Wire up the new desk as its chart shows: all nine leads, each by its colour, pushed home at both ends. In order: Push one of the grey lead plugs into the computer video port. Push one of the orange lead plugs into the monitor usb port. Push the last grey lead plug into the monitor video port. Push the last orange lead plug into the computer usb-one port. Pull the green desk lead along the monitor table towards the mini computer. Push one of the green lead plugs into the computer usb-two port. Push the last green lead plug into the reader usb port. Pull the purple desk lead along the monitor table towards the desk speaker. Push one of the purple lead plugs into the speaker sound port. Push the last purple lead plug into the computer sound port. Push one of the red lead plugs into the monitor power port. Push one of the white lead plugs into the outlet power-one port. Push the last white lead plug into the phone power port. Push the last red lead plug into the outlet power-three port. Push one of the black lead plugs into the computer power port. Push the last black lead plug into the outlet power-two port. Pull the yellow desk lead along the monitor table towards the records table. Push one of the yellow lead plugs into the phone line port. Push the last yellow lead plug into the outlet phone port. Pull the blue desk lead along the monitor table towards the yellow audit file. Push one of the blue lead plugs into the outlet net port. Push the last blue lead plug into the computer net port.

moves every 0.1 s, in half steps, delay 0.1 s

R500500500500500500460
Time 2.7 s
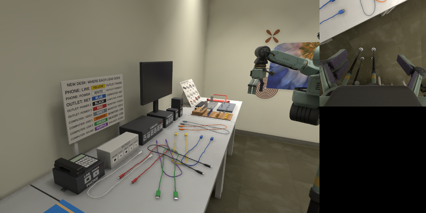C515 R648553531500600500577500564120e730524511

R484502491494506508460
R457504477484514521460
R420498457469528537460e497524518
R385486436453542549460e498530519
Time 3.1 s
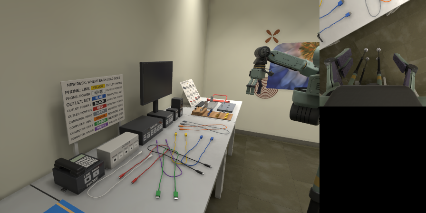C515 R639554526486599490581517555096e730527513

R370466430438552556460e499538522
R374446435430556553460e504540518
R383426449423558549460e504538515
R398414466420556543462e504534511
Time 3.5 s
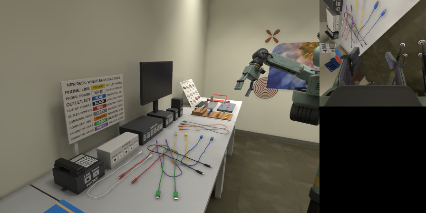C515 R614544513445574463579561504060e729533517

R411404485417554537500e503532510
R420398503413554532500e506528505
R432396524408552529500e506522502
R446402542408548526500e508518499
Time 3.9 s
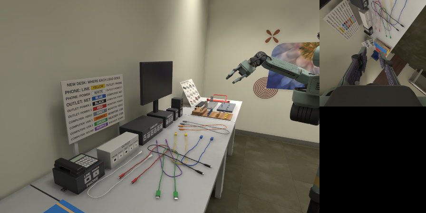C515 R599527512419539456559562448031e730537518

R456408562405548523500
R466418575404544521500
R477432590406542519500
R486444602404540518500
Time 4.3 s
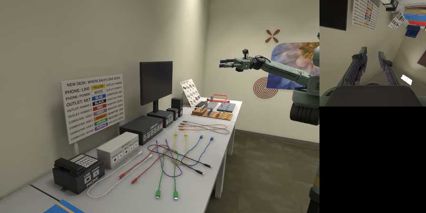C515 R591509525404501471528518406031e731539518

R496462612404540518500
R504478621401538518500
R512500624401538518500
R519518624401538518500
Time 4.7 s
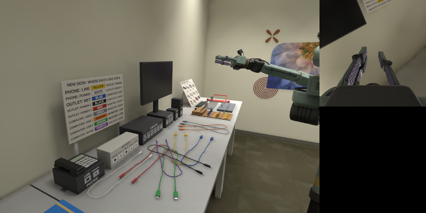C515 R590502547402481504505455411031e732539517

R526538622400538517500
R534556618402538517500
R540578613401538515500e504484488
R544594601402540517500e502484491
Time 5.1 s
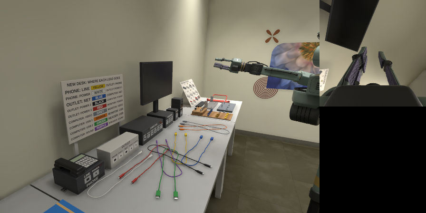C515 R595510572410486541496408460031e733536514

R549610587404542515500e500480490
R554624571403544512500e498474489
R560638550404544511500e498474489
R564642531407546510500
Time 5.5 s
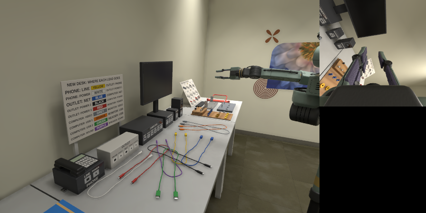C515 R605533588426515566505404528031e734534513

R567648511410550507500e499508504
R568650489410552503500
R571646466411552498500
R577640445415554493500e494482498
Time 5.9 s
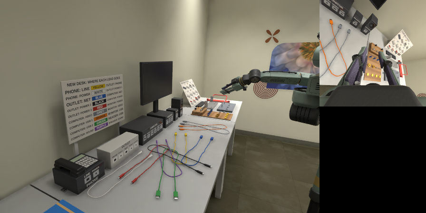C515 R619563589448555565528439574031e734534513

R581632426416554489500
R580616410420554483500e498510509
R585602394421554478500e496510509
R586584382426552472500e492490504
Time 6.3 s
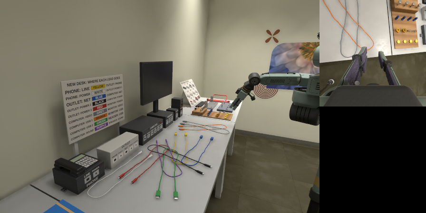C515 R636589573475589538556482581031e734534512

R579560389436544469500
R561536413452532474500e494506508
R535516451472518484500e499524512
R516508479486508492500
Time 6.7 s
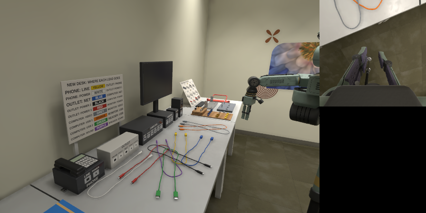C515 R651601552499600502576500565031e734535513

hold
R499500502
hold
hold
hold
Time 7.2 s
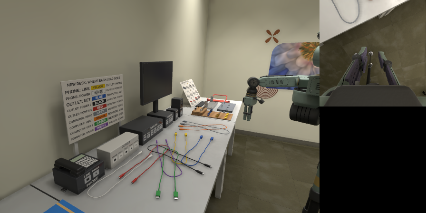C515 R651601552500600500577500564031e733536514

B506498505
B517495513
B529491523
B540487531
B550485538
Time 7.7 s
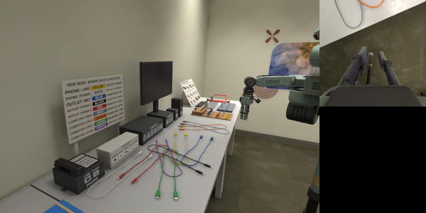C515 R644601555500600500574500567031e728536520

B557483544
B562482548
B566481551
B566481551
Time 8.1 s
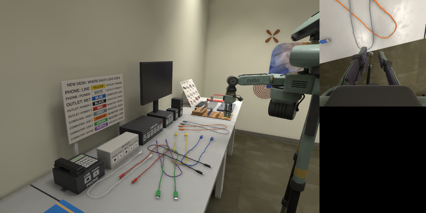C515 R614601570500600500564500576031e698535549

B567481552
B564482549
B557483543
B550485539
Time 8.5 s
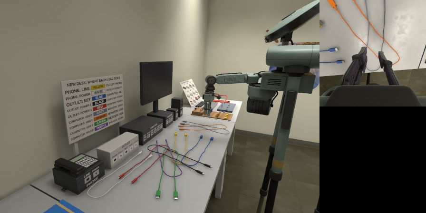C515 R580601580500600500553500585031e667535572

R501498498 B541487533
B531491525
B519494515
B509497507
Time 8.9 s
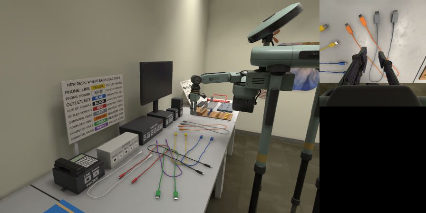C515 R559601584500600500545500589031e649535581

hold
hold
hold
hold
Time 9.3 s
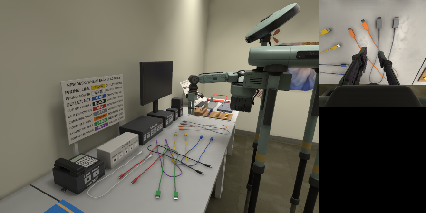C515 R558601584500600500545500589031e649535582

hold
R490510510500498500500
R476522522
R457538537500496500500
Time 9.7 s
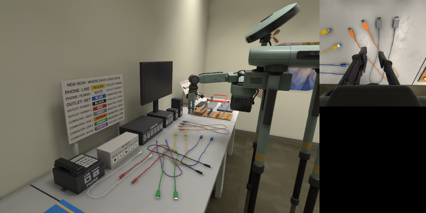C515 R557602585500600500544500590031e646537583

R443548549500494500500
R441550551500492500500e435526526
R447546547500494500500
R458534536502496501500
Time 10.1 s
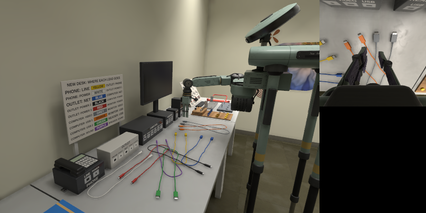C515 R546611595500600499540501591031e634543588

R472524524
R486512512502498501500
hold
R499500502
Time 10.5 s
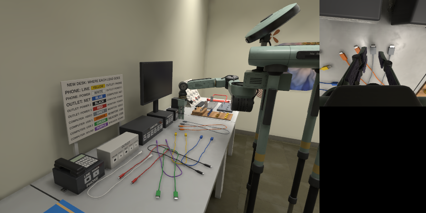C515 R541616599500600499539500592031e630545590

hold
R500502500500500500497
R508512496
R519526492
R524542491
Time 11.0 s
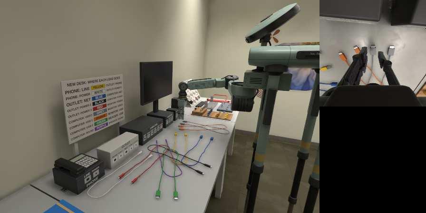C515 R541617599500600500539500592028e631546590

R523552492500502500500e521518498
R514546495
R507536498
R501518498
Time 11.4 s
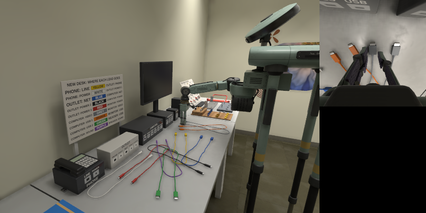C515 R546627597500600500540500592028e634550590

R500506500
hold
R500500500500500500472
hold
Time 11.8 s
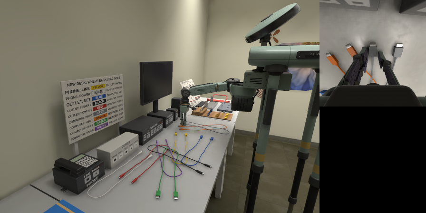C515 R546628597500600500540500592028e634551590

hold
hold
hold
hold
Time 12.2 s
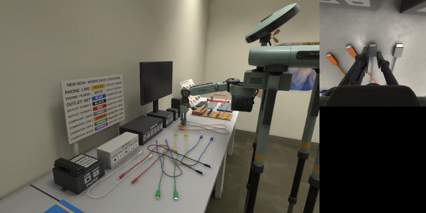C515 R546628597500600500540500592020e634551590

hold
hold
R500478500
R500454497
R493426480e499460494
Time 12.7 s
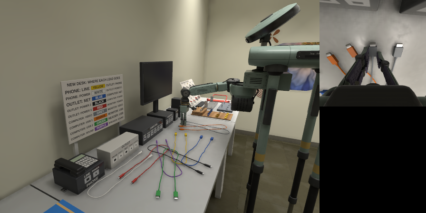C515 R546627597500600500540500592020e634550590

R484418455e488448493
R469438422
R460470397500502500500
R454490382500504500500e442484507
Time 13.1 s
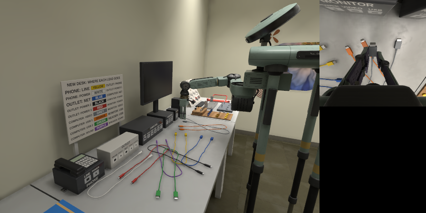C515 R543612589500600500540500592020e633542589

R452496378e431482505
R455498381e425484503
R453498379497502500500e414490501
R452496381497504500500e408488496
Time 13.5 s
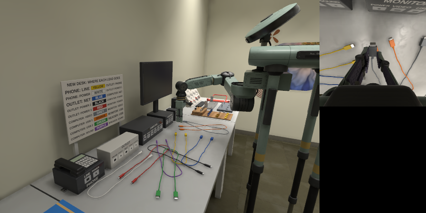C515 R532611561500600501541499591020e614538590

R451498383e400490490
R440500387499502502500e388492483
R428502396500502500500e378500476
R413504407500504500500e373504466
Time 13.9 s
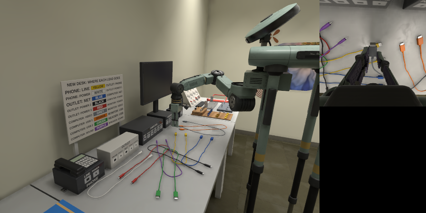C515 R523611540500600500543500590020e598536588

R403510422e380512460
R403524447e397518460
R412540474e421530468
R435540496e452528481
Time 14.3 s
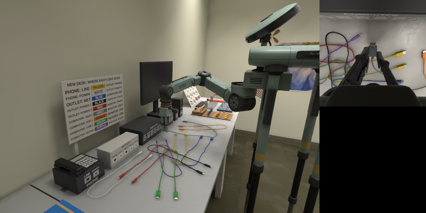C515 R504613524501600500545499589020e573538580

R460532507
R483518510500502503500
hold
R499500502
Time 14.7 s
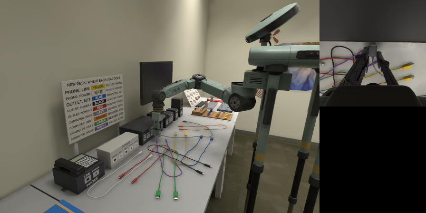C515 R494620524500600500545500589020e566543577

hold
R499500502
R495500504
R490500507
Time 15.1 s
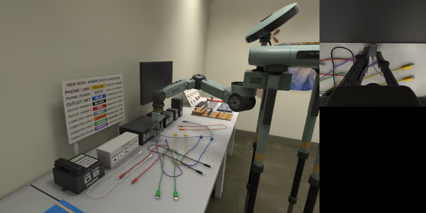C515 R494620524500600500545500589020e566543577

R488498506
R489500504
R489500504
R491500506
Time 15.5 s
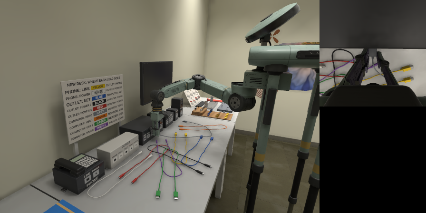C515 R492619525500600500545500589020e565543576

R490500507500500503500
R487500508502500504500
R484500508
R480500510502500504500
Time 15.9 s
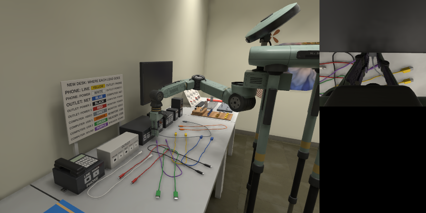C515 R491620526500600500545500589020e564544576

R478500513502500507500
R478500513
R479500512
R482500511
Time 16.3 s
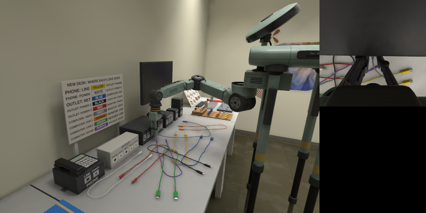C515 R489620526500600500545500589020e563545576

R487500508501502506500
R494498505500502503500
R498498503e503492500
R502498501e503492500
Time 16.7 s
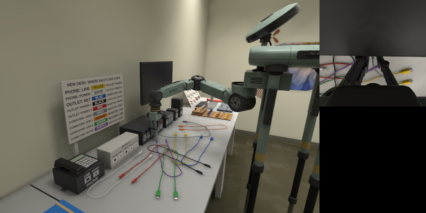C515 R489620526500600500545500589020e564545576

Re503492500
R502498501500502500500
hold
hold
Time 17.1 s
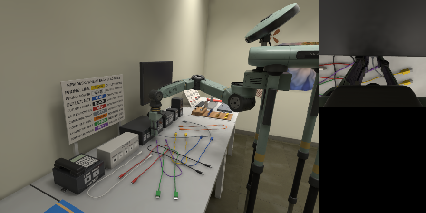C515 R489620526500600500545500589020e564544576

R502498501500500500510
hold
hold
hold
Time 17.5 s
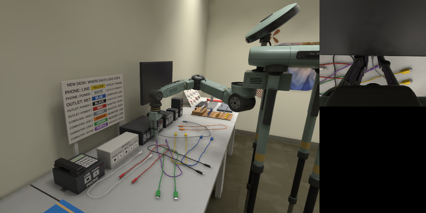C515 R490619527500600500545500589027e564544576

R501498498
R511482498
R527466498500498500500
R562462504500492500500
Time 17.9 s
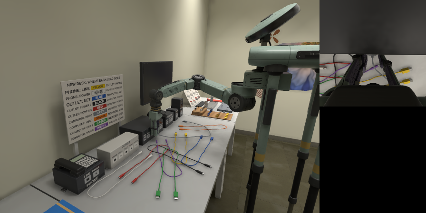C515 R491617526500600500545500589030e566542577

R594470518500484500500e579470535
R605484550501480498500
R599494578501478498497
R582500597498478499500e620506540
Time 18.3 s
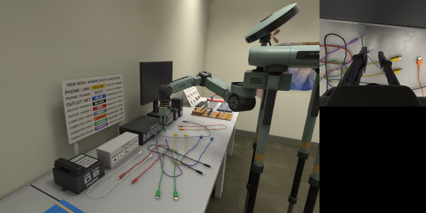C515 R507612531499600500537500593030e580538583

R572502610498476499500e616508530
R568502616501476498500e614508521
R568502616501476498500e610510513
R568502616501478498500e605514507
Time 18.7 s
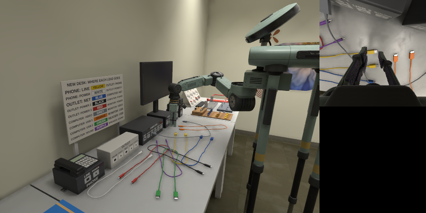C515 R524612555499600500519500598028e610540590

R564502614501478498500e594514501
R559510605501480498500e580516497
R553516595501482498500e566516495
R540518570500486500500e546514495
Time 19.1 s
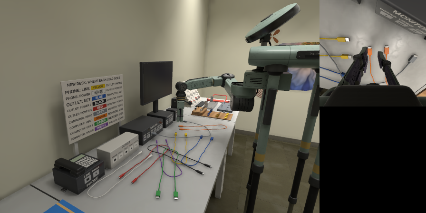C515 R537613577500600500504500600027e628544590

R525514546500490500500
R512508521
hold
hold
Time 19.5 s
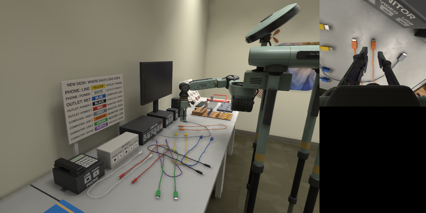C515 R542616586500600499498501600027e632545589

hold
R500500500
R500502500500500500497
R500514500
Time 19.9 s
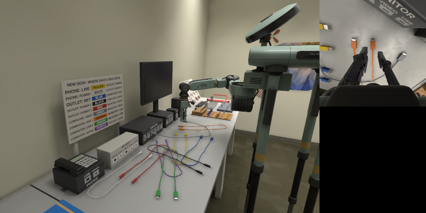C515 R542616585500600500498500600027e632545590

R499528502
R499544502
R499552502
R500546500
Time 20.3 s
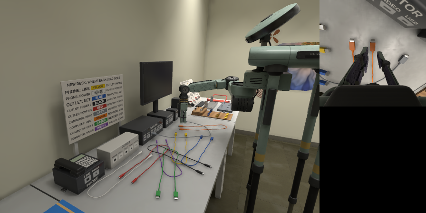C515 R541621586500600499498501600024e631548590

R497532500
R499516502
R500506500
hold
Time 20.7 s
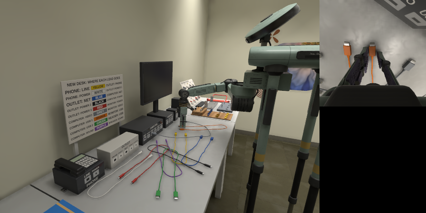C515 R541628586500600499498501600024e630552591

R501500498501500498476
hold
R500500500500500500500
Re503494500
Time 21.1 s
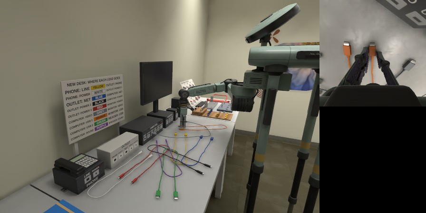C515 R541628586500600500498500600019e630552591

hold
hold
hold
hold
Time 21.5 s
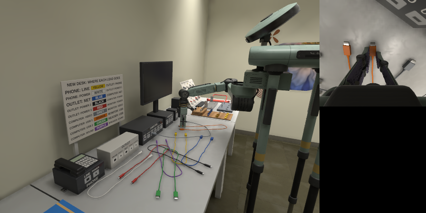C515 R541628586500600500498500600016e630551591

R498480499
R498454499
R500418500
R500396503500502500500e506446489
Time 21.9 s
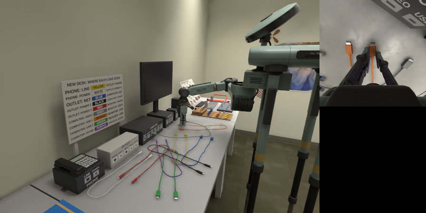C515 R541624586500600500498500600016e631550591

R497388510500510500500e502440487
R494404521500524500500e494448488
R487464530500556500500e485476496
R479528537498580499500e476498505
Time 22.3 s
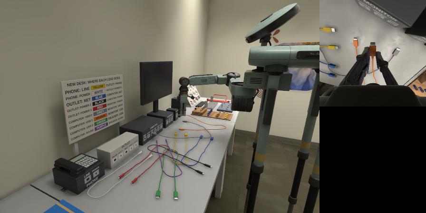C515 R541603588500600500505500600016e631539588

R469576537498566499500e463524512
R463584532500532500500e459536514
R469568522
R478546513
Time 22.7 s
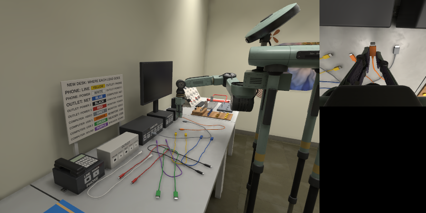C515 R535613595501600499545501589016e625542590

R490522507502500501500
R496508502
hold
hold
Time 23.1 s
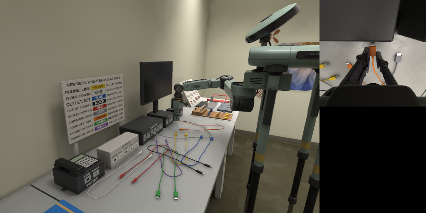C515 R532619596500600500545500589016e622546591

hold
R492500504
R484498508
R484500508
R488500506
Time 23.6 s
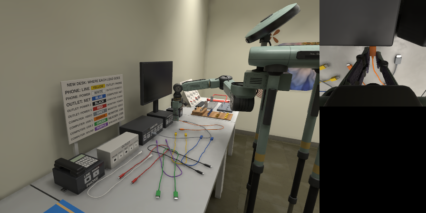C515 R530619597500600500545500589016e620546591

R491500506
R491500506502500501500
R489500504
R488500506502500504500
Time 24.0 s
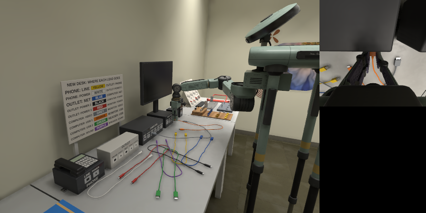C515 R528619598500600500545500589016e618547592

R484500508
R480500510
R478500513504500505500
R479500512
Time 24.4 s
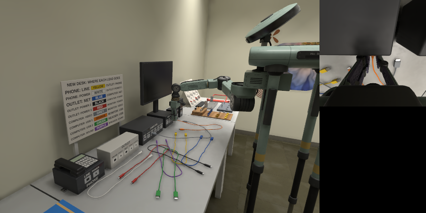C515 R527619599500600500545500589016e616547592

hold
hold
R487500508504502505500e498492499
R492500504502502504500
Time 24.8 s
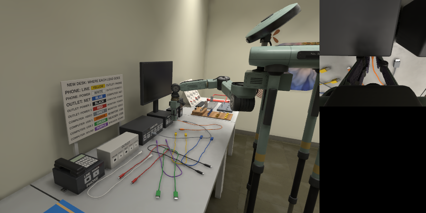C515 R527619599501600500545500589016e616547592

R499500502500502503500
R500500500
R501500498
hold
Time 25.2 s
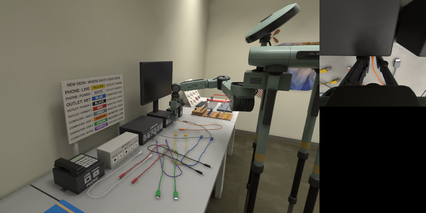C515 R527619599500600500545500589016e616547592

R500500500500500500500
hold
R500498500500500500510
hold
hold
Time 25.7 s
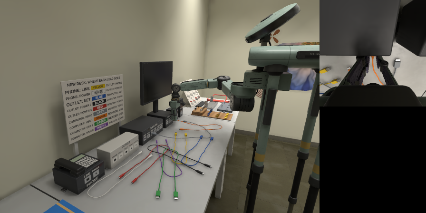C515 R527619599500600500545500589022e616546592

hold
R503498500
R510484500
R525468504
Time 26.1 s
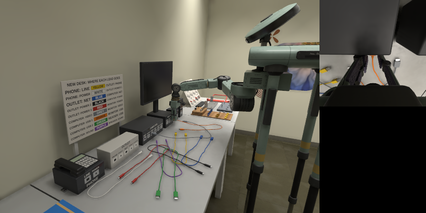C515 R528618599500600500545500589026e617546591

R557464521500498500500
R585472539500496500500e577482488
R594494551500496500500e581492486
R588510549498496499505e574502485
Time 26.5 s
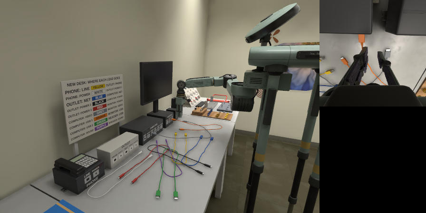C515 R542613606499600500543500590026e631543589

R565518537498496499500
R544516525
R522508514
hold
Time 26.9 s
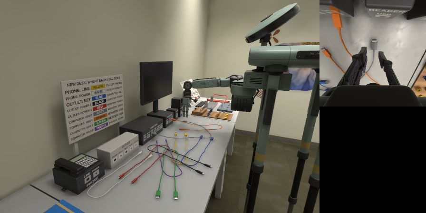C515 R552616611500600499542501591031e639545588

hold
hold
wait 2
R500516500500500500497
R499530502
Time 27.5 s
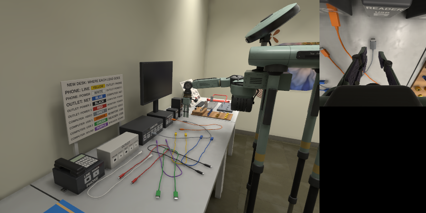C515 R553616612500600500542500591030e639545588

R499546502500502500500
R500552500e494520505
R500546500
R498532499
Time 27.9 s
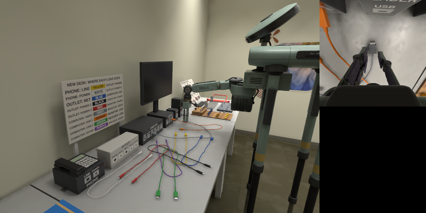C515 R552625612500600500543500590028e639549588

R500518500
hold
hold
R500500500500500500472
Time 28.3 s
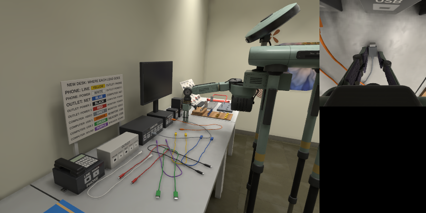C515 R552628612500600500543500590028e638551589

hold
hold
hold
hold
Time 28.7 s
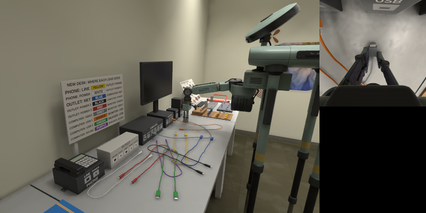C515 R552628612500600500543500590020e638551589

hold
hold
hold
R500480500
R497458498
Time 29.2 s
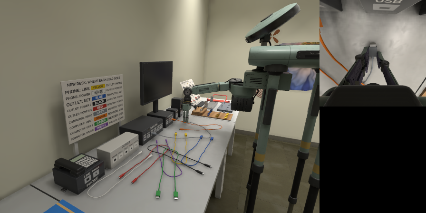C515 R552628612500600500543500590020e638551589

R491430486e496462495
R481420468e489452494
R462436441500502500500e476462499
R444466415e461478505
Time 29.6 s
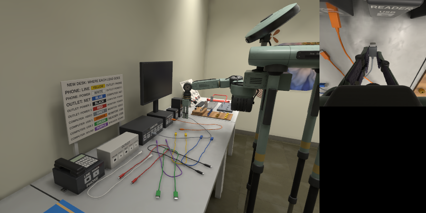C515 R550614608500600500543500590020e637543588

R432492404500502500500e446486509
R428504406500502500500e434492511
R431522433e430508513
R433536462499502502500e433520512
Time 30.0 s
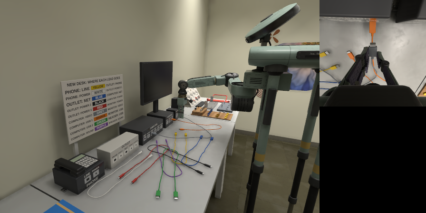C515 R538612591500600501544499590020e628541589

R448538489e448522509
R464530501
R485516506
R495506504500500500500
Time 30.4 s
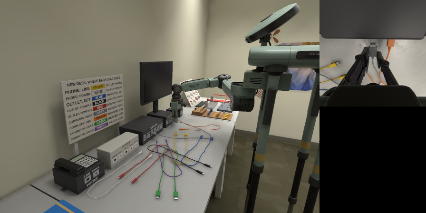C515 R527619586500600500545500589020e617544591

hold
hold
R495500504
R487498508
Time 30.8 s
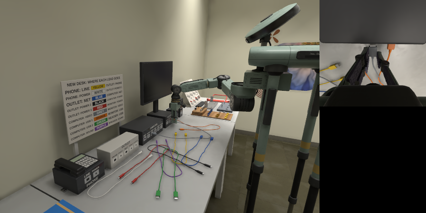C515 R526620587500600500545500589020e616545591

R485498506
R488500506
R491500506
R491500506502500501500
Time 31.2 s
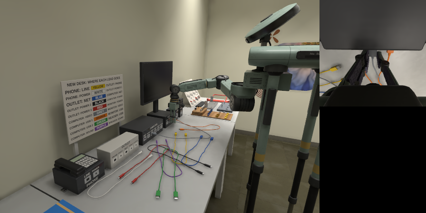C515 R524620588500600500545500589020e613545591

R489500504
R485500506502500504500
R483500510
R479500512501500506500
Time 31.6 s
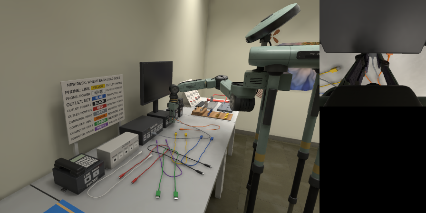C515 R523620589500600500545500589020e612546591

R476502512502500507500
R477502510
hold
hold
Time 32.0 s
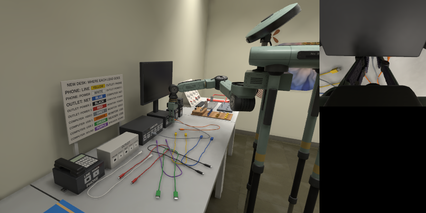C515 R522620589500600500545500589020e611547592

R484500508504502505500
R491500506502502504500e498492499
R496500502500502503500
R497500500
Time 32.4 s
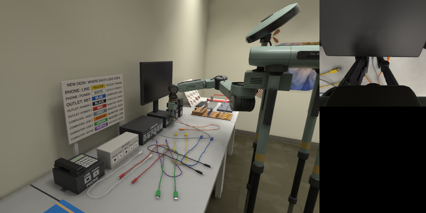C515 R522620589501600500545500589020e611546592

R498500499
hold
hold
R497500500500500500510
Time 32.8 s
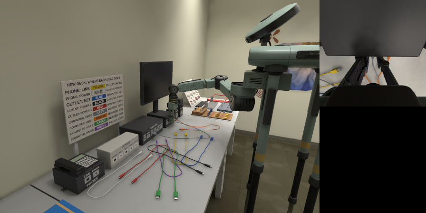C515 R522620589500600500545500589020e611546592

hold
R500500500
hold
R503496500
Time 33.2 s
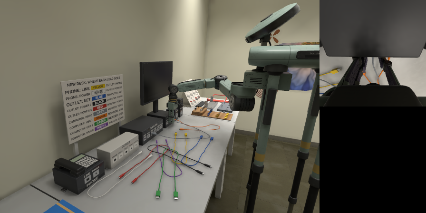C515 R522620589500600500545500589030e611546591

R508482493
R519466484500498500500
R543462460500482500500
R565470437500464500500e559474492
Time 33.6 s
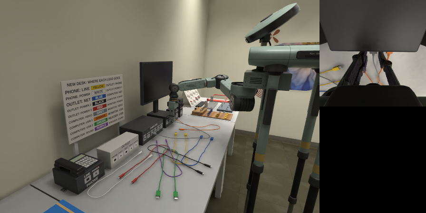C515 R523616588500600500545500590030e613544591

R573492423500454500500e562484491
R569508425498454499497e553494493
R552518441498464499500
R535516461498476499500
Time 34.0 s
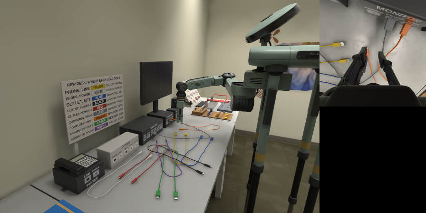C515 R538614572500600500515500599027e627541589

R516510482498488499500
hold
hold
hold
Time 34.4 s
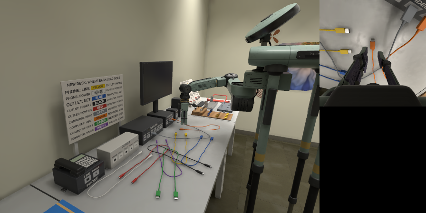C515 R541616569500600500507500600027e628542589

R500514500500500500497
R500530500
R500546500
R500552500
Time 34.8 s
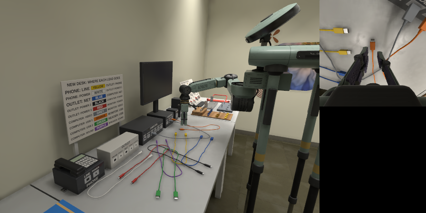C515 R541620569500600500507500600024e628545590

R500546500
R500532500e496508502
R500516500e497500500
hold
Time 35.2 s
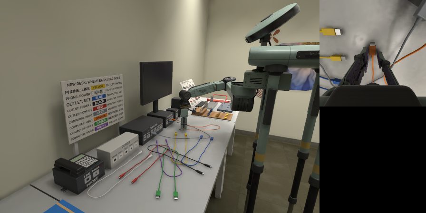C515 R541628569500600500507500600024e627548591

hold
R500498500500500500476
hold
hold
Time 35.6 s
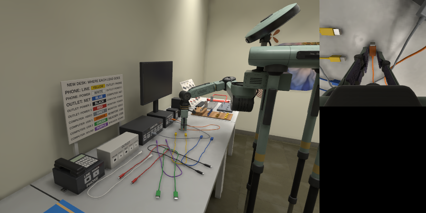C515 R541628569500600500507500600022e627548591

hold
hold
hold
hold
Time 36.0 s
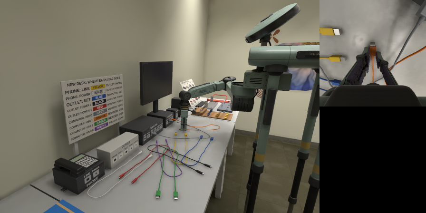C515 R541628569500600500507500600016e627548591

hold
R500476500
R500448500
R502412501
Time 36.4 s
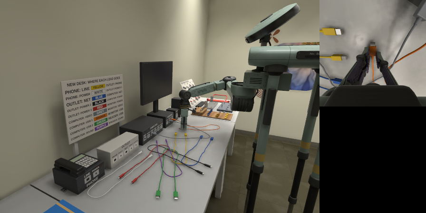C515 R541623569500600500507500600016e628546590

R497388498e505444486
R483380482500504500500e486434485
R465396461500510500500e458442489
R439444431498518499500e420464497
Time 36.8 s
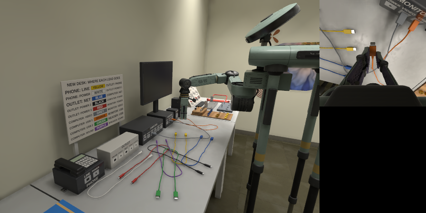C515 R539603567499600500509500600016e628537588

R417490410498526499500e384504508
R410522400500530500500e369518504
R410528400500532500500
R411530403500532500500
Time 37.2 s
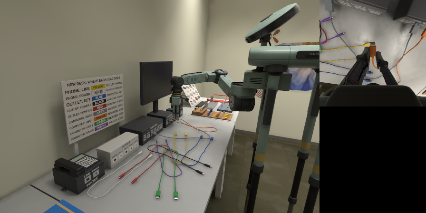C515 R523601549501600500527500596016e607535589

R409538409499532502500e373506469
R413558437500522503500
R424572471500512503500
R448568496
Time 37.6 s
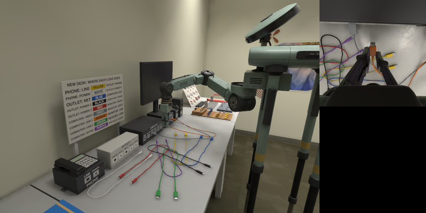C515 R504612533501600500545499589016e578539582

R468550509
R486526509
hold
hold
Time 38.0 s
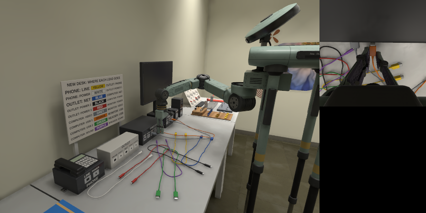C515 R499619534500600500545500589016e574543582

hold
R495500504
R490500507e495494496
R487500508
R488500506
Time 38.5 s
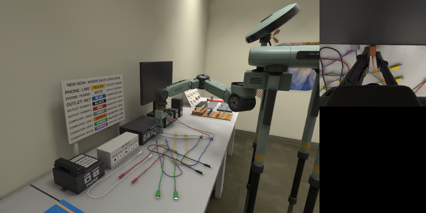C515 R498619535500600500545500589016e574543581

R489500504
R491500506
R491500506500500503500
R488500506
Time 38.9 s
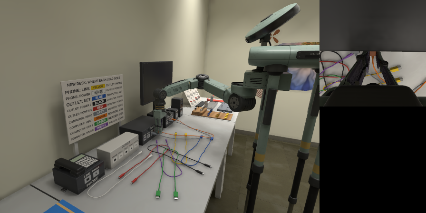C515 R496619536500600500545500589016e573543581

R484500508502500504500
R480500510
R478500513504500505500
R478502513
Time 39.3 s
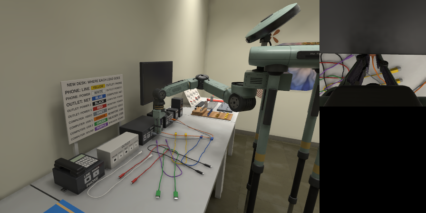C515 R495619536500600500545500589016e572544581

hold
R480502513502502507500
R487500508502502507500
R494500505502502504500
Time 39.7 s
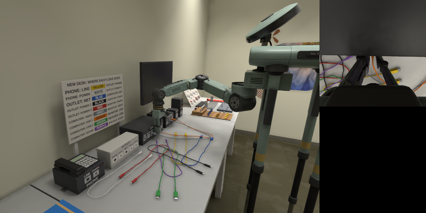C515 R495619536501600500544500590016e571544580

R498500503500502503500
R502500501
hold
hold
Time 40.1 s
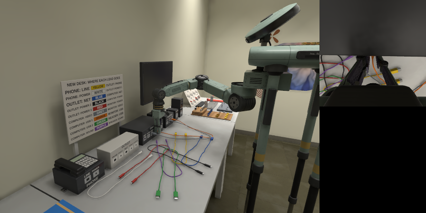C515 R495619536500600500545500590016e572544581

hold
hold
R502498501500500500510
hold
hold
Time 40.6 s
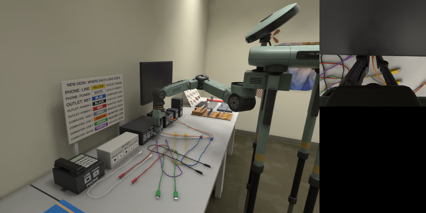C515 R495619537500600500544500590019e572544581

hold
hold
hold
R505490494
R512472484e501480496
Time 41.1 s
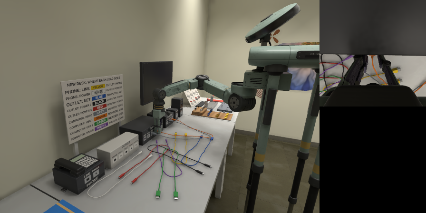C515 R495619536500600500545500590026e573544581

R523464457500482500500e502472494
R534470418500450500500e487482488
R541486386501424498500e469496482
R542498371501412498500e452504474
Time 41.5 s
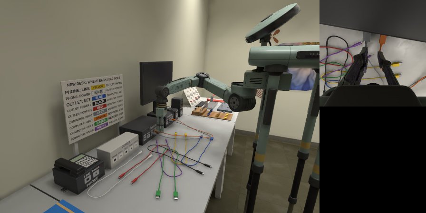C515 R500613525499600500524500597026e572540580

R543506367498408499494e443508467
R542508369498410499500e437510460
R543508370498410499500e432512451
R543508367498408499500e426514442
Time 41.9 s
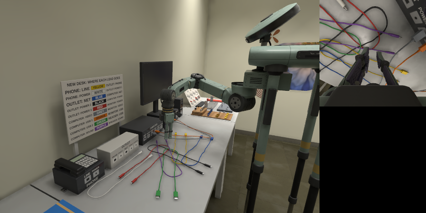C515 R509614498500600500461500592020e561541573

R541506373500412500500e425514433
R538506383500418500500e430514430
R533504400498430499500e443512437
R523504430498450499500
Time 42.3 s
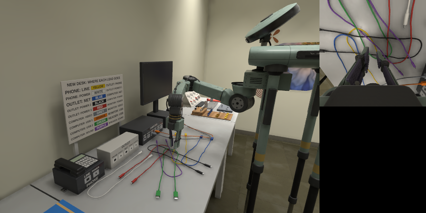C515 R517615472500600501415500552020e546543560

R512502461497472500500
R505500484
hold
R500500500500500500500
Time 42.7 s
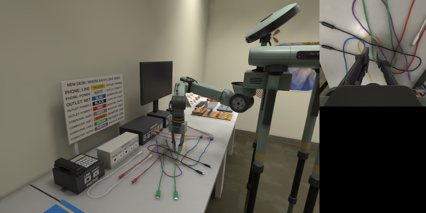C515 R520615465500600500407500536020e540545553

hold
R501508506
R502520514
R504530521
R506532522
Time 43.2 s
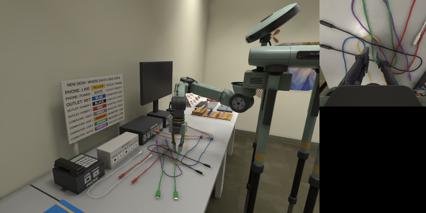C515 R520617466500600500407500536020e541546554

R505530516
R502532507e500510503
R502534501
R500530500
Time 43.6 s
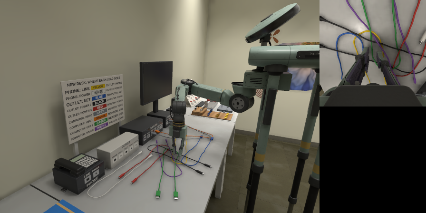C515 R521624470500600500407500536020e542549556

R500522500
hold
hold
R500500500
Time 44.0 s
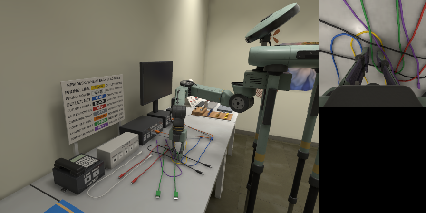C515 R521629469500600500407500536020e541551556

R500500500500500500480
hold
hold
hold
hold
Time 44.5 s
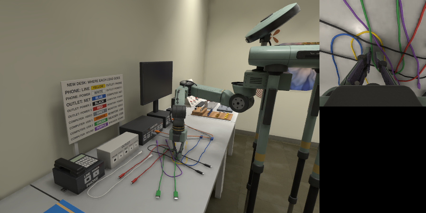C515 R521629469500600500407500536004e541551556

hold
hold
hold
hold
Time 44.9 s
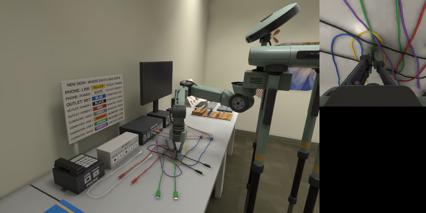C515 R521629469500600500407500536002e541551556

hold
R504492515
R509482534
R515470559
R521458581e569468567
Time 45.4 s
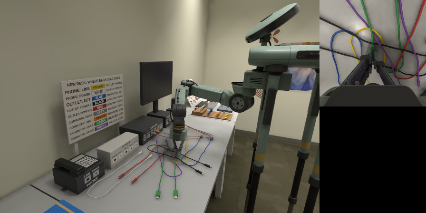C515 R522627472500600500407500536002e544550559

R526448602e593464580
R528442612e609468582
R529436614e617472574
R530430610e623474566
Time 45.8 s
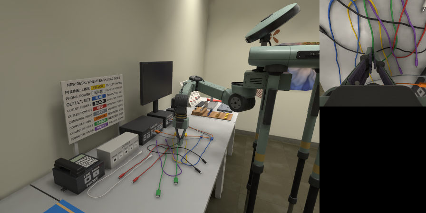C515 R527617492499600499407500536002e562544575

R527414600e617468548
R522400587500500503500
R515384566498500516500
R508376549496500532500e612482522
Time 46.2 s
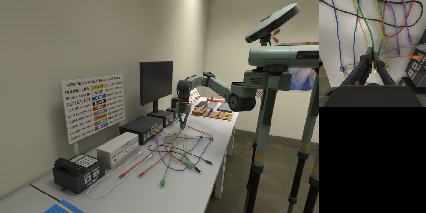C515 R532597514497600499407498536002e592538587

R505368539496500542500e609488515
R505368534497502543500e594500511
R503368532499502544500e581506506
R503364532501500546500e573506503
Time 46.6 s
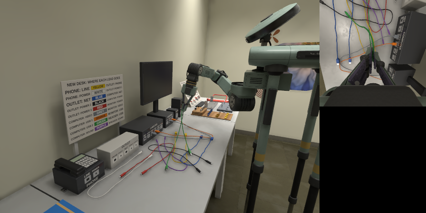C515 R534574521473596497410476537002e609537589

R503362535502500544500e563506500
R503362535503502545500e550506497
R503364532506502545500e542502497
R503364532508502546500e535500497
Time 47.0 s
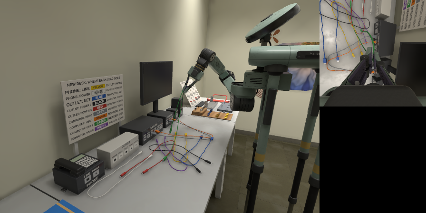C515 R535546528444583498422449537002e622538589

R503364535508504546500e529498494
R503362535509504542500e521492496
R505366534510504530500e512466487
R504376531510504513500e502444481
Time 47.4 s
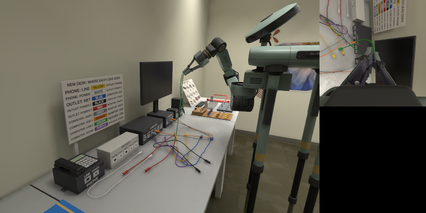C515 R536515536421560505444424534002e629534587

R505392526508504503500e494438478
R506412522507504500500e493446480
R504440515e496464485
R502458511503502502500
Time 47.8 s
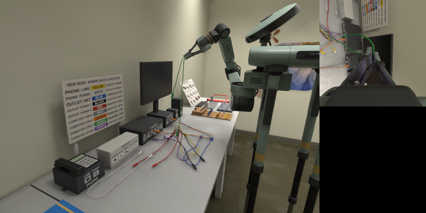C515 R537497541419558510447421531002e628525584

R500478507502502501500
hold
R500500500
hold
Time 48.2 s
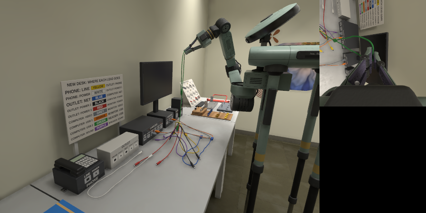C515 R538491542419558511448420531002e627522582

hold
hold
hold
hold
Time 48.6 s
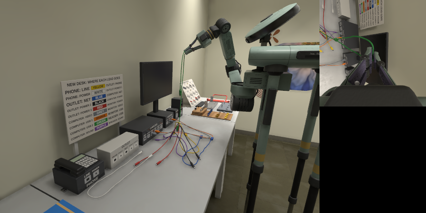C515 R538491542419557511448420531002e627522583

hold
hold
R496508492497498500500
R492518484494498501500
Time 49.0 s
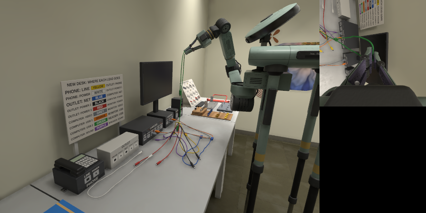C515 R537492542419557511448421531002e627522583

R488530476494496501500
R486536472492496501500
R483540470490494500500
R481540466490494500500e490518510
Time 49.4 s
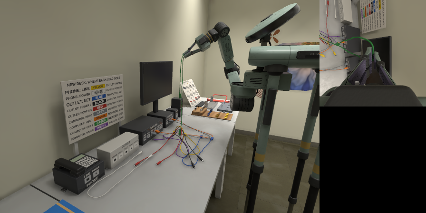C515 R535497537418557506448422534002e626525584

R477544458487492500500e486518509
R473550447483492500500e479522512
R467556437480490500500e466524512
R461560428480488497500e459520511
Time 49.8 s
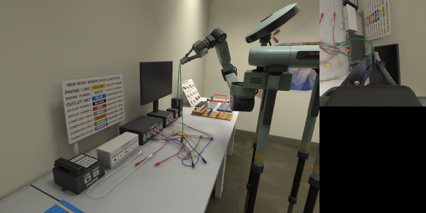C515 R530507528418558496446425538002e622529586

R461554423479488492500e451506505
R462550421480488487500e444494498
R459546419482488484500e438484493
R457544417483490482500e431478488
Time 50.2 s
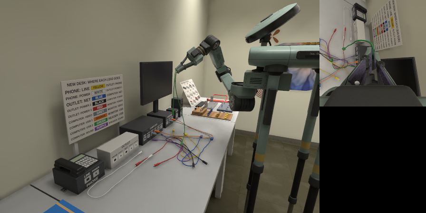C515 R522518512423561482438435544002e613530587

R455538413483490482500e426472479
R457530415485492484500e428472476
R457522420487492488500e421482475
R463516429490494490500e410502477
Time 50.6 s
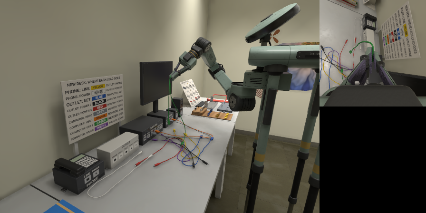C515 R513526495433568470428448546002e598524583

R469512442492494491500
R473510450493496492500
R475508454494496495500e446504479
R478508456495498496500e437514477
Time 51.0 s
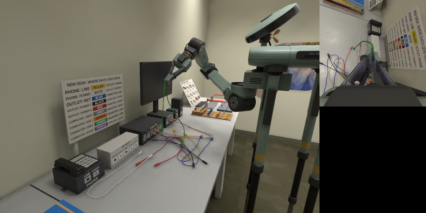C515 R506528483438570464423455546002e583524579

R479508464496498495500
R485506476498498496500
R494502488
hold
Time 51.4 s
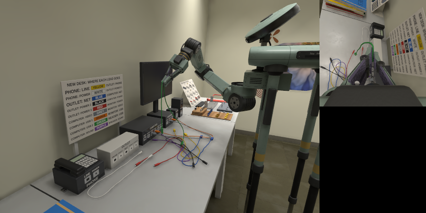C515 R503530476441571461421459545002e573525574

hold
hold
hold
hold
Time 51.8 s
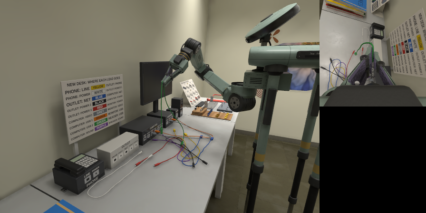C515 R503530476441571461421459545002e572525574

hold
hold
hold
hold
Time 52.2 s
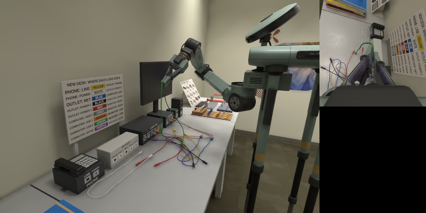C515 R503530476441571461421459545002e572525574

hold
R508498509
R517498520502502501500
R529498532503502502500
R534498538505502504500
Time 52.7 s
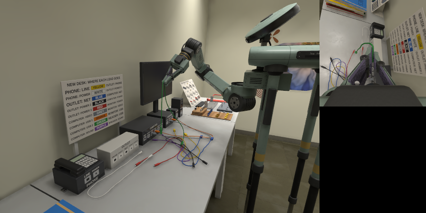C515 R505530479440571462422458546002e576527577

R534498541505502504500
R535498544505504504500e545510524
R543498553508504503500e555510527
R554498561511504506500
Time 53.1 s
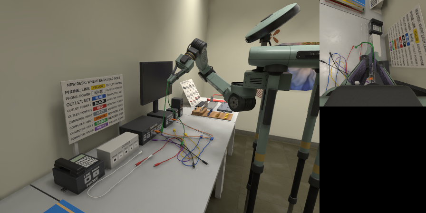C515 R511529486438570465424455546002e582529581

R563496573514506508500
R565494579515508506500
R567486583517508508500e580522523
R564476581519510512500
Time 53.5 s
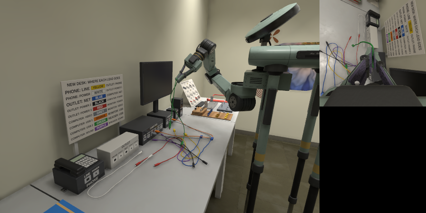C515 R524528500433569474428447545002e595534587

R561466576519510514500
R556458572520510517500
R550452570520510517500e566510505
R547448568521512518500e558502499
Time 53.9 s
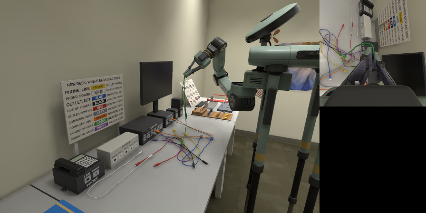C515 R536522516424564487437434541002e610538590

R545438567523512512500e552486494
R543432563522512507500e562466484
R536430555522512501500e572450477
R527434543517510500500e556452475
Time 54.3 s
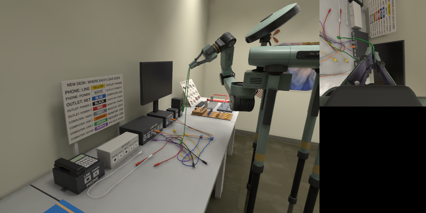C515 R547508531419558504447423534002e626533587

R519440534513508500500e548454473
R514446528511506498500e544460475
R514450525510504500500e535464477
R513454522510504500500
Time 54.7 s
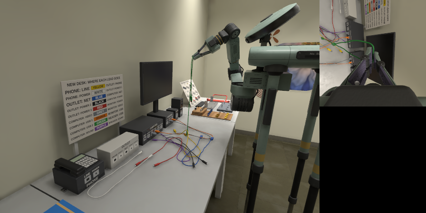C515 R550496538420558514447420529002e635525582

R510464520507504500500
R508472513506504499500
R504486508
hold
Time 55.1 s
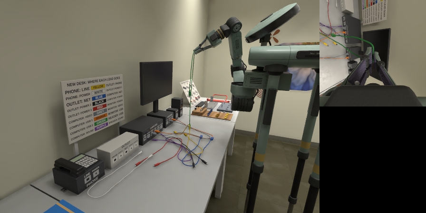C515 R552490541420558518448419527002e636522581

R500500500
hold
hold
hold
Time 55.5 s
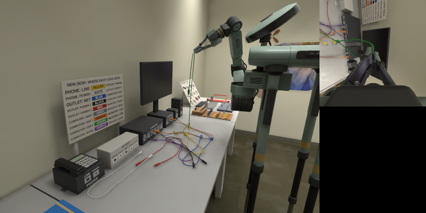C515 R553490541420557518448419527002e636521580

hold
hold
hold
hold
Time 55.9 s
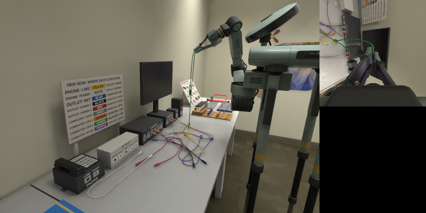C515 R553490541420557518448419527002e636521580

hold
hold
hold
hold
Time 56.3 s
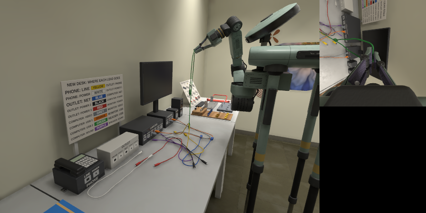C515 R553490541420557518448419527002e636521580

hold
hold
hold
hold
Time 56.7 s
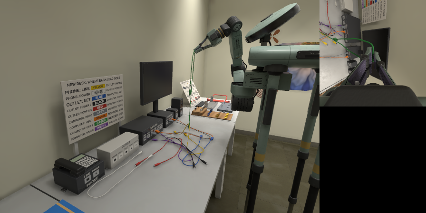C515 R553490541420557518448419527002e636521580

hold
hold
hold
hold
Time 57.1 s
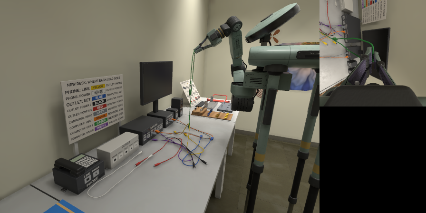C515 R553490541420557518448419527002e636521580

hold
hold
R500500503
R506500512508500499500
R513500522516498495500e530500490
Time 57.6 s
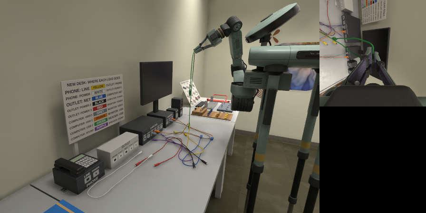C515 R553490542420557518448419527002e636521580

R522500537526498492500e549498482
R528500549534496488500e560500477
R531502556537496488500e557502478
R531502558539496485500e550504480
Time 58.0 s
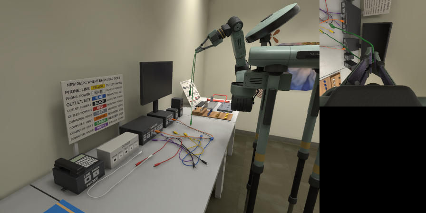C515 R557490548423558527443419512002e644521578

R535504567542496481500e554504475
R540506580546496475500e555508474
R546506595548494469500e561508469
R549508607551492463500e554512471
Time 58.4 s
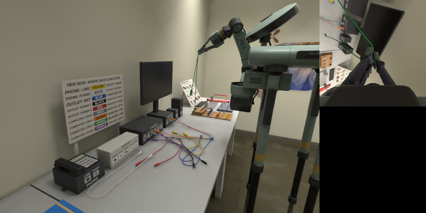C515 R565491565431558544431430483002e658523571

R548508612548492463500e554512468
R548510616546490462500e542518477
R546510615542490461500e526522492
R543512615536490462500e512526504
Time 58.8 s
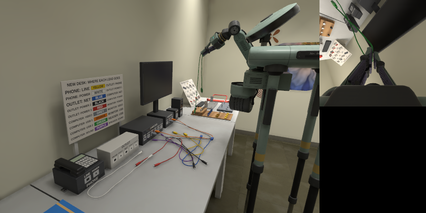C515 R574492585441558557419455462002e665526567

R538514616531490463500e507524508
R534514614528490466500e505522506
R528512602524490471500e502520507
R524512588518490476500e500516507
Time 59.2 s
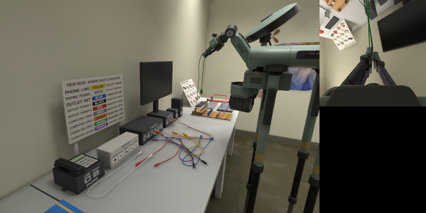C515 R582495609452558566415487449002e667530568

R519510574514492481500e498510506
R516508565512494484500
R514506558512494484500
R513506552509494484500
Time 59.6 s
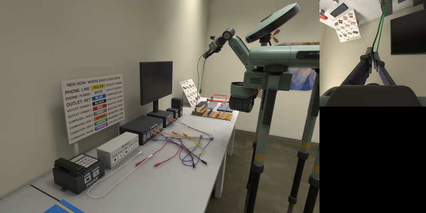C515 R587497626457558569418507443002e667534570

R511504541508496489500
R508504529505496494500
R504502515502498497500
R499500504501500498500
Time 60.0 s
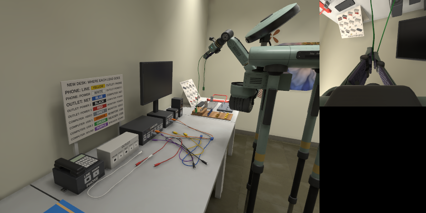C515 R589498634459558570421515441002e666534571

hold
hold
hold
hold
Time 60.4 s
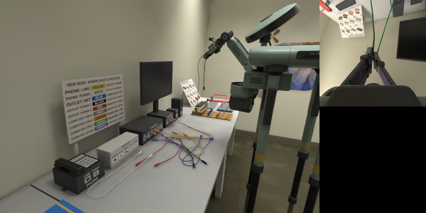C515 R589498634459558571421516441002e666534571

hold
hold
hold
hold
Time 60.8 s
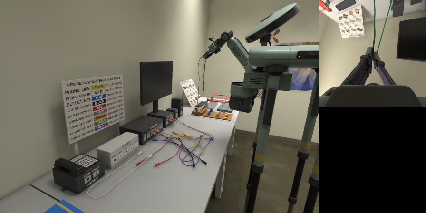C515 R589498634459558571421516441002e666534571

hold
hold
hold
hold
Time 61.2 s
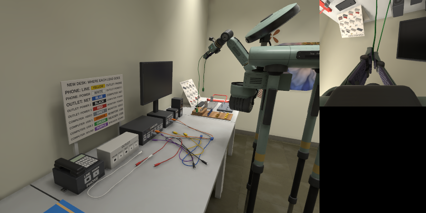C515 R589498634459558571421516441002e666534571

hold
hold
hold
hold
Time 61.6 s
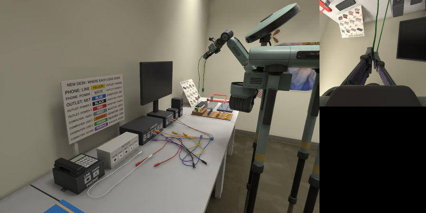C515 R589498634459558571421516441002e666534571

hold
hold
hold
hold
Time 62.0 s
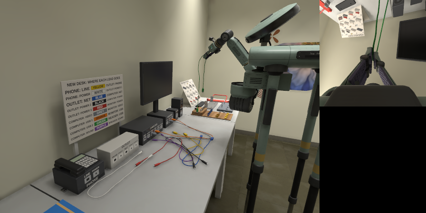C515 R589498634459558571421516441002e666534571

hold
hold
hold
hold
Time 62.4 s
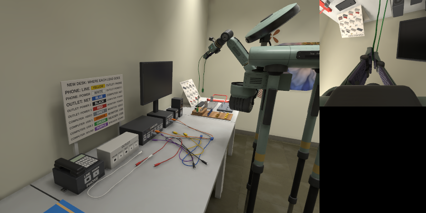C515 R589498634459558571421516441002e666534571

hold
hold
hold
hold
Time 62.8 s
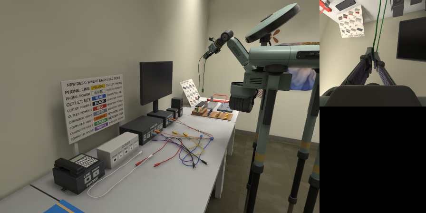C515 R589498634459558571421516441002e666534571

hold
hold
hold
hold
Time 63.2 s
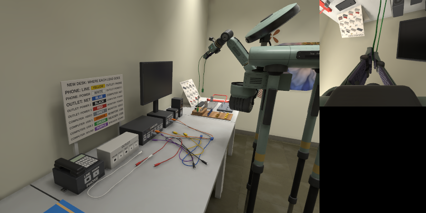C515 R589498634459558571421516441002e666534571

hold
hold
hold
hold
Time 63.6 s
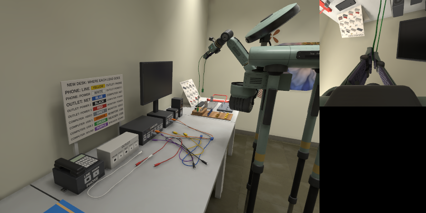C515 R589498634459558571421516441002e666534571

hold
hold
hold
hold
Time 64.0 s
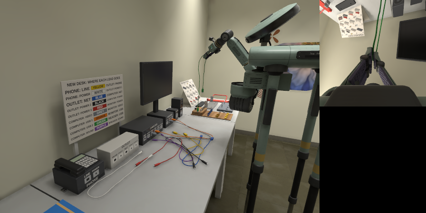C515 R589498634459558571421516441002e666534571

hold
hold
hold
hold
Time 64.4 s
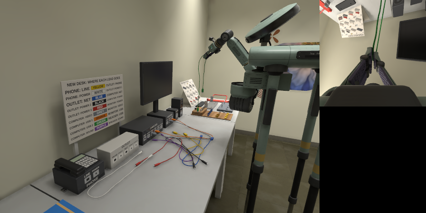C515 R589498634459558571421516441002e666534571

hold
hold
hold
hold
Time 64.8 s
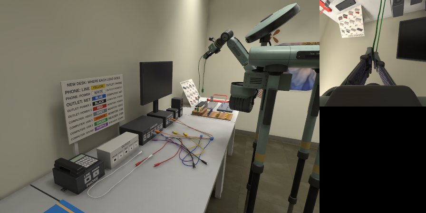C515 R589498634459558571421516441002e666534571

hold
R503502500
R508512493
R511526486501500498500
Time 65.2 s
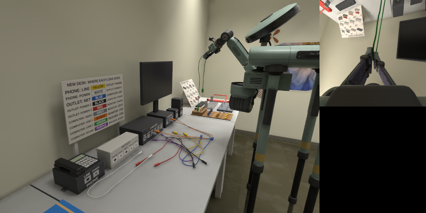C515 R589498634459558571421516441002e666534571

R500538470500500500500e524528491
R485546456498498503500e522528491
R477548448496496505500
R475550444494496505500
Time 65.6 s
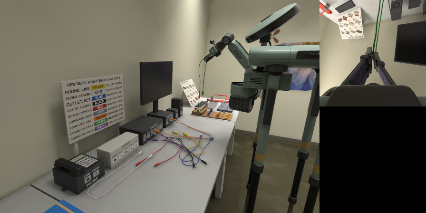C515 R589505629459557571421516441002e670539569

R480560440489496502500
R482574431484496498500e514528495
R473588417475494494500e510520497
R461596403468494493500e500504500
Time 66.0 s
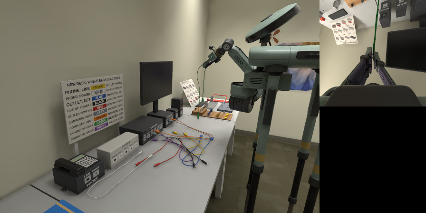C515 R584518616456561566422511438002e673546569

R450602394462494491500e502482494
R448602393463494489500e497478498
R446600392461492488500e484484511
R446602392461492488500e469494524
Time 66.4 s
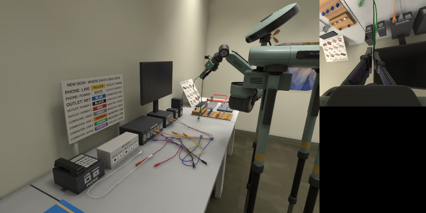C515 R574540593458578546425499434002e673545569

R447604395464494485500e459492531
R450604394466496482500e449490537
R448604396466496479500e437482540
R448604396467496477500e425478543
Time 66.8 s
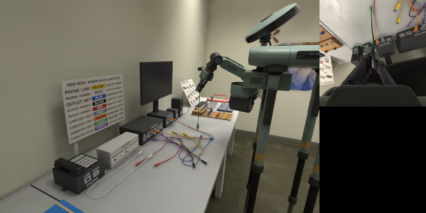C515 R564562571466591524427491432002e663542576

R450604400472498474500e409476547
R452606398476498472500e389474547
R452606398480500470500e361490551
R450604400484500471500e343496545
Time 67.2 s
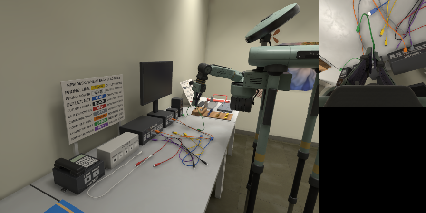C515 R555581553482598508426492433002e648538583

R449602399490500477500e340496530
R450594400496500485500
R454584408
R457574420
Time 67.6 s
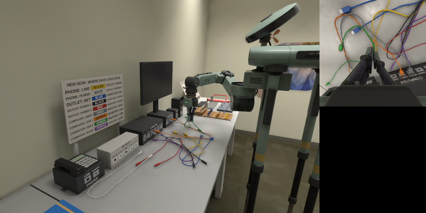C515 R544604530501600500425501434002e607538589

R465562436e409514491
R470552447
R470546450
R473542450
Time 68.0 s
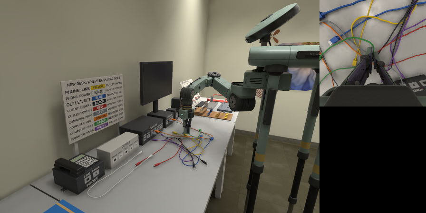C515 R538615518501600501425501434002e593540588

R477534458
R484522468
R490510483
hold
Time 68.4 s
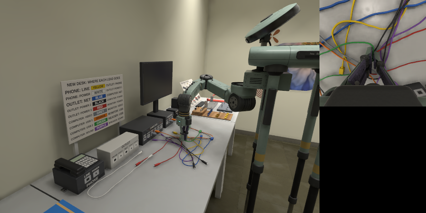C515 R533623509500600500425500434002e580544585

hold
hold
R494498491
R489500482e476496489
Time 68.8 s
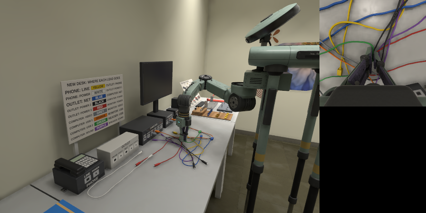C515 R533623509500600500425500434002e579544584

R488500479e472496487
R492500481e478496489
hold
R498500496
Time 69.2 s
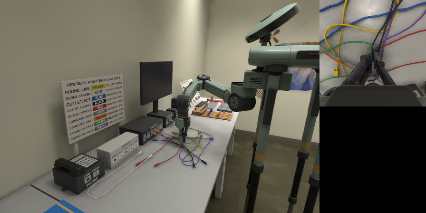C515 R531623505500600500425500434002e574544582

hold
hold
R500500500498500499519
hold
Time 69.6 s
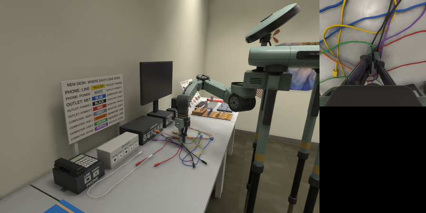C515 R530623505500600500425500434002e574544582

R500500500500500500500
hold
hold
hold
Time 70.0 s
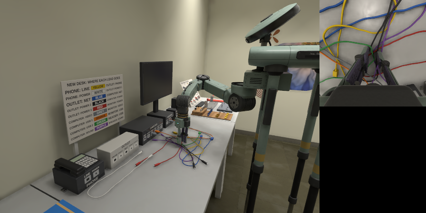C515 R530623504500600500425500434021e574544582

R499488502
R501468506
R506452525500516500500
R513446555500544500500e572466521
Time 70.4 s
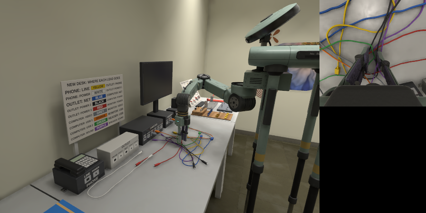C515 R530619505500600500425500434022e575543582

R519460582500574500500e598468529
R522478597500594500500e609472525
R524496601500602500506e608480519
R523500602501604498500e603482513
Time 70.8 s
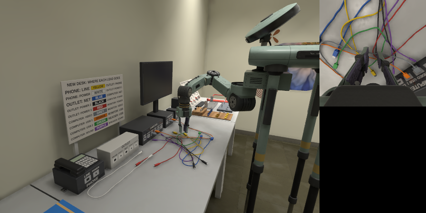C515 R535612525499600500400499492022e599536588

R524502601501604498500e596482505
R524502604501606498500e593484500
R524500604500608500500e590510503
R524500604500606500500e582522501
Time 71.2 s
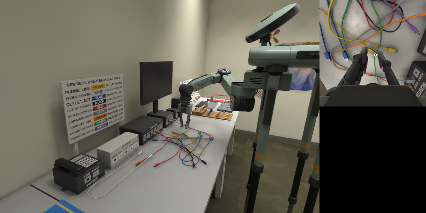C515 R539612543500600500416500555028e614533588

R524500601500604500500e569512495
R524500601501604498500e561492489
R524500604501608498500e554484485
R523502605501608498500e544484485
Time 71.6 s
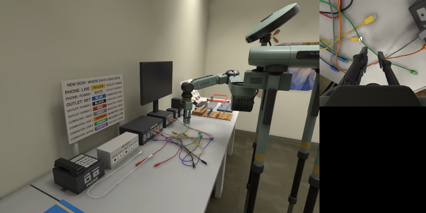C515 R545612567500600499485501599027e632535587

R524500604501606498500e538486486
R524500601503604500500e534512495
R524500604503606500500e531522498
R524502604500608500500e521516498
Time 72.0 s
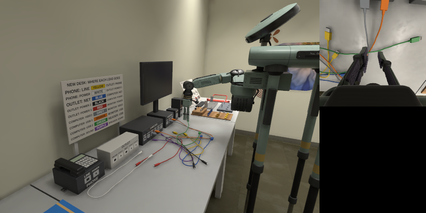C515 R549612585500600500549500587027e638534585

R524502604500606500500e514500495
R523502602503604500500e505492496
R522506597503600500500e498494499
R520512590501592498500e493500502
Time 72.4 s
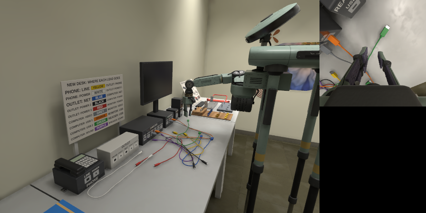C515 R554613607500600499595500531027e641536585

R518516576501578498500e492506504
R513514552503554500500e493502502
R507510530502532501500
R503504512502514501500
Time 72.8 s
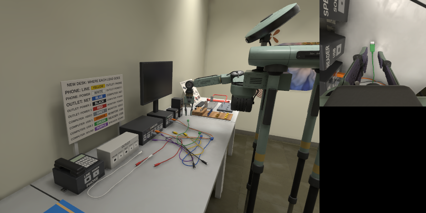C515 R558616621500600500598500480027e639537586

hold
hold
hold
hold
R496512492500496500496
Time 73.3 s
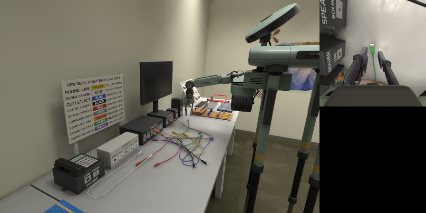C515 R558616621500600500598500479027e639537586

R493526482500492500500
R492546477500490500500
R493554480500490500500
R495548486
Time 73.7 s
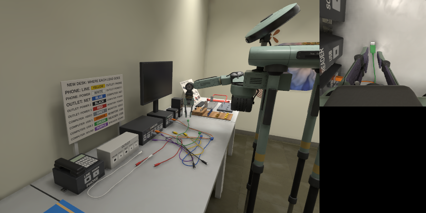C515 R557621618500600500599500483024e639539586

R499534494e494514505
R501518498e496502502
hold
hold
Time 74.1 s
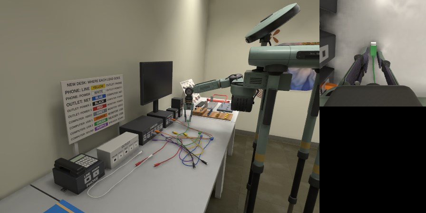C515 R556628617500600500599500485023e638543587

R500498500500500500477
hold
R500500500
hold
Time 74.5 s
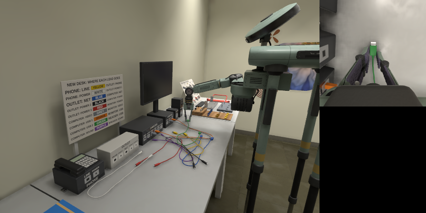C515 R556628617500600500599500485017e638542587

hold
hold
hold
hold
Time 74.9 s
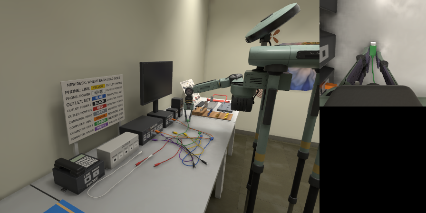C515 R556628617500600500599500485016e638542587

hold
R500478500
R500450500
R499410502
R497386498
R492376481500494500500e505462486
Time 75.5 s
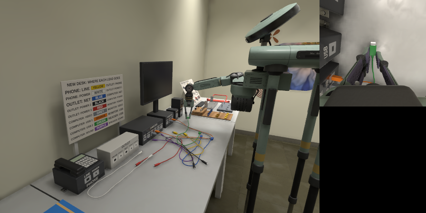C515 R556619617500600500599500485016e640538586

R483388457498486499500e505486494
R470428420498470499500e498508503
R459468391498454499500e487510508
R450496374500444500500e473504510
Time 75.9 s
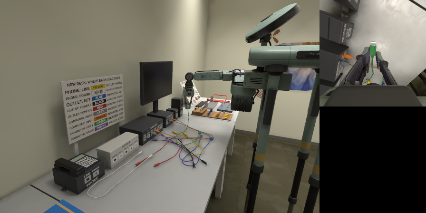C515 R553597608500600500600500495016e641534584

R449502371498444499500e462500511
R449504371498444499500e452502514
R451506373498444499500e442502514
R448506373499444502500e432504514
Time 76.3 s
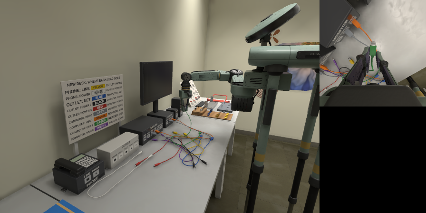C515 R542597580501600501592499538016e630534587

R444508372499442502500e416504512
R433516387497444500500e397508510
R419526399497444500500e382516506
R405540411497442500500e368524498
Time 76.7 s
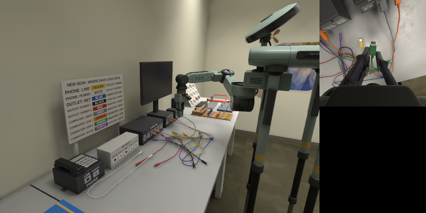C515 R530599555500600500570500572016e610536589

R401552428499446502500
R411568455499462502500
R425578483500480503500
R449568504
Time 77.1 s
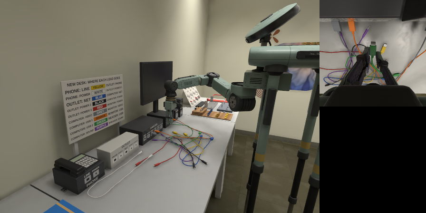C515 R513609543501600499545500589016e591541588

R467550510
R486526509
hold
hold
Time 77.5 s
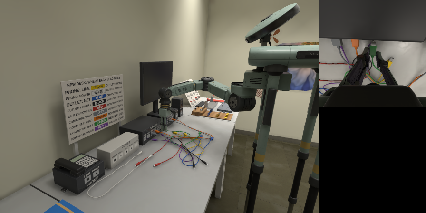C515 R505619543500600500542500591016e584548587

hold
R494500505e497492498
R488500509
R486500509
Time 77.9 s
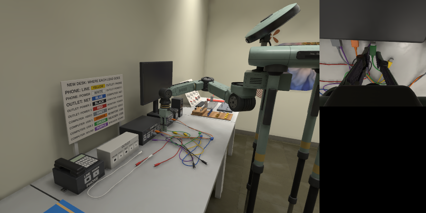C515 R504619544500600500542500591016e583547587

R490500507500498500500
R491500506
R491500506
R489500504502500501500
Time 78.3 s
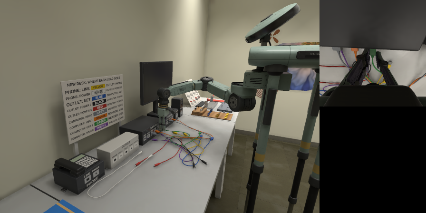C515 R502619546500600499542500591016e582548586

R487500508
R480500510502502504500
R480502510502502504500
R478502513502500507500
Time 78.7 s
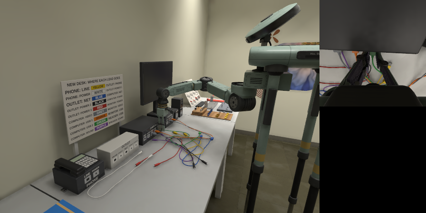C515 R501619546501600500542500591016e581548586

R478502513502500507500
R479502512
R482502511
R487500508504500505500
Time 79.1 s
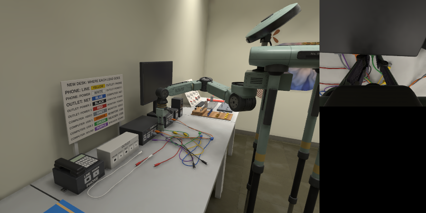C515 R500619546501600500542500591016e580549586

R494500505502500504500
R498500503500500503500
R502500501
hold
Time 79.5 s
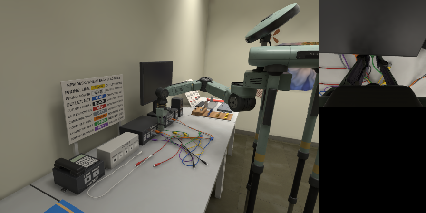C515 R500619546500600500542500591016e581549586

R502500501
hold
hold
R502500501501500498510
hold
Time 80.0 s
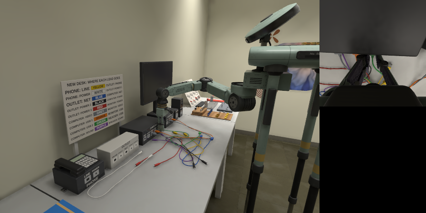C515 R500619546499600500542501591016e581549586

hold
hold
R505492496
R513476492e512480501
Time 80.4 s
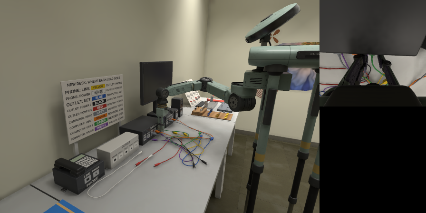C515 R500619546500600500542500591026e581548586

R532462484e525470504
R556456472e540466507
R575460461
R577472461
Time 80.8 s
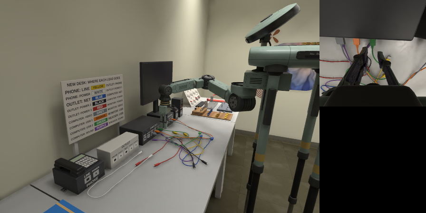C515 R507613543500600500542500591026e586544587

R567486465498500499500
R549492475
R528496486e516492502
hold
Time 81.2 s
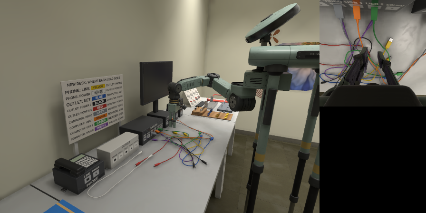C515 R521609536500600500542500591026e595540588

hold
R500500500
hold
hold
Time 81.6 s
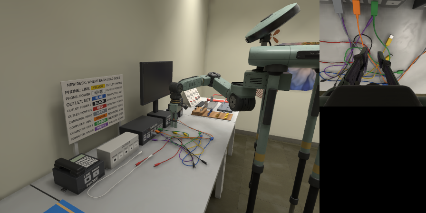C515 R522608535500600500542500591026e595540588

B498501500
B492505500
B481511500
B474515500
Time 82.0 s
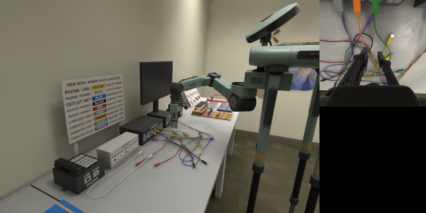C515 R523609534500600500542500591026e596540587

B476513500
hold
hold
hold
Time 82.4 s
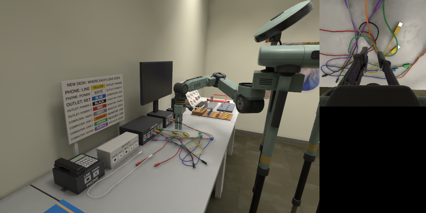C515 R528608526500600500542500591026e601540579

hold
hold
hold
R503500502500504500500
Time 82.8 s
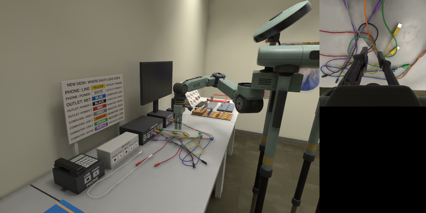C515 R528608527500600500542500591026e601540580

R519502512500518500500
R540504523500540500500
R570508540500570500500e587486508
R590510553500592500500e618480504
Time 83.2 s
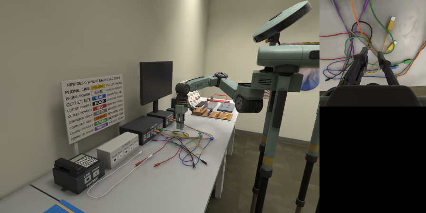C515 R535609531500600500565500576026e610539581

R606512562500606500500e638480494
R607514564500608500500e643482483
R603518560498604499500e633484473
R593522553498594499500
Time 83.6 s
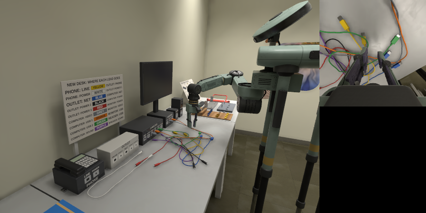C515 R557612544499600500599501512026e640535578

R568520539500570497500
R548516526501548498500
R524508515501524498500
hold
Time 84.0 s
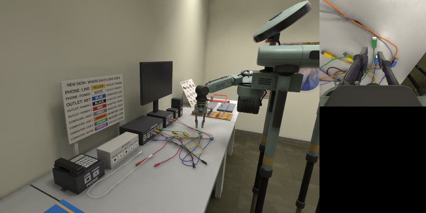C515 R568616550500600500597500475026e653535573

hold
R498502499500500500500
hold
hold
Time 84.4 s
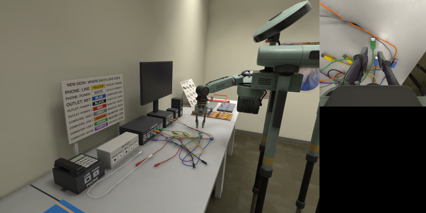C515 R568616550500600500597500474026e653535573

R500514500500500500497
R500528500
R500546500500498500500
R500552500e487522510
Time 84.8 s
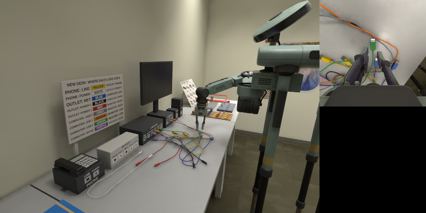C515 R568620550500600500597500474023e652536574

R500546500e488518509
R500532500
R500516500
hold
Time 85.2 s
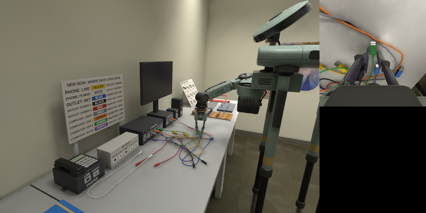C515 R568628550500600500597500475023e650541576

hold
R500500500500500500477
hold
hold
hold
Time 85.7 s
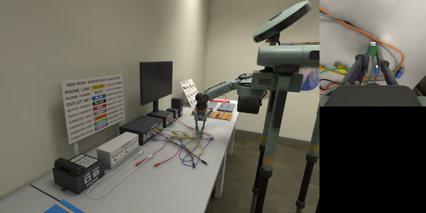C515 R568628550500600500597500475017e650541576

hold
hold
hold
hold
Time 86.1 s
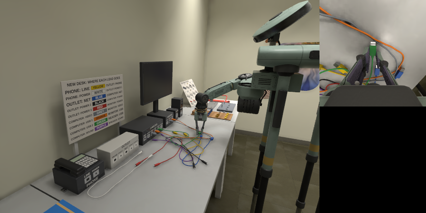C515 R568628550500600500597500475016e650541576

R500478500
R500452500
R500420500
R499398502
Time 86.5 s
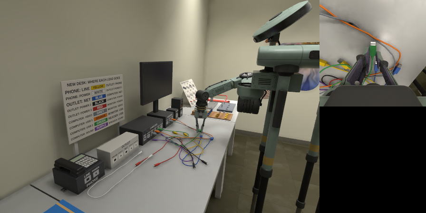C515 R568619550500600500597500475016e652537574

R499384514501496498500e521482486
R499388532501490498500e520496490
R498422569501466498500e517514498
R496460605501440498500e512528504
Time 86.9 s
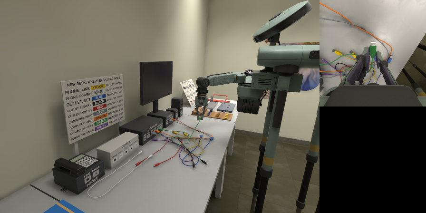C515 R567599554500600501598500480016e656534572

R493492625501426498500e503544512
R490508630503420500500e494544515
R480516626504422501500e481540518
R470522623504424501500e465540523
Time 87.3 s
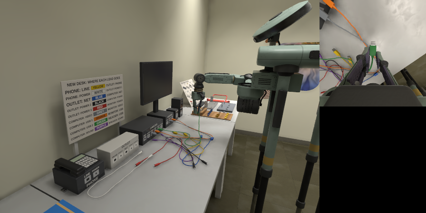C515 R566598579500600501595500531016e657541574

R460526623504424501500e454534525
R452530619503422502500e442532527
R449538614503424502500e439534524
R448550606503432502500e432538524
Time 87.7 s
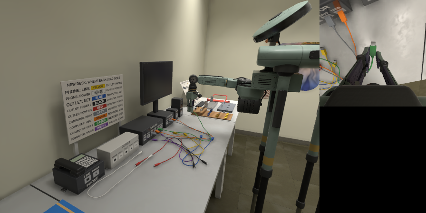C515 R558603603498600500565501576016e648549579

R449564581504456501500e440538517
R452570557504480501500e445534513
R460564533
R474546518
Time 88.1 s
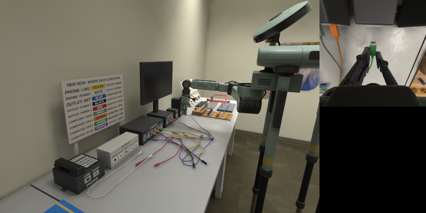C515 R548615618497600501543501590016e634556583

R488524506
R496510502
hold
hold
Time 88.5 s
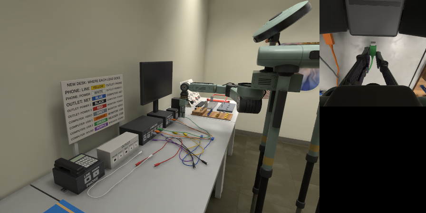C515 R546620619497600502543500590016e631560583

R488498506500498500500
R480498510
R478498509
R487500508
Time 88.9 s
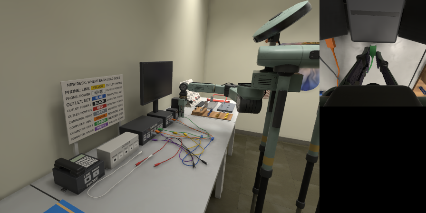C515 R543620620497600501543500590016e629560584

R491500506
R491500506502500501500
R488500506
R488500506502500504500
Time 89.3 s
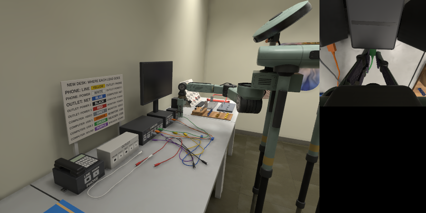C515 R541620622497600502543500590016e625560584

R484500508
R480500510
R478500513504500505500
R478502513
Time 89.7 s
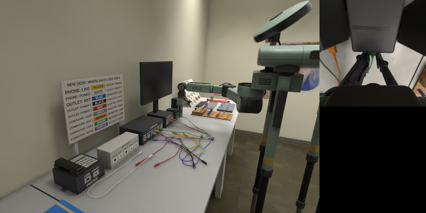C515 R540620622497600501542500591016e624560584

R479502512
R482502511
R487500508504500505500
R495500504503500502500
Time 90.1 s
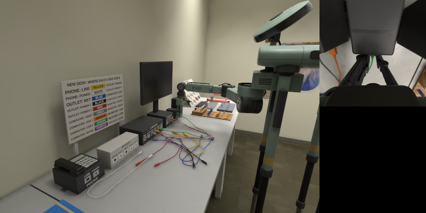C515 R539620622497600501543500590016e623561584

R500500500502500501500e508492499
R503500500
R504500498
hold
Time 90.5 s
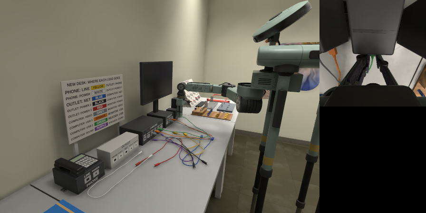C515 R539620622496600502543500590016e624559584

hold
R503498500498500499510
hold
hold
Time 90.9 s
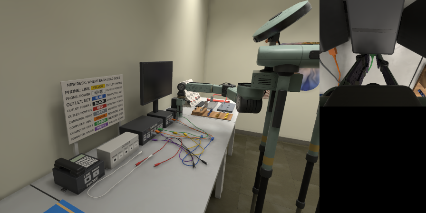C515 R540620622496600502543500590020e624560584

hold
R501498498
R506480489500498500500
R509464474500494500500
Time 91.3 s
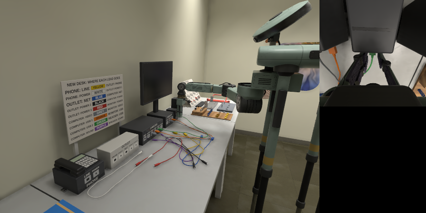C515 R540618622497600501542500591026e625559584

R503462437500484500500
R496474399500470500500e527484498
R488488376498460499500e520488497
R486498366498456499494e508496499
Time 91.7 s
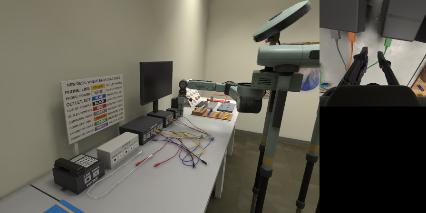C515 R540613607496600502529500596026e629557583

R484504362498456499500e500502500
R483504367498456499500e489502502
R482504361498454499500e473502502
R482504361497454498500e460500503
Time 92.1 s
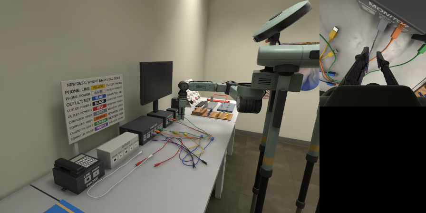C515 R537613580497600501498499600020e630556583

R484504365500456497500e453498502
R481504366498454499500e442498501
R483504367498456499500e433500499
R483504367498456499500e422500497
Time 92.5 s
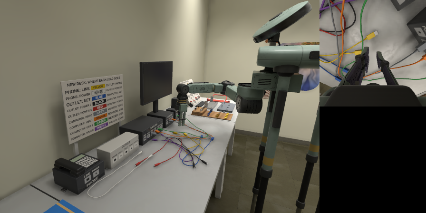C515 R533614552498600500467499594020e621555584

R482504364498454499500e412502494
R481504363498454499500e404500488
R482504364498456499500e393500479
R484504368498456499500e390498470
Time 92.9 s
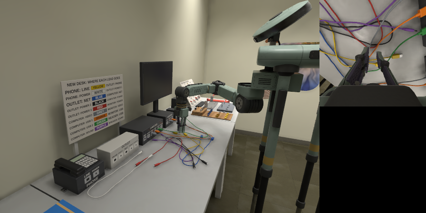C515 R530615525499600500439500579020e603555582

R484502365500454500500
R482504364500454500500
R483502367500456500500
R484504368498456499500e384502428
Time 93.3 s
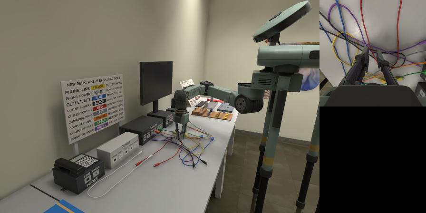C515 R527615497500600500417500556020e579555574

R485504374498460499500e395496423
R486502386500464500500
R488500413499472502500
R492500441499480502500
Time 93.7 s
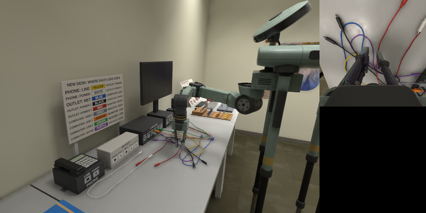C515 R524616473501600501405500531020e557554559

R495500474497490500500
R499500492
hold
hold
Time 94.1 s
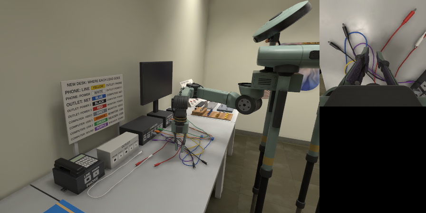C515 R523616467500600500403500525020e552555553

R500514510
R503528520
R505534524
R506530519e514508515
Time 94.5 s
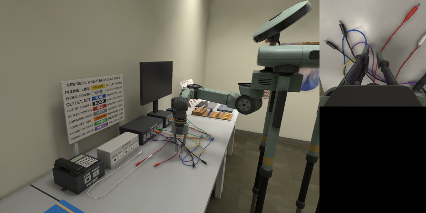C515 R523620470500600500403500525020e554558556

R502530511
R499534504
R500534500
R500528500
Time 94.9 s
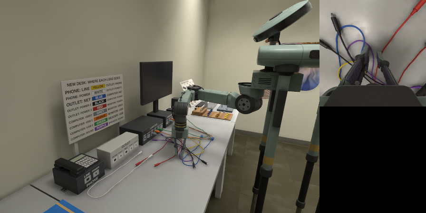C515 R524626472500600500403500525020e555559557

R500514500
R500506500
R500508500502500501480
hold
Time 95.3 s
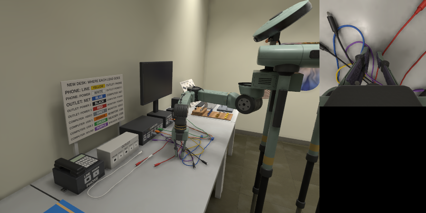C515 R524628472500600499403500525020e555561557

hold
hold
hold
hold
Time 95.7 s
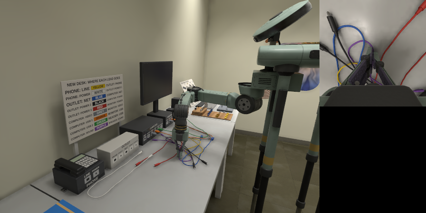C515 R524628472500600499403500525000e555561557

hold
hold
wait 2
R499498502501500498515
R499490502
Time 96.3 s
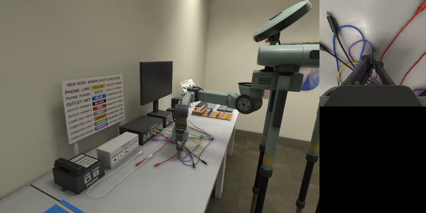C515 R524628472500600500403500525000e555561557

R499480504500492500500
R501474508500486500500
R502476511500484500500
R503482510500486500500
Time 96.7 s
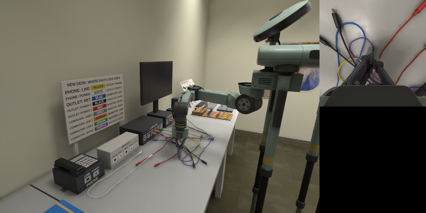C515 R524624473500600500402500519000e555560557

R502490507500490500500
hold
hold
hold
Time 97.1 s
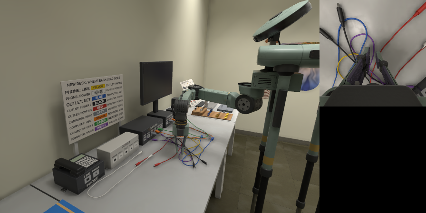C515 R524623474500600500401500513015e556559558

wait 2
R500514500
R497528500e498506499
R497532500
R499528502
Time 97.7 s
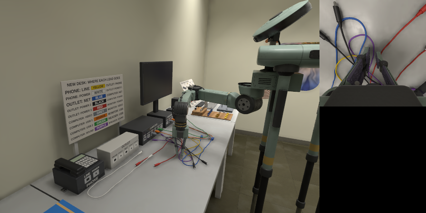C515 R524627474500600500401500513015e556560558

R500516500
hold
R500502500
R500502500500500500485
hold
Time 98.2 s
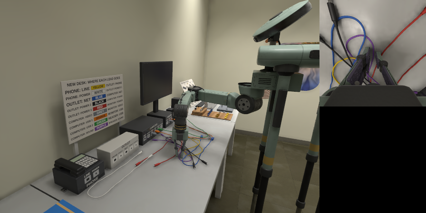C515 R524629474500600500401500513015e556561558

hold
hold
hold
hold
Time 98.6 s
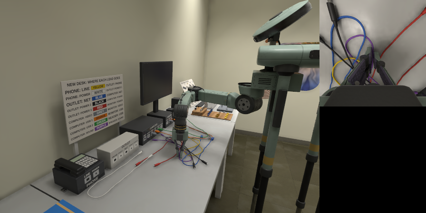C515 R524629474500600500401500513004e556561558

hold
hold
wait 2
R496486492
R493468482
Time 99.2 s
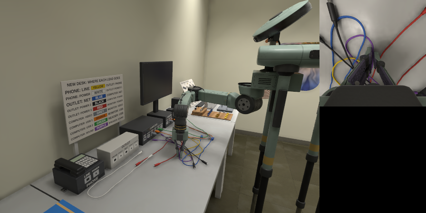C515 R524628474500600500401500513003e556561558

R488444469
R486424459
R484402455e470446460
R482384454499500502500e475438461
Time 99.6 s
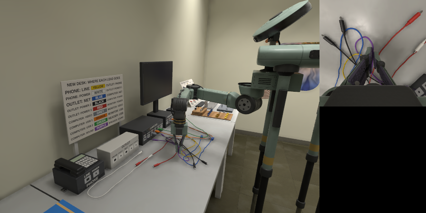C515 R521613466500600500401500513003e550554552

R486376462494500508500e489442474
R487372470488500516500e505450494
R490370480480500523500e524454515
R491368486474500531500e534464528
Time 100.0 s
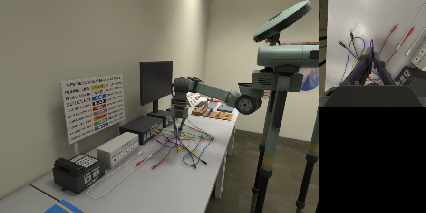C515 R518590460492600494401493513003e549545548

R493370490472500534500e537474533
R491368488472500534500e534478531
R492368487470500533500e532480527
R492366487469500534500e530482523
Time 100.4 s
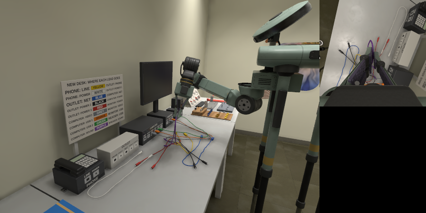C515 R517564457471593476405474516003e556538554

R491364488469500534500e526486519
R491368488469500534500e519492514
R491364488469500534500e514492511
R493368490470500533500e511490506
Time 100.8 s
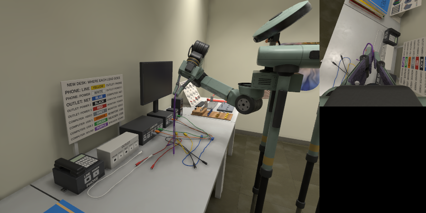C515 R516536455450576458413456524003e561535557

R494372488474498528500e507482498
R494380491480498520500
R496398492489500512500
R496418492
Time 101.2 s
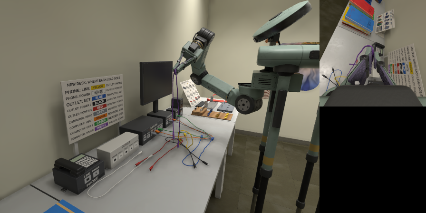C515 R515508453439558446421447531003e562529555

R498442493499500502500
R498460496
R497480500
hold
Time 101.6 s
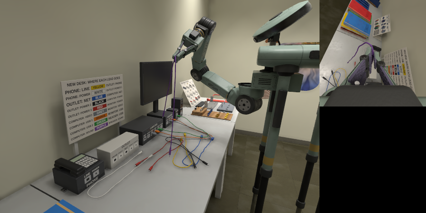C515 R514499452439558446422446531003e562524552

hold
hold
hold
hold
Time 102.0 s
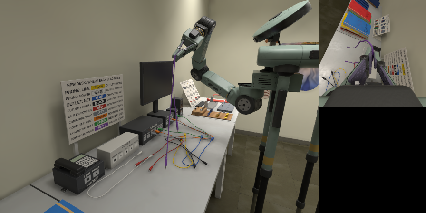C515 R514499452439558446422446531003e562523552

hold
hold
hold
hold
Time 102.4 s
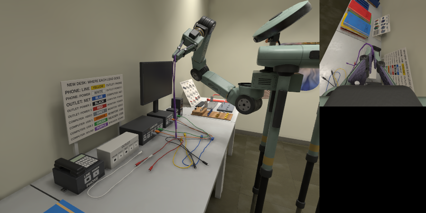C515 R514499452439558446422446531003e562523552

hold
hold
hold
hold
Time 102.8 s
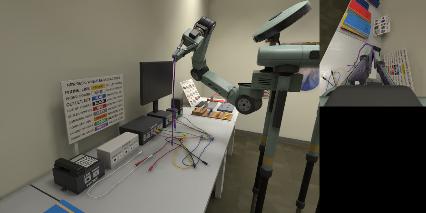C515 R514499452439558446422446531003e562523552

hold
hold
hold
hold
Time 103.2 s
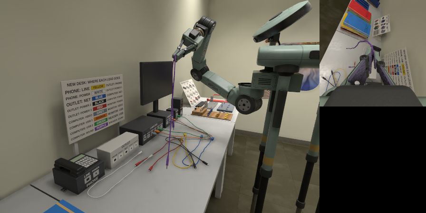C515 R514499452439558446422446531003e562523552

hold
hold
hold
hold
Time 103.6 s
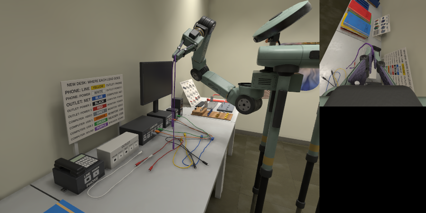C515 R514499452439558446422446531003e562523552

hold
hold
hold
hold
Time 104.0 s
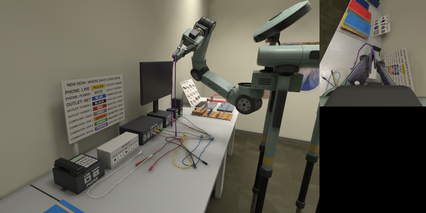C515 R514499452439558446422446531003e562523552

hold
hold
hold
hold
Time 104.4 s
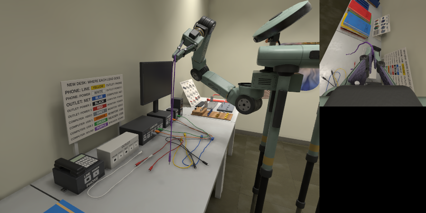C515 R514499452439558446422446531003e562523552

hold
hold
hold
hold
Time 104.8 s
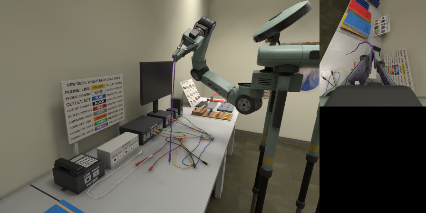C515 R514499452439558446422446531003e562523552

hold
hold
hold
hold
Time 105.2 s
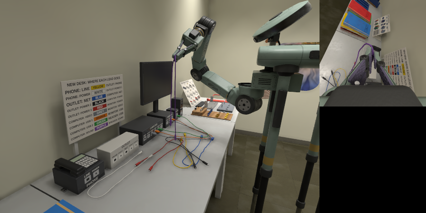C515 R514499452439558446422446531003e562523552

hold
hold
hold
hold
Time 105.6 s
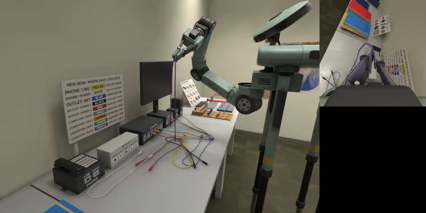C515 R514499452439558446422446531003e562523552

hold
hold
hold
hold
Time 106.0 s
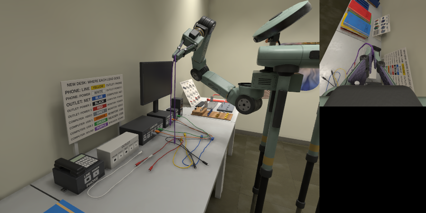C515 R514499452439558446422446531003e562523552

hold
hold
hold
hold
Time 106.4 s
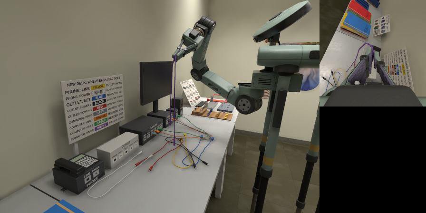C515 R514499452439558446422446531003e562523552

hold
hold
hold
hold
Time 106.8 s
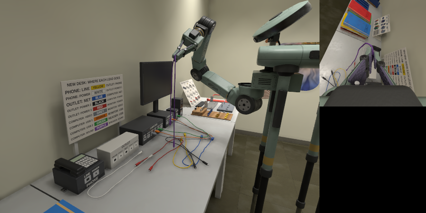C515 R514499452439558446422446531003e562523552

hold
hold
hold
hold
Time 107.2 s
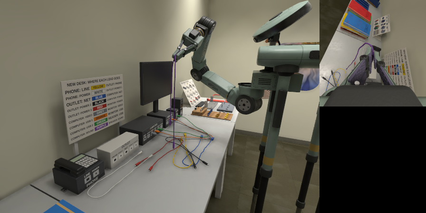C515 R514499452439558446422446531003e562523552

hold
hold
hold
hold
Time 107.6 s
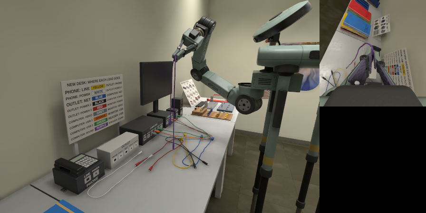C515 R514499452439558446422446531003e562523552

hold
hold
hold
hold
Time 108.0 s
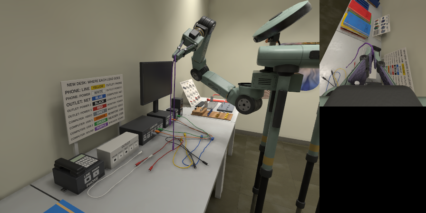C515 R514499452439558446422446531003e562523552

hold
hold
hold
hold
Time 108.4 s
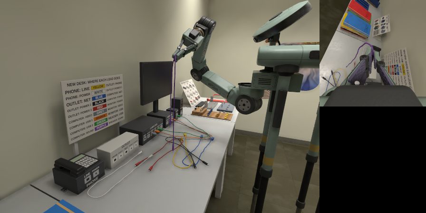C515 R514499452439558446422446531003e562523552

hold
hold
hold
hold
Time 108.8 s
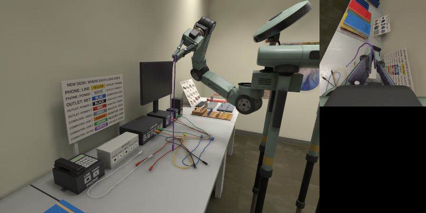C515 R514499452439558446422446531003e562523552

hold
hold
hold
hold
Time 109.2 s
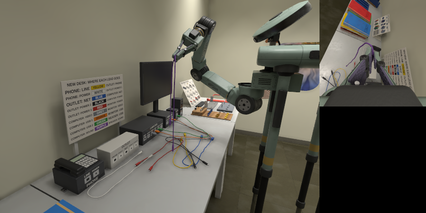C515 R514499452439558446422446531003e562523552

hold
hold
hold
hold
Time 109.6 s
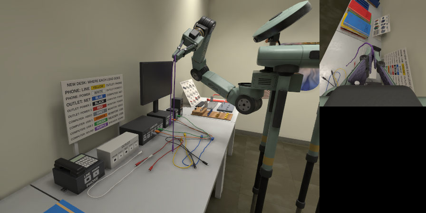C515 R514499452439558446422446531003e562523552

hold
hold
hold
hold
hold
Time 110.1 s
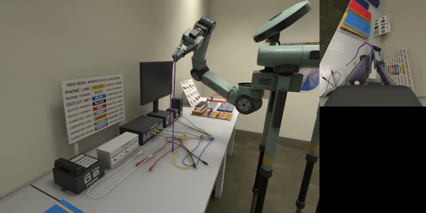C515 R514499452439558446422446531003e562523552

R508500516503500502500
R516500535507498508500e522506524
R525498554513498512500
R527498563518498513500
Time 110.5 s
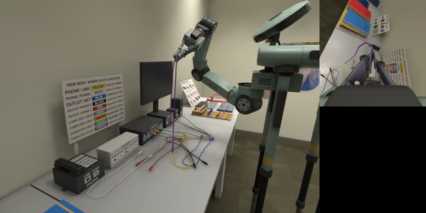C515 R517499458436557448424441528003e565525556

R529498567520500513500
R532500574522500514500
R537500588528500516500e550510540
R545500607537500521500e562514547
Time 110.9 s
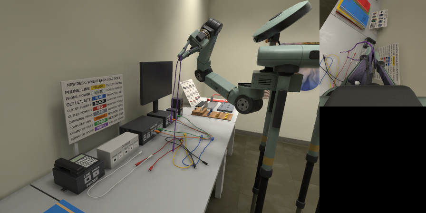C515 R524499473430557457431429517003e573527564

R553498623546500522500e571516549
R560498636553502523500e599510552
R563498643560504517500e640496553
R567498641562506514500e677486544
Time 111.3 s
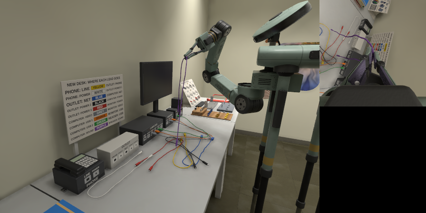C515 R534498496422557474442418495003e586530571

R571498641564510508500e692484527
R574498638563512503500e682490507
R576500638561514496500e678492487
R577498633559516492500e670496471
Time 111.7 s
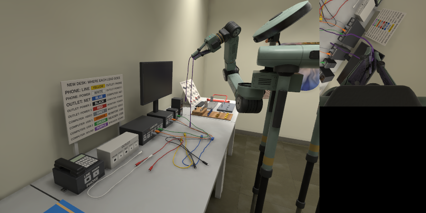C515 R548498525418558505445425463003e622528578

R582498634556518485500e657496458
R584498631554518481500e640498448
R585498629548518476500e629500439
R591498629542520474500e621498429
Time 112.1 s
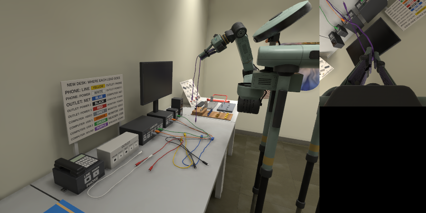C515 R565498552427558537433450445003e654528570

R593498625535522474500e594504438
R596498625532522474500e585504434
R594500624526520475500e567508445
R596498622522518474500e549514462
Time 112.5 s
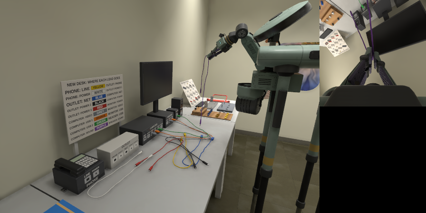C515 R584498577445558560419477447003e675529557

R599498625518516476500e531518478
R594504624515516476500e524522485
R579524605513512480500e522532491
R563546583512506481500e524548495
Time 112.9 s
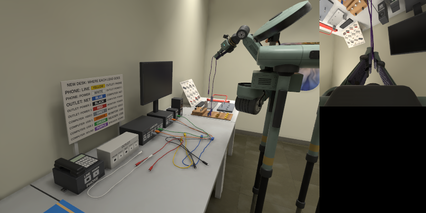C515 R605499604463558572411499455003e684534551

R541560559509502484500e524552495
R527566540505498486500e521552496
R518564529502496487500
R516568522498496486500
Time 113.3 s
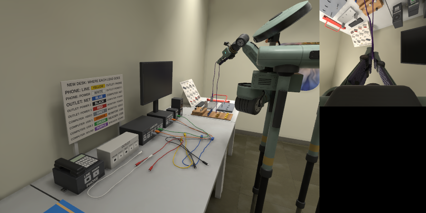C515 R612510613468558575411510455003e688542550

R499584502485496486500
R480604477472494487500e502524504
R459614451465490486500e501504498
R446618432462488487500e502498497
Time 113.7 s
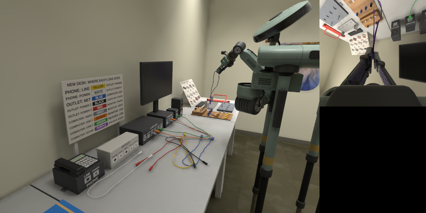C515 R609532610471572563415512448003e689550550

R439614421462488487500e495490504
R435612416462490487500e493476502
R432610414461492488500e490472507
R433606412463494489500e477478520
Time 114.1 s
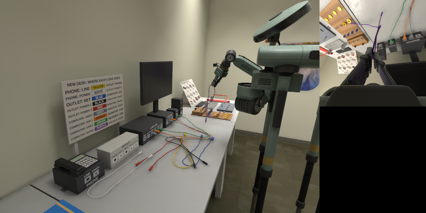C515 R598552596475586544419506441003e689548550

R429604411463496489500e463490539
R427604410466498489500e450494550
R427602410468498486500e438496559
R430602410470498483500e425494563
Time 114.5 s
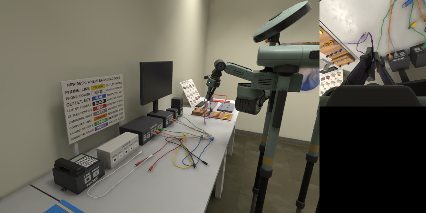C515 R584574577482596521421498439003e682544557

R432600411471500478500e407490567
R430600410475500476500e390490570
R427600407483500482500e381500565
R433588417492500491500e394506550
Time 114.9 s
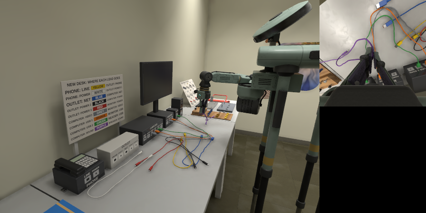C515 R567598557499600502421500439003e657542574

R458554446497500498500e433510529
R483518480
R498500499499500502500
hold
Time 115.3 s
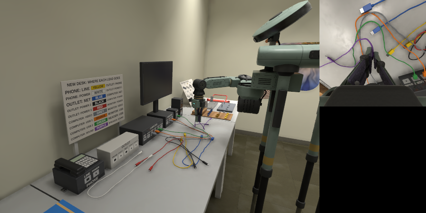C515 R562605549500600500421500439003e648543578

hold
R485516484
R464542458
R452560444e418514523
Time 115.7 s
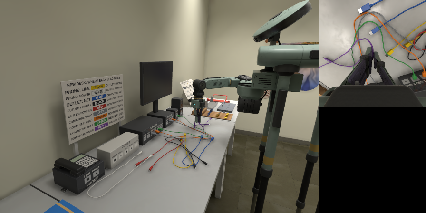C515 R560607547500600500420500439003e647544578

R457558447e426512519
R462548454
R464542455
R466536459
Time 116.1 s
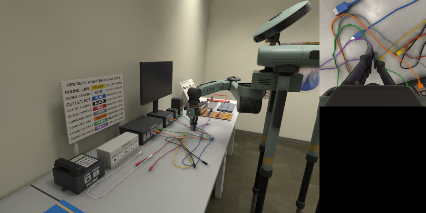C515 R552618537501600500421501439003e630547582

R473526467
R483514480
hold
hold
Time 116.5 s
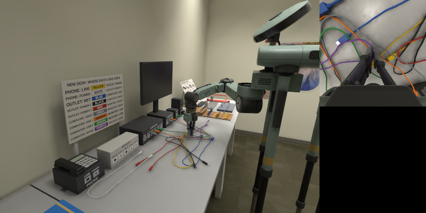C515 R547623531500600500421500439003e619550583

hold
hold
hold
hold
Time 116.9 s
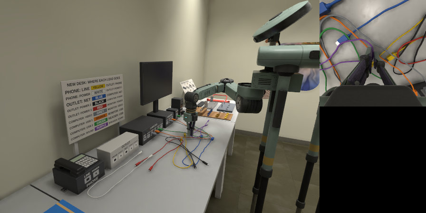C515 R547623531500600500421500439003e619550583

hold
hold
hold
hold
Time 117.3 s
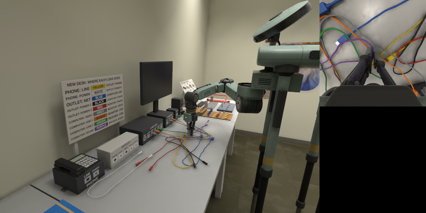C515 R547623531500600500421500439003e619550583

hold
hold
hold
hold
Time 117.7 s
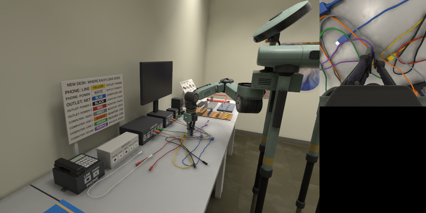C515 R547623531500600500421500439003e619550583

hold
hold
hold
hold
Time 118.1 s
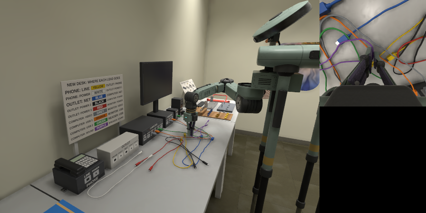C515 R547623531500600500421500439003e619550583

hold
R500500500500500500518
hold
hold
hold
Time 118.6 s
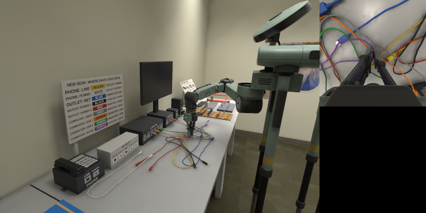C515 R547623531500600500421500439008e619550583

hold
hold
R500496500
R502480501
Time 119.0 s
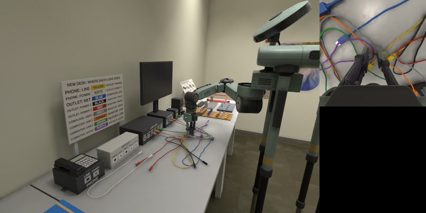C515 R547623531500600500421500439022e619550583

R507460510500504500500
R523448535498522499500e555470494
R540450563498544499500e587470488
R555468587497566498500e613480483
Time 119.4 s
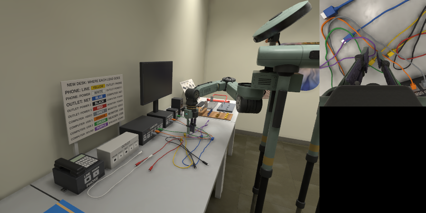C515 R548616534500600500417500444022e624547583

R562488597494578498497e619494475
R564500601494584498500e618500469
R566502605496586499500e611504463
R566504602496586499500e597504461
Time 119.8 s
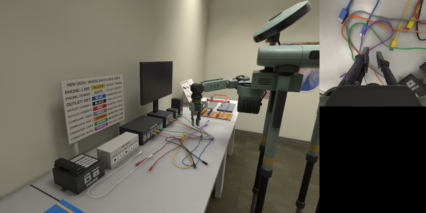C515 R561612553500600496400500492019e648545578

R565506599496584499500e586502459
R560512590497576500500e568504463
R551516579499564502500e551504469
R535516557500544500500
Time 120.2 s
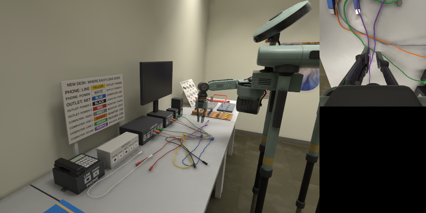C515 R574613573496600493413500549019e666546570

R524512538501530498500
R510506517
hold
R500500500500500500500
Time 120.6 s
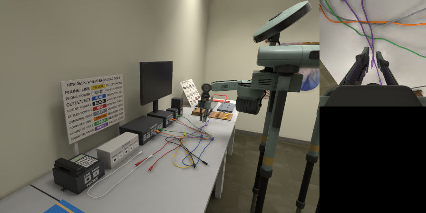C515 R579616582495600494427500568019e671547567

hold
R502502501498498503497
R505510504490490510500
R508520509480482517500
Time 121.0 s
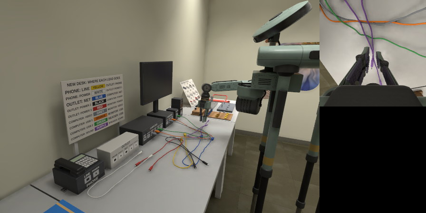C515 R580616582494600493426500568016e671547567

R510532510474482521500
R511540508476486519500e520562490
R506536505486492512500e509542494
R502524501e504518498
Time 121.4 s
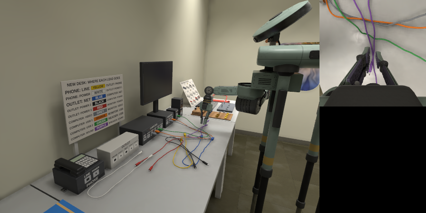C515 R582624584482595475419500559016e676561564

R500512500e500506500
R500504500500500500500e499500502
R500500500500500500484
hold
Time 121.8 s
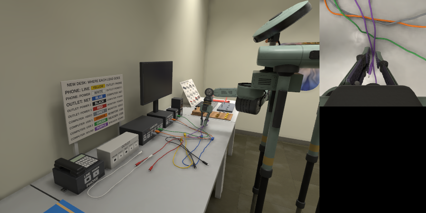C515 R582625584482595474419500558016e676562564

hold
hold
hold
hold
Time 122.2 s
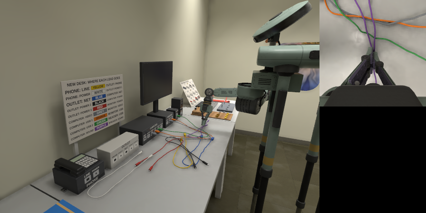C515 R582625584482595475419500558000e676562564

R500500500500500500519
hold
hold
hold
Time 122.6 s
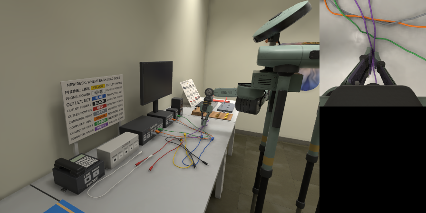C515 R582625584482595475419500558012e676562564

hold
hold
R500498500
R500486500
R500470500
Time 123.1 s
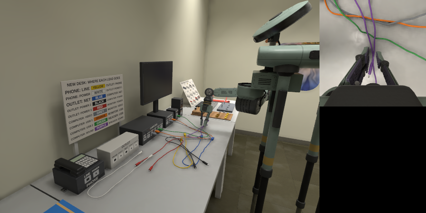C515 R582625584482595475419500558019e676562564

R500456500
R500450500e501472498
R500454500
R500466500
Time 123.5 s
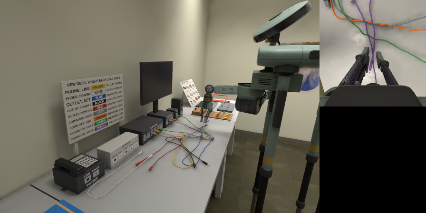C515 R582616584482595475419500558019e676556564

R500482500
hold
hold
R500502500500504500500
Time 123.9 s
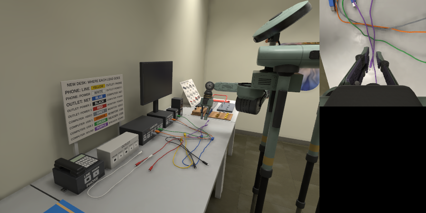C515 R582612584482595475419500558019e676555564

R504502508500520500500
R508500519500540500500e522490481
R516498532500570500500e534480468
R521498541501594498500e536472462
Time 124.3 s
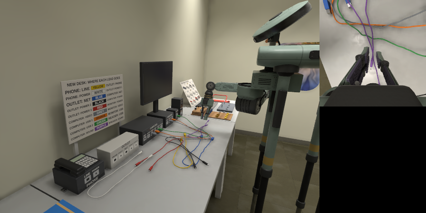C515 R582613585479595477428500569019e678555562

R525500546502606494500e533462463
R525500549503612490500e518450473
R526500552501614488500e503440482
R527500550500614487500e486436495
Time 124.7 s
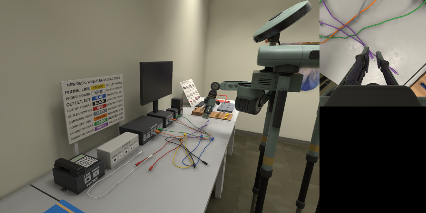C515 R588612596474597500500500600019e684544555

R528500549495614486500e476440505
R527498548493614490500e469448512
R528500549492616491500e471476518
R528504549490614493500e471498526
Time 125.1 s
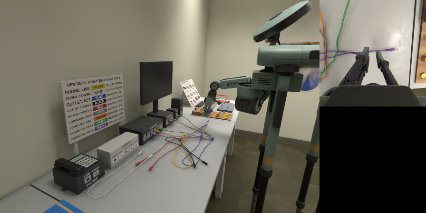C515 R593613606488598512572501569019e678535557

R527506548489612494500
R528508546488614496500
R526510542491608498500e470490520
R521512538497594500500e476490515
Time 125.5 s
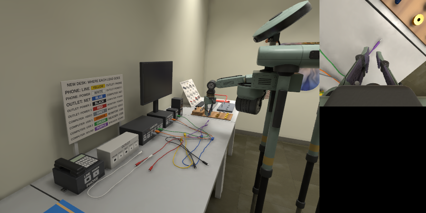C515 R598614614499600509600500507019e674535561

R517510530500574500500e482494511
R511508518500548500500e490498507
R507504510500526500500
hold
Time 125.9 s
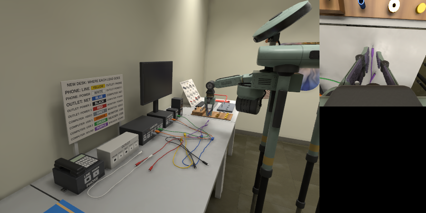C515 R602616621504600506588500453019e670534564

hold
hold
R493510490500498500497
R487524478
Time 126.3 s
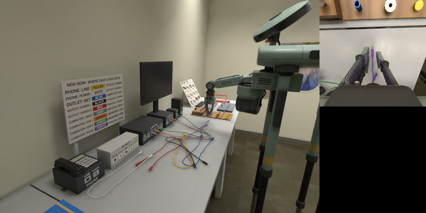C515 R602616621504600507587500451019e670534564

R481542468
R480552470
R486548479
R494538491
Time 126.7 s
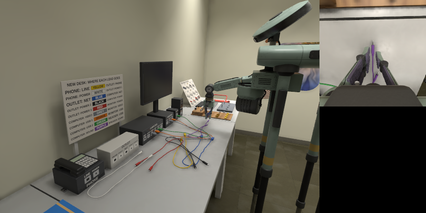C515 R599623616504600507588500452016e670537565

R498520499e498504503
R500508500
hold
R500500500500500500484
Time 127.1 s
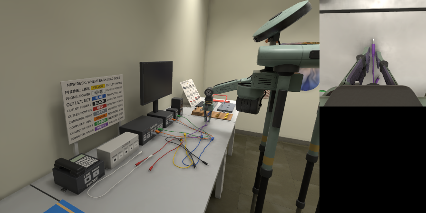C515 R598628615504600507588500452016e669539566

hold
hold
hold
hold
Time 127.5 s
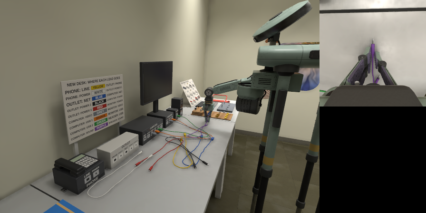C515 R598628615504600506588500452009e669539566

hold
hold
hold
R500480500
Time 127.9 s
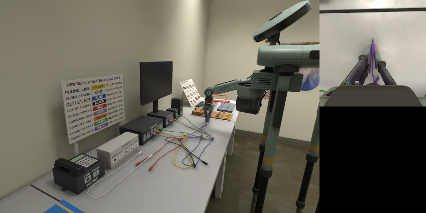C515 R598628615504600507588500452008e669539566

R500454500
R500418500e509476484
R499394502e509478484
R488384509500494500500e498478493
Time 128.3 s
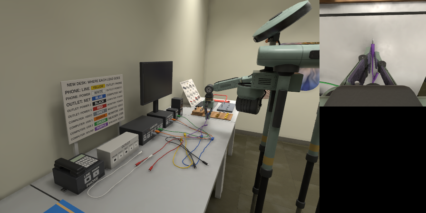C515 R598619615504600507588500452008e670536564

R473390520500480500500e486496509
R452430537498446499500e467520530
R438478549498414499500e452536544
R431510555501396498500e445540546
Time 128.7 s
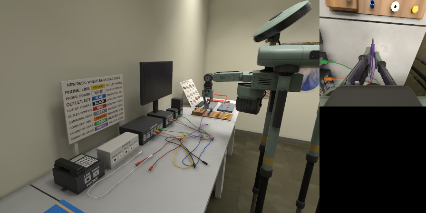C515 R593599618502600507594500467008e668535565

R430520553503394500500e442542544
R433524555502392501500e436540542
R433526555500392500500e435540536
R435532553502392501500e428538536
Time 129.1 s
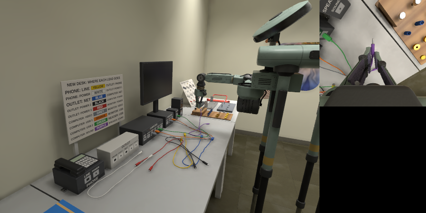C515 R579602629497600506592500540008e655543575

R433540549502400501500e427542530
R438558546503432500500e424542528
R443572542504470498500e433544519
R457564527503492500500e450534513
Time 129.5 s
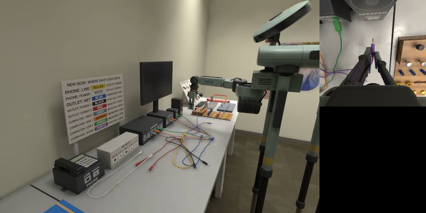C515 R565609639493600502548501587008e640551581

R472544517e471522506
R490522507
R501510508
hold
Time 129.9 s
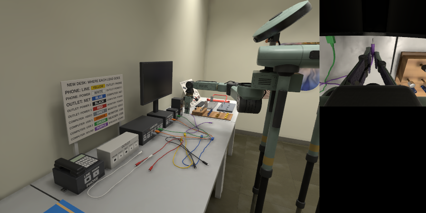C515 R559619643494600503545500589008e632556583

hold
hold
hold
hold
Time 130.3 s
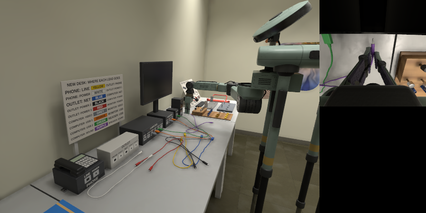C515 R559620643493600503545500589008e632557583

R499500502
R491500496
R487500498
R488500503
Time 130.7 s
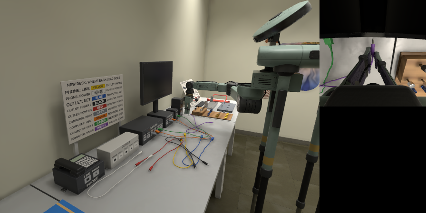C515 R558620643493600503545500589008e632557583

R491500508
R493500510
R492500507502500501500
R491500506
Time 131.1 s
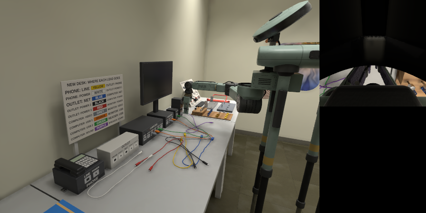C515 R556620644493600503545500589008e629557584

R489500504504500505500
R485500506506500509500
hold
hold
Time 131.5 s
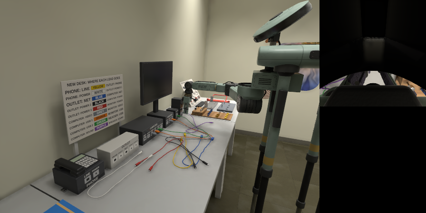C515 R556620644491600504545500589008e630558583

hold
R493498502502500501500
R500496497500500497500
R506498495498500496500
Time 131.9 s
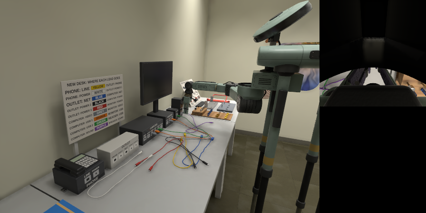C515 R556620644492600504545500589008e630558583

R510498493
R512500494
hold
R501500498
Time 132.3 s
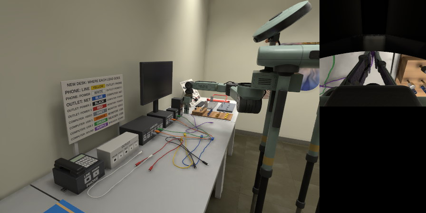C515 R557619643493600504545500589008e631557583

hold
hold
R501500506498502499500
R498500509498502496500
R497502508
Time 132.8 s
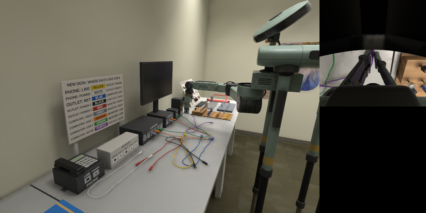C515 R557619644495600503546500589008e630557583

R494502505500500497500
R495500504
R495500504
R492500504502500501500
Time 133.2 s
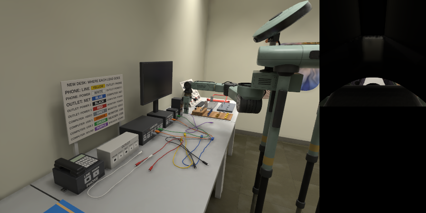C515 R556620645496600502546500589008e627557584

R492500504504500505500
R492502504506500509500e516500499
R488502506506500512500e520498497
R494502505504500508500
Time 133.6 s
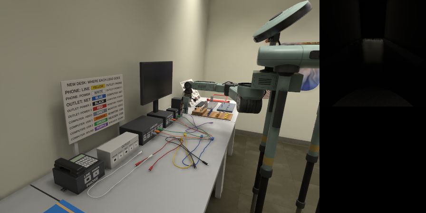C515 R555620645492600505546499589008e628557584

hold
hold
R491500506502502507500
R487500508504502511500
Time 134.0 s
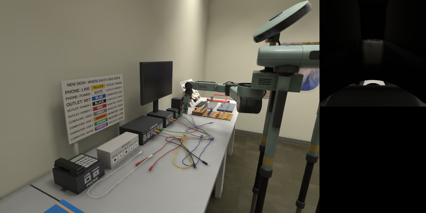C515 R555620645490599506546500589008e630557583

R484500511506500509500
R479500512
R475502514505500506500
R474504515
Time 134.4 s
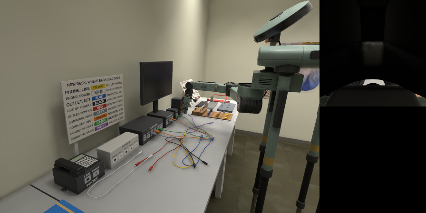C515 R554620646487599507546500589008e630558583

hold
R480506510
R488506506500502503500
R496506502502502501500
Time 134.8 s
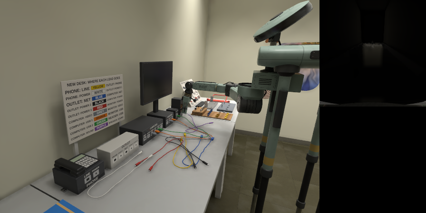C515 R552619647484598508546500589002e631558583

R502512497498500496500
R506512495
hold
hold
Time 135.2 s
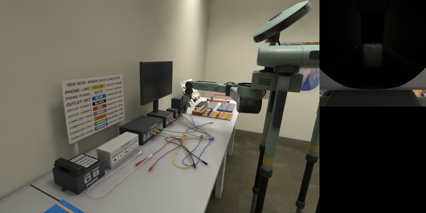C515 R553619646485599508546500589000e631558583

hold
hold
R504508498498500496500
R507506498496500495500
R511506496493500490500
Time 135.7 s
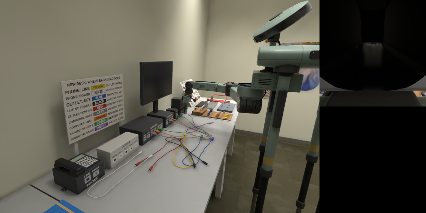C515 R553619646487599508546499589000e631558583

R515506494491500486500
R515504494492500487500
R515502494497500490500
hold
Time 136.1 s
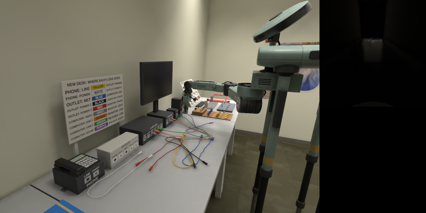C515 R555619645494600503546500589000e627557584

R504502498
R501502498498500499500
hold
hold
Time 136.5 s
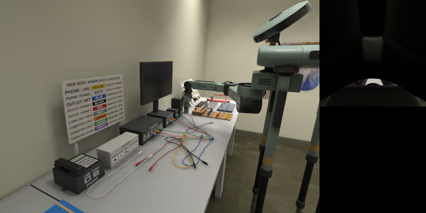C515 R557619645495600503546500589000e627557584

R500498500500500500519
R500496500
hold
hold
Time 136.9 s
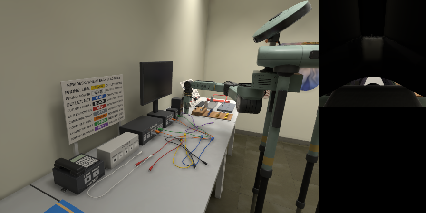C515 R557619645495600503546500589007e627557584

hold
hold
R496504502504500505500
R495508504506500512500
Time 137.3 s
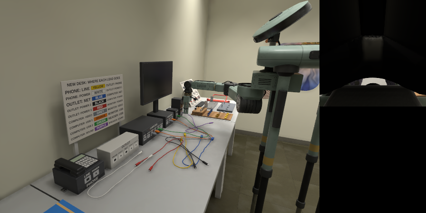C515 R556619645494600503546500589019e628557584

R493512502508500516500
R493512502508500519500
R492512501508500519500
R495510504508500516500
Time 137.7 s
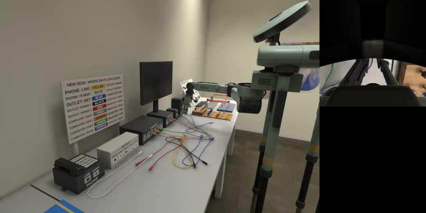C515 R555621645482598509546500589019e636561583

R496506502
hold
hold
R500502500500500500481
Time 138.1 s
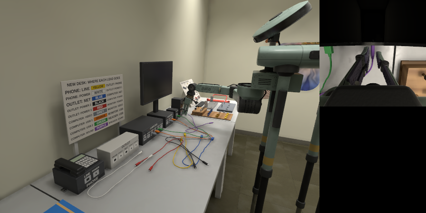C515 R554622646479597511546500589019e638562582

hold
hold
hold
hold
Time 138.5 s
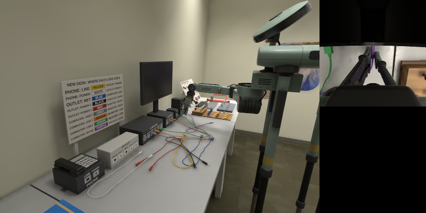C515 R554622645479597511546500589008e638562582

hold
hold
hold
R494498505498500496500
R488496509496498492500
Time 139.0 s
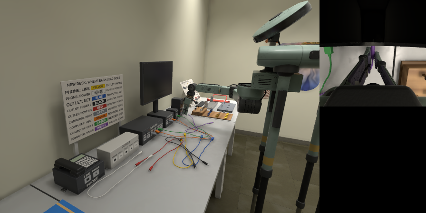C515 R554622645479597511546500589007e638562582

R482498511
R479500512
R478500513
R474500515504502505500
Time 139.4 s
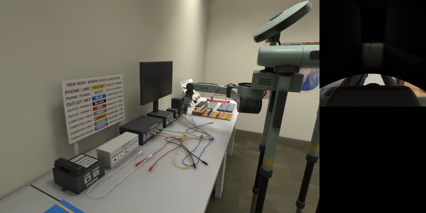C515 R553622646484598508544501590007e632561583

hold
hold
R490500507503500502500e497490500
R495500504502500501500e500488500
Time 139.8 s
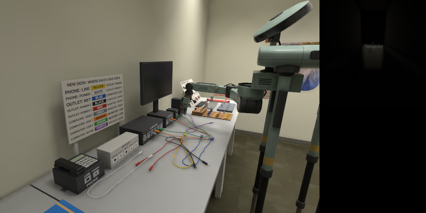C515 R552622647483598508545501589007e631561583

R499500502e502494501
R503498500498502499500
hold
R503500500501500498500
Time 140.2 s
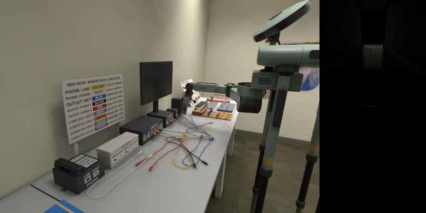C515 R552622647483598508545501589007e632560583

hold
hold
R503498500498500499511
hold
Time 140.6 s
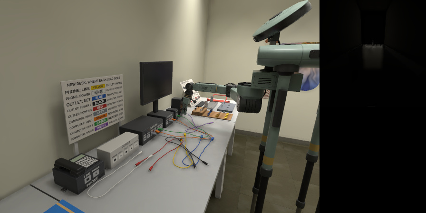C515 R552622647484598508545500589007e632560583

hold
hold
R501498498
R506480495
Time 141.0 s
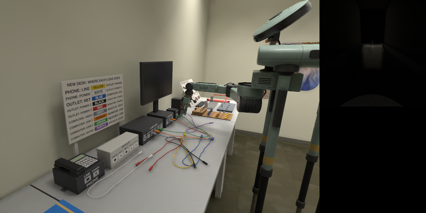C515 R553621646484598508545500589018e632560583

R515462486500506500500
R534452465500534500500
R552458444497564498500e572460481
R569474432494590495500e574460478
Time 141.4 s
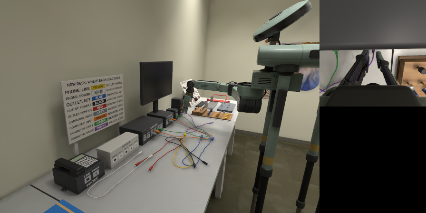C515 R556615643485598509552500585018e637557582

R577492431492602494500e569464475
R582502434489610494500e565472474
R586502439488610496500e562474471
R586502442486610499500e560482470
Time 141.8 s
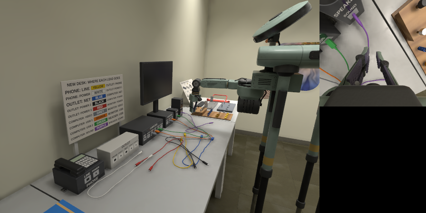C515 R571612630496599512595500533018e652549577

R588504443486610502500e568486463
R587506445488608503500e569488459
R588508443489608504500e575490451
R580512447492602504500e570496450
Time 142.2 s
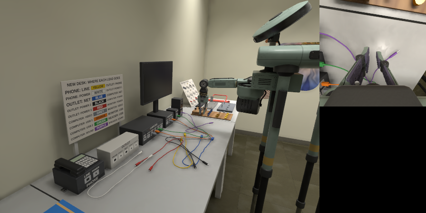C515 R589612618501600505591501457018e666546570

R573516453493592502500e562496451
R558516463496570502500e550496457
R538514476497546500500e532496471
R517508488499524502500
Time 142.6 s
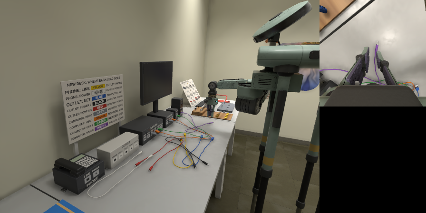C515 R604615608500600501545501411018e680544558

hold
hold
hold
R490512497498500499497
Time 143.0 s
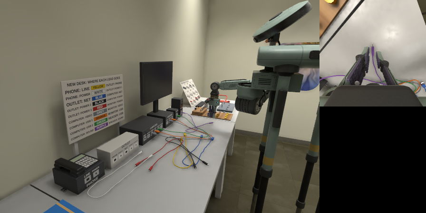C515 R606616607499600500538500408018e681545558

R482526494
R476544489
R477552490
R485546494
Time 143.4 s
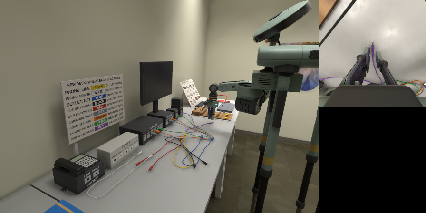C515 R603621606500600499538499408015e679547560

R492536497e495512506
R498520499
R500506500
hold
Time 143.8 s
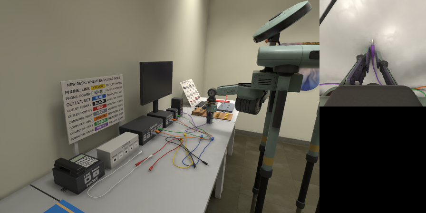C515 R600629605500600500538500408015e678550562

R500500500500500500485
hold
hold
hold
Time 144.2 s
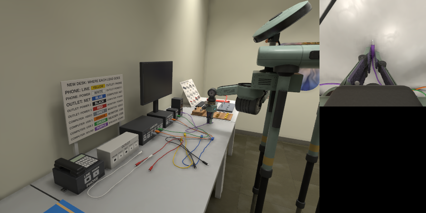C515 R600629605500600500538500408008e678550562

hold
hold
hold
hold
R500478500
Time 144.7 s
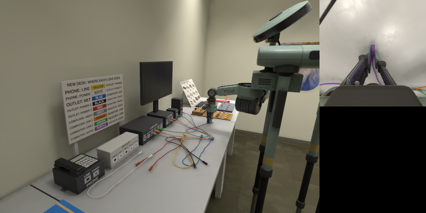C515 R600629605500600499538500408008e678550562

R498454499
R485428486500492500500
R468416469500480500500e492456497
R443434442500454500500e478464509
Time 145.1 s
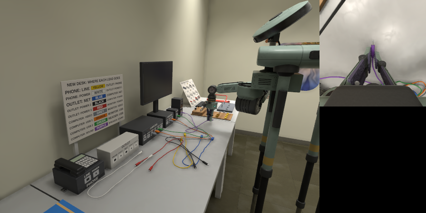C515 R599618603500600500542500409008e678544561

R423468422500432500500e465484523
R410490410500416500500e453500535
R409496409498414499500e446504542
R410498410497416500500e436510545
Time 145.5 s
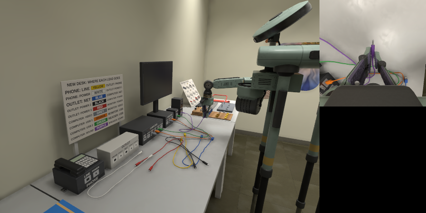C515 R583611587500600501579500439008e669542567

R407498407497414500500e427510547
R410498410499414502500e415504543
R409496411499414502500
R402498421499416502500
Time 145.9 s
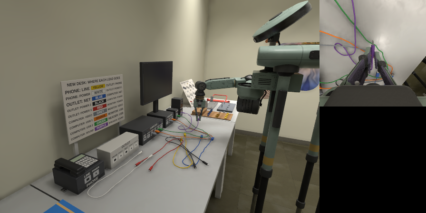C515 R565611569500600500600500496008e652543576

R395500433499416502500
R386502449500416500500e372512531
R380504460500416500500e363510519
R376506469499416502500e366514509
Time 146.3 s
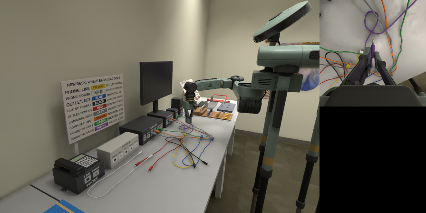C515 R546611557501600500588500547008e632545582

R377510477500420503500e373522499
R389524491500438503500e392526494
R406538502500460503500e416528492
R436540512500482503500
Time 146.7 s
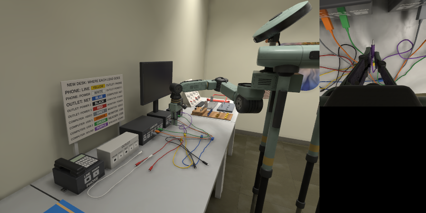C515 R521613552501600499551500586008e606549582

R462532514
R482518511
R495506506
R500502503
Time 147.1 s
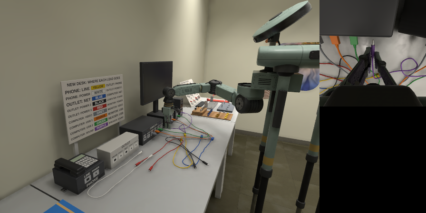C515 R511620553500600500544500590008e597553581

hold
hold
hold
R493500502
R488500503500498500500
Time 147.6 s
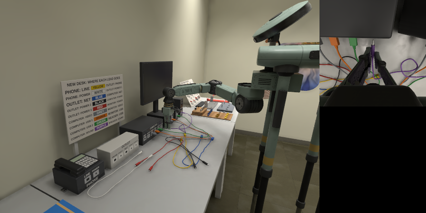C515 R511620554500600500544500590008e597554581

R486500505
R489500504
R492500504
R490500503
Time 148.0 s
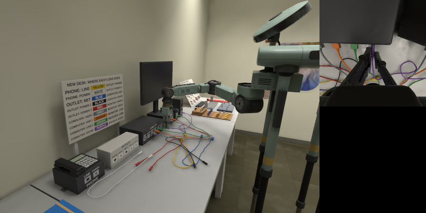C515 R509620555500600500543500590008e595554581

R489500504502500501500
R490500507
R487500508
R486500509
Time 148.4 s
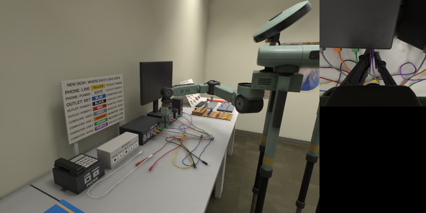C515 R507620555500600500543500590008e594554580

R486500509502500504500
R482500511
R478500513
R479500512504502505500
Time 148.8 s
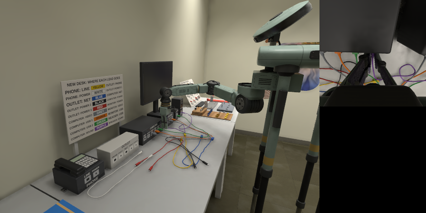C515 R506620556500600500543500590008e592555580

hold
hold
R490500507502500504500
R498498503500500503500e504492501
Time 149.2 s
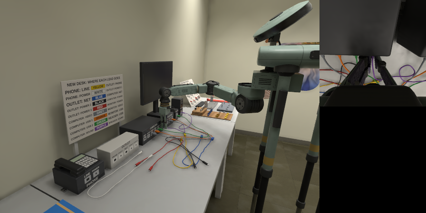C515 R505620556500600500543500590008e592555580

R502498501499500502500
R506498499
R506498499500500500500
hold
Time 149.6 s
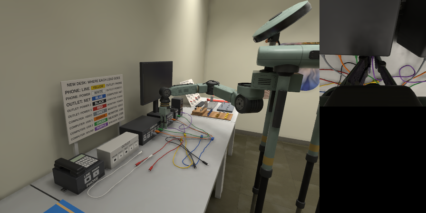C515 R505620556499600500543501590008e593554580

hold
R504498498501500498510
hold
hold
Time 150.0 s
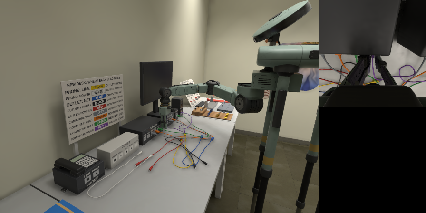C515 R506620556500600500543500590015e593554580

hold
R505490496
R513472490
R524460465500492500500
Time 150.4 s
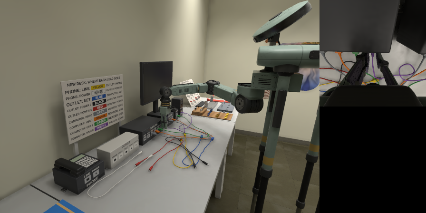C515 R506618556500600500543500590018e593553580

R537462431500478500500e514474501
R530474397500464500500e494478495
R505490381498458499500e458492486
R474498375498456499503e420504473
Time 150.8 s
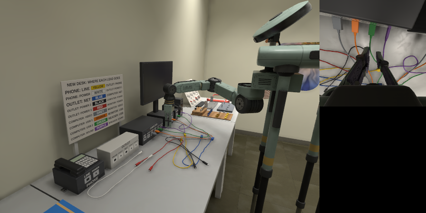C515 R512612537500600500523500597018e592549579

R450502380498456499500e402506461
R438502380500456500500e391502448
R434502385500456500500e395502440
R436500386499458502500e401508435
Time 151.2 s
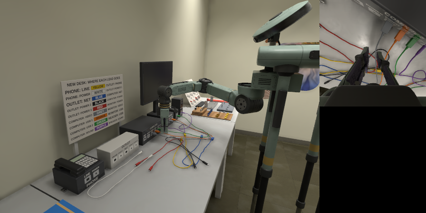C515 R502612516500600501496500600021e576549572

R434500385499456502500e404510428
R434502385499458502500e409506419
R434502382500456500500e410504407
R436500386500458500500e421506405
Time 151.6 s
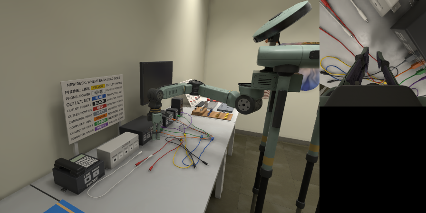C515 R489612492500600500466500594021e556551557

R435500383499456502500e426510399
R436502386499456502500e434506392
R432502384499456502500
R436504392500460503500
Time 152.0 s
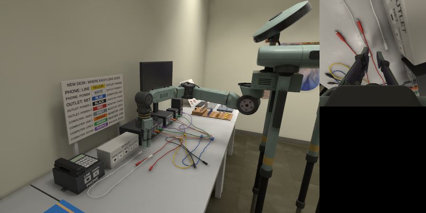C515 R474612465501600500435501576021e537552529

R442512401500462503500
R453516419500470503500e475514406
R465518441499478502500e486510429
R478512469498488503500e492500461
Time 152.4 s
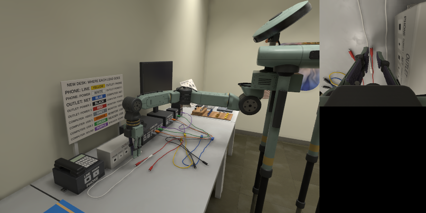C515 R464615448501600500420501560021e530555508

Re497504490
hold
hold
hold
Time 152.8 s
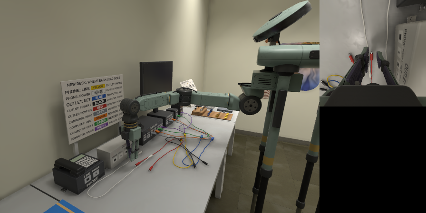C515 R463616446500600500419500558021e530556507

R490512497500500500497
R479524494
R478530493
R482528494
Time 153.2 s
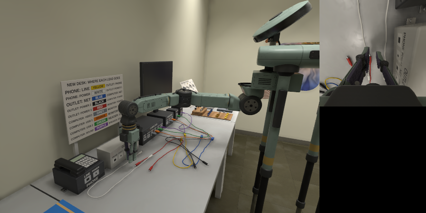C515 R460620445500600500419501558018e530558503

R488528496
R494534498
R500534500
R502530501
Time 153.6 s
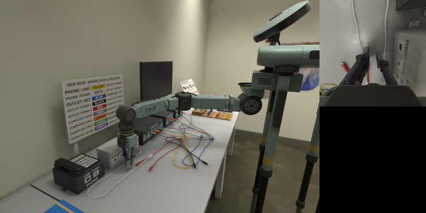C515 R458626445500600500419500558018e529562501

R510518500
R517506498e500492517
R520500497e501488518
R517498498e501494516
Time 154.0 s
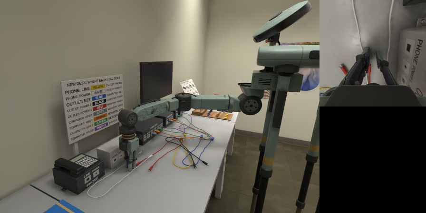C515 R461628444500600500419500558018e530562504

R517500508
R518500519
R523500530
R523500535
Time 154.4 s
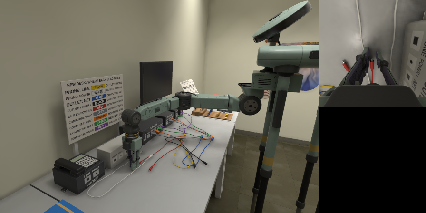C515 R465628448500600500419500559018e531562510

R523502535
R523502535
R521500528
R516500522
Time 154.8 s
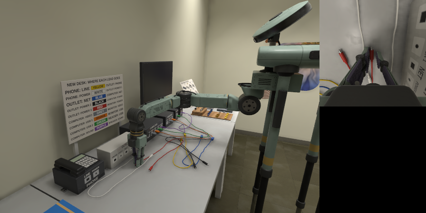C515 R470628455500600500419500559018e533562520

R510500513
hold
R500500500
R500500500500498500482
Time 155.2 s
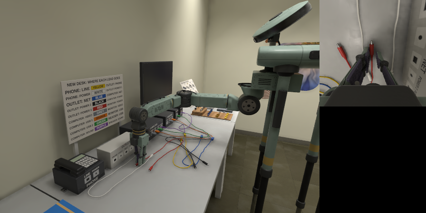C515 R471628456500600500419500559018e534562522

hold
R500500500500500500500
hold
hold
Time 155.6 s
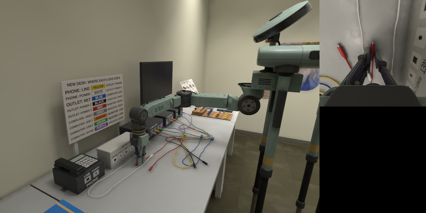C515 R471628456500600500419500558010e534562522

hold
hold
hold
R500476500e498480499
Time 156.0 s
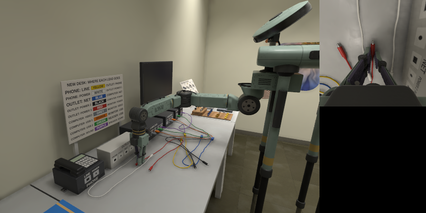C515 R471628456500600500419500558010e533562522

R500448500e502466501
R500410500e501450498
R500388503e504444498
R510372517500504500500e508434509
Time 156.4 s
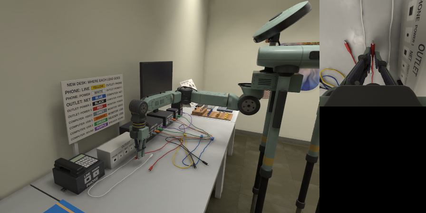C515 R471616456500600499419500558010e534556522

R525386536501510498500
R547424571501522498500
R564468598501534498500e553478603
R573496615500542497500e568488619
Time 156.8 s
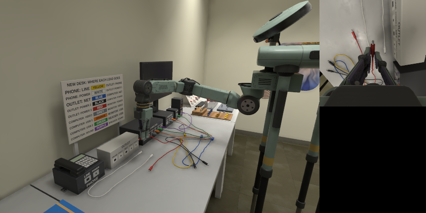C515 R477596466499600500425499566010e538545529

R573502615500542497500e576492612
R575504617500542497500e582494604
R578504619501544498500e593498603
R578504619500544497500e599496592
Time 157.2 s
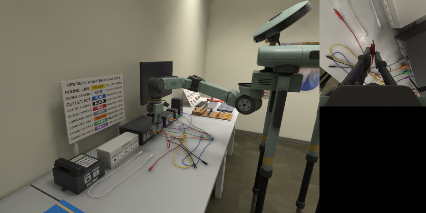C515 R494596493499600500451499587010e558543557

R574504614500544497500
R576504618500544497500
R576504618501544498500e617500568
R575504617501544498500e618498556
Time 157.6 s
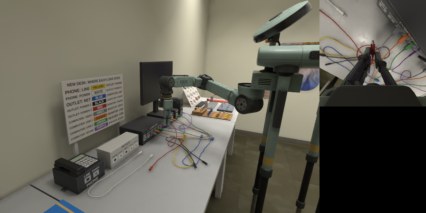C515 R508596513500600500476500597010e574543570

R574504618501544498500e624498548
R572506617498542499500e619508538
R568508619498542499500e617508528
R554516624501544498500e601512519
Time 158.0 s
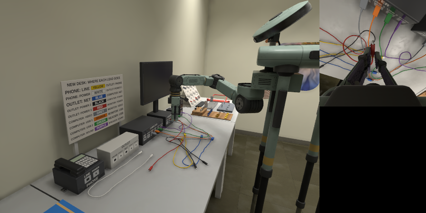C515 R523597537500600499506501600010e599543580

R536526628501544498500e582514511
R516540625501542498500e554524508
R501552621501540498500e531524506
R483568595503528500500
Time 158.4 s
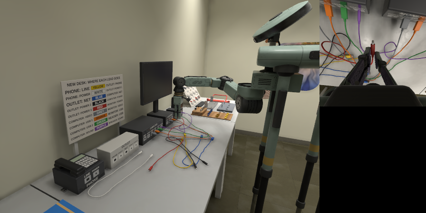C515 R529603563500600499536501593010e616547583

R470580570502514501500
R467572537502504501500
R473552520
R485526506
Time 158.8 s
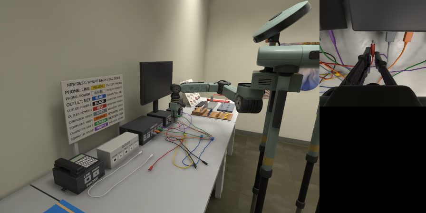C515 R524618576501600499546501589010e615555584

hold
hold
hold
R490500503
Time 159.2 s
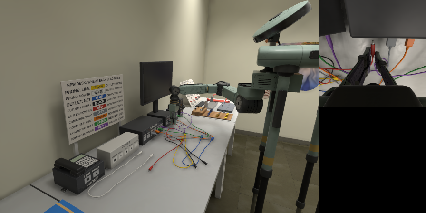C515 R523620576500600500545500589010e613556584

R484500505e484492498
R482500507e484492498
R488498506
R491498506
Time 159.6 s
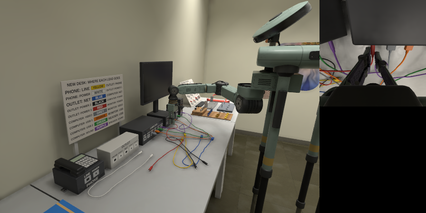C515 R520620577500600500545500589010e611556583

R490500503502498501500
R489500504
R488500506502500504500
R484500508
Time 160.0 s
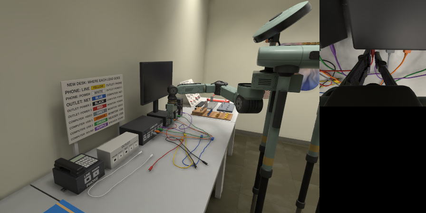C515 R519620578500600500545500589010e609556583

R481500508
R479500512502500504500
R480500510
R480500510502500507500
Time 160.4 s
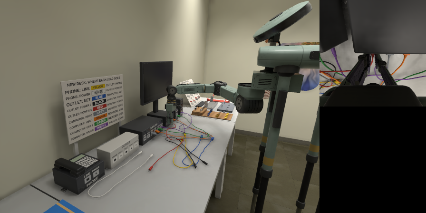C515 R518620579501600500544500590010e607556583

hold
R489500504504500505500
R496498502500502503500
R501498498
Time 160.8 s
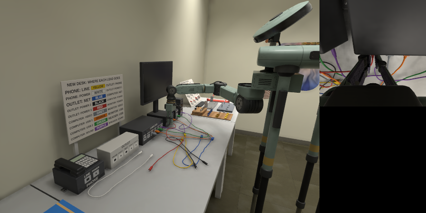C515 R517620579500600500544500590010e607556583

R504498498500500500500
R505498496500500500500
hold
hold
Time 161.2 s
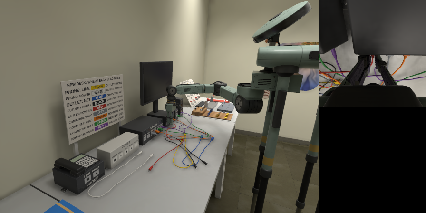C515 R517620579499600500545500589010e608557583

R504498498498500499510
hold
hold
hold
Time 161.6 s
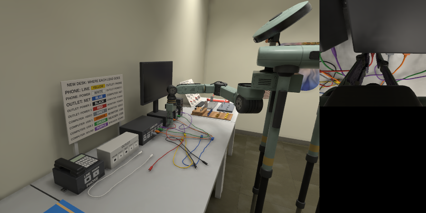C515 R518620579500600500545500589020e608557583

R501498498
R508484496
R518468489
R541456479e542470501
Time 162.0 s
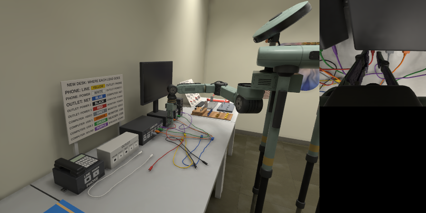C515 R519618578500600499545501589020e609556583

R564454468e557466501
R576462462e573474500
R576478462e567486498
R557490471
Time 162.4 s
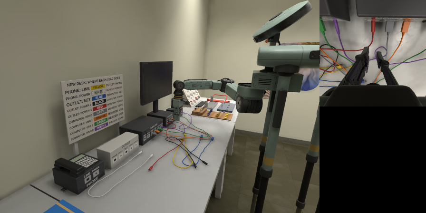C515 R532609571499600500545500589020e620550583

R538494479
R518498489
R508500496
R501500498
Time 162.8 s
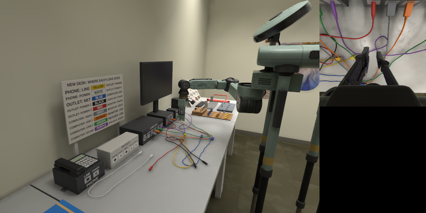C515 R538608568500600500545500589020e628550583

hold
hold
B500502500
B499505500
B499509500
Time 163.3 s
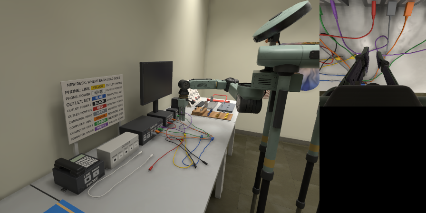C515 R538608568500600499545501589020e628550583

B498513500
B497517500
B497521500
B496524500
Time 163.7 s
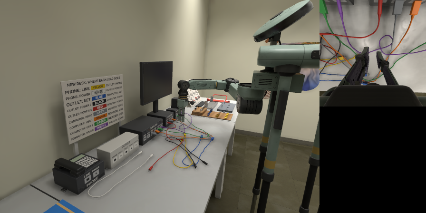C515 R537608563500600499545501589020e626550578

B496527500
B495531500
B495534500
B495536500
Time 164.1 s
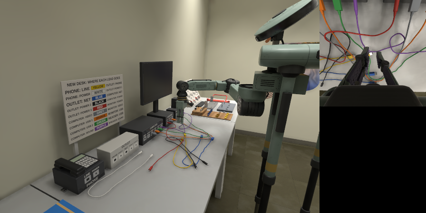C515 R533608551500600499545501589020e622550564

B495539500
B494540500
B493543500
B493545501
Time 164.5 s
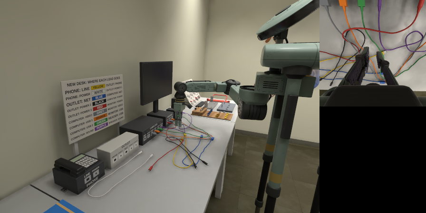C515 R528608538500600499545501589020e618550553

B493546501
B493547500
B493547500
B493548500
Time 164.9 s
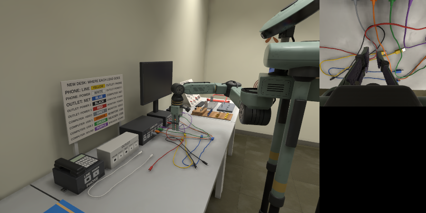C515 R522608519500600500545500589020e612550535

B493547500
B493547500
B493547500
B493545500
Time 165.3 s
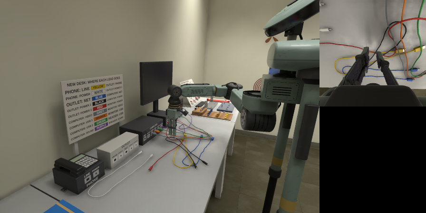C515 R516608498500600500545500589020e604550512

B493545500
B494543500
B494541500
B495538500
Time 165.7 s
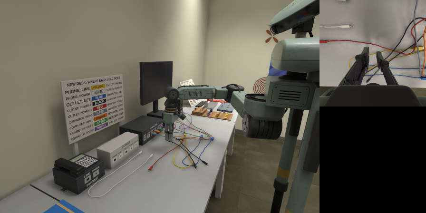C515 R510608481500600500545500589020e598550495

B495536500
B495533501
B495532500
B496527500
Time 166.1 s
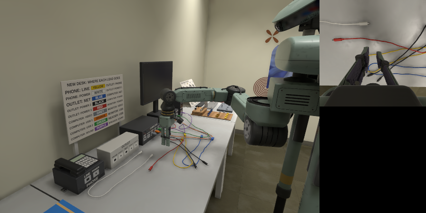C515 R506608469500600499545501589020e595550484

B496524500
B497520500
B497517500
B498514500
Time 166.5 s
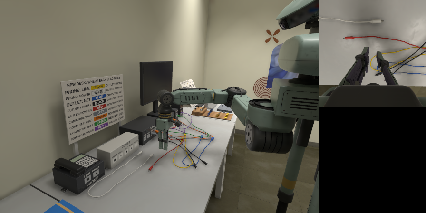C515 R502608459500600500545500589020e592550474

B499510500
B500505500
hold
hold
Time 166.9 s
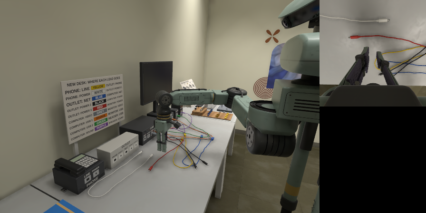C515 R501608454500600500545500589020e590550470

hold
hold
R490500510500516500500
R477502520500538500500
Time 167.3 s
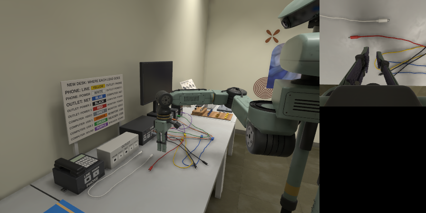C515 R500608455500600499548501588020e590550470

R458504536500564500500
R447508547500584500500e454492501
R439508554500598500500e446490499
R435508556502604501500e440490497
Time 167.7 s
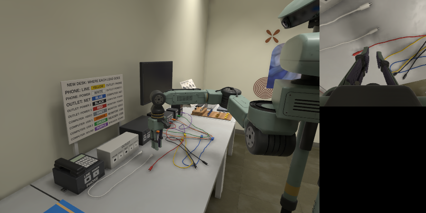C515 R492609463500600499581500558020e584549470

R434510558503608500500e435500496
R434512558503606500500e432500494
R439516554500598500500e436502492
R445516549502586501500
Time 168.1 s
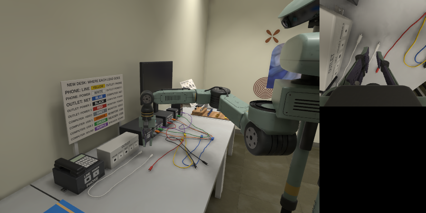C515 R477612475501600499598499480020e567549469

R459516537502566501500
R472512524502544501500
R486506512502522501500
hold
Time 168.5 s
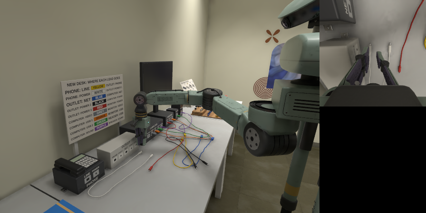C515 R471614481500600499585499448020e560551468

hold
hold
R493516492502500501497
R486532485502500504500
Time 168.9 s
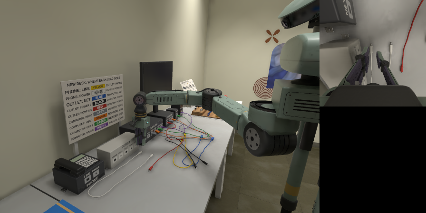C515 R471615481500600500585500448020e560551468

R482538481502500504497
R482534484504500505500e493510500
R489532492504500505500
R495534496502500504500
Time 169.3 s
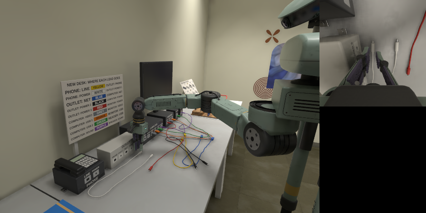C515 R467622477497600502585503448017e559554468

R499532502
R499528502
hold
R500506500
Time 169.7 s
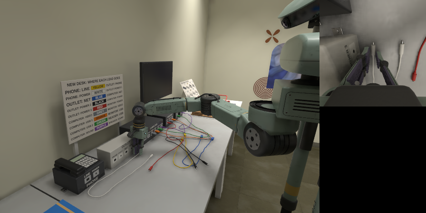C515 R467628478496600502585505447017e559557468

hold
R500500500502500501483
hold
R500500500500500500500
hold
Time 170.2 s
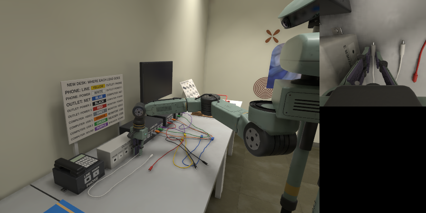C515 R467628478495600503585506448011e560557468

hold
hold
hold
hold
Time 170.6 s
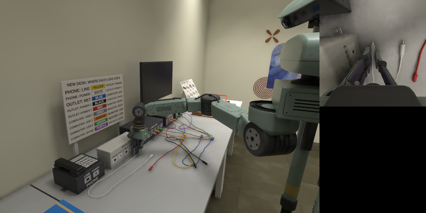C515 R467628478496600503585505447010e559557468

R501480498
R504454498
R504418498e507454498
R506394495500498500500e504440495
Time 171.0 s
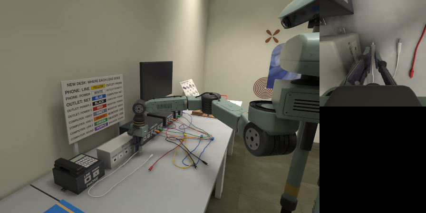C515 R468622477495600503585505447010e560555468

R506382482498490499500e503438492
R506394469498478496500e502452491
R498436456498446496500e495476494
R494480448500414497500e490498497
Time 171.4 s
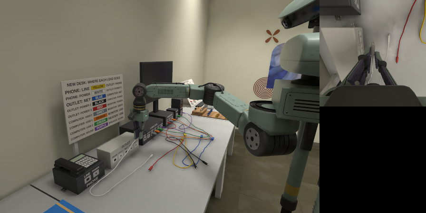C515 R468599472496600501593504464010e561543467

R492508444500396497500e486512499
R491516446500392497500e483518500
R490518447500392497500e481518498
R490522450500394497500e480516497
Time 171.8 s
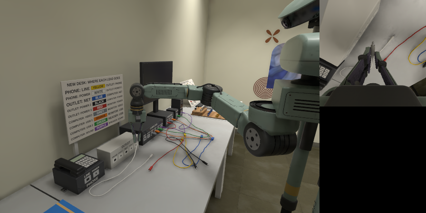C515 R467601461498600499593502536010e558546467

R489528452502392497500
R483536460502400497500
R472556471501430498500
R464572485500464500500e462538491
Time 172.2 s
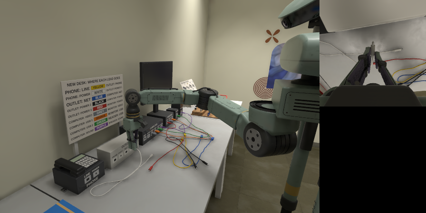C515 R464607453500600500553500585010e554550466

R467566497500486500500e467526490
R476546505
R488522506
hold
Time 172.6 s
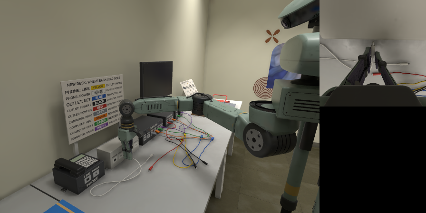C515 R458619452501600500545500589010e547556464

hold
hold
R495500504500498500500
R488500506
R485500506
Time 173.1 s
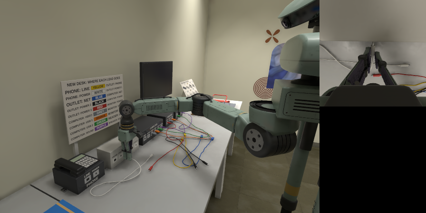C515 R457620452500600500544500590010e547556464

R486500505
R489500504
R491500506500500503500
R491500506
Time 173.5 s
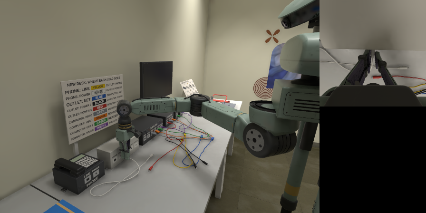C515 R455620454501600500544500590010e544557463

R487500508502500504500
R483500510
R482502511
R479502512504500505500
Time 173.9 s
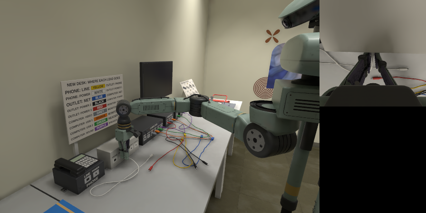C515 R454620454500600500544500590010e543557462

R479502512
hold
hold
R494500505502500504500
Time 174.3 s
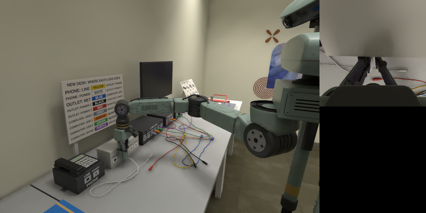C515 R452620455500600500544500590010e542558462

R499498502500500503500
R504498501
R507498498500500500500
R507498498
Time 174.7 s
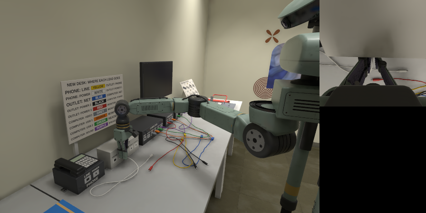C515 R452620455500600500544500590010e542558462

hold
hold
R507498498500500497510
hold
hold
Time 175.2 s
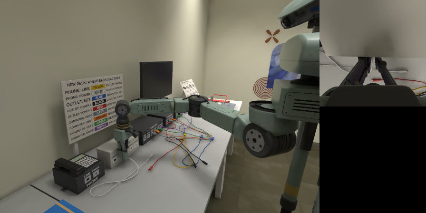C515 R453620455500600500544500590013e543558462

hold
R500500500
hold
R506490499
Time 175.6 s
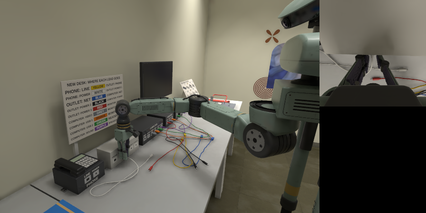C515 R453620455500600500544500590020e543557462

R516472502e518478506
R533462510499520502500
R553464523499554502500
R565478537500584500500e568482523
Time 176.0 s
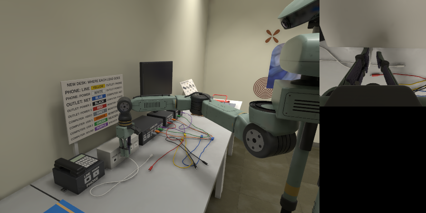C515 R456615455500600500548500588020e546554464

R572490544498602499500e573484523
R569500545498606499500e567486518
R569506547498610499500
R566510545501604498500
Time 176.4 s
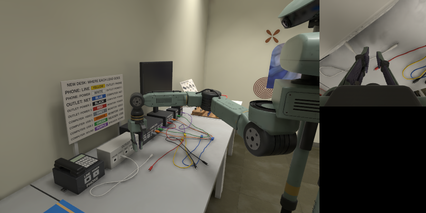C515 R470612463500600500592501540020e561551468

R563514543500596500500e563498510
R553516535500578500500e548496506
R540512527498558499500
R522508514498534499500
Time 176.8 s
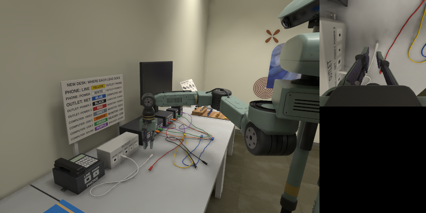C515 R483615472499600500597501475020e574551470

R510506507
hold
hold
hold
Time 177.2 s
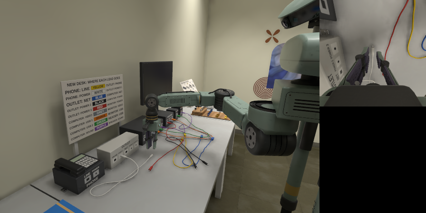C515 R486616474500600499592500460020e576551471

R494512491500500500497
R492526481500502500500
R488544476
R488552476
R492546484e487518500
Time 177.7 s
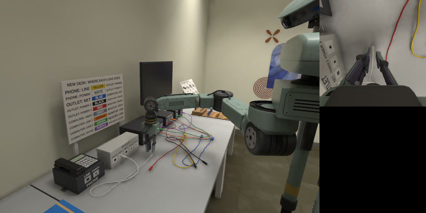C515 R484621471500600500591500460017e575554471

R498534493
R498518499
hold
hold
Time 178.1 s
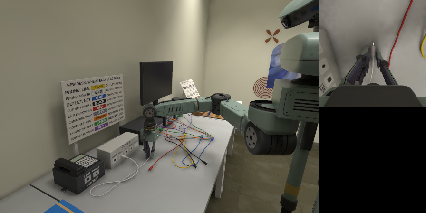C515 R483629469500600499591500460017e573557471

R500500500500500500483
hold
hold
hold
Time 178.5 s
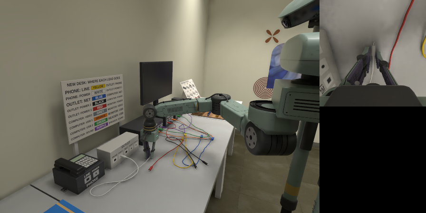C515 R483629469500600499591500460012e573557471

hold
hold
hold
hold
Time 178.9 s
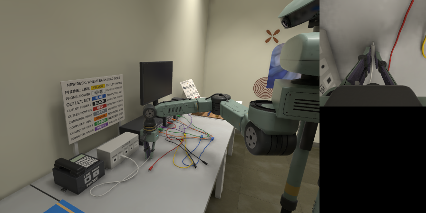C515 R483629469500600499591500460010e573557471

R500476500
R502450501
R502414501e505454496
R500392497e502444494
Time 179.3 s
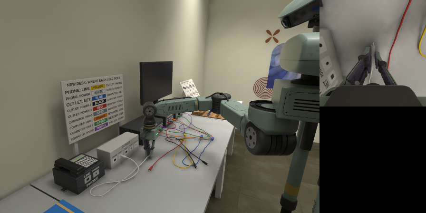C515 R483622469500600499591500460010e574553471

R494380485501496498500e494440491
R487386468500488500500e481442488
R472422431500462500500e464460488
R460464400498434499500e450486490
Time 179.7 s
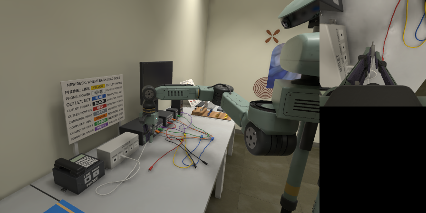C515 R482601466500600500593500463010e573544469

R452494381501418498500e433506489
R450502380500416500500e428508486
R448508380500416500500e422510481
R441510385498416499500e414514475
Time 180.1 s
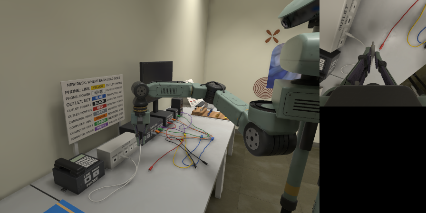C515 R473597444500600501599500514010e560542466

R430520394498416499500e403520467
R415530406499416502500e399526458
R408544423499420502500e399532451
R407554437499426502500e409534449
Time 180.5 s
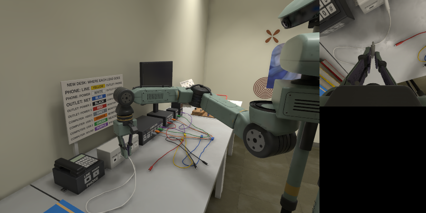C515 R459600422501600500574499568010e540546460

R417570465499450502500
R430580490500476503500
R456568509500494503500
R473548512
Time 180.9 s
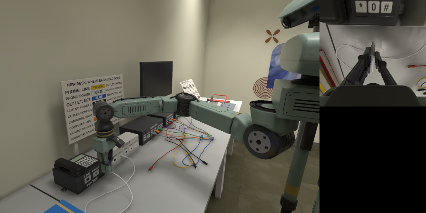C515 R441616413501600500543500590010e523556449

R487524510
hold
hold
hold
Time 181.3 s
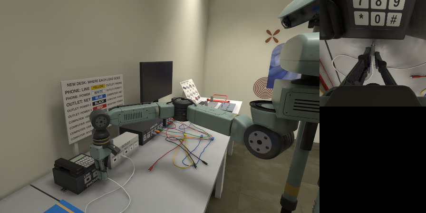C515 R438620415500600500543500590010e522558449

R494498505
R488498509500498500500
R488500509
R490500507
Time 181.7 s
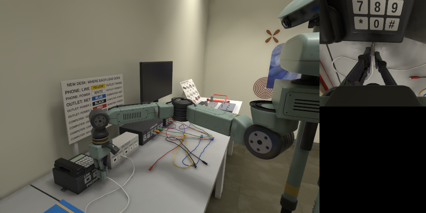C515 R437620416500600500543500591010e522558448

R491500506
R489500504502500501500
R490500507
R487500508502500504500
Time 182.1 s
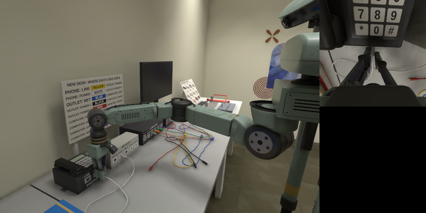C515 R435620417500600500542500591010e520558447

R484500508e497492498
R482500511
R478500513501502506500
R478500513502502507500
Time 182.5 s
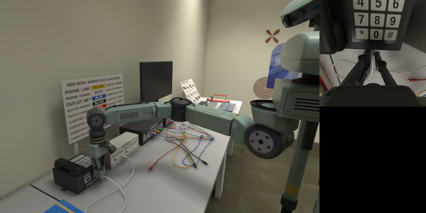C515 R434620417500600500542500591010e519557446

hold
R482500511
R491500506502500504500
R498498503500500503500
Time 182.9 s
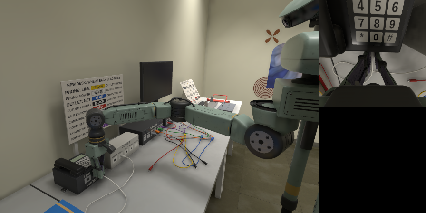C515 R433620418500600500543500590010e519558445

R503498500500500500500
R506498499
R507498498
hold
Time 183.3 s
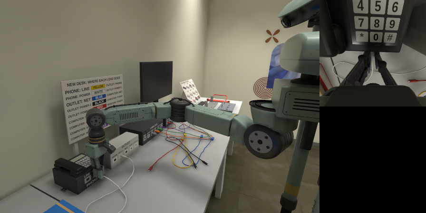C515 R433620418499600500543500590009e519558446

hold
R507498498498500499510
hold
hold
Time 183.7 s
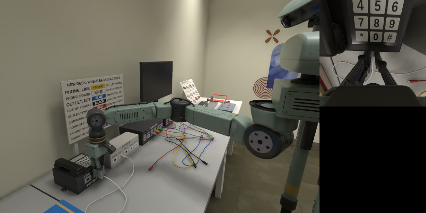C515 R434620418499600500543500590012e520558446

hold
R500498500
R511480498
R527462498501494498500
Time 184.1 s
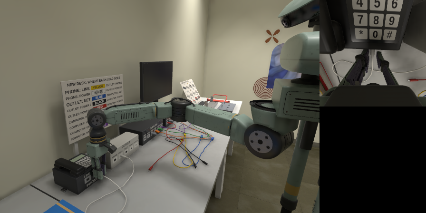C515 R435619417500600500543501590020e520557447

R564458505500460500500e550474540
R596468515500424500500e580480560
R616484535500398500500e603490570
R617494548501390498500e609500565
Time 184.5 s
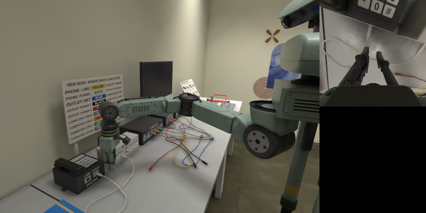C515 R452612420499600500499500600020e535553457

R615504564500386497500e614508558
R613506570500384497500e617514551
R603512570500392497500e613518540
R591518561500404497500e598520529
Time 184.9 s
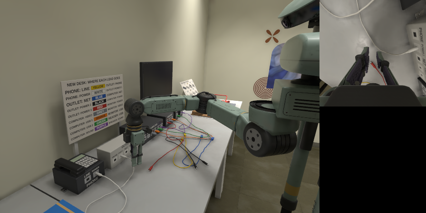C515 R472612432499600500435499576020e553555466

R569520547500426497500e577518518
R546516532500450497500e548512509
R522510517501474498500
hold
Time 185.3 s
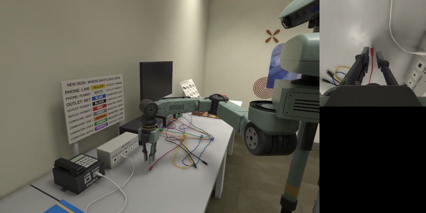C515 R485616441500600500407500537020e570559470

R500500500500500500500
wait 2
R500500500
R502506504500500500497
R505518514
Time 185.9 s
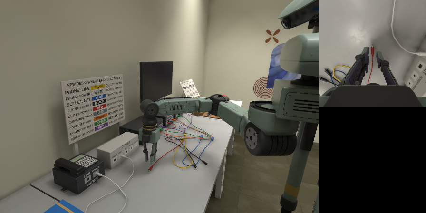C515 R485616441500600500407500537020e570559471

R506534522
R508550526
R507552520
R504544511e507516500
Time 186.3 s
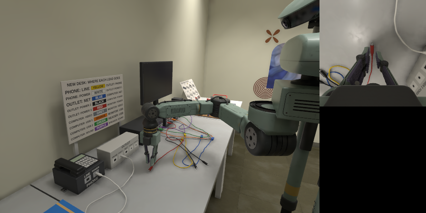C515 R486622445500600500407500537017e572562471

R500526503
hold
hold
hold
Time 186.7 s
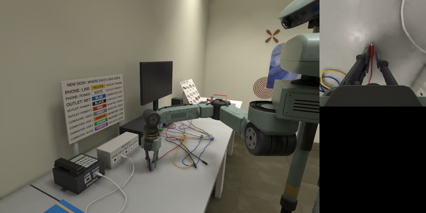C515 R486629446500600500407500537017e573565471

R500500500500500500483
hold
hold
hold
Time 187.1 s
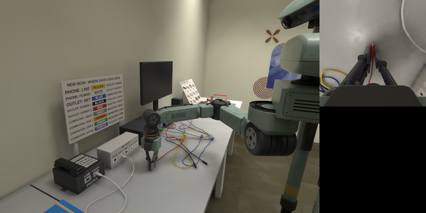C515 R486629446500600500407500537010e573565471

hold
hold
hold
hold
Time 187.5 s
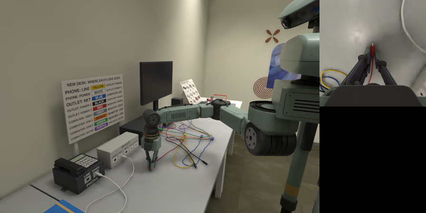C515 R486629446500600500407500537010e573565471

R500480500
R499458502500502500500
R496430515500510500500
R494418531500522500500e498454499
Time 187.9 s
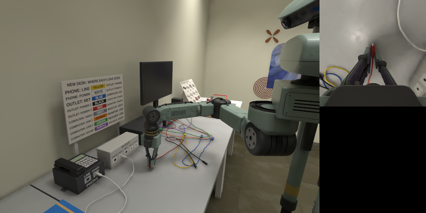C515 R486621447500600500408500540010e573562471

R492434547500554500500e500460500
R491464556500584500500e498476499
R490488560500600500500e498488499
R489498562500602500500e496494499
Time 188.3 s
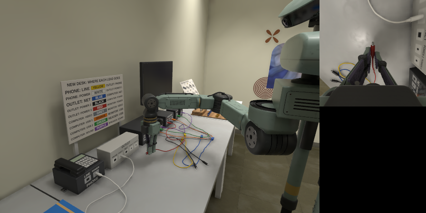C515 R485612456500600500432500573010e574556471

R489500564500604500500e496494499
R487500563500604500500e488494499
R486506562501602498500e484498498
R480510560503598500500e480498497
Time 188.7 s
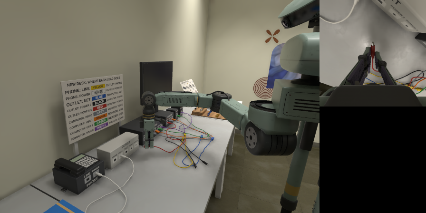C515 R482612469500600499498501600010e573555471

R471524558502574501500
R465534553502546501500
R465538539500522500500
R473530522
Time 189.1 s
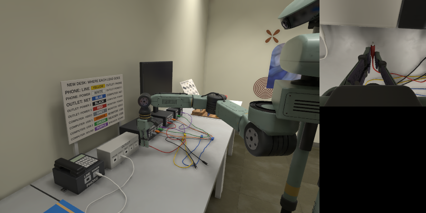C515 R476617480501600499544500590010e567557470

R486516509502500501500
hold
hold
hold
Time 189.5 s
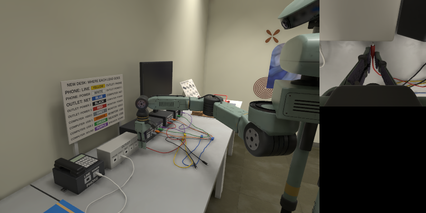C515 R473620482500600500545500589010e563559469

R492500501
R485500504
R484500505
R488502506
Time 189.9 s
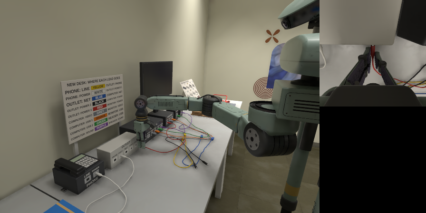C515 R472620483500600500545500589010e561559469

R490500507
R489500504502500501500
R489500504
R488500506502500504500
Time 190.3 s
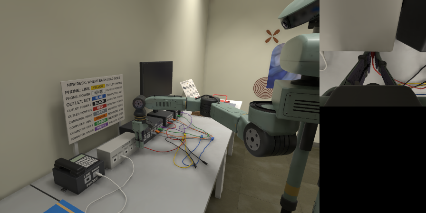C515 R470620484500600500545500589010e558559468

R484500508
R482500511502500504500
R479502512504500505500e490496497
R480502510e491494498
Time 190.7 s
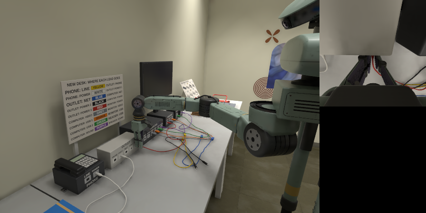C515 R468620485500600500545500589010e557560468

R479502512
hold
R491500506502502504500
R499500502500502503500
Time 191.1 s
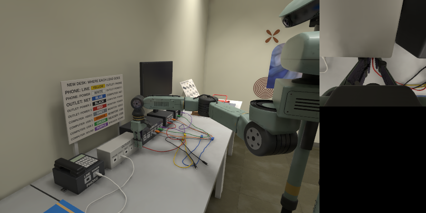C515 R467620485500600500544500590010e556559467

R504500498
R505500496500500500500
R505498496
hold
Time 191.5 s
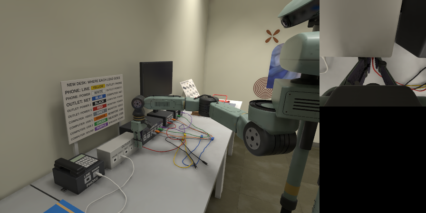C515 R468620485499600500545500589009e557559468

hold
R505498496500500497510
hold
hold
hold
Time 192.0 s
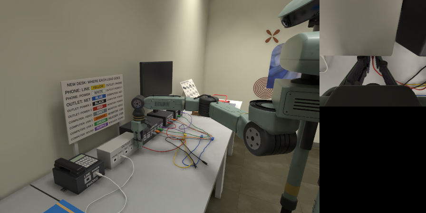C515 R468620484500600500545500589016e557559468

R506492499
R515474496
R540460497499482502500
R573460500499450502500e574478515
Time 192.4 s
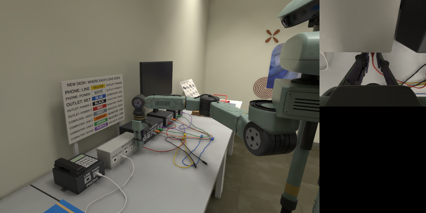C515 R470618484500600500545500589020e558558468

R602472497500422500500e605482517
R621486486500404500500e622490512
R622498472498398499500
R623504460498392499500
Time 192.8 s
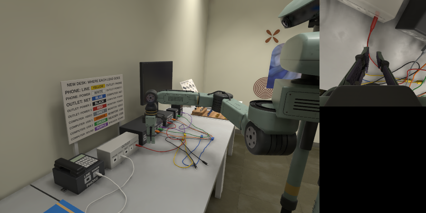C515 R491612482499600501491499600020e584555471

R621502453498392499500e620506488
R617502451500394497500
R617500451500394497500
R616502450498394499500e612516464
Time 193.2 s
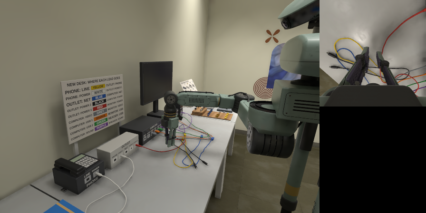C515 R512612474499600501431499573020e603556469

R619502449497392498500e615514454
R620504448498392499500e615514444
R615508451500398497500
R603510457498408499500
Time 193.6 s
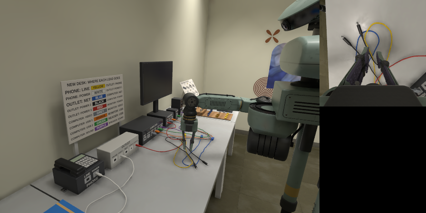C515 R536613464499600501400499506020e627560459

R585520464497424498500
R558516476498448499500
R532512487500470497500
R515506494500486497500
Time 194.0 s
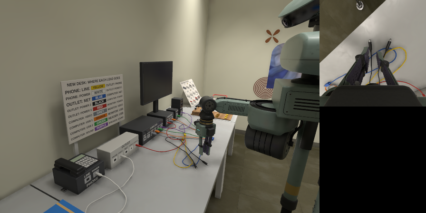C515 R555616456499600500412500452020e645565446

hold
hold
R495512506500502500497e500500503
R490528513e492508507
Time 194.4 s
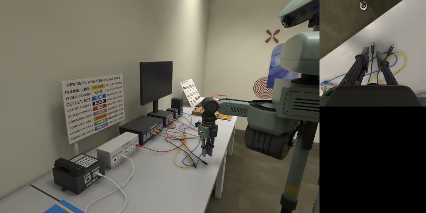C515 R555616456500600500414500449020e644565446

R488544516500502500497e495520506
R489550514e494526505
R494548508e496524502
R498536503e497514500
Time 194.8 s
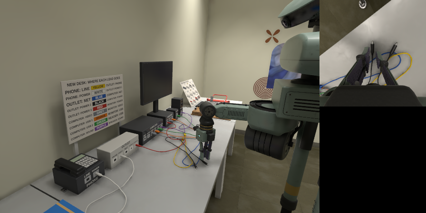C515 R553624458500600500413500450017e643568447

R500518500e498508499
Re501502498
hold
R500500500500500500483
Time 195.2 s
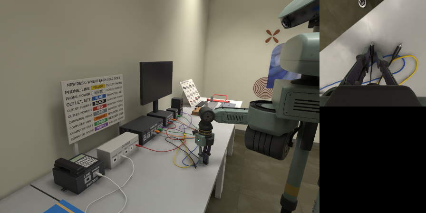C515 R553629459500600500413500450017e643570447

hold
hold
hold
hold
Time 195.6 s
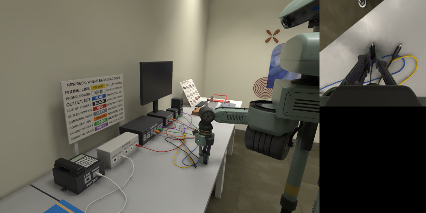C515 R553629459500600500413500450010e643570448

hold
hold
hold
R500476500
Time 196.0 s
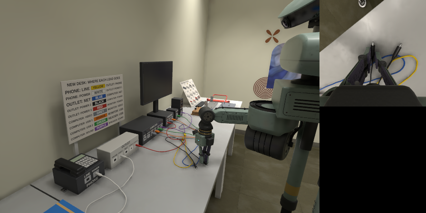C515 R553629459500600500413500450010e643570448

R500448500
R500410500
R498386503500502500500
R483378512500512500500e481428518
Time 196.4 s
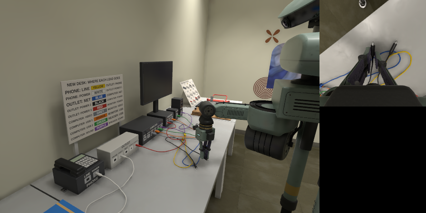C515 R553619459500600500413500450010e642566448

R465390523497526500500e463394522
R435426539498560499500e439390534
R413464555500594500500e417416543
R401494561502612501500e407450547
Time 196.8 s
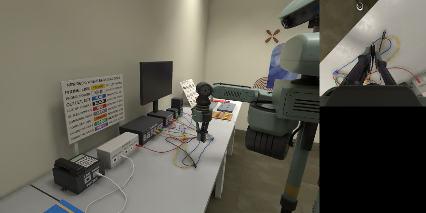C515 R544597464501600499403501478010e630544455

R402504564502614501500e405466543
R405506563502612501500e406490542
R405508566502612501500e407498537
R410514573502614501500e407498530
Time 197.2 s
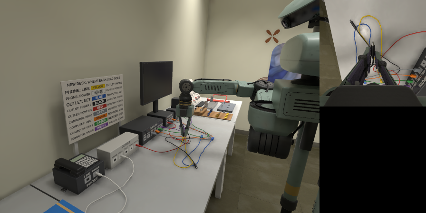C515 R527597476501600499411501546010e616540462

R417520580503614500500e410494523
R427526587503614500500e413504519
R430530593503614500500e411506515
R433538592503614500500e410516513
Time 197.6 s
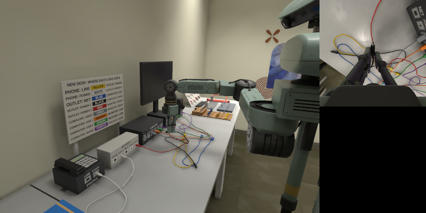C515 R508601494501600499480502598010e592540468

R433546589504608501500e407526510
R437564573504574501500e414540508
R444578558503540500500e419550504
R458574536e439544501
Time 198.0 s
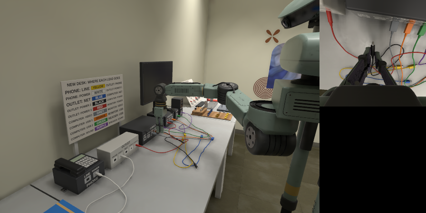C515 R496609508500600499538501592010e577544470

R473554520
R488528509
R498512503502500501500
hold
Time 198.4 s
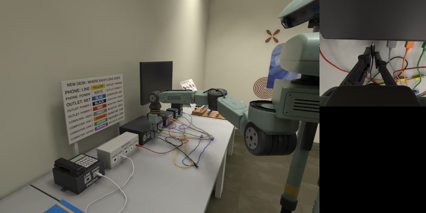C515 R490620514501600500544500590010e568551470

hold
hold
hold
hold
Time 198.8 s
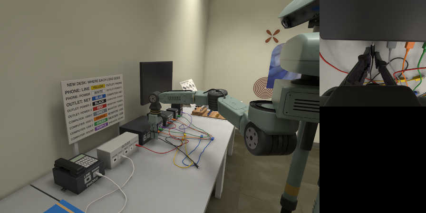C515 R490620513500600500544500590010e569552470

hold
R494498505498502496500
R486496509496502492500
R482498507
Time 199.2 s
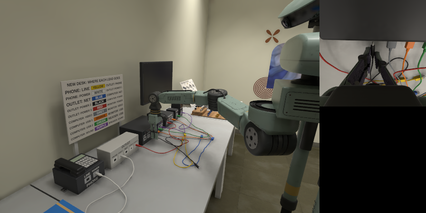C515 R490620514501600499544500590010e567552470

R488500506
R491498506
R491498506
R488500506502500501500
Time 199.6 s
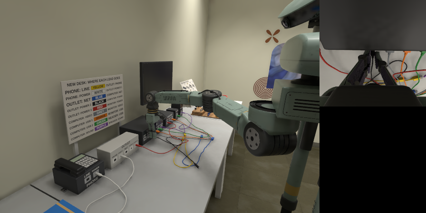C515 R487620515504600498545500589010e560553468

R487500508
R484500508502500504500
R482502511504500505500
R478502513
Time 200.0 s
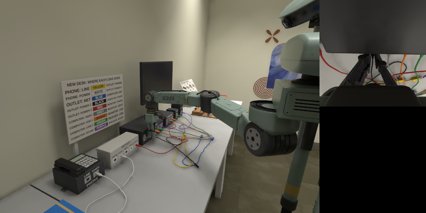C515 R486620516504600498545500590010e558553468

R478500513504502505500
hold
hold
R491498506505500504500
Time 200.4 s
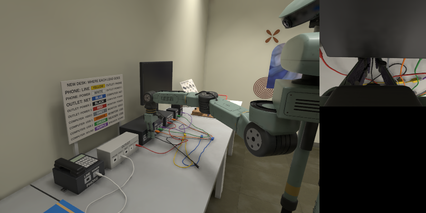C515 R484620516504600497545501590010e556554467

R498498503503500502500
R503496500502502501500
R504496498
R504496498500500500500
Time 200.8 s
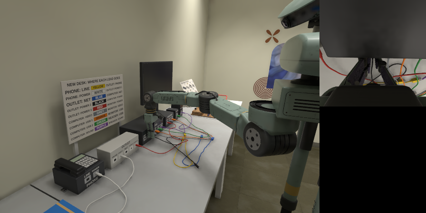C515 R484620516504600498545500589010e557554468

hold
hold
R506496499500500500510
hold
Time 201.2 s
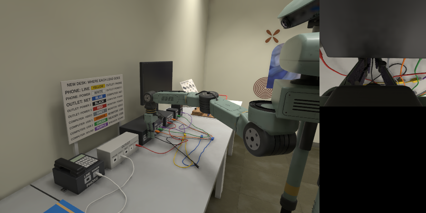C515 R484620516504600498545500589010e557554468

hold
hold
R501498498
R508484493
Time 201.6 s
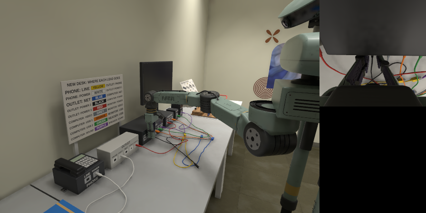C515 R485619516504600498545500589020e558554468

R516468482500494500500e529472504
R529462454500472500500e558462509
R544468425500446500500e587462511
R558480403499424502500e606470510
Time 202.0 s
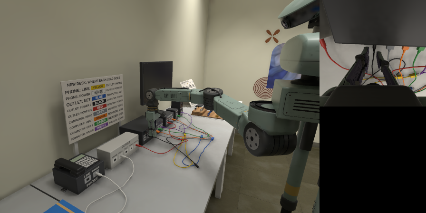C515 R488614512504600499538500592020e564549469

R567492398499412502500e610478503
R576502397497408500500e610488498
R579502402497408500500e606494492
R583502403497408500500e602498487
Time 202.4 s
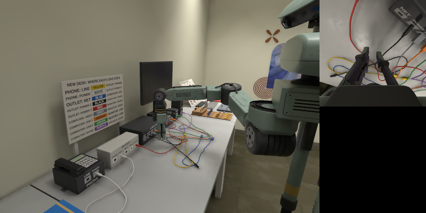C515 R501612492503600502483499598020e587544469

R583500407497410500500e596502482
R584502405494408501500e592502477
R580502407494410501500
R581502406496408499500
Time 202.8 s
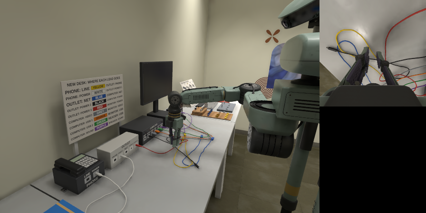C515 R518612473501600502427499569020e607543466

R580504407496410499500e581514469
R575510414496416499500e574518468
R564516425497430500500e563520470
R547516445498448499500e544516478
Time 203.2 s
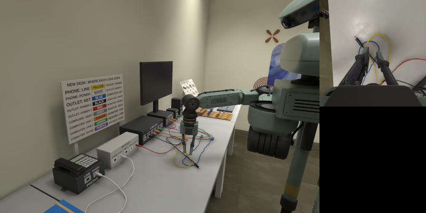C515 R536614453500600501400500507020e627547458

R532514464498464499500e526512485
R516508482498480499500
hold
hold
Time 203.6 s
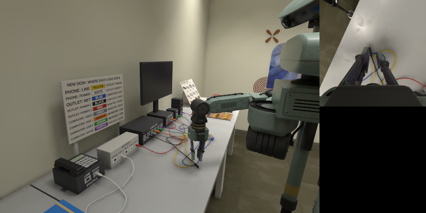C515 R541616446500600500401500485020e631549456

hold
hold
R506510502500486500497
R510522503500470500500
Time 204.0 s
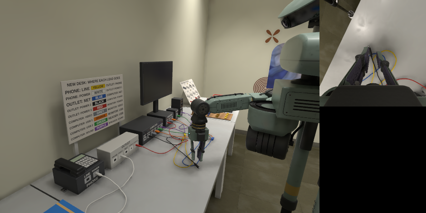C515 R541616446500600500401500485020e631549456

R513526502500464500500
R512524501500470500500
R506528502500482500500
R503536500500492500500
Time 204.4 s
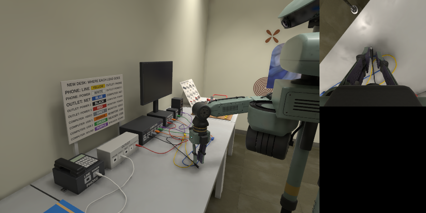C515 R544621446500600500407500464017e633552455

R500536500e498512503
R500530503
R495518514
R488508526
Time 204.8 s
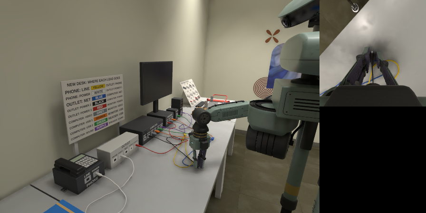C515 R544628447500600500408500461017e633556455

R486502532
R487500530
R492500517
hold
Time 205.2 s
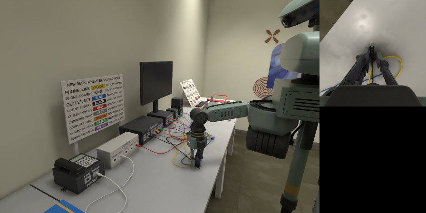C515 R541628453500600500408500461017e631556457

hold
R500500500500500500483
hold
hold
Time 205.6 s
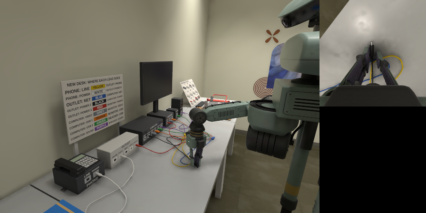C515 R541628453500600500408500461016e631556457

hold
hold
hold
hold
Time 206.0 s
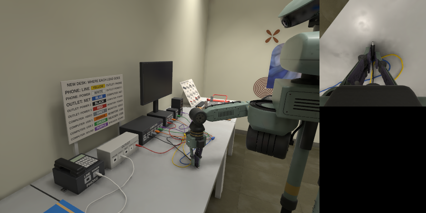C515 R541628453500600500408500461010e631556457

hold
R500478500
R500452500
R502416501e504452491
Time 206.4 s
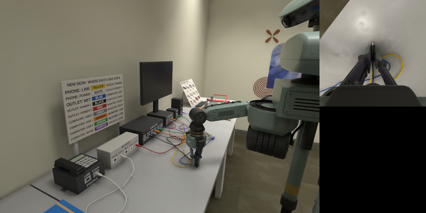C515 R541627453500600500408500461009e631556457

R499390502500502500500e500440490
R485378506500508500500e488436496
R468386513498522499500e466440509
R439422524498554499500e436440522
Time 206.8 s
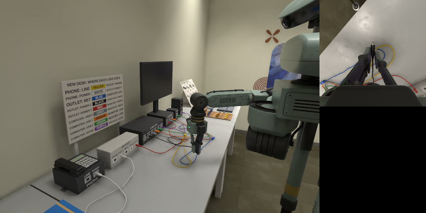C515 R540607453499600500407500463009e631545455

R417464533498588499500e417448530
R403492539500608500500e404454531
R403500539502610501500e407468527
R404506538502610501500e409500531
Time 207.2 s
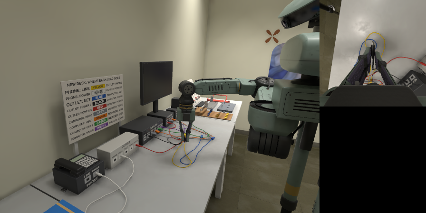C515 R523597460501600499403501525009e610533462

R406510532502608501500
R400516527502612501500
R398518518503610500500e400486510
R396522512502610501500e397496507
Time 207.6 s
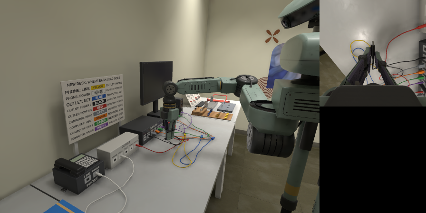C515 R503599467501600499448501586009e590533466

R397528507502610501500e400522510
R397536507502612501500
R402548511502604501500
R414562515502570501500
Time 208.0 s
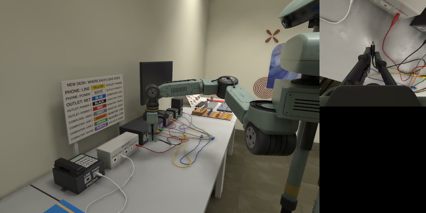C515 R485604468501600499513501599009e575536467

R430574517502534501500e428540496
R452564517
R470548513
R488524506
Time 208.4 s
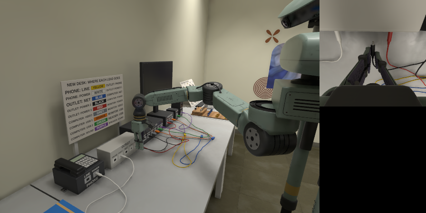C515 R470617471501600499545500589009e559543467

hold
hold
R502500501
hold
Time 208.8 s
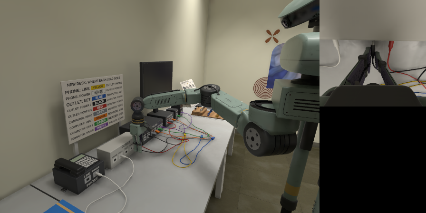C515 R468620472500600500544500590009e558546467

hold
hold
R499502502
hold
hold
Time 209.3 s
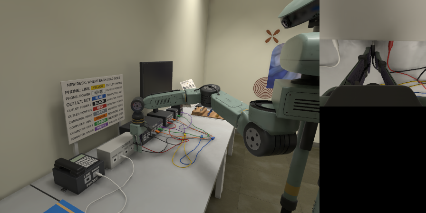C515 R468620472500600500544500590009e558546467

hold
R493498502
R486498505
R486500505
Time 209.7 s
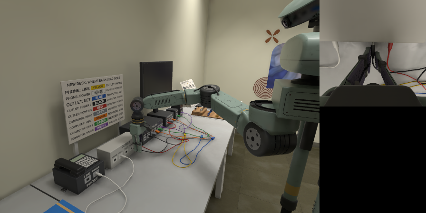C515 R468620473500600500544500590009e557546466

R489500504
R492500504
R491500506500500503500
R491500506
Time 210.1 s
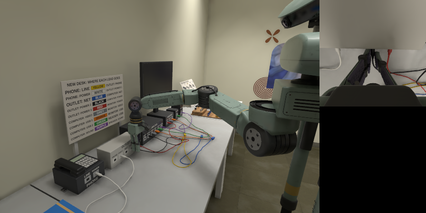C515 R465620473500600500544500590009e555547466

R488500506
R486500509503502502500
R483500510
R479500512504500505500
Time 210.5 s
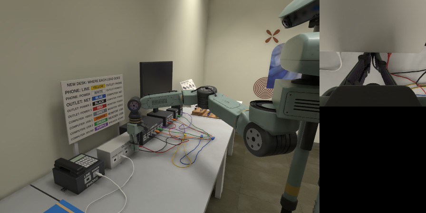C515 R464620474499600500545500590009e554547466

R480500513
R480500513
R483498510e495490496
R491498506502502504500e501490498
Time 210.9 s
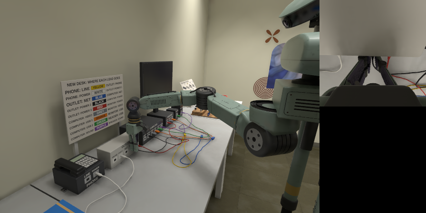C515 R463620475500600500544500590010e552548465

R498496503502502501500
R503496500
R506496499
R507496498500500500500
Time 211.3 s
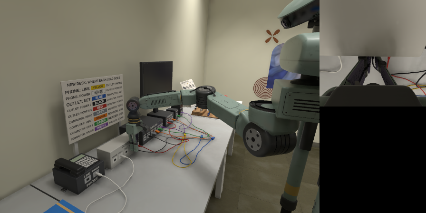C515 R463620475500600500544500590009e552547465

hold
hold
R506496499500500500510
hold
hold
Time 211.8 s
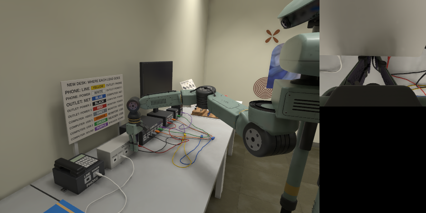C515 R463620475499600500544500590010e553547465

R501498498
R501498498
R509482494
R526466489
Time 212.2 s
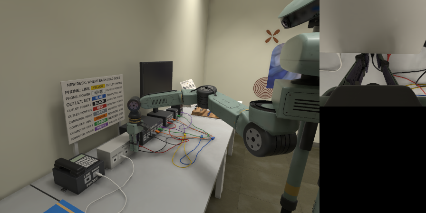C515 R464620474499600500544500590020e553547465

R558464473e560466510
R590474460498502499500e590462513
R612490452e604468511
R619502449498502499503e612474507
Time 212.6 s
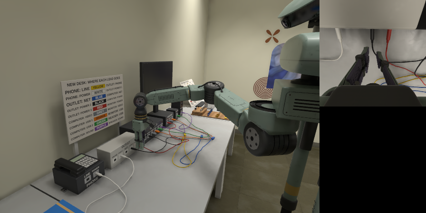C515 R474613469499600500545500589020e565541467

R623510447e613478500
R620510448e608482494
R615510451e602484487
R600506458e589486485
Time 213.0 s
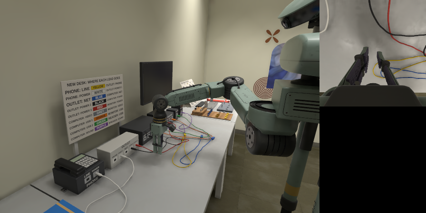C515 R499615459499600501546500589023e588536467

R578508466
R552506477498502499500
R524504488
R508500496
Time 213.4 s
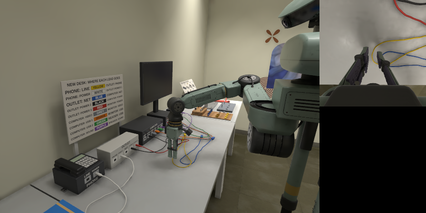C515 R515616452499600500546500589023e603534464

hold
hold
R508512496
R520528490
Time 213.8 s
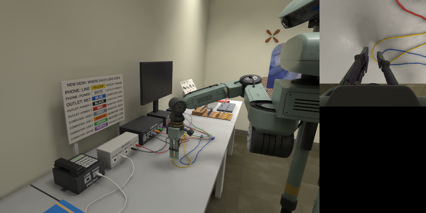C515 R517616451500600500546500589023e604534464

R525546486
R524554488e509518502
R516550492
R508536496
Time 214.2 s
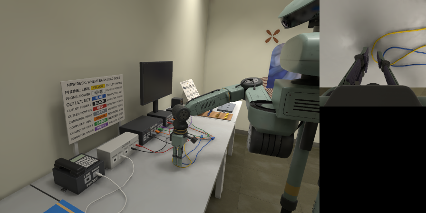C515 R521625449500600500546500589023e606537465

R501520498
hold
hold
R499502502500500500477
hold
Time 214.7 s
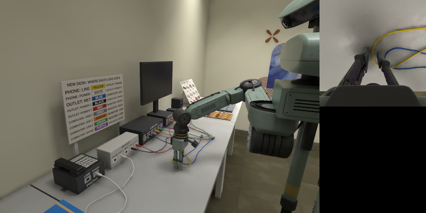C515 R522629449500600500546500589023e606539465

hold
hold
R500500500
hold
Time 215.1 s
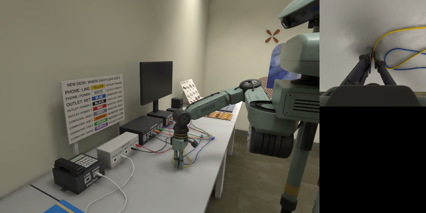C515 R521629449500600500546500589004e606539465

hold
hold
hold
hold
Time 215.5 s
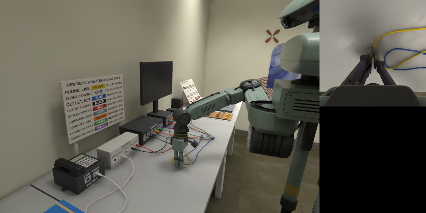C515 R521629449500600500546500589003e606539465

R498490486500498500500
R495480466500496500500
R493476440500494500500
R491480416500494500500e465480503
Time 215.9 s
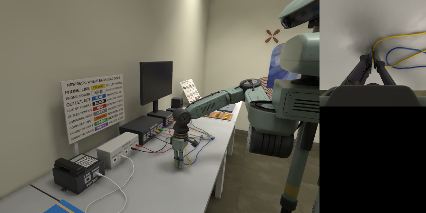C515 R521627446500600500545500589003e605538465

R489488404498494499500e451482505
R488492396498494499500e438486509
R489496399498492499500e431494508
R489496399500492500500e421498508
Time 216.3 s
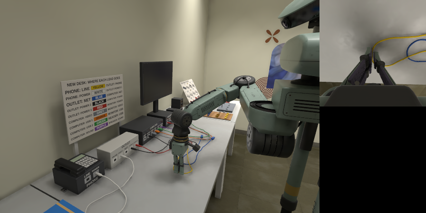C515 R519624427500600500541500591003e596535466

R487496398499492502500e413496502
R484498398499492502500
R480500400498492499500
R478502400498494499500
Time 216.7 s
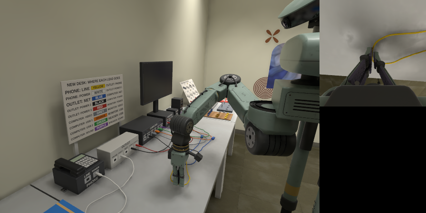C515 R516623404500600501535499594003e571534466

R476504399497494500500e378504473
R475504401499494502500
R473504400499492502500
R473504400500492500500
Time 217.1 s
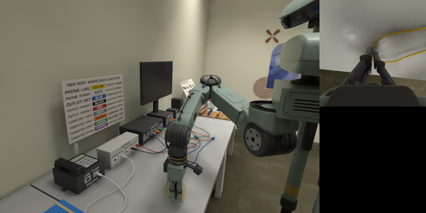C515 R512624386500600500532500595003e552534462

R475506401498492499500e387510437
R473504402497494500500e399508434
R475504406499494502500e409508431
R478504416499494502500e424510435
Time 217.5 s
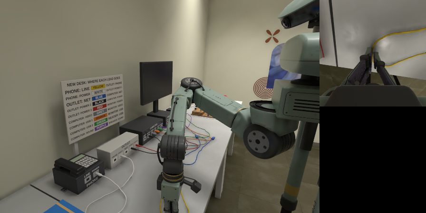C515 R506625366501600500527500596003e528536449

R484502438
R489500459499496502500
R494500481
R498500493
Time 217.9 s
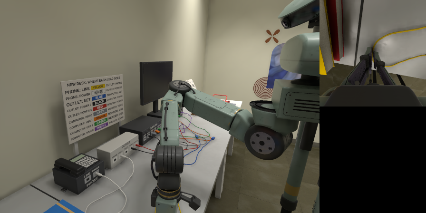C515 R503625352500600500524500597003e516538438

hold
R500500500
R500500500500500500521
hold
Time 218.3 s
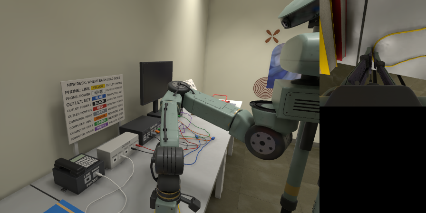C515 R502625351500600500523500597003e515538437

hold
hold
hold
hold
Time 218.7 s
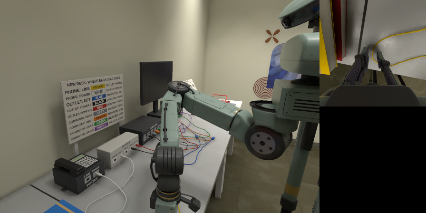C515 R502625351500600500523500597025e515538437

hold
R500486503
R500462503
R500442527500512500500
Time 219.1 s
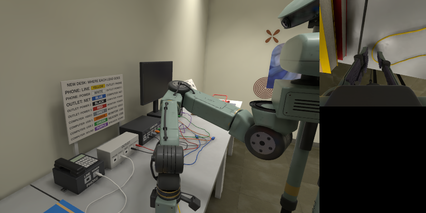C515 R502622352499600500523500597025e516537438

R500434563500530500500e565486559
R500450600501550498500e592502584
R501476621500566497500
R500494636500578500500
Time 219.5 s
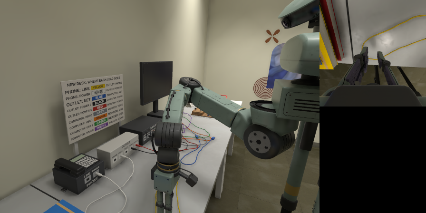C515 R502612365500600500546500589025e527535448

R501500641500582500500
R501502638501580498500e630490550
R501502638501582498500
R501502638501582498500
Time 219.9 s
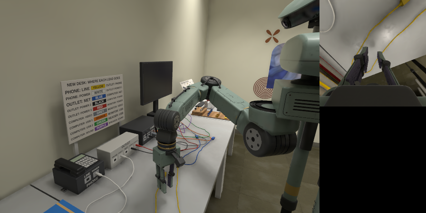C515 R503612397500600499590500543025e561535465

R501502638502580501500
R500506630503574500500e587494508
R500512620503568500500e569492502
R500516600501556498500
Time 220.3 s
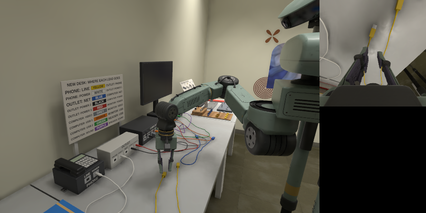C515 R503613421500600499600500497025e577535467

R500518570500540500500
R499512537502522501500
hold
hold
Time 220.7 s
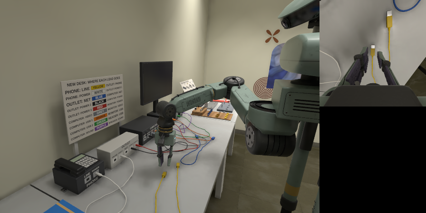C515 R503616434500600499596500472025e585536468

hold
R500500500500500500500
R500500500500500500497
R498508493500502500500
R493520482
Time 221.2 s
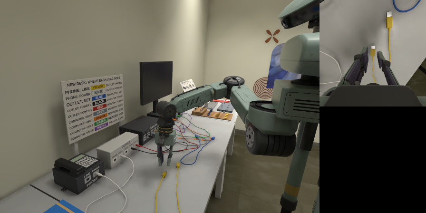C515 R503616434500600500596500472024e585536468

R490536473500504500500
R490548470500504500500
R492550477e469518504
R497542488
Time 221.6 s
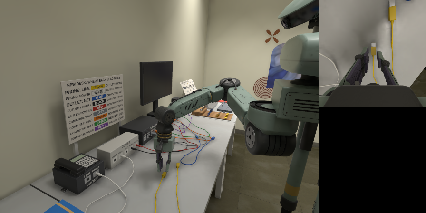C515 R501622429500600500595500470022e580539468

R498526496
hold
hold
R502500501500500500478
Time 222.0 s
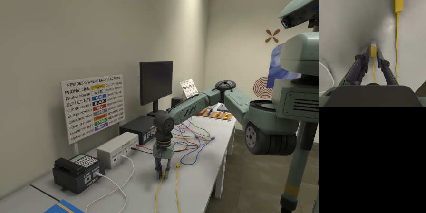C515 R501628428500600500595500469022e577541469

R502500501
hold
hold
hold
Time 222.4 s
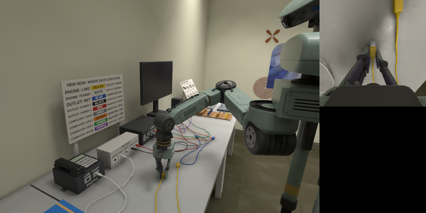C515 R501628428500600500595500469015e577541469

hold
hold
hold
R500478500
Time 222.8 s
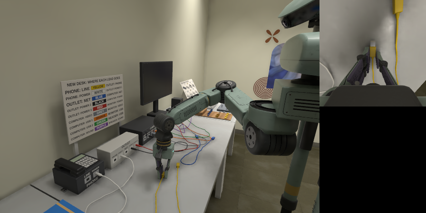C515 R501628428500600500595500469014e577541469

R497452498
R479424484500490500500
R458414466500474500500e456464485
R429436444500448500500e413480482
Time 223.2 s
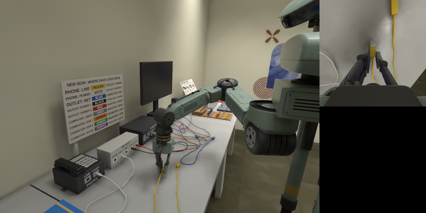C515 R498617426500600500596500474014e575536467

R407466427500426500500e383500479
R394492425500416500500e365524473
R386498432500414500500e367530464
R378500446500416500500e377530457
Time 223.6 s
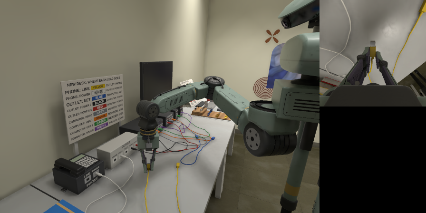C515 R482611414500600500599500517014e556536464

R375502460499416502500e387530450
R370506470499418502500e397530444
R371512475500420503500
R381526488500436503500
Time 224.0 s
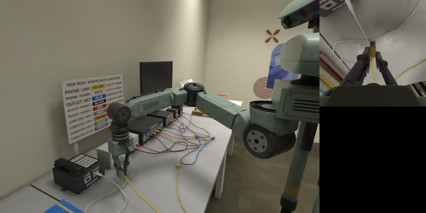C515 R457611405501600499572499569014e532543454

R402540504500460503500
R430542513500482503500
R456534515e477520480
R479520512e492506494
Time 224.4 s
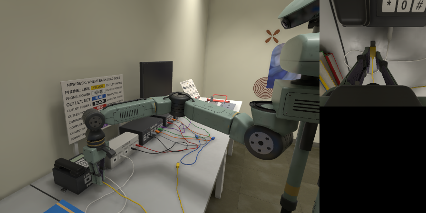C515 R436617403502600499546500589014e517551443

R494508505500500503500
hold
hold
R494498505500500500500
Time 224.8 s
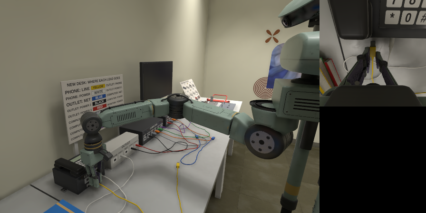C515 R434620405500600500545500589014e516552442

R490498507500498500500
R487500508
R489500504
R491500506
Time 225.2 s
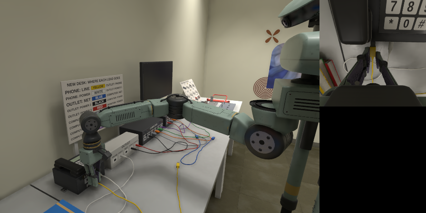C515 R432620406500600500544500590014e515553441

R491500506
R491500506502500501500
R488500506
R487500508
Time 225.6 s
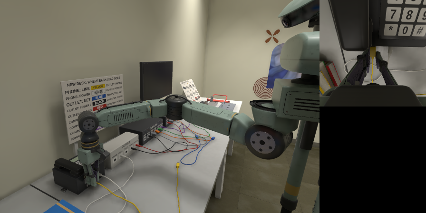C515 R430620406500600500544500590014e514553440

R486500509500500503500
R484500511502500504500
R482500511
R478502513502500507500
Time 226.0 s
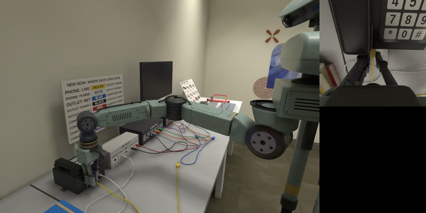C515 R429620407501600500544500590014e513554438

R478502513
R480500513
hold
R488500509504502505500
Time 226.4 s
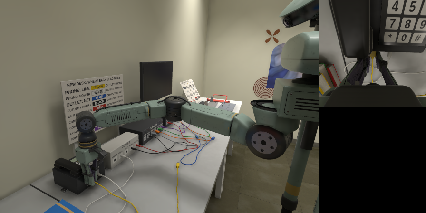C515 R428620407501600500543500590014e512554438

R494500505502502504500
R498498503500502503500
R502498501
hold
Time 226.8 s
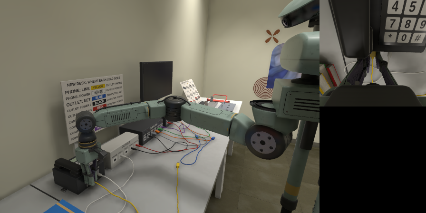C515 R428620407501600500544500590014e513554438

R502498501
hold
hold
R502498501500500500510
hold
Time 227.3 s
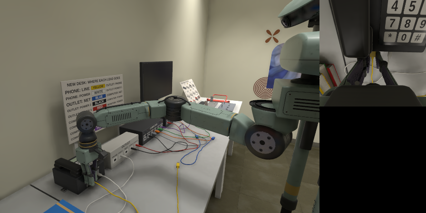C515 R428620407500600500544500590014e513554439

hold
hold
hold
hold
R506492499e500486500
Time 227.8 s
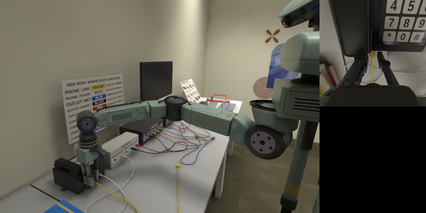C515 R428620408500600500544500590024e513554439

R514474498
R538462499500508500500
R571460506500522500500
R598474519498534499500e578466566
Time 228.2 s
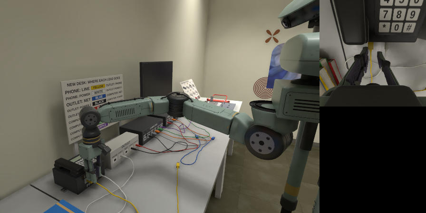C515 R434615407500600500547500588024e516550441

R610486533498540499500e590472570
R615498547500544497500e597482568
R612500554500546497500e601484562
R610502560498544499500e607484554
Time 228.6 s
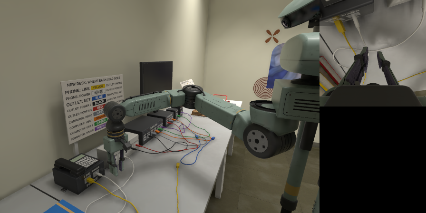C515 R456612415500600500570500571024e533545455

R609500562498544499500e612486547
R611502566500546497500e620482540
R609500565500546497500
R611502566500546497500
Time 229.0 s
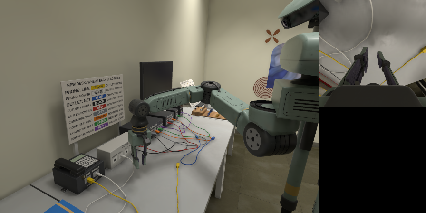C515 R478612427499600500589500546024e556541465

R609500565500546500500
R608502566500546500500e628486504
R606502565498544499500e625484494
R603506563500542497500
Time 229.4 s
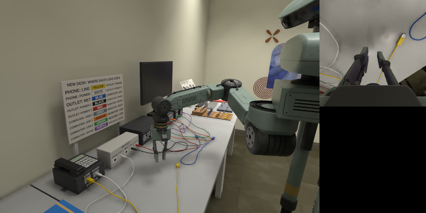C515 R500612440499600500599501516024e582539468

R595512557500538497500
R576516545501532498500
R553516530500522500500
R530512517500512500500
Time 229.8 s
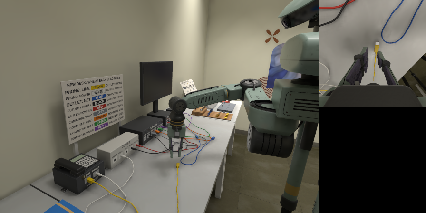C515 R519615451499600500599501489024e607539465

hold
hold
R500500500501500498500
R500500500
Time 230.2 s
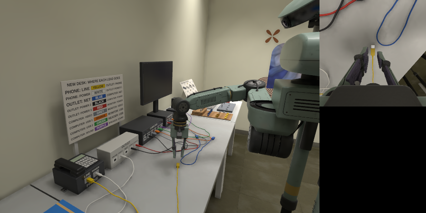C515 R520616452499600500599501487024e609539464

hold
R498506493500500500497
R496518485
R495534476e485508506
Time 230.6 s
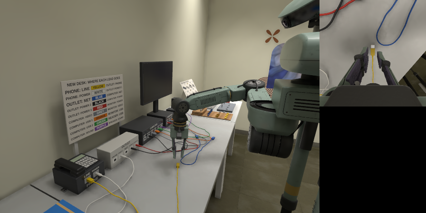C515 R520617451500600500599500487021e608540465

R495548474e481514508
R498550479500502500500e484520508
R500544487e490522507
R500528497
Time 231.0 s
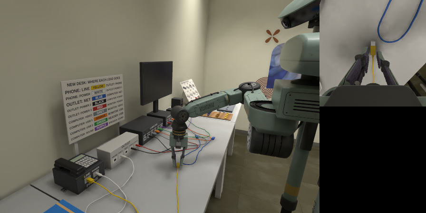C515 R519627447500600500599500487021e605543466

hold
hold
hold
R500500500500500500479
hold
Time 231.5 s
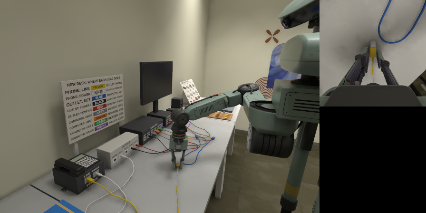C515 R519628447500600500599500486021e604544467

hold
hold
hold
hold
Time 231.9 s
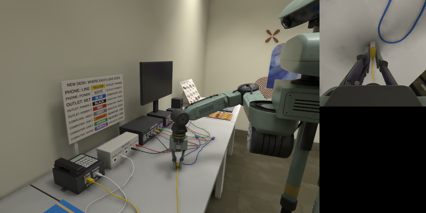C515 R519628447500600500599500486014e604544467

hold
hold
R500480500
R497456500500498500500
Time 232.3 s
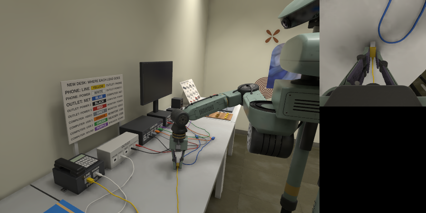C515 R519627447500600500599500487014e605544467

R482430497500494500500
R459418494500484500500e464462498
R423438489498460499500e423476509
R394468485498436499500e391500518
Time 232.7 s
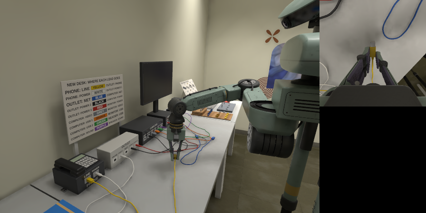C515 R514614446500600500600500494014e602539466

R376490482500422500500e374520518
R378498483502422501500e374522508
R376500482500422503500e374524498
R378500483500422503500e380524490
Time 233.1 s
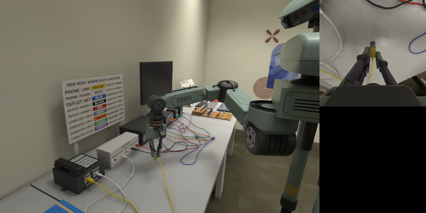C515 R490612443501600500589499545014e578541469

R376504484502420501500e383526482
R378510488502424501500e386526474
R391526498502444501500e399530471
R411538508500468503500e424532475
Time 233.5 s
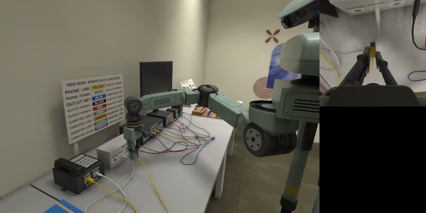C515 R463613440501600499551500586014e549547464

R436540515500486503500
R464532515
R486518509
R496508505502500501500
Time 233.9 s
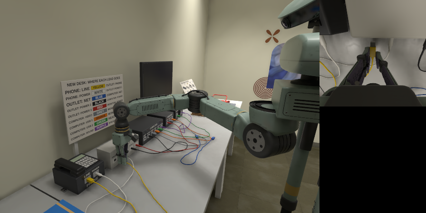C515 R453620442501600499545500589014e542551461

hold
R500500500
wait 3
R498500499
hold
hold
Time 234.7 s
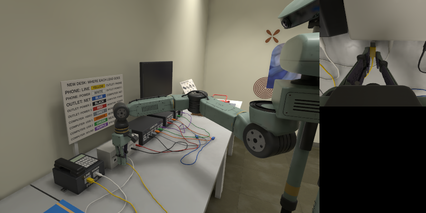C515 R453620442500600500545500589014e541552461

hold
R493500502
R485498506500498500500
R482500507
R488500506
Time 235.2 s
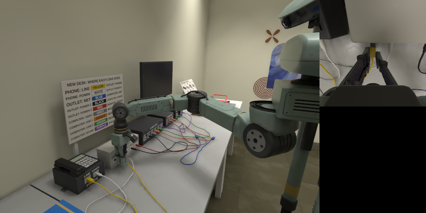C515 R452620443500600500545500589014e540552460

R491500506
R491498506
R489500504500500503500
R488500506
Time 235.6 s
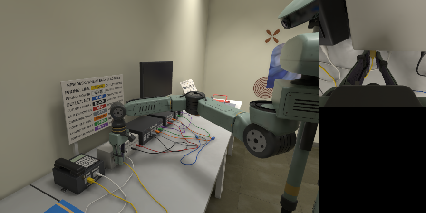C515 R449620444500600500545500590014e538553459

R487500508
R487500508
R484500508502500504500
R482500511
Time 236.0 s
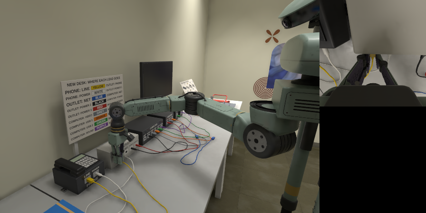C515 R448620444500600500544500590014e537553459

R478500513504500505500
R479500512504500505500
hold
hold
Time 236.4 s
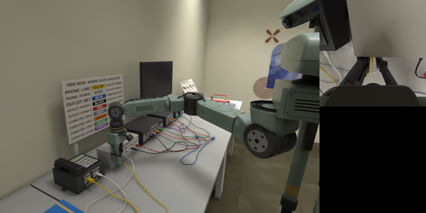C515 R447620445501600500544500590014e536554458

R486500509502502507500
R494500505502502504500e506490502
R498500503500502503500
R500500500
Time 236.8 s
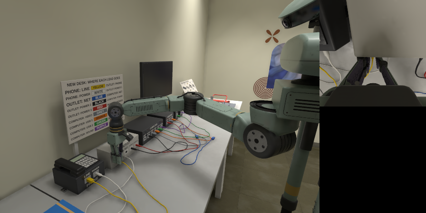C515 R447620445501600500544500590014e536553458

hold
hold
R499498502500500500510
hold
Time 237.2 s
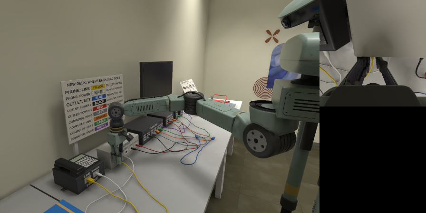C515 R447620445500600500545500590016e536553458

R502500501
hold
R503498500
R510482497
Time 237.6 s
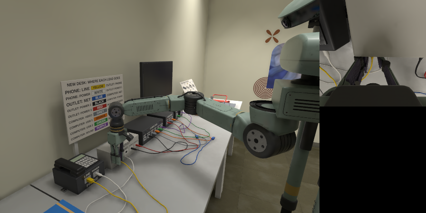C515 R447620445500600500544500590024e536553458

R521466498500502500500
R554462508500510500500
R586470515500518500500e583472535
R611486526500526500500e607476541
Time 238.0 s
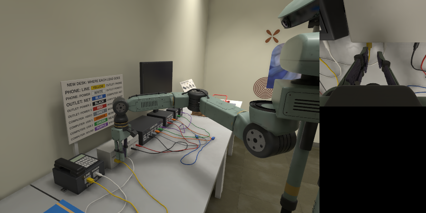C515 R457613446500600500550500587024e546548463

R617498531498528499496e613482536
R619506532498530499500
R622508534498530499500
R623506533498530499500e625494514
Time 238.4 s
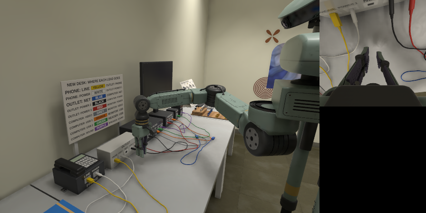C515 R478613452499600500565500576020e564546468

R622508532498530499500e620490503
R622508532500532497500e624490496
R619508532500530497500e620494488
R610506530498528499500e610494480
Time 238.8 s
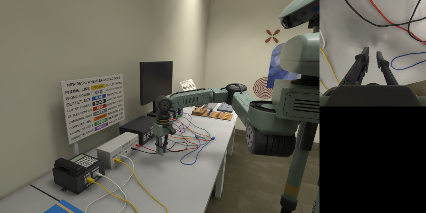C515 R503615458499600500579500561020e590544469

R597506528498524499500
R573504520500518497500
R549502515500512497500
R525502506
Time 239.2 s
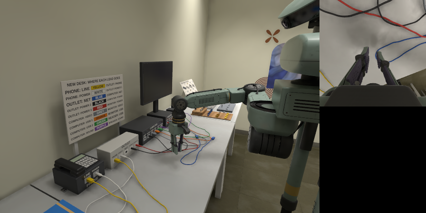C515 R521616463500600500588500548020e610544465

R510500503500504500500
R500500500
R497500500500500500500
R498502499
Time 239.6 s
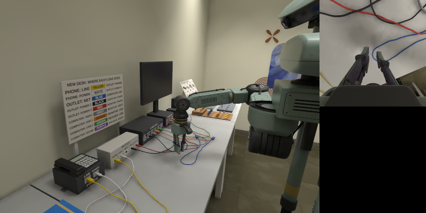C515 R522616464500600500589500546020e613544464

R506514489
R510526480
R512544474
R511552476e502516501
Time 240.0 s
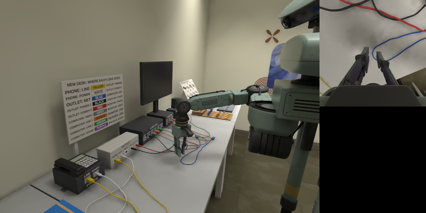C515 R524619461500600500589500546020e613545464

R508550483e500518503
R503538492e498514503
R501520498e499512502
hold
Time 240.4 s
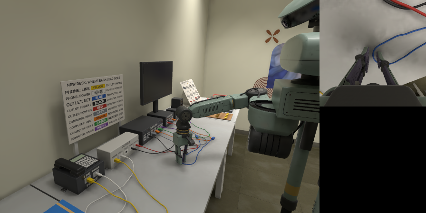C515 R525629458500600500589500546020e614549465

R500502500500500500490
R500502500500500500480
hold
hold
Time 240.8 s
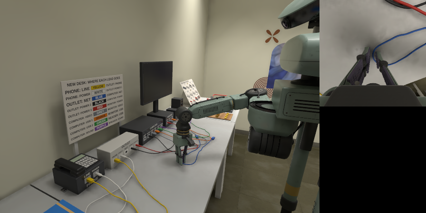C515 R525629458500600500589500546011e613549465

hold
hold
hold
hold
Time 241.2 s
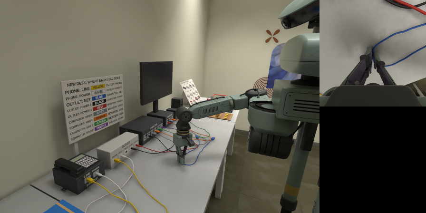C515 R525629458500600500589500546003e614549465

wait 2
R498490486
R495480466500498500500
R491476438500494500500
R490480417500492500500e475484506
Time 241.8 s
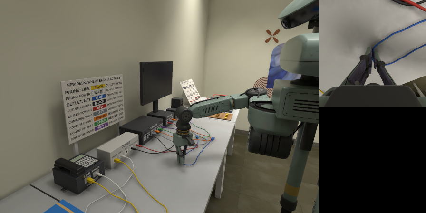C515 R525626454500600500588500547003e612548465

R488486403500492500500e463484509
R488492396498492499500e450488513
R487496398498492499500
R486496396497492500500
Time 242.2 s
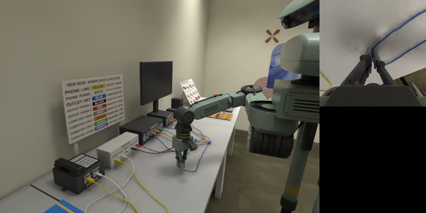C515 R522624434500600500585500552003e603545467

R484498398499492502500
R482500398497492500500e407500510
R479500399498492499500e392496506
R474502398498492499500e382496501
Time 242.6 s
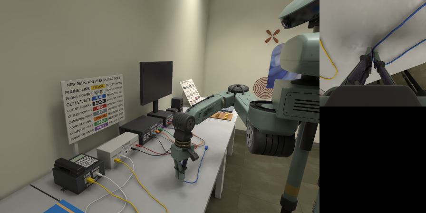C515 R519623416500600500583500556003e590545470

R473504400499494502500
R474504398499492502500
R474504398499492502500
R473504400498492499500
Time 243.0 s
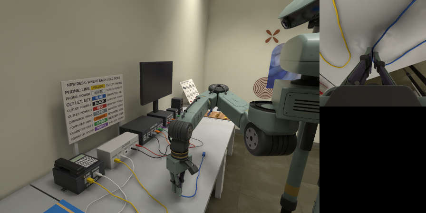C515 R514624395500600500580500560003e564545468

R472504398498492499500e370506450
R472504401499492502500e381502442
R475502406499494502500e393506436
R478502416499494502500e410508440
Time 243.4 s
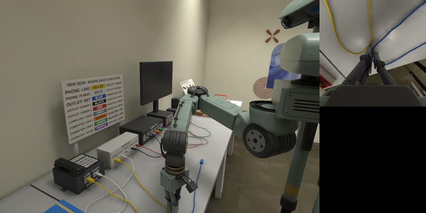C515 R508625372500600500576500565003e532547455

R484502438e438506453
R489502454497496500500e460504467
R494500478
hold
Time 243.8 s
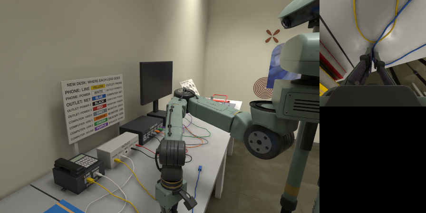C515 R505625361500600500574500567003e523548448

R500500500
hold
hold
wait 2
R500500500500500500521
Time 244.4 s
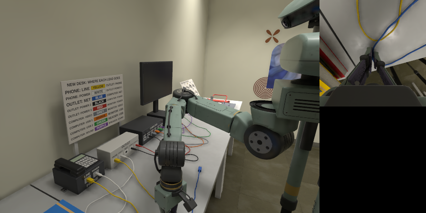C515 R505625360500600499574500568003e522548447

hold
hold
hold
hold
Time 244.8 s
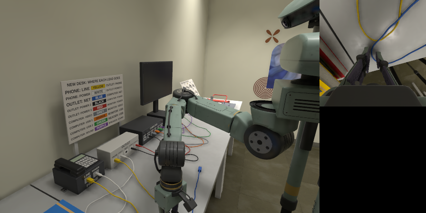C515 R505625360500600499574500568020e522548447

hold
R500494500
R500474503
R499452514500502500500
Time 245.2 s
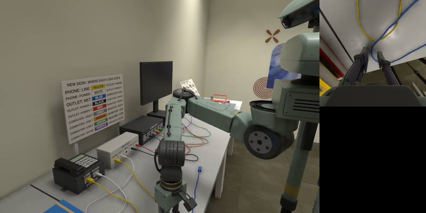C515 R505624360500600499574500568025e522548447

R501436546500508500500
R501438581500518500500
R502464610501528498500
R502488627501532498500e628496566
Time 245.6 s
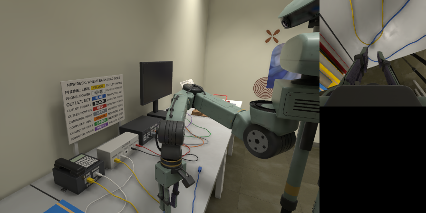C515 R505612371500600499579501561025e533543454

R502500634501536498500e639500562
R503500635502536501500e636502545
R504502631502536501500e626510532
R503502635501536498500e619508522
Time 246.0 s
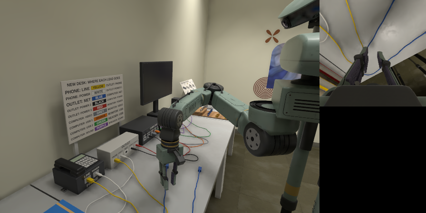C515 R506612398500600499592501540025e560543467

R503502632501534498500e602508512
R500500636503536500500e594506505
R501502631502536501500e580506500
R502504630502534501500e565506497
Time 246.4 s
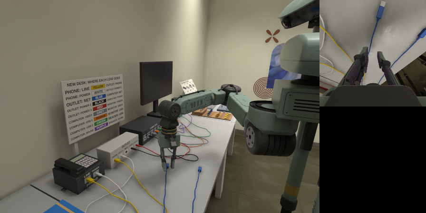C515 R506612428500600499599500513025e586546470

R503510622501532498500e554506498
R500516606501528498500e534508498
R499518577503520500500
R499514547502512501500
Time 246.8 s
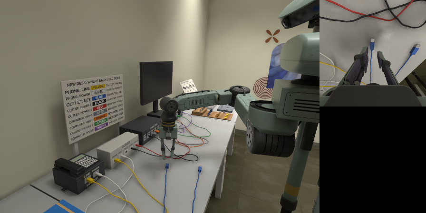C515 R507615448500600499600500494025e594547469

R500506520
hold
hold
hold
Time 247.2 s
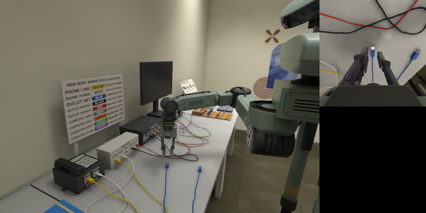C515 R507616453500600499600500491025e596548469

R497512488500502500497
R495526474
R494542465500502500500
R495550466
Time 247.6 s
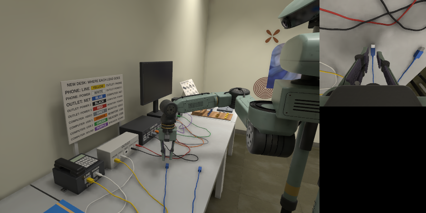C515 R506619449500600499599500490022e594550470

R497548478500502500500
R498536489e489514502
R498520499e497500500
hold
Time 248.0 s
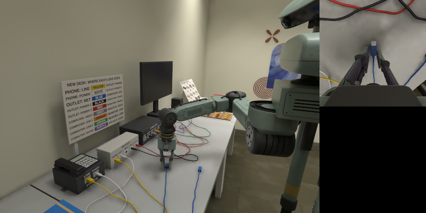C515 R505628445500600500599500489022e591554470

hold
R500498500500500500478
hold
hold
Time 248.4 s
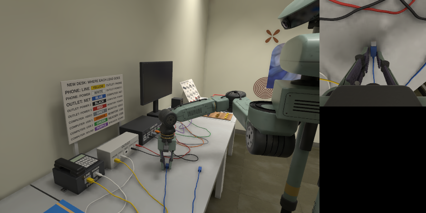C515 R505628445500600500599500489018e591553470

hold
hold
hold
hold
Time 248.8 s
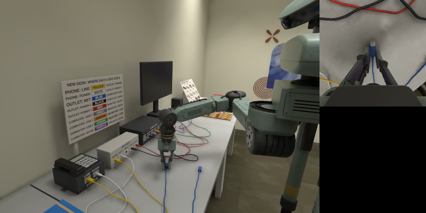C515 R505628445500600500599500489014e591553470

hold
R500478500
R500452500
R502418501
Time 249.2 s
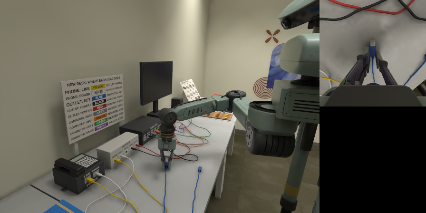C515 R505624445500600500599500489014e592551470

R499396502
R484386505500492500500e489446492
R466396512500480500500e468452493
R436436522500446500500e442482501
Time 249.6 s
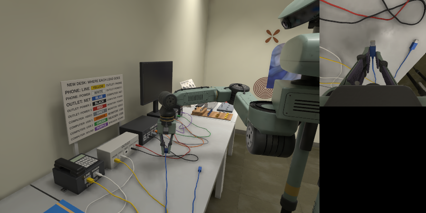C515 R503605446499600500600501492014e592544469

R413484532500414500500e415516506
R402520537501396498500e405534506
R399530537501392498500e404536501
R403538535502392501500e411538495
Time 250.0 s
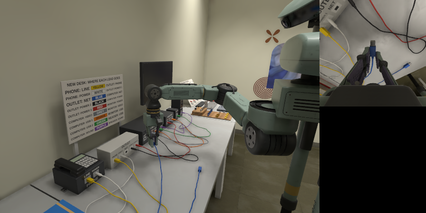C515 R486601452501600499587500550014e577545470

R409548534500402503500e419540491
R420564533500436503500e430540490
R432576531502470501500
R453566522503492502500
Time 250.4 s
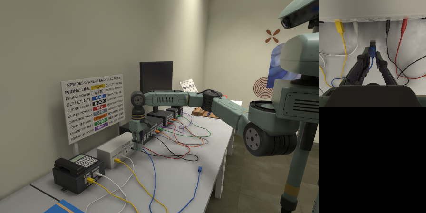C515 R469612459501600498547501588014e560552468

R473546512
R488524506
hold
hold
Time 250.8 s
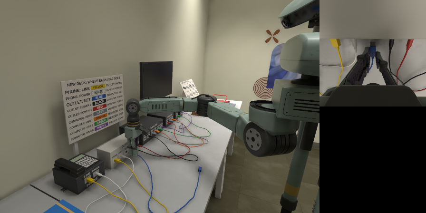C515 R464620462500600500546500589014e554558467

hold
R494500505500498500500
R487500508
R485500506
R488500506
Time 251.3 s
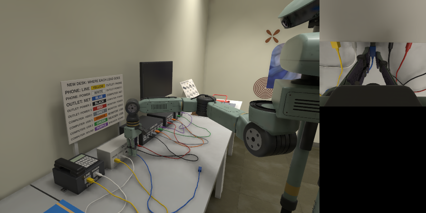C515 R462620463500600500545500589014e552558466

R490500507
R491502506
R491502506502500501500
R490500507
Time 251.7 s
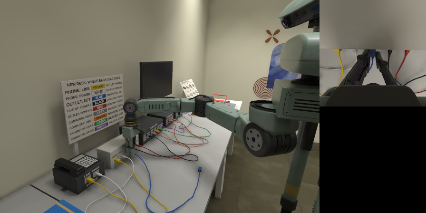C515 R460620463500600500545500589014e551559466

R487500508
R487500508
R483502510502500504500
R479502512
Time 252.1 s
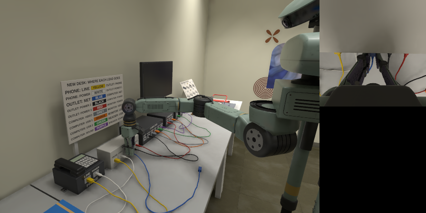C515 R459620464501600500545500589014e549559465

R478502513504500505500
R479502512e491492496
R479502512504502508500
R480502513504502508500
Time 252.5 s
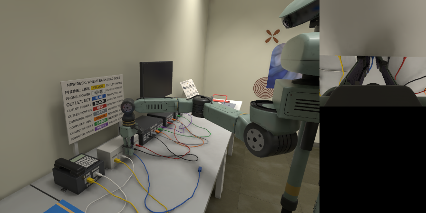C515 R458620465501600500544500590014e547559464

R486502509502500507500
R494500505502500504500
R498500503
R500500500500502503500
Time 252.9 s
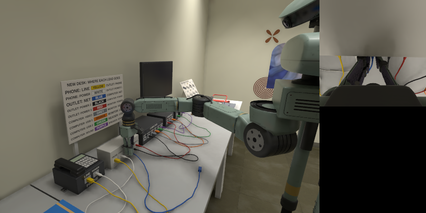C515 R458620465501600499544500590014e547558464

R500500500
hold
hold
R500500500500500500510
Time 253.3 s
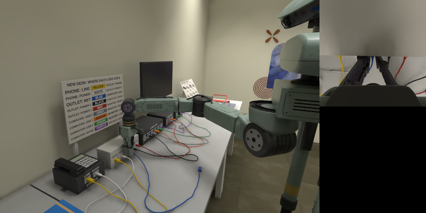C515 R458620465500600500545500590014e548558465

hold
hold
hold
hold
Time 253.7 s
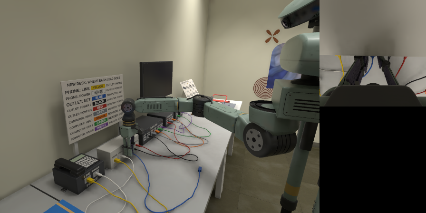C515 R458620465500600500545500590024e548558465

hold
R506490499
R514474498
R537462501500510500500
R574462505500528500500e569474522
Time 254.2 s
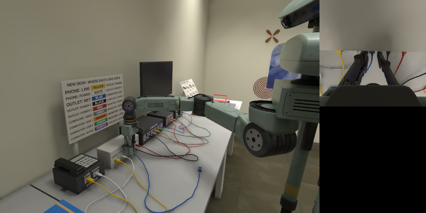C515 R461616464500600500546500589024e552556466

R604472506500544500500e602478527
R618486499500554500500e615488524
R624496486498560499500e622494517
R623502473498560499500e617492508
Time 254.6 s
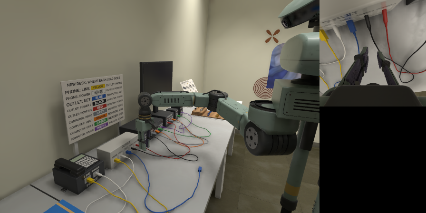C515 R480612465499600501570500571024e568553470

R623502463498560499500e616490500
R620502460498560499500e616490492
R620502460498560499500e612494484
R623500460498562499500e616488475
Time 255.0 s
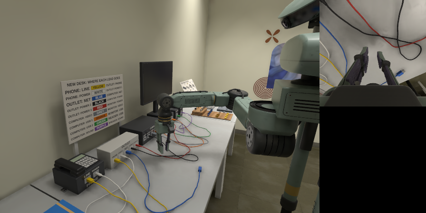C515 R505612457499600501593501536024e592552470

R622502462498560499500
R619504462497560498500
R616508462497558498500
R605512464498552499500e601496446
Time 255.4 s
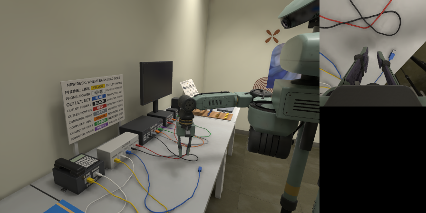C515 R530613450499600501600501494024e617550464

R582516471498540499500e582496451
R557516481498528499500
R534512488498518499500
hold
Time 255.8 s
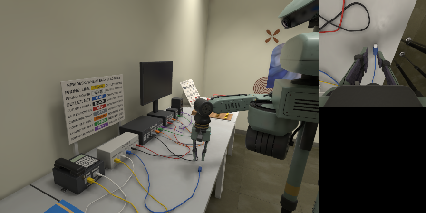C515 R545615444499600500595501469024e635550454

hold
hold
hold
R497512490500496500497
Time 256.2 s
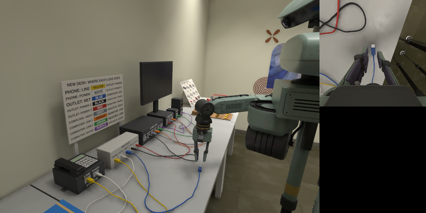C515 R546616444500600500594500467024e636550453

R494526481500494500500
R492544477500492500500
R492552477500492500500
R495546484
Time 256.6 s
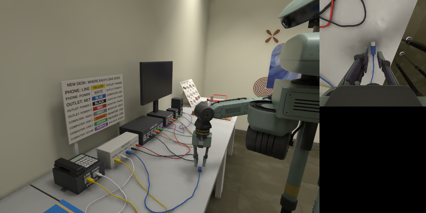C515 R545622441500600500596500471023e634553454

R498534493500498500500
R500518500
R500506500
hold
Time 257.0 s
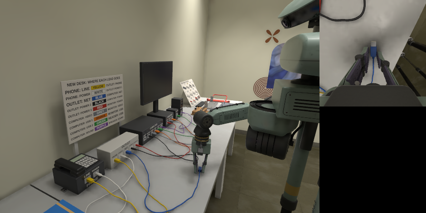C515 R544628439500600500596500473021e633557456

R500500500500500500479
hold
hold
hold
hold
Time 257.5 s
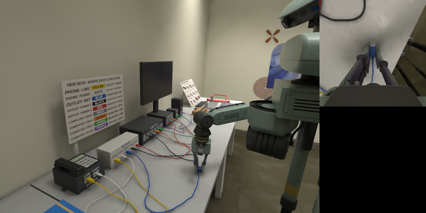C515 R544628439500600500596500473015e633557456

hold
hold
hold
R500476500
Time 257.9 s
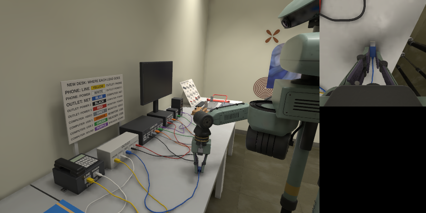C515 R544628439500600500596500473014e633557456

R496450502500498500500e501472498
R478424516500490500500e484460508
R453418532500478500500e456458522
R422440554500460500500e425474539
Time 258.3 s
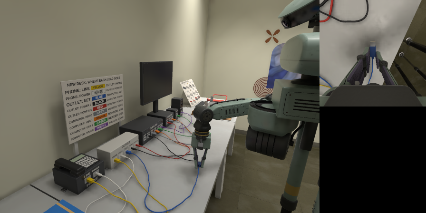C515 R542617441500600500597500477014e629550457

R401472568500444500500e401496548
R388490578500432500500e395508549
R388496578500432500500e394510540
R395498583502432501500e402512531
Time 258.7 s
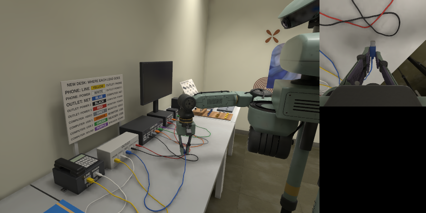C515 R524611453500600499599500511014e614550465

R402500594502432501500e409516524
R415502609502432501500e422516517
R431502618502432501500e429514511
R442506624503432502500e431512508
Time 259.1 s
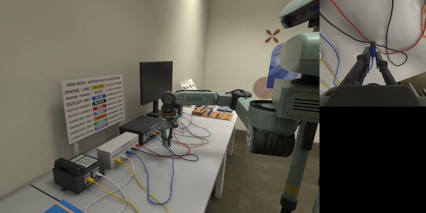C515 R503611474501600499580500560014e591553471

R443510625503434502500e426510505
R441528611502448501500e419516501
R441542585502466501500e421522498
R452544557504482501500
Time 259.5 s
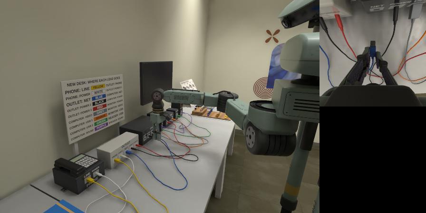C515 R491614497501600498550502586014e575557471

R465536533
R484520515
hold
hold
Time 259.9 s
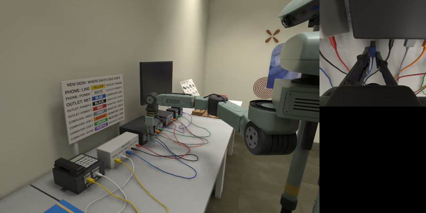C515 R485620503500600500545500589014e569559470

R500502500
hold
hold
hold
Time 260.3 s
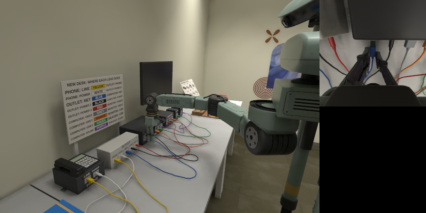C515 R485620503500600500546500589014e569559470

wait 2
R494500505500498500500
R487500508
R484500508
R486498505
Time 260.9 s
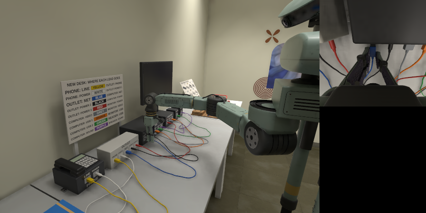C515 R483620504500600500545500589014e567559470

R491498506
R491500506
R488502506500500503500
R488502506
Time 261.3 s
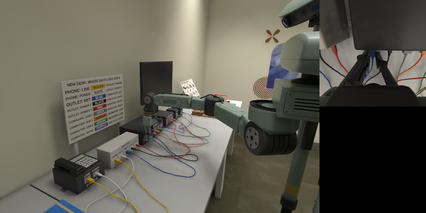C515 R481620505500600500545500589014e564559470

R487502508
R487500508502500501500
R483502510
R479502512504500505500
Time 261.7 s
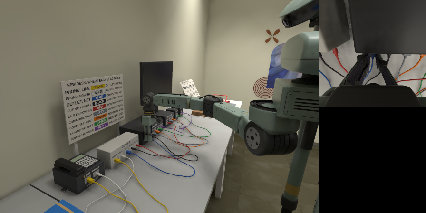C515 R480620506500600499544500590014e563560469

R478502513
R478502513
R478502513
R479502512
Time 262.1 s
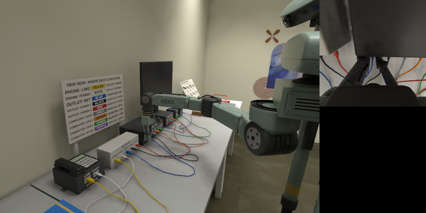C515 R479620506501600499544501590014e560560468

R486502509
R494502505505502504500
R498500503503502502500
R499500502
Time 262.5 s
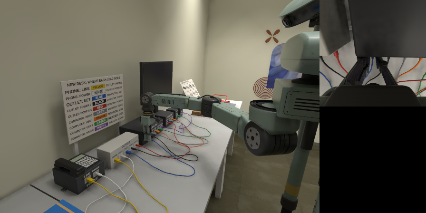C515 R479620506501600499544500590014e560560469

R500500500
hold
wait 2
R499500502500500500500
R500500500500500500510
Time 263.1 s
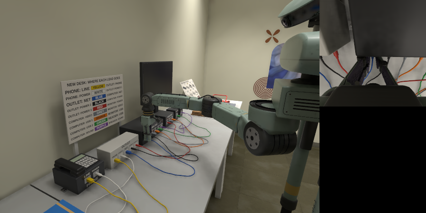C515 R479620506500600500544500590014e561560469

hold
hold
hold
R500500500
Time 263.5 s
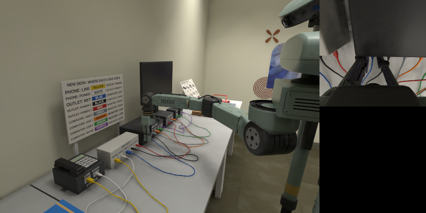C515 R479620506500600500544500590024e561560469

hold
R506490499e510488500
R516472492
R540456480
R571454463
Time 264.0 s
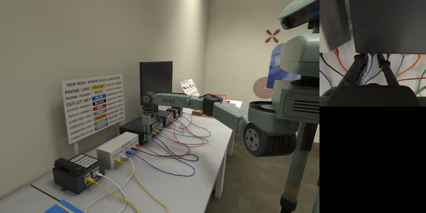C515 R481618506500600500544500590024e563558469

R592462454e610478510
R597476451e616482502
R585486457e594490498
R565494467e568500496
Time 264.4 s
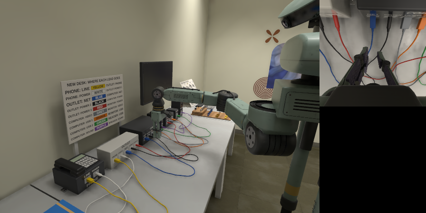C515 R497610497500600501544499590024e583554471

R537494481e538496496
hold
hold
hold
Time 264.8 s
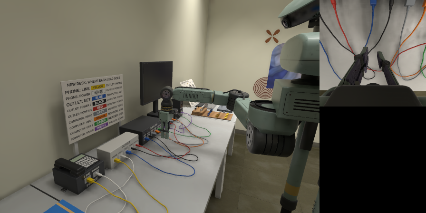C515 R506609493500600500544500590024e594553470

B500499500
B500496500
B500491500
B501485500
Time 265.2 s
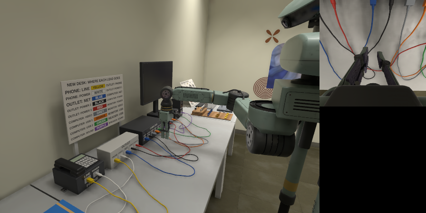C515 R506609493500600500544500590024e593553471

B501480500
B501475500
B501471500
B502468501
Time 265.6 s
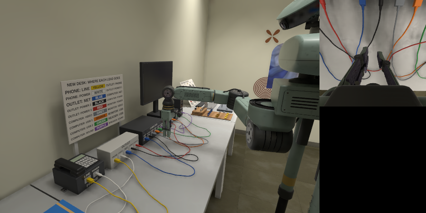C515 R509609500500600500544500590024e596553478

B502465501
B502461500
B501459500
B501456500
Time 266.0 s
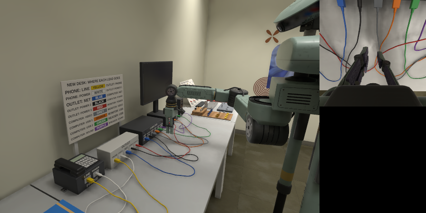C515 R515609513500600500544500590024e602553491

B502455501
B502455501
B502454500
B502454500
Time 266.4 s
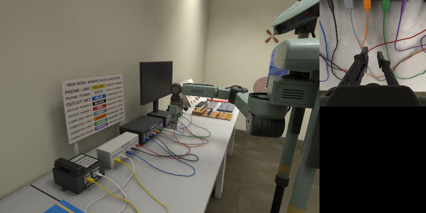C515 R522609529500600500544500590024e609553507

B502455500
B502457501
B502459501
B502461500
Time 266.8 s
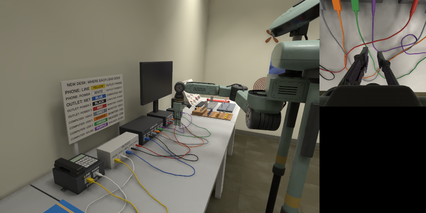C515 R529609546500600500544500590024e617553524

B501464500
B501467500
B501472500
B501476500
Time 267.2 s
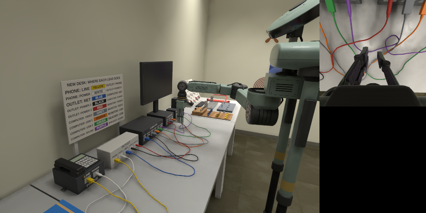C515 R536609561500600500544500590024e624553540

B501481500
B501485501
B501490500
hold
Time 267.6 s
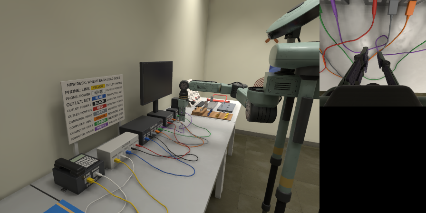C515 R539609568500600500544500590024e627553546

hold
hold
R478496509500500500497
R453492522500502500500
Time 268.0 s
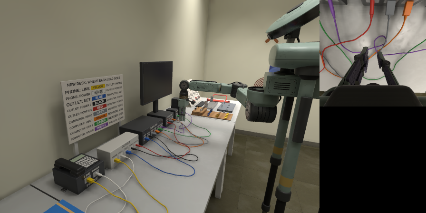C515 R539609568500600500544500590024e627553546

R425490533
R414490541502504501500e406490499
R425492536
R445492526
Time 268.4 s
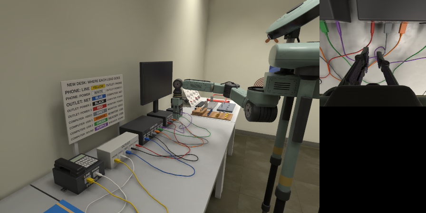C515 R524607575500600500546500589021e608552547

R473496512
hold
R499500502
hold
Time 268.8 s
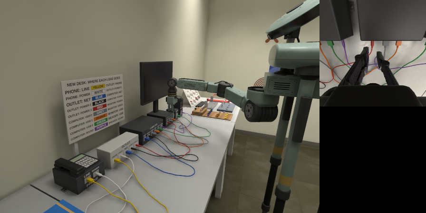C515 R519606578500600500546500589021e604552546

R498504499500500500497
R497516500500500500497
R493532502
R492548504
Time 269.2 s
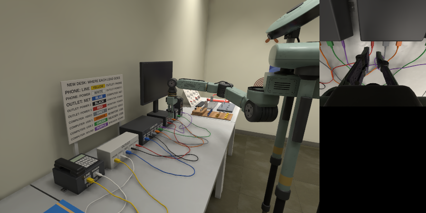C515 R519608578500600500546500589018e603554546

R492554504
R496550502
R497536500e500512500
R500520500
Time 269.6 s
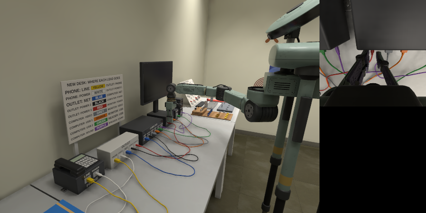C515 R517617578500600500546500589018e602558546

hold
hold
R500500500500500500482
hold
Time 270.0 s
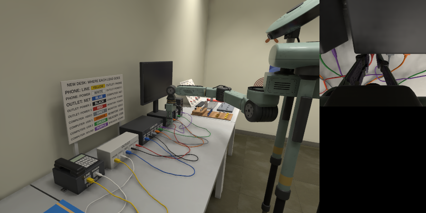C515 R517620578500600500546500589018e602559546

hold
hold
hold
hold
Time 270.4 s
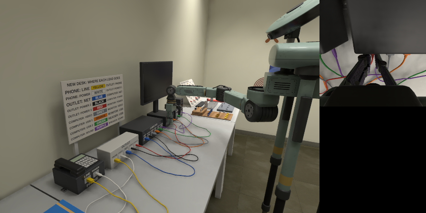C515 R517620578500600500546500589010e602559546

hold
hold
R495500504502500501500
R488498506502500504500
R484498508504500505500
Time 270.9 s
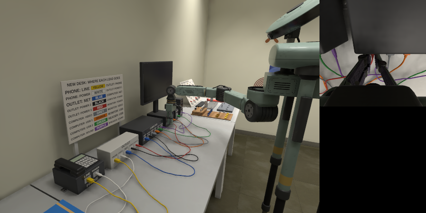C515 R517620578500600500546500589010e602559546

R480498510
R480498510
hold
R489498504
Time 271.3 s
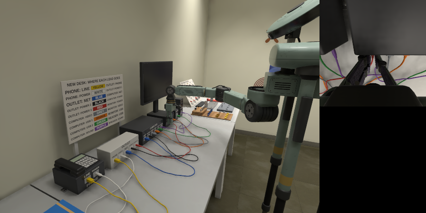C515 R517620579501600500546500589010e601559546

R496498502502502504500
R500496500500500503500
R504496498500500500500
hold
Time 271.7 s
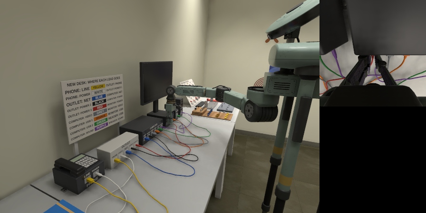C515 R517620579500600500546500589010e602559546

hold
R502496497500500500510
hold
hold
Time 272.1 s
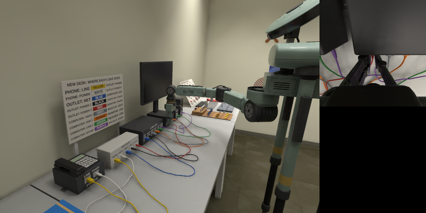C515 R517620579500600501546500589012e602559546

hold
R502498501
R508480496
R520460490
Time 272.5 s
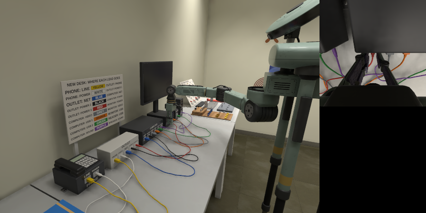C515 R518619578500600501546500589020e602559546

R542438477e550462503
R568430466498500499540
R589434455498500499540
R603446447498500499540e609476495
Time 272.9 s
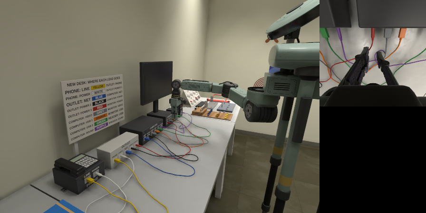C515 R528607573500600501546499589023e612553547

R611456443498500499540e618476486
R611458443498500499540e614476478
R601464446498500499540e602484474
R592468451498500499540e592486471
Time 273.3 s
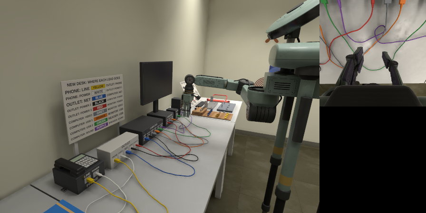C515 R549597562500600501546499589056e635548544

R571476463497500498540
R548484476497500498540
R522492487498500499540
R508498496498500499533
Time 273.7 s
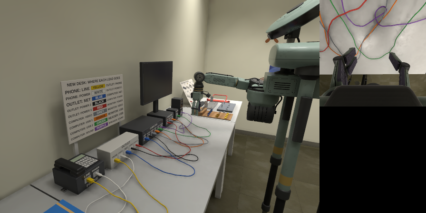C515 R562593555500600501546499589091e650546540

hold
hold
R500500500
hold
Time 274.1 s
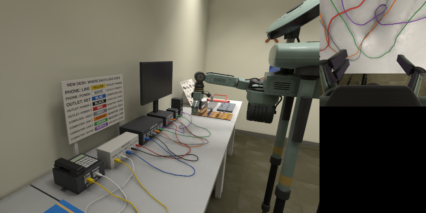C515 R563593555500600500546500589120e650546539

hold
hold
hold
hold
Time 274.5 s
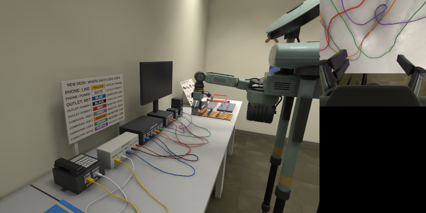C515 R563593555500600500546500589120e650546539

hold
hold
hold
hold
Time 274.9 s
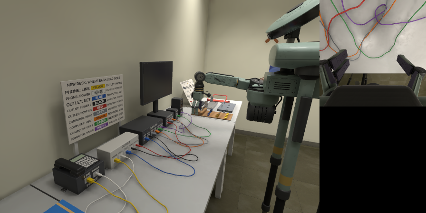C515 R563593555500600500546500589120e650546539

done
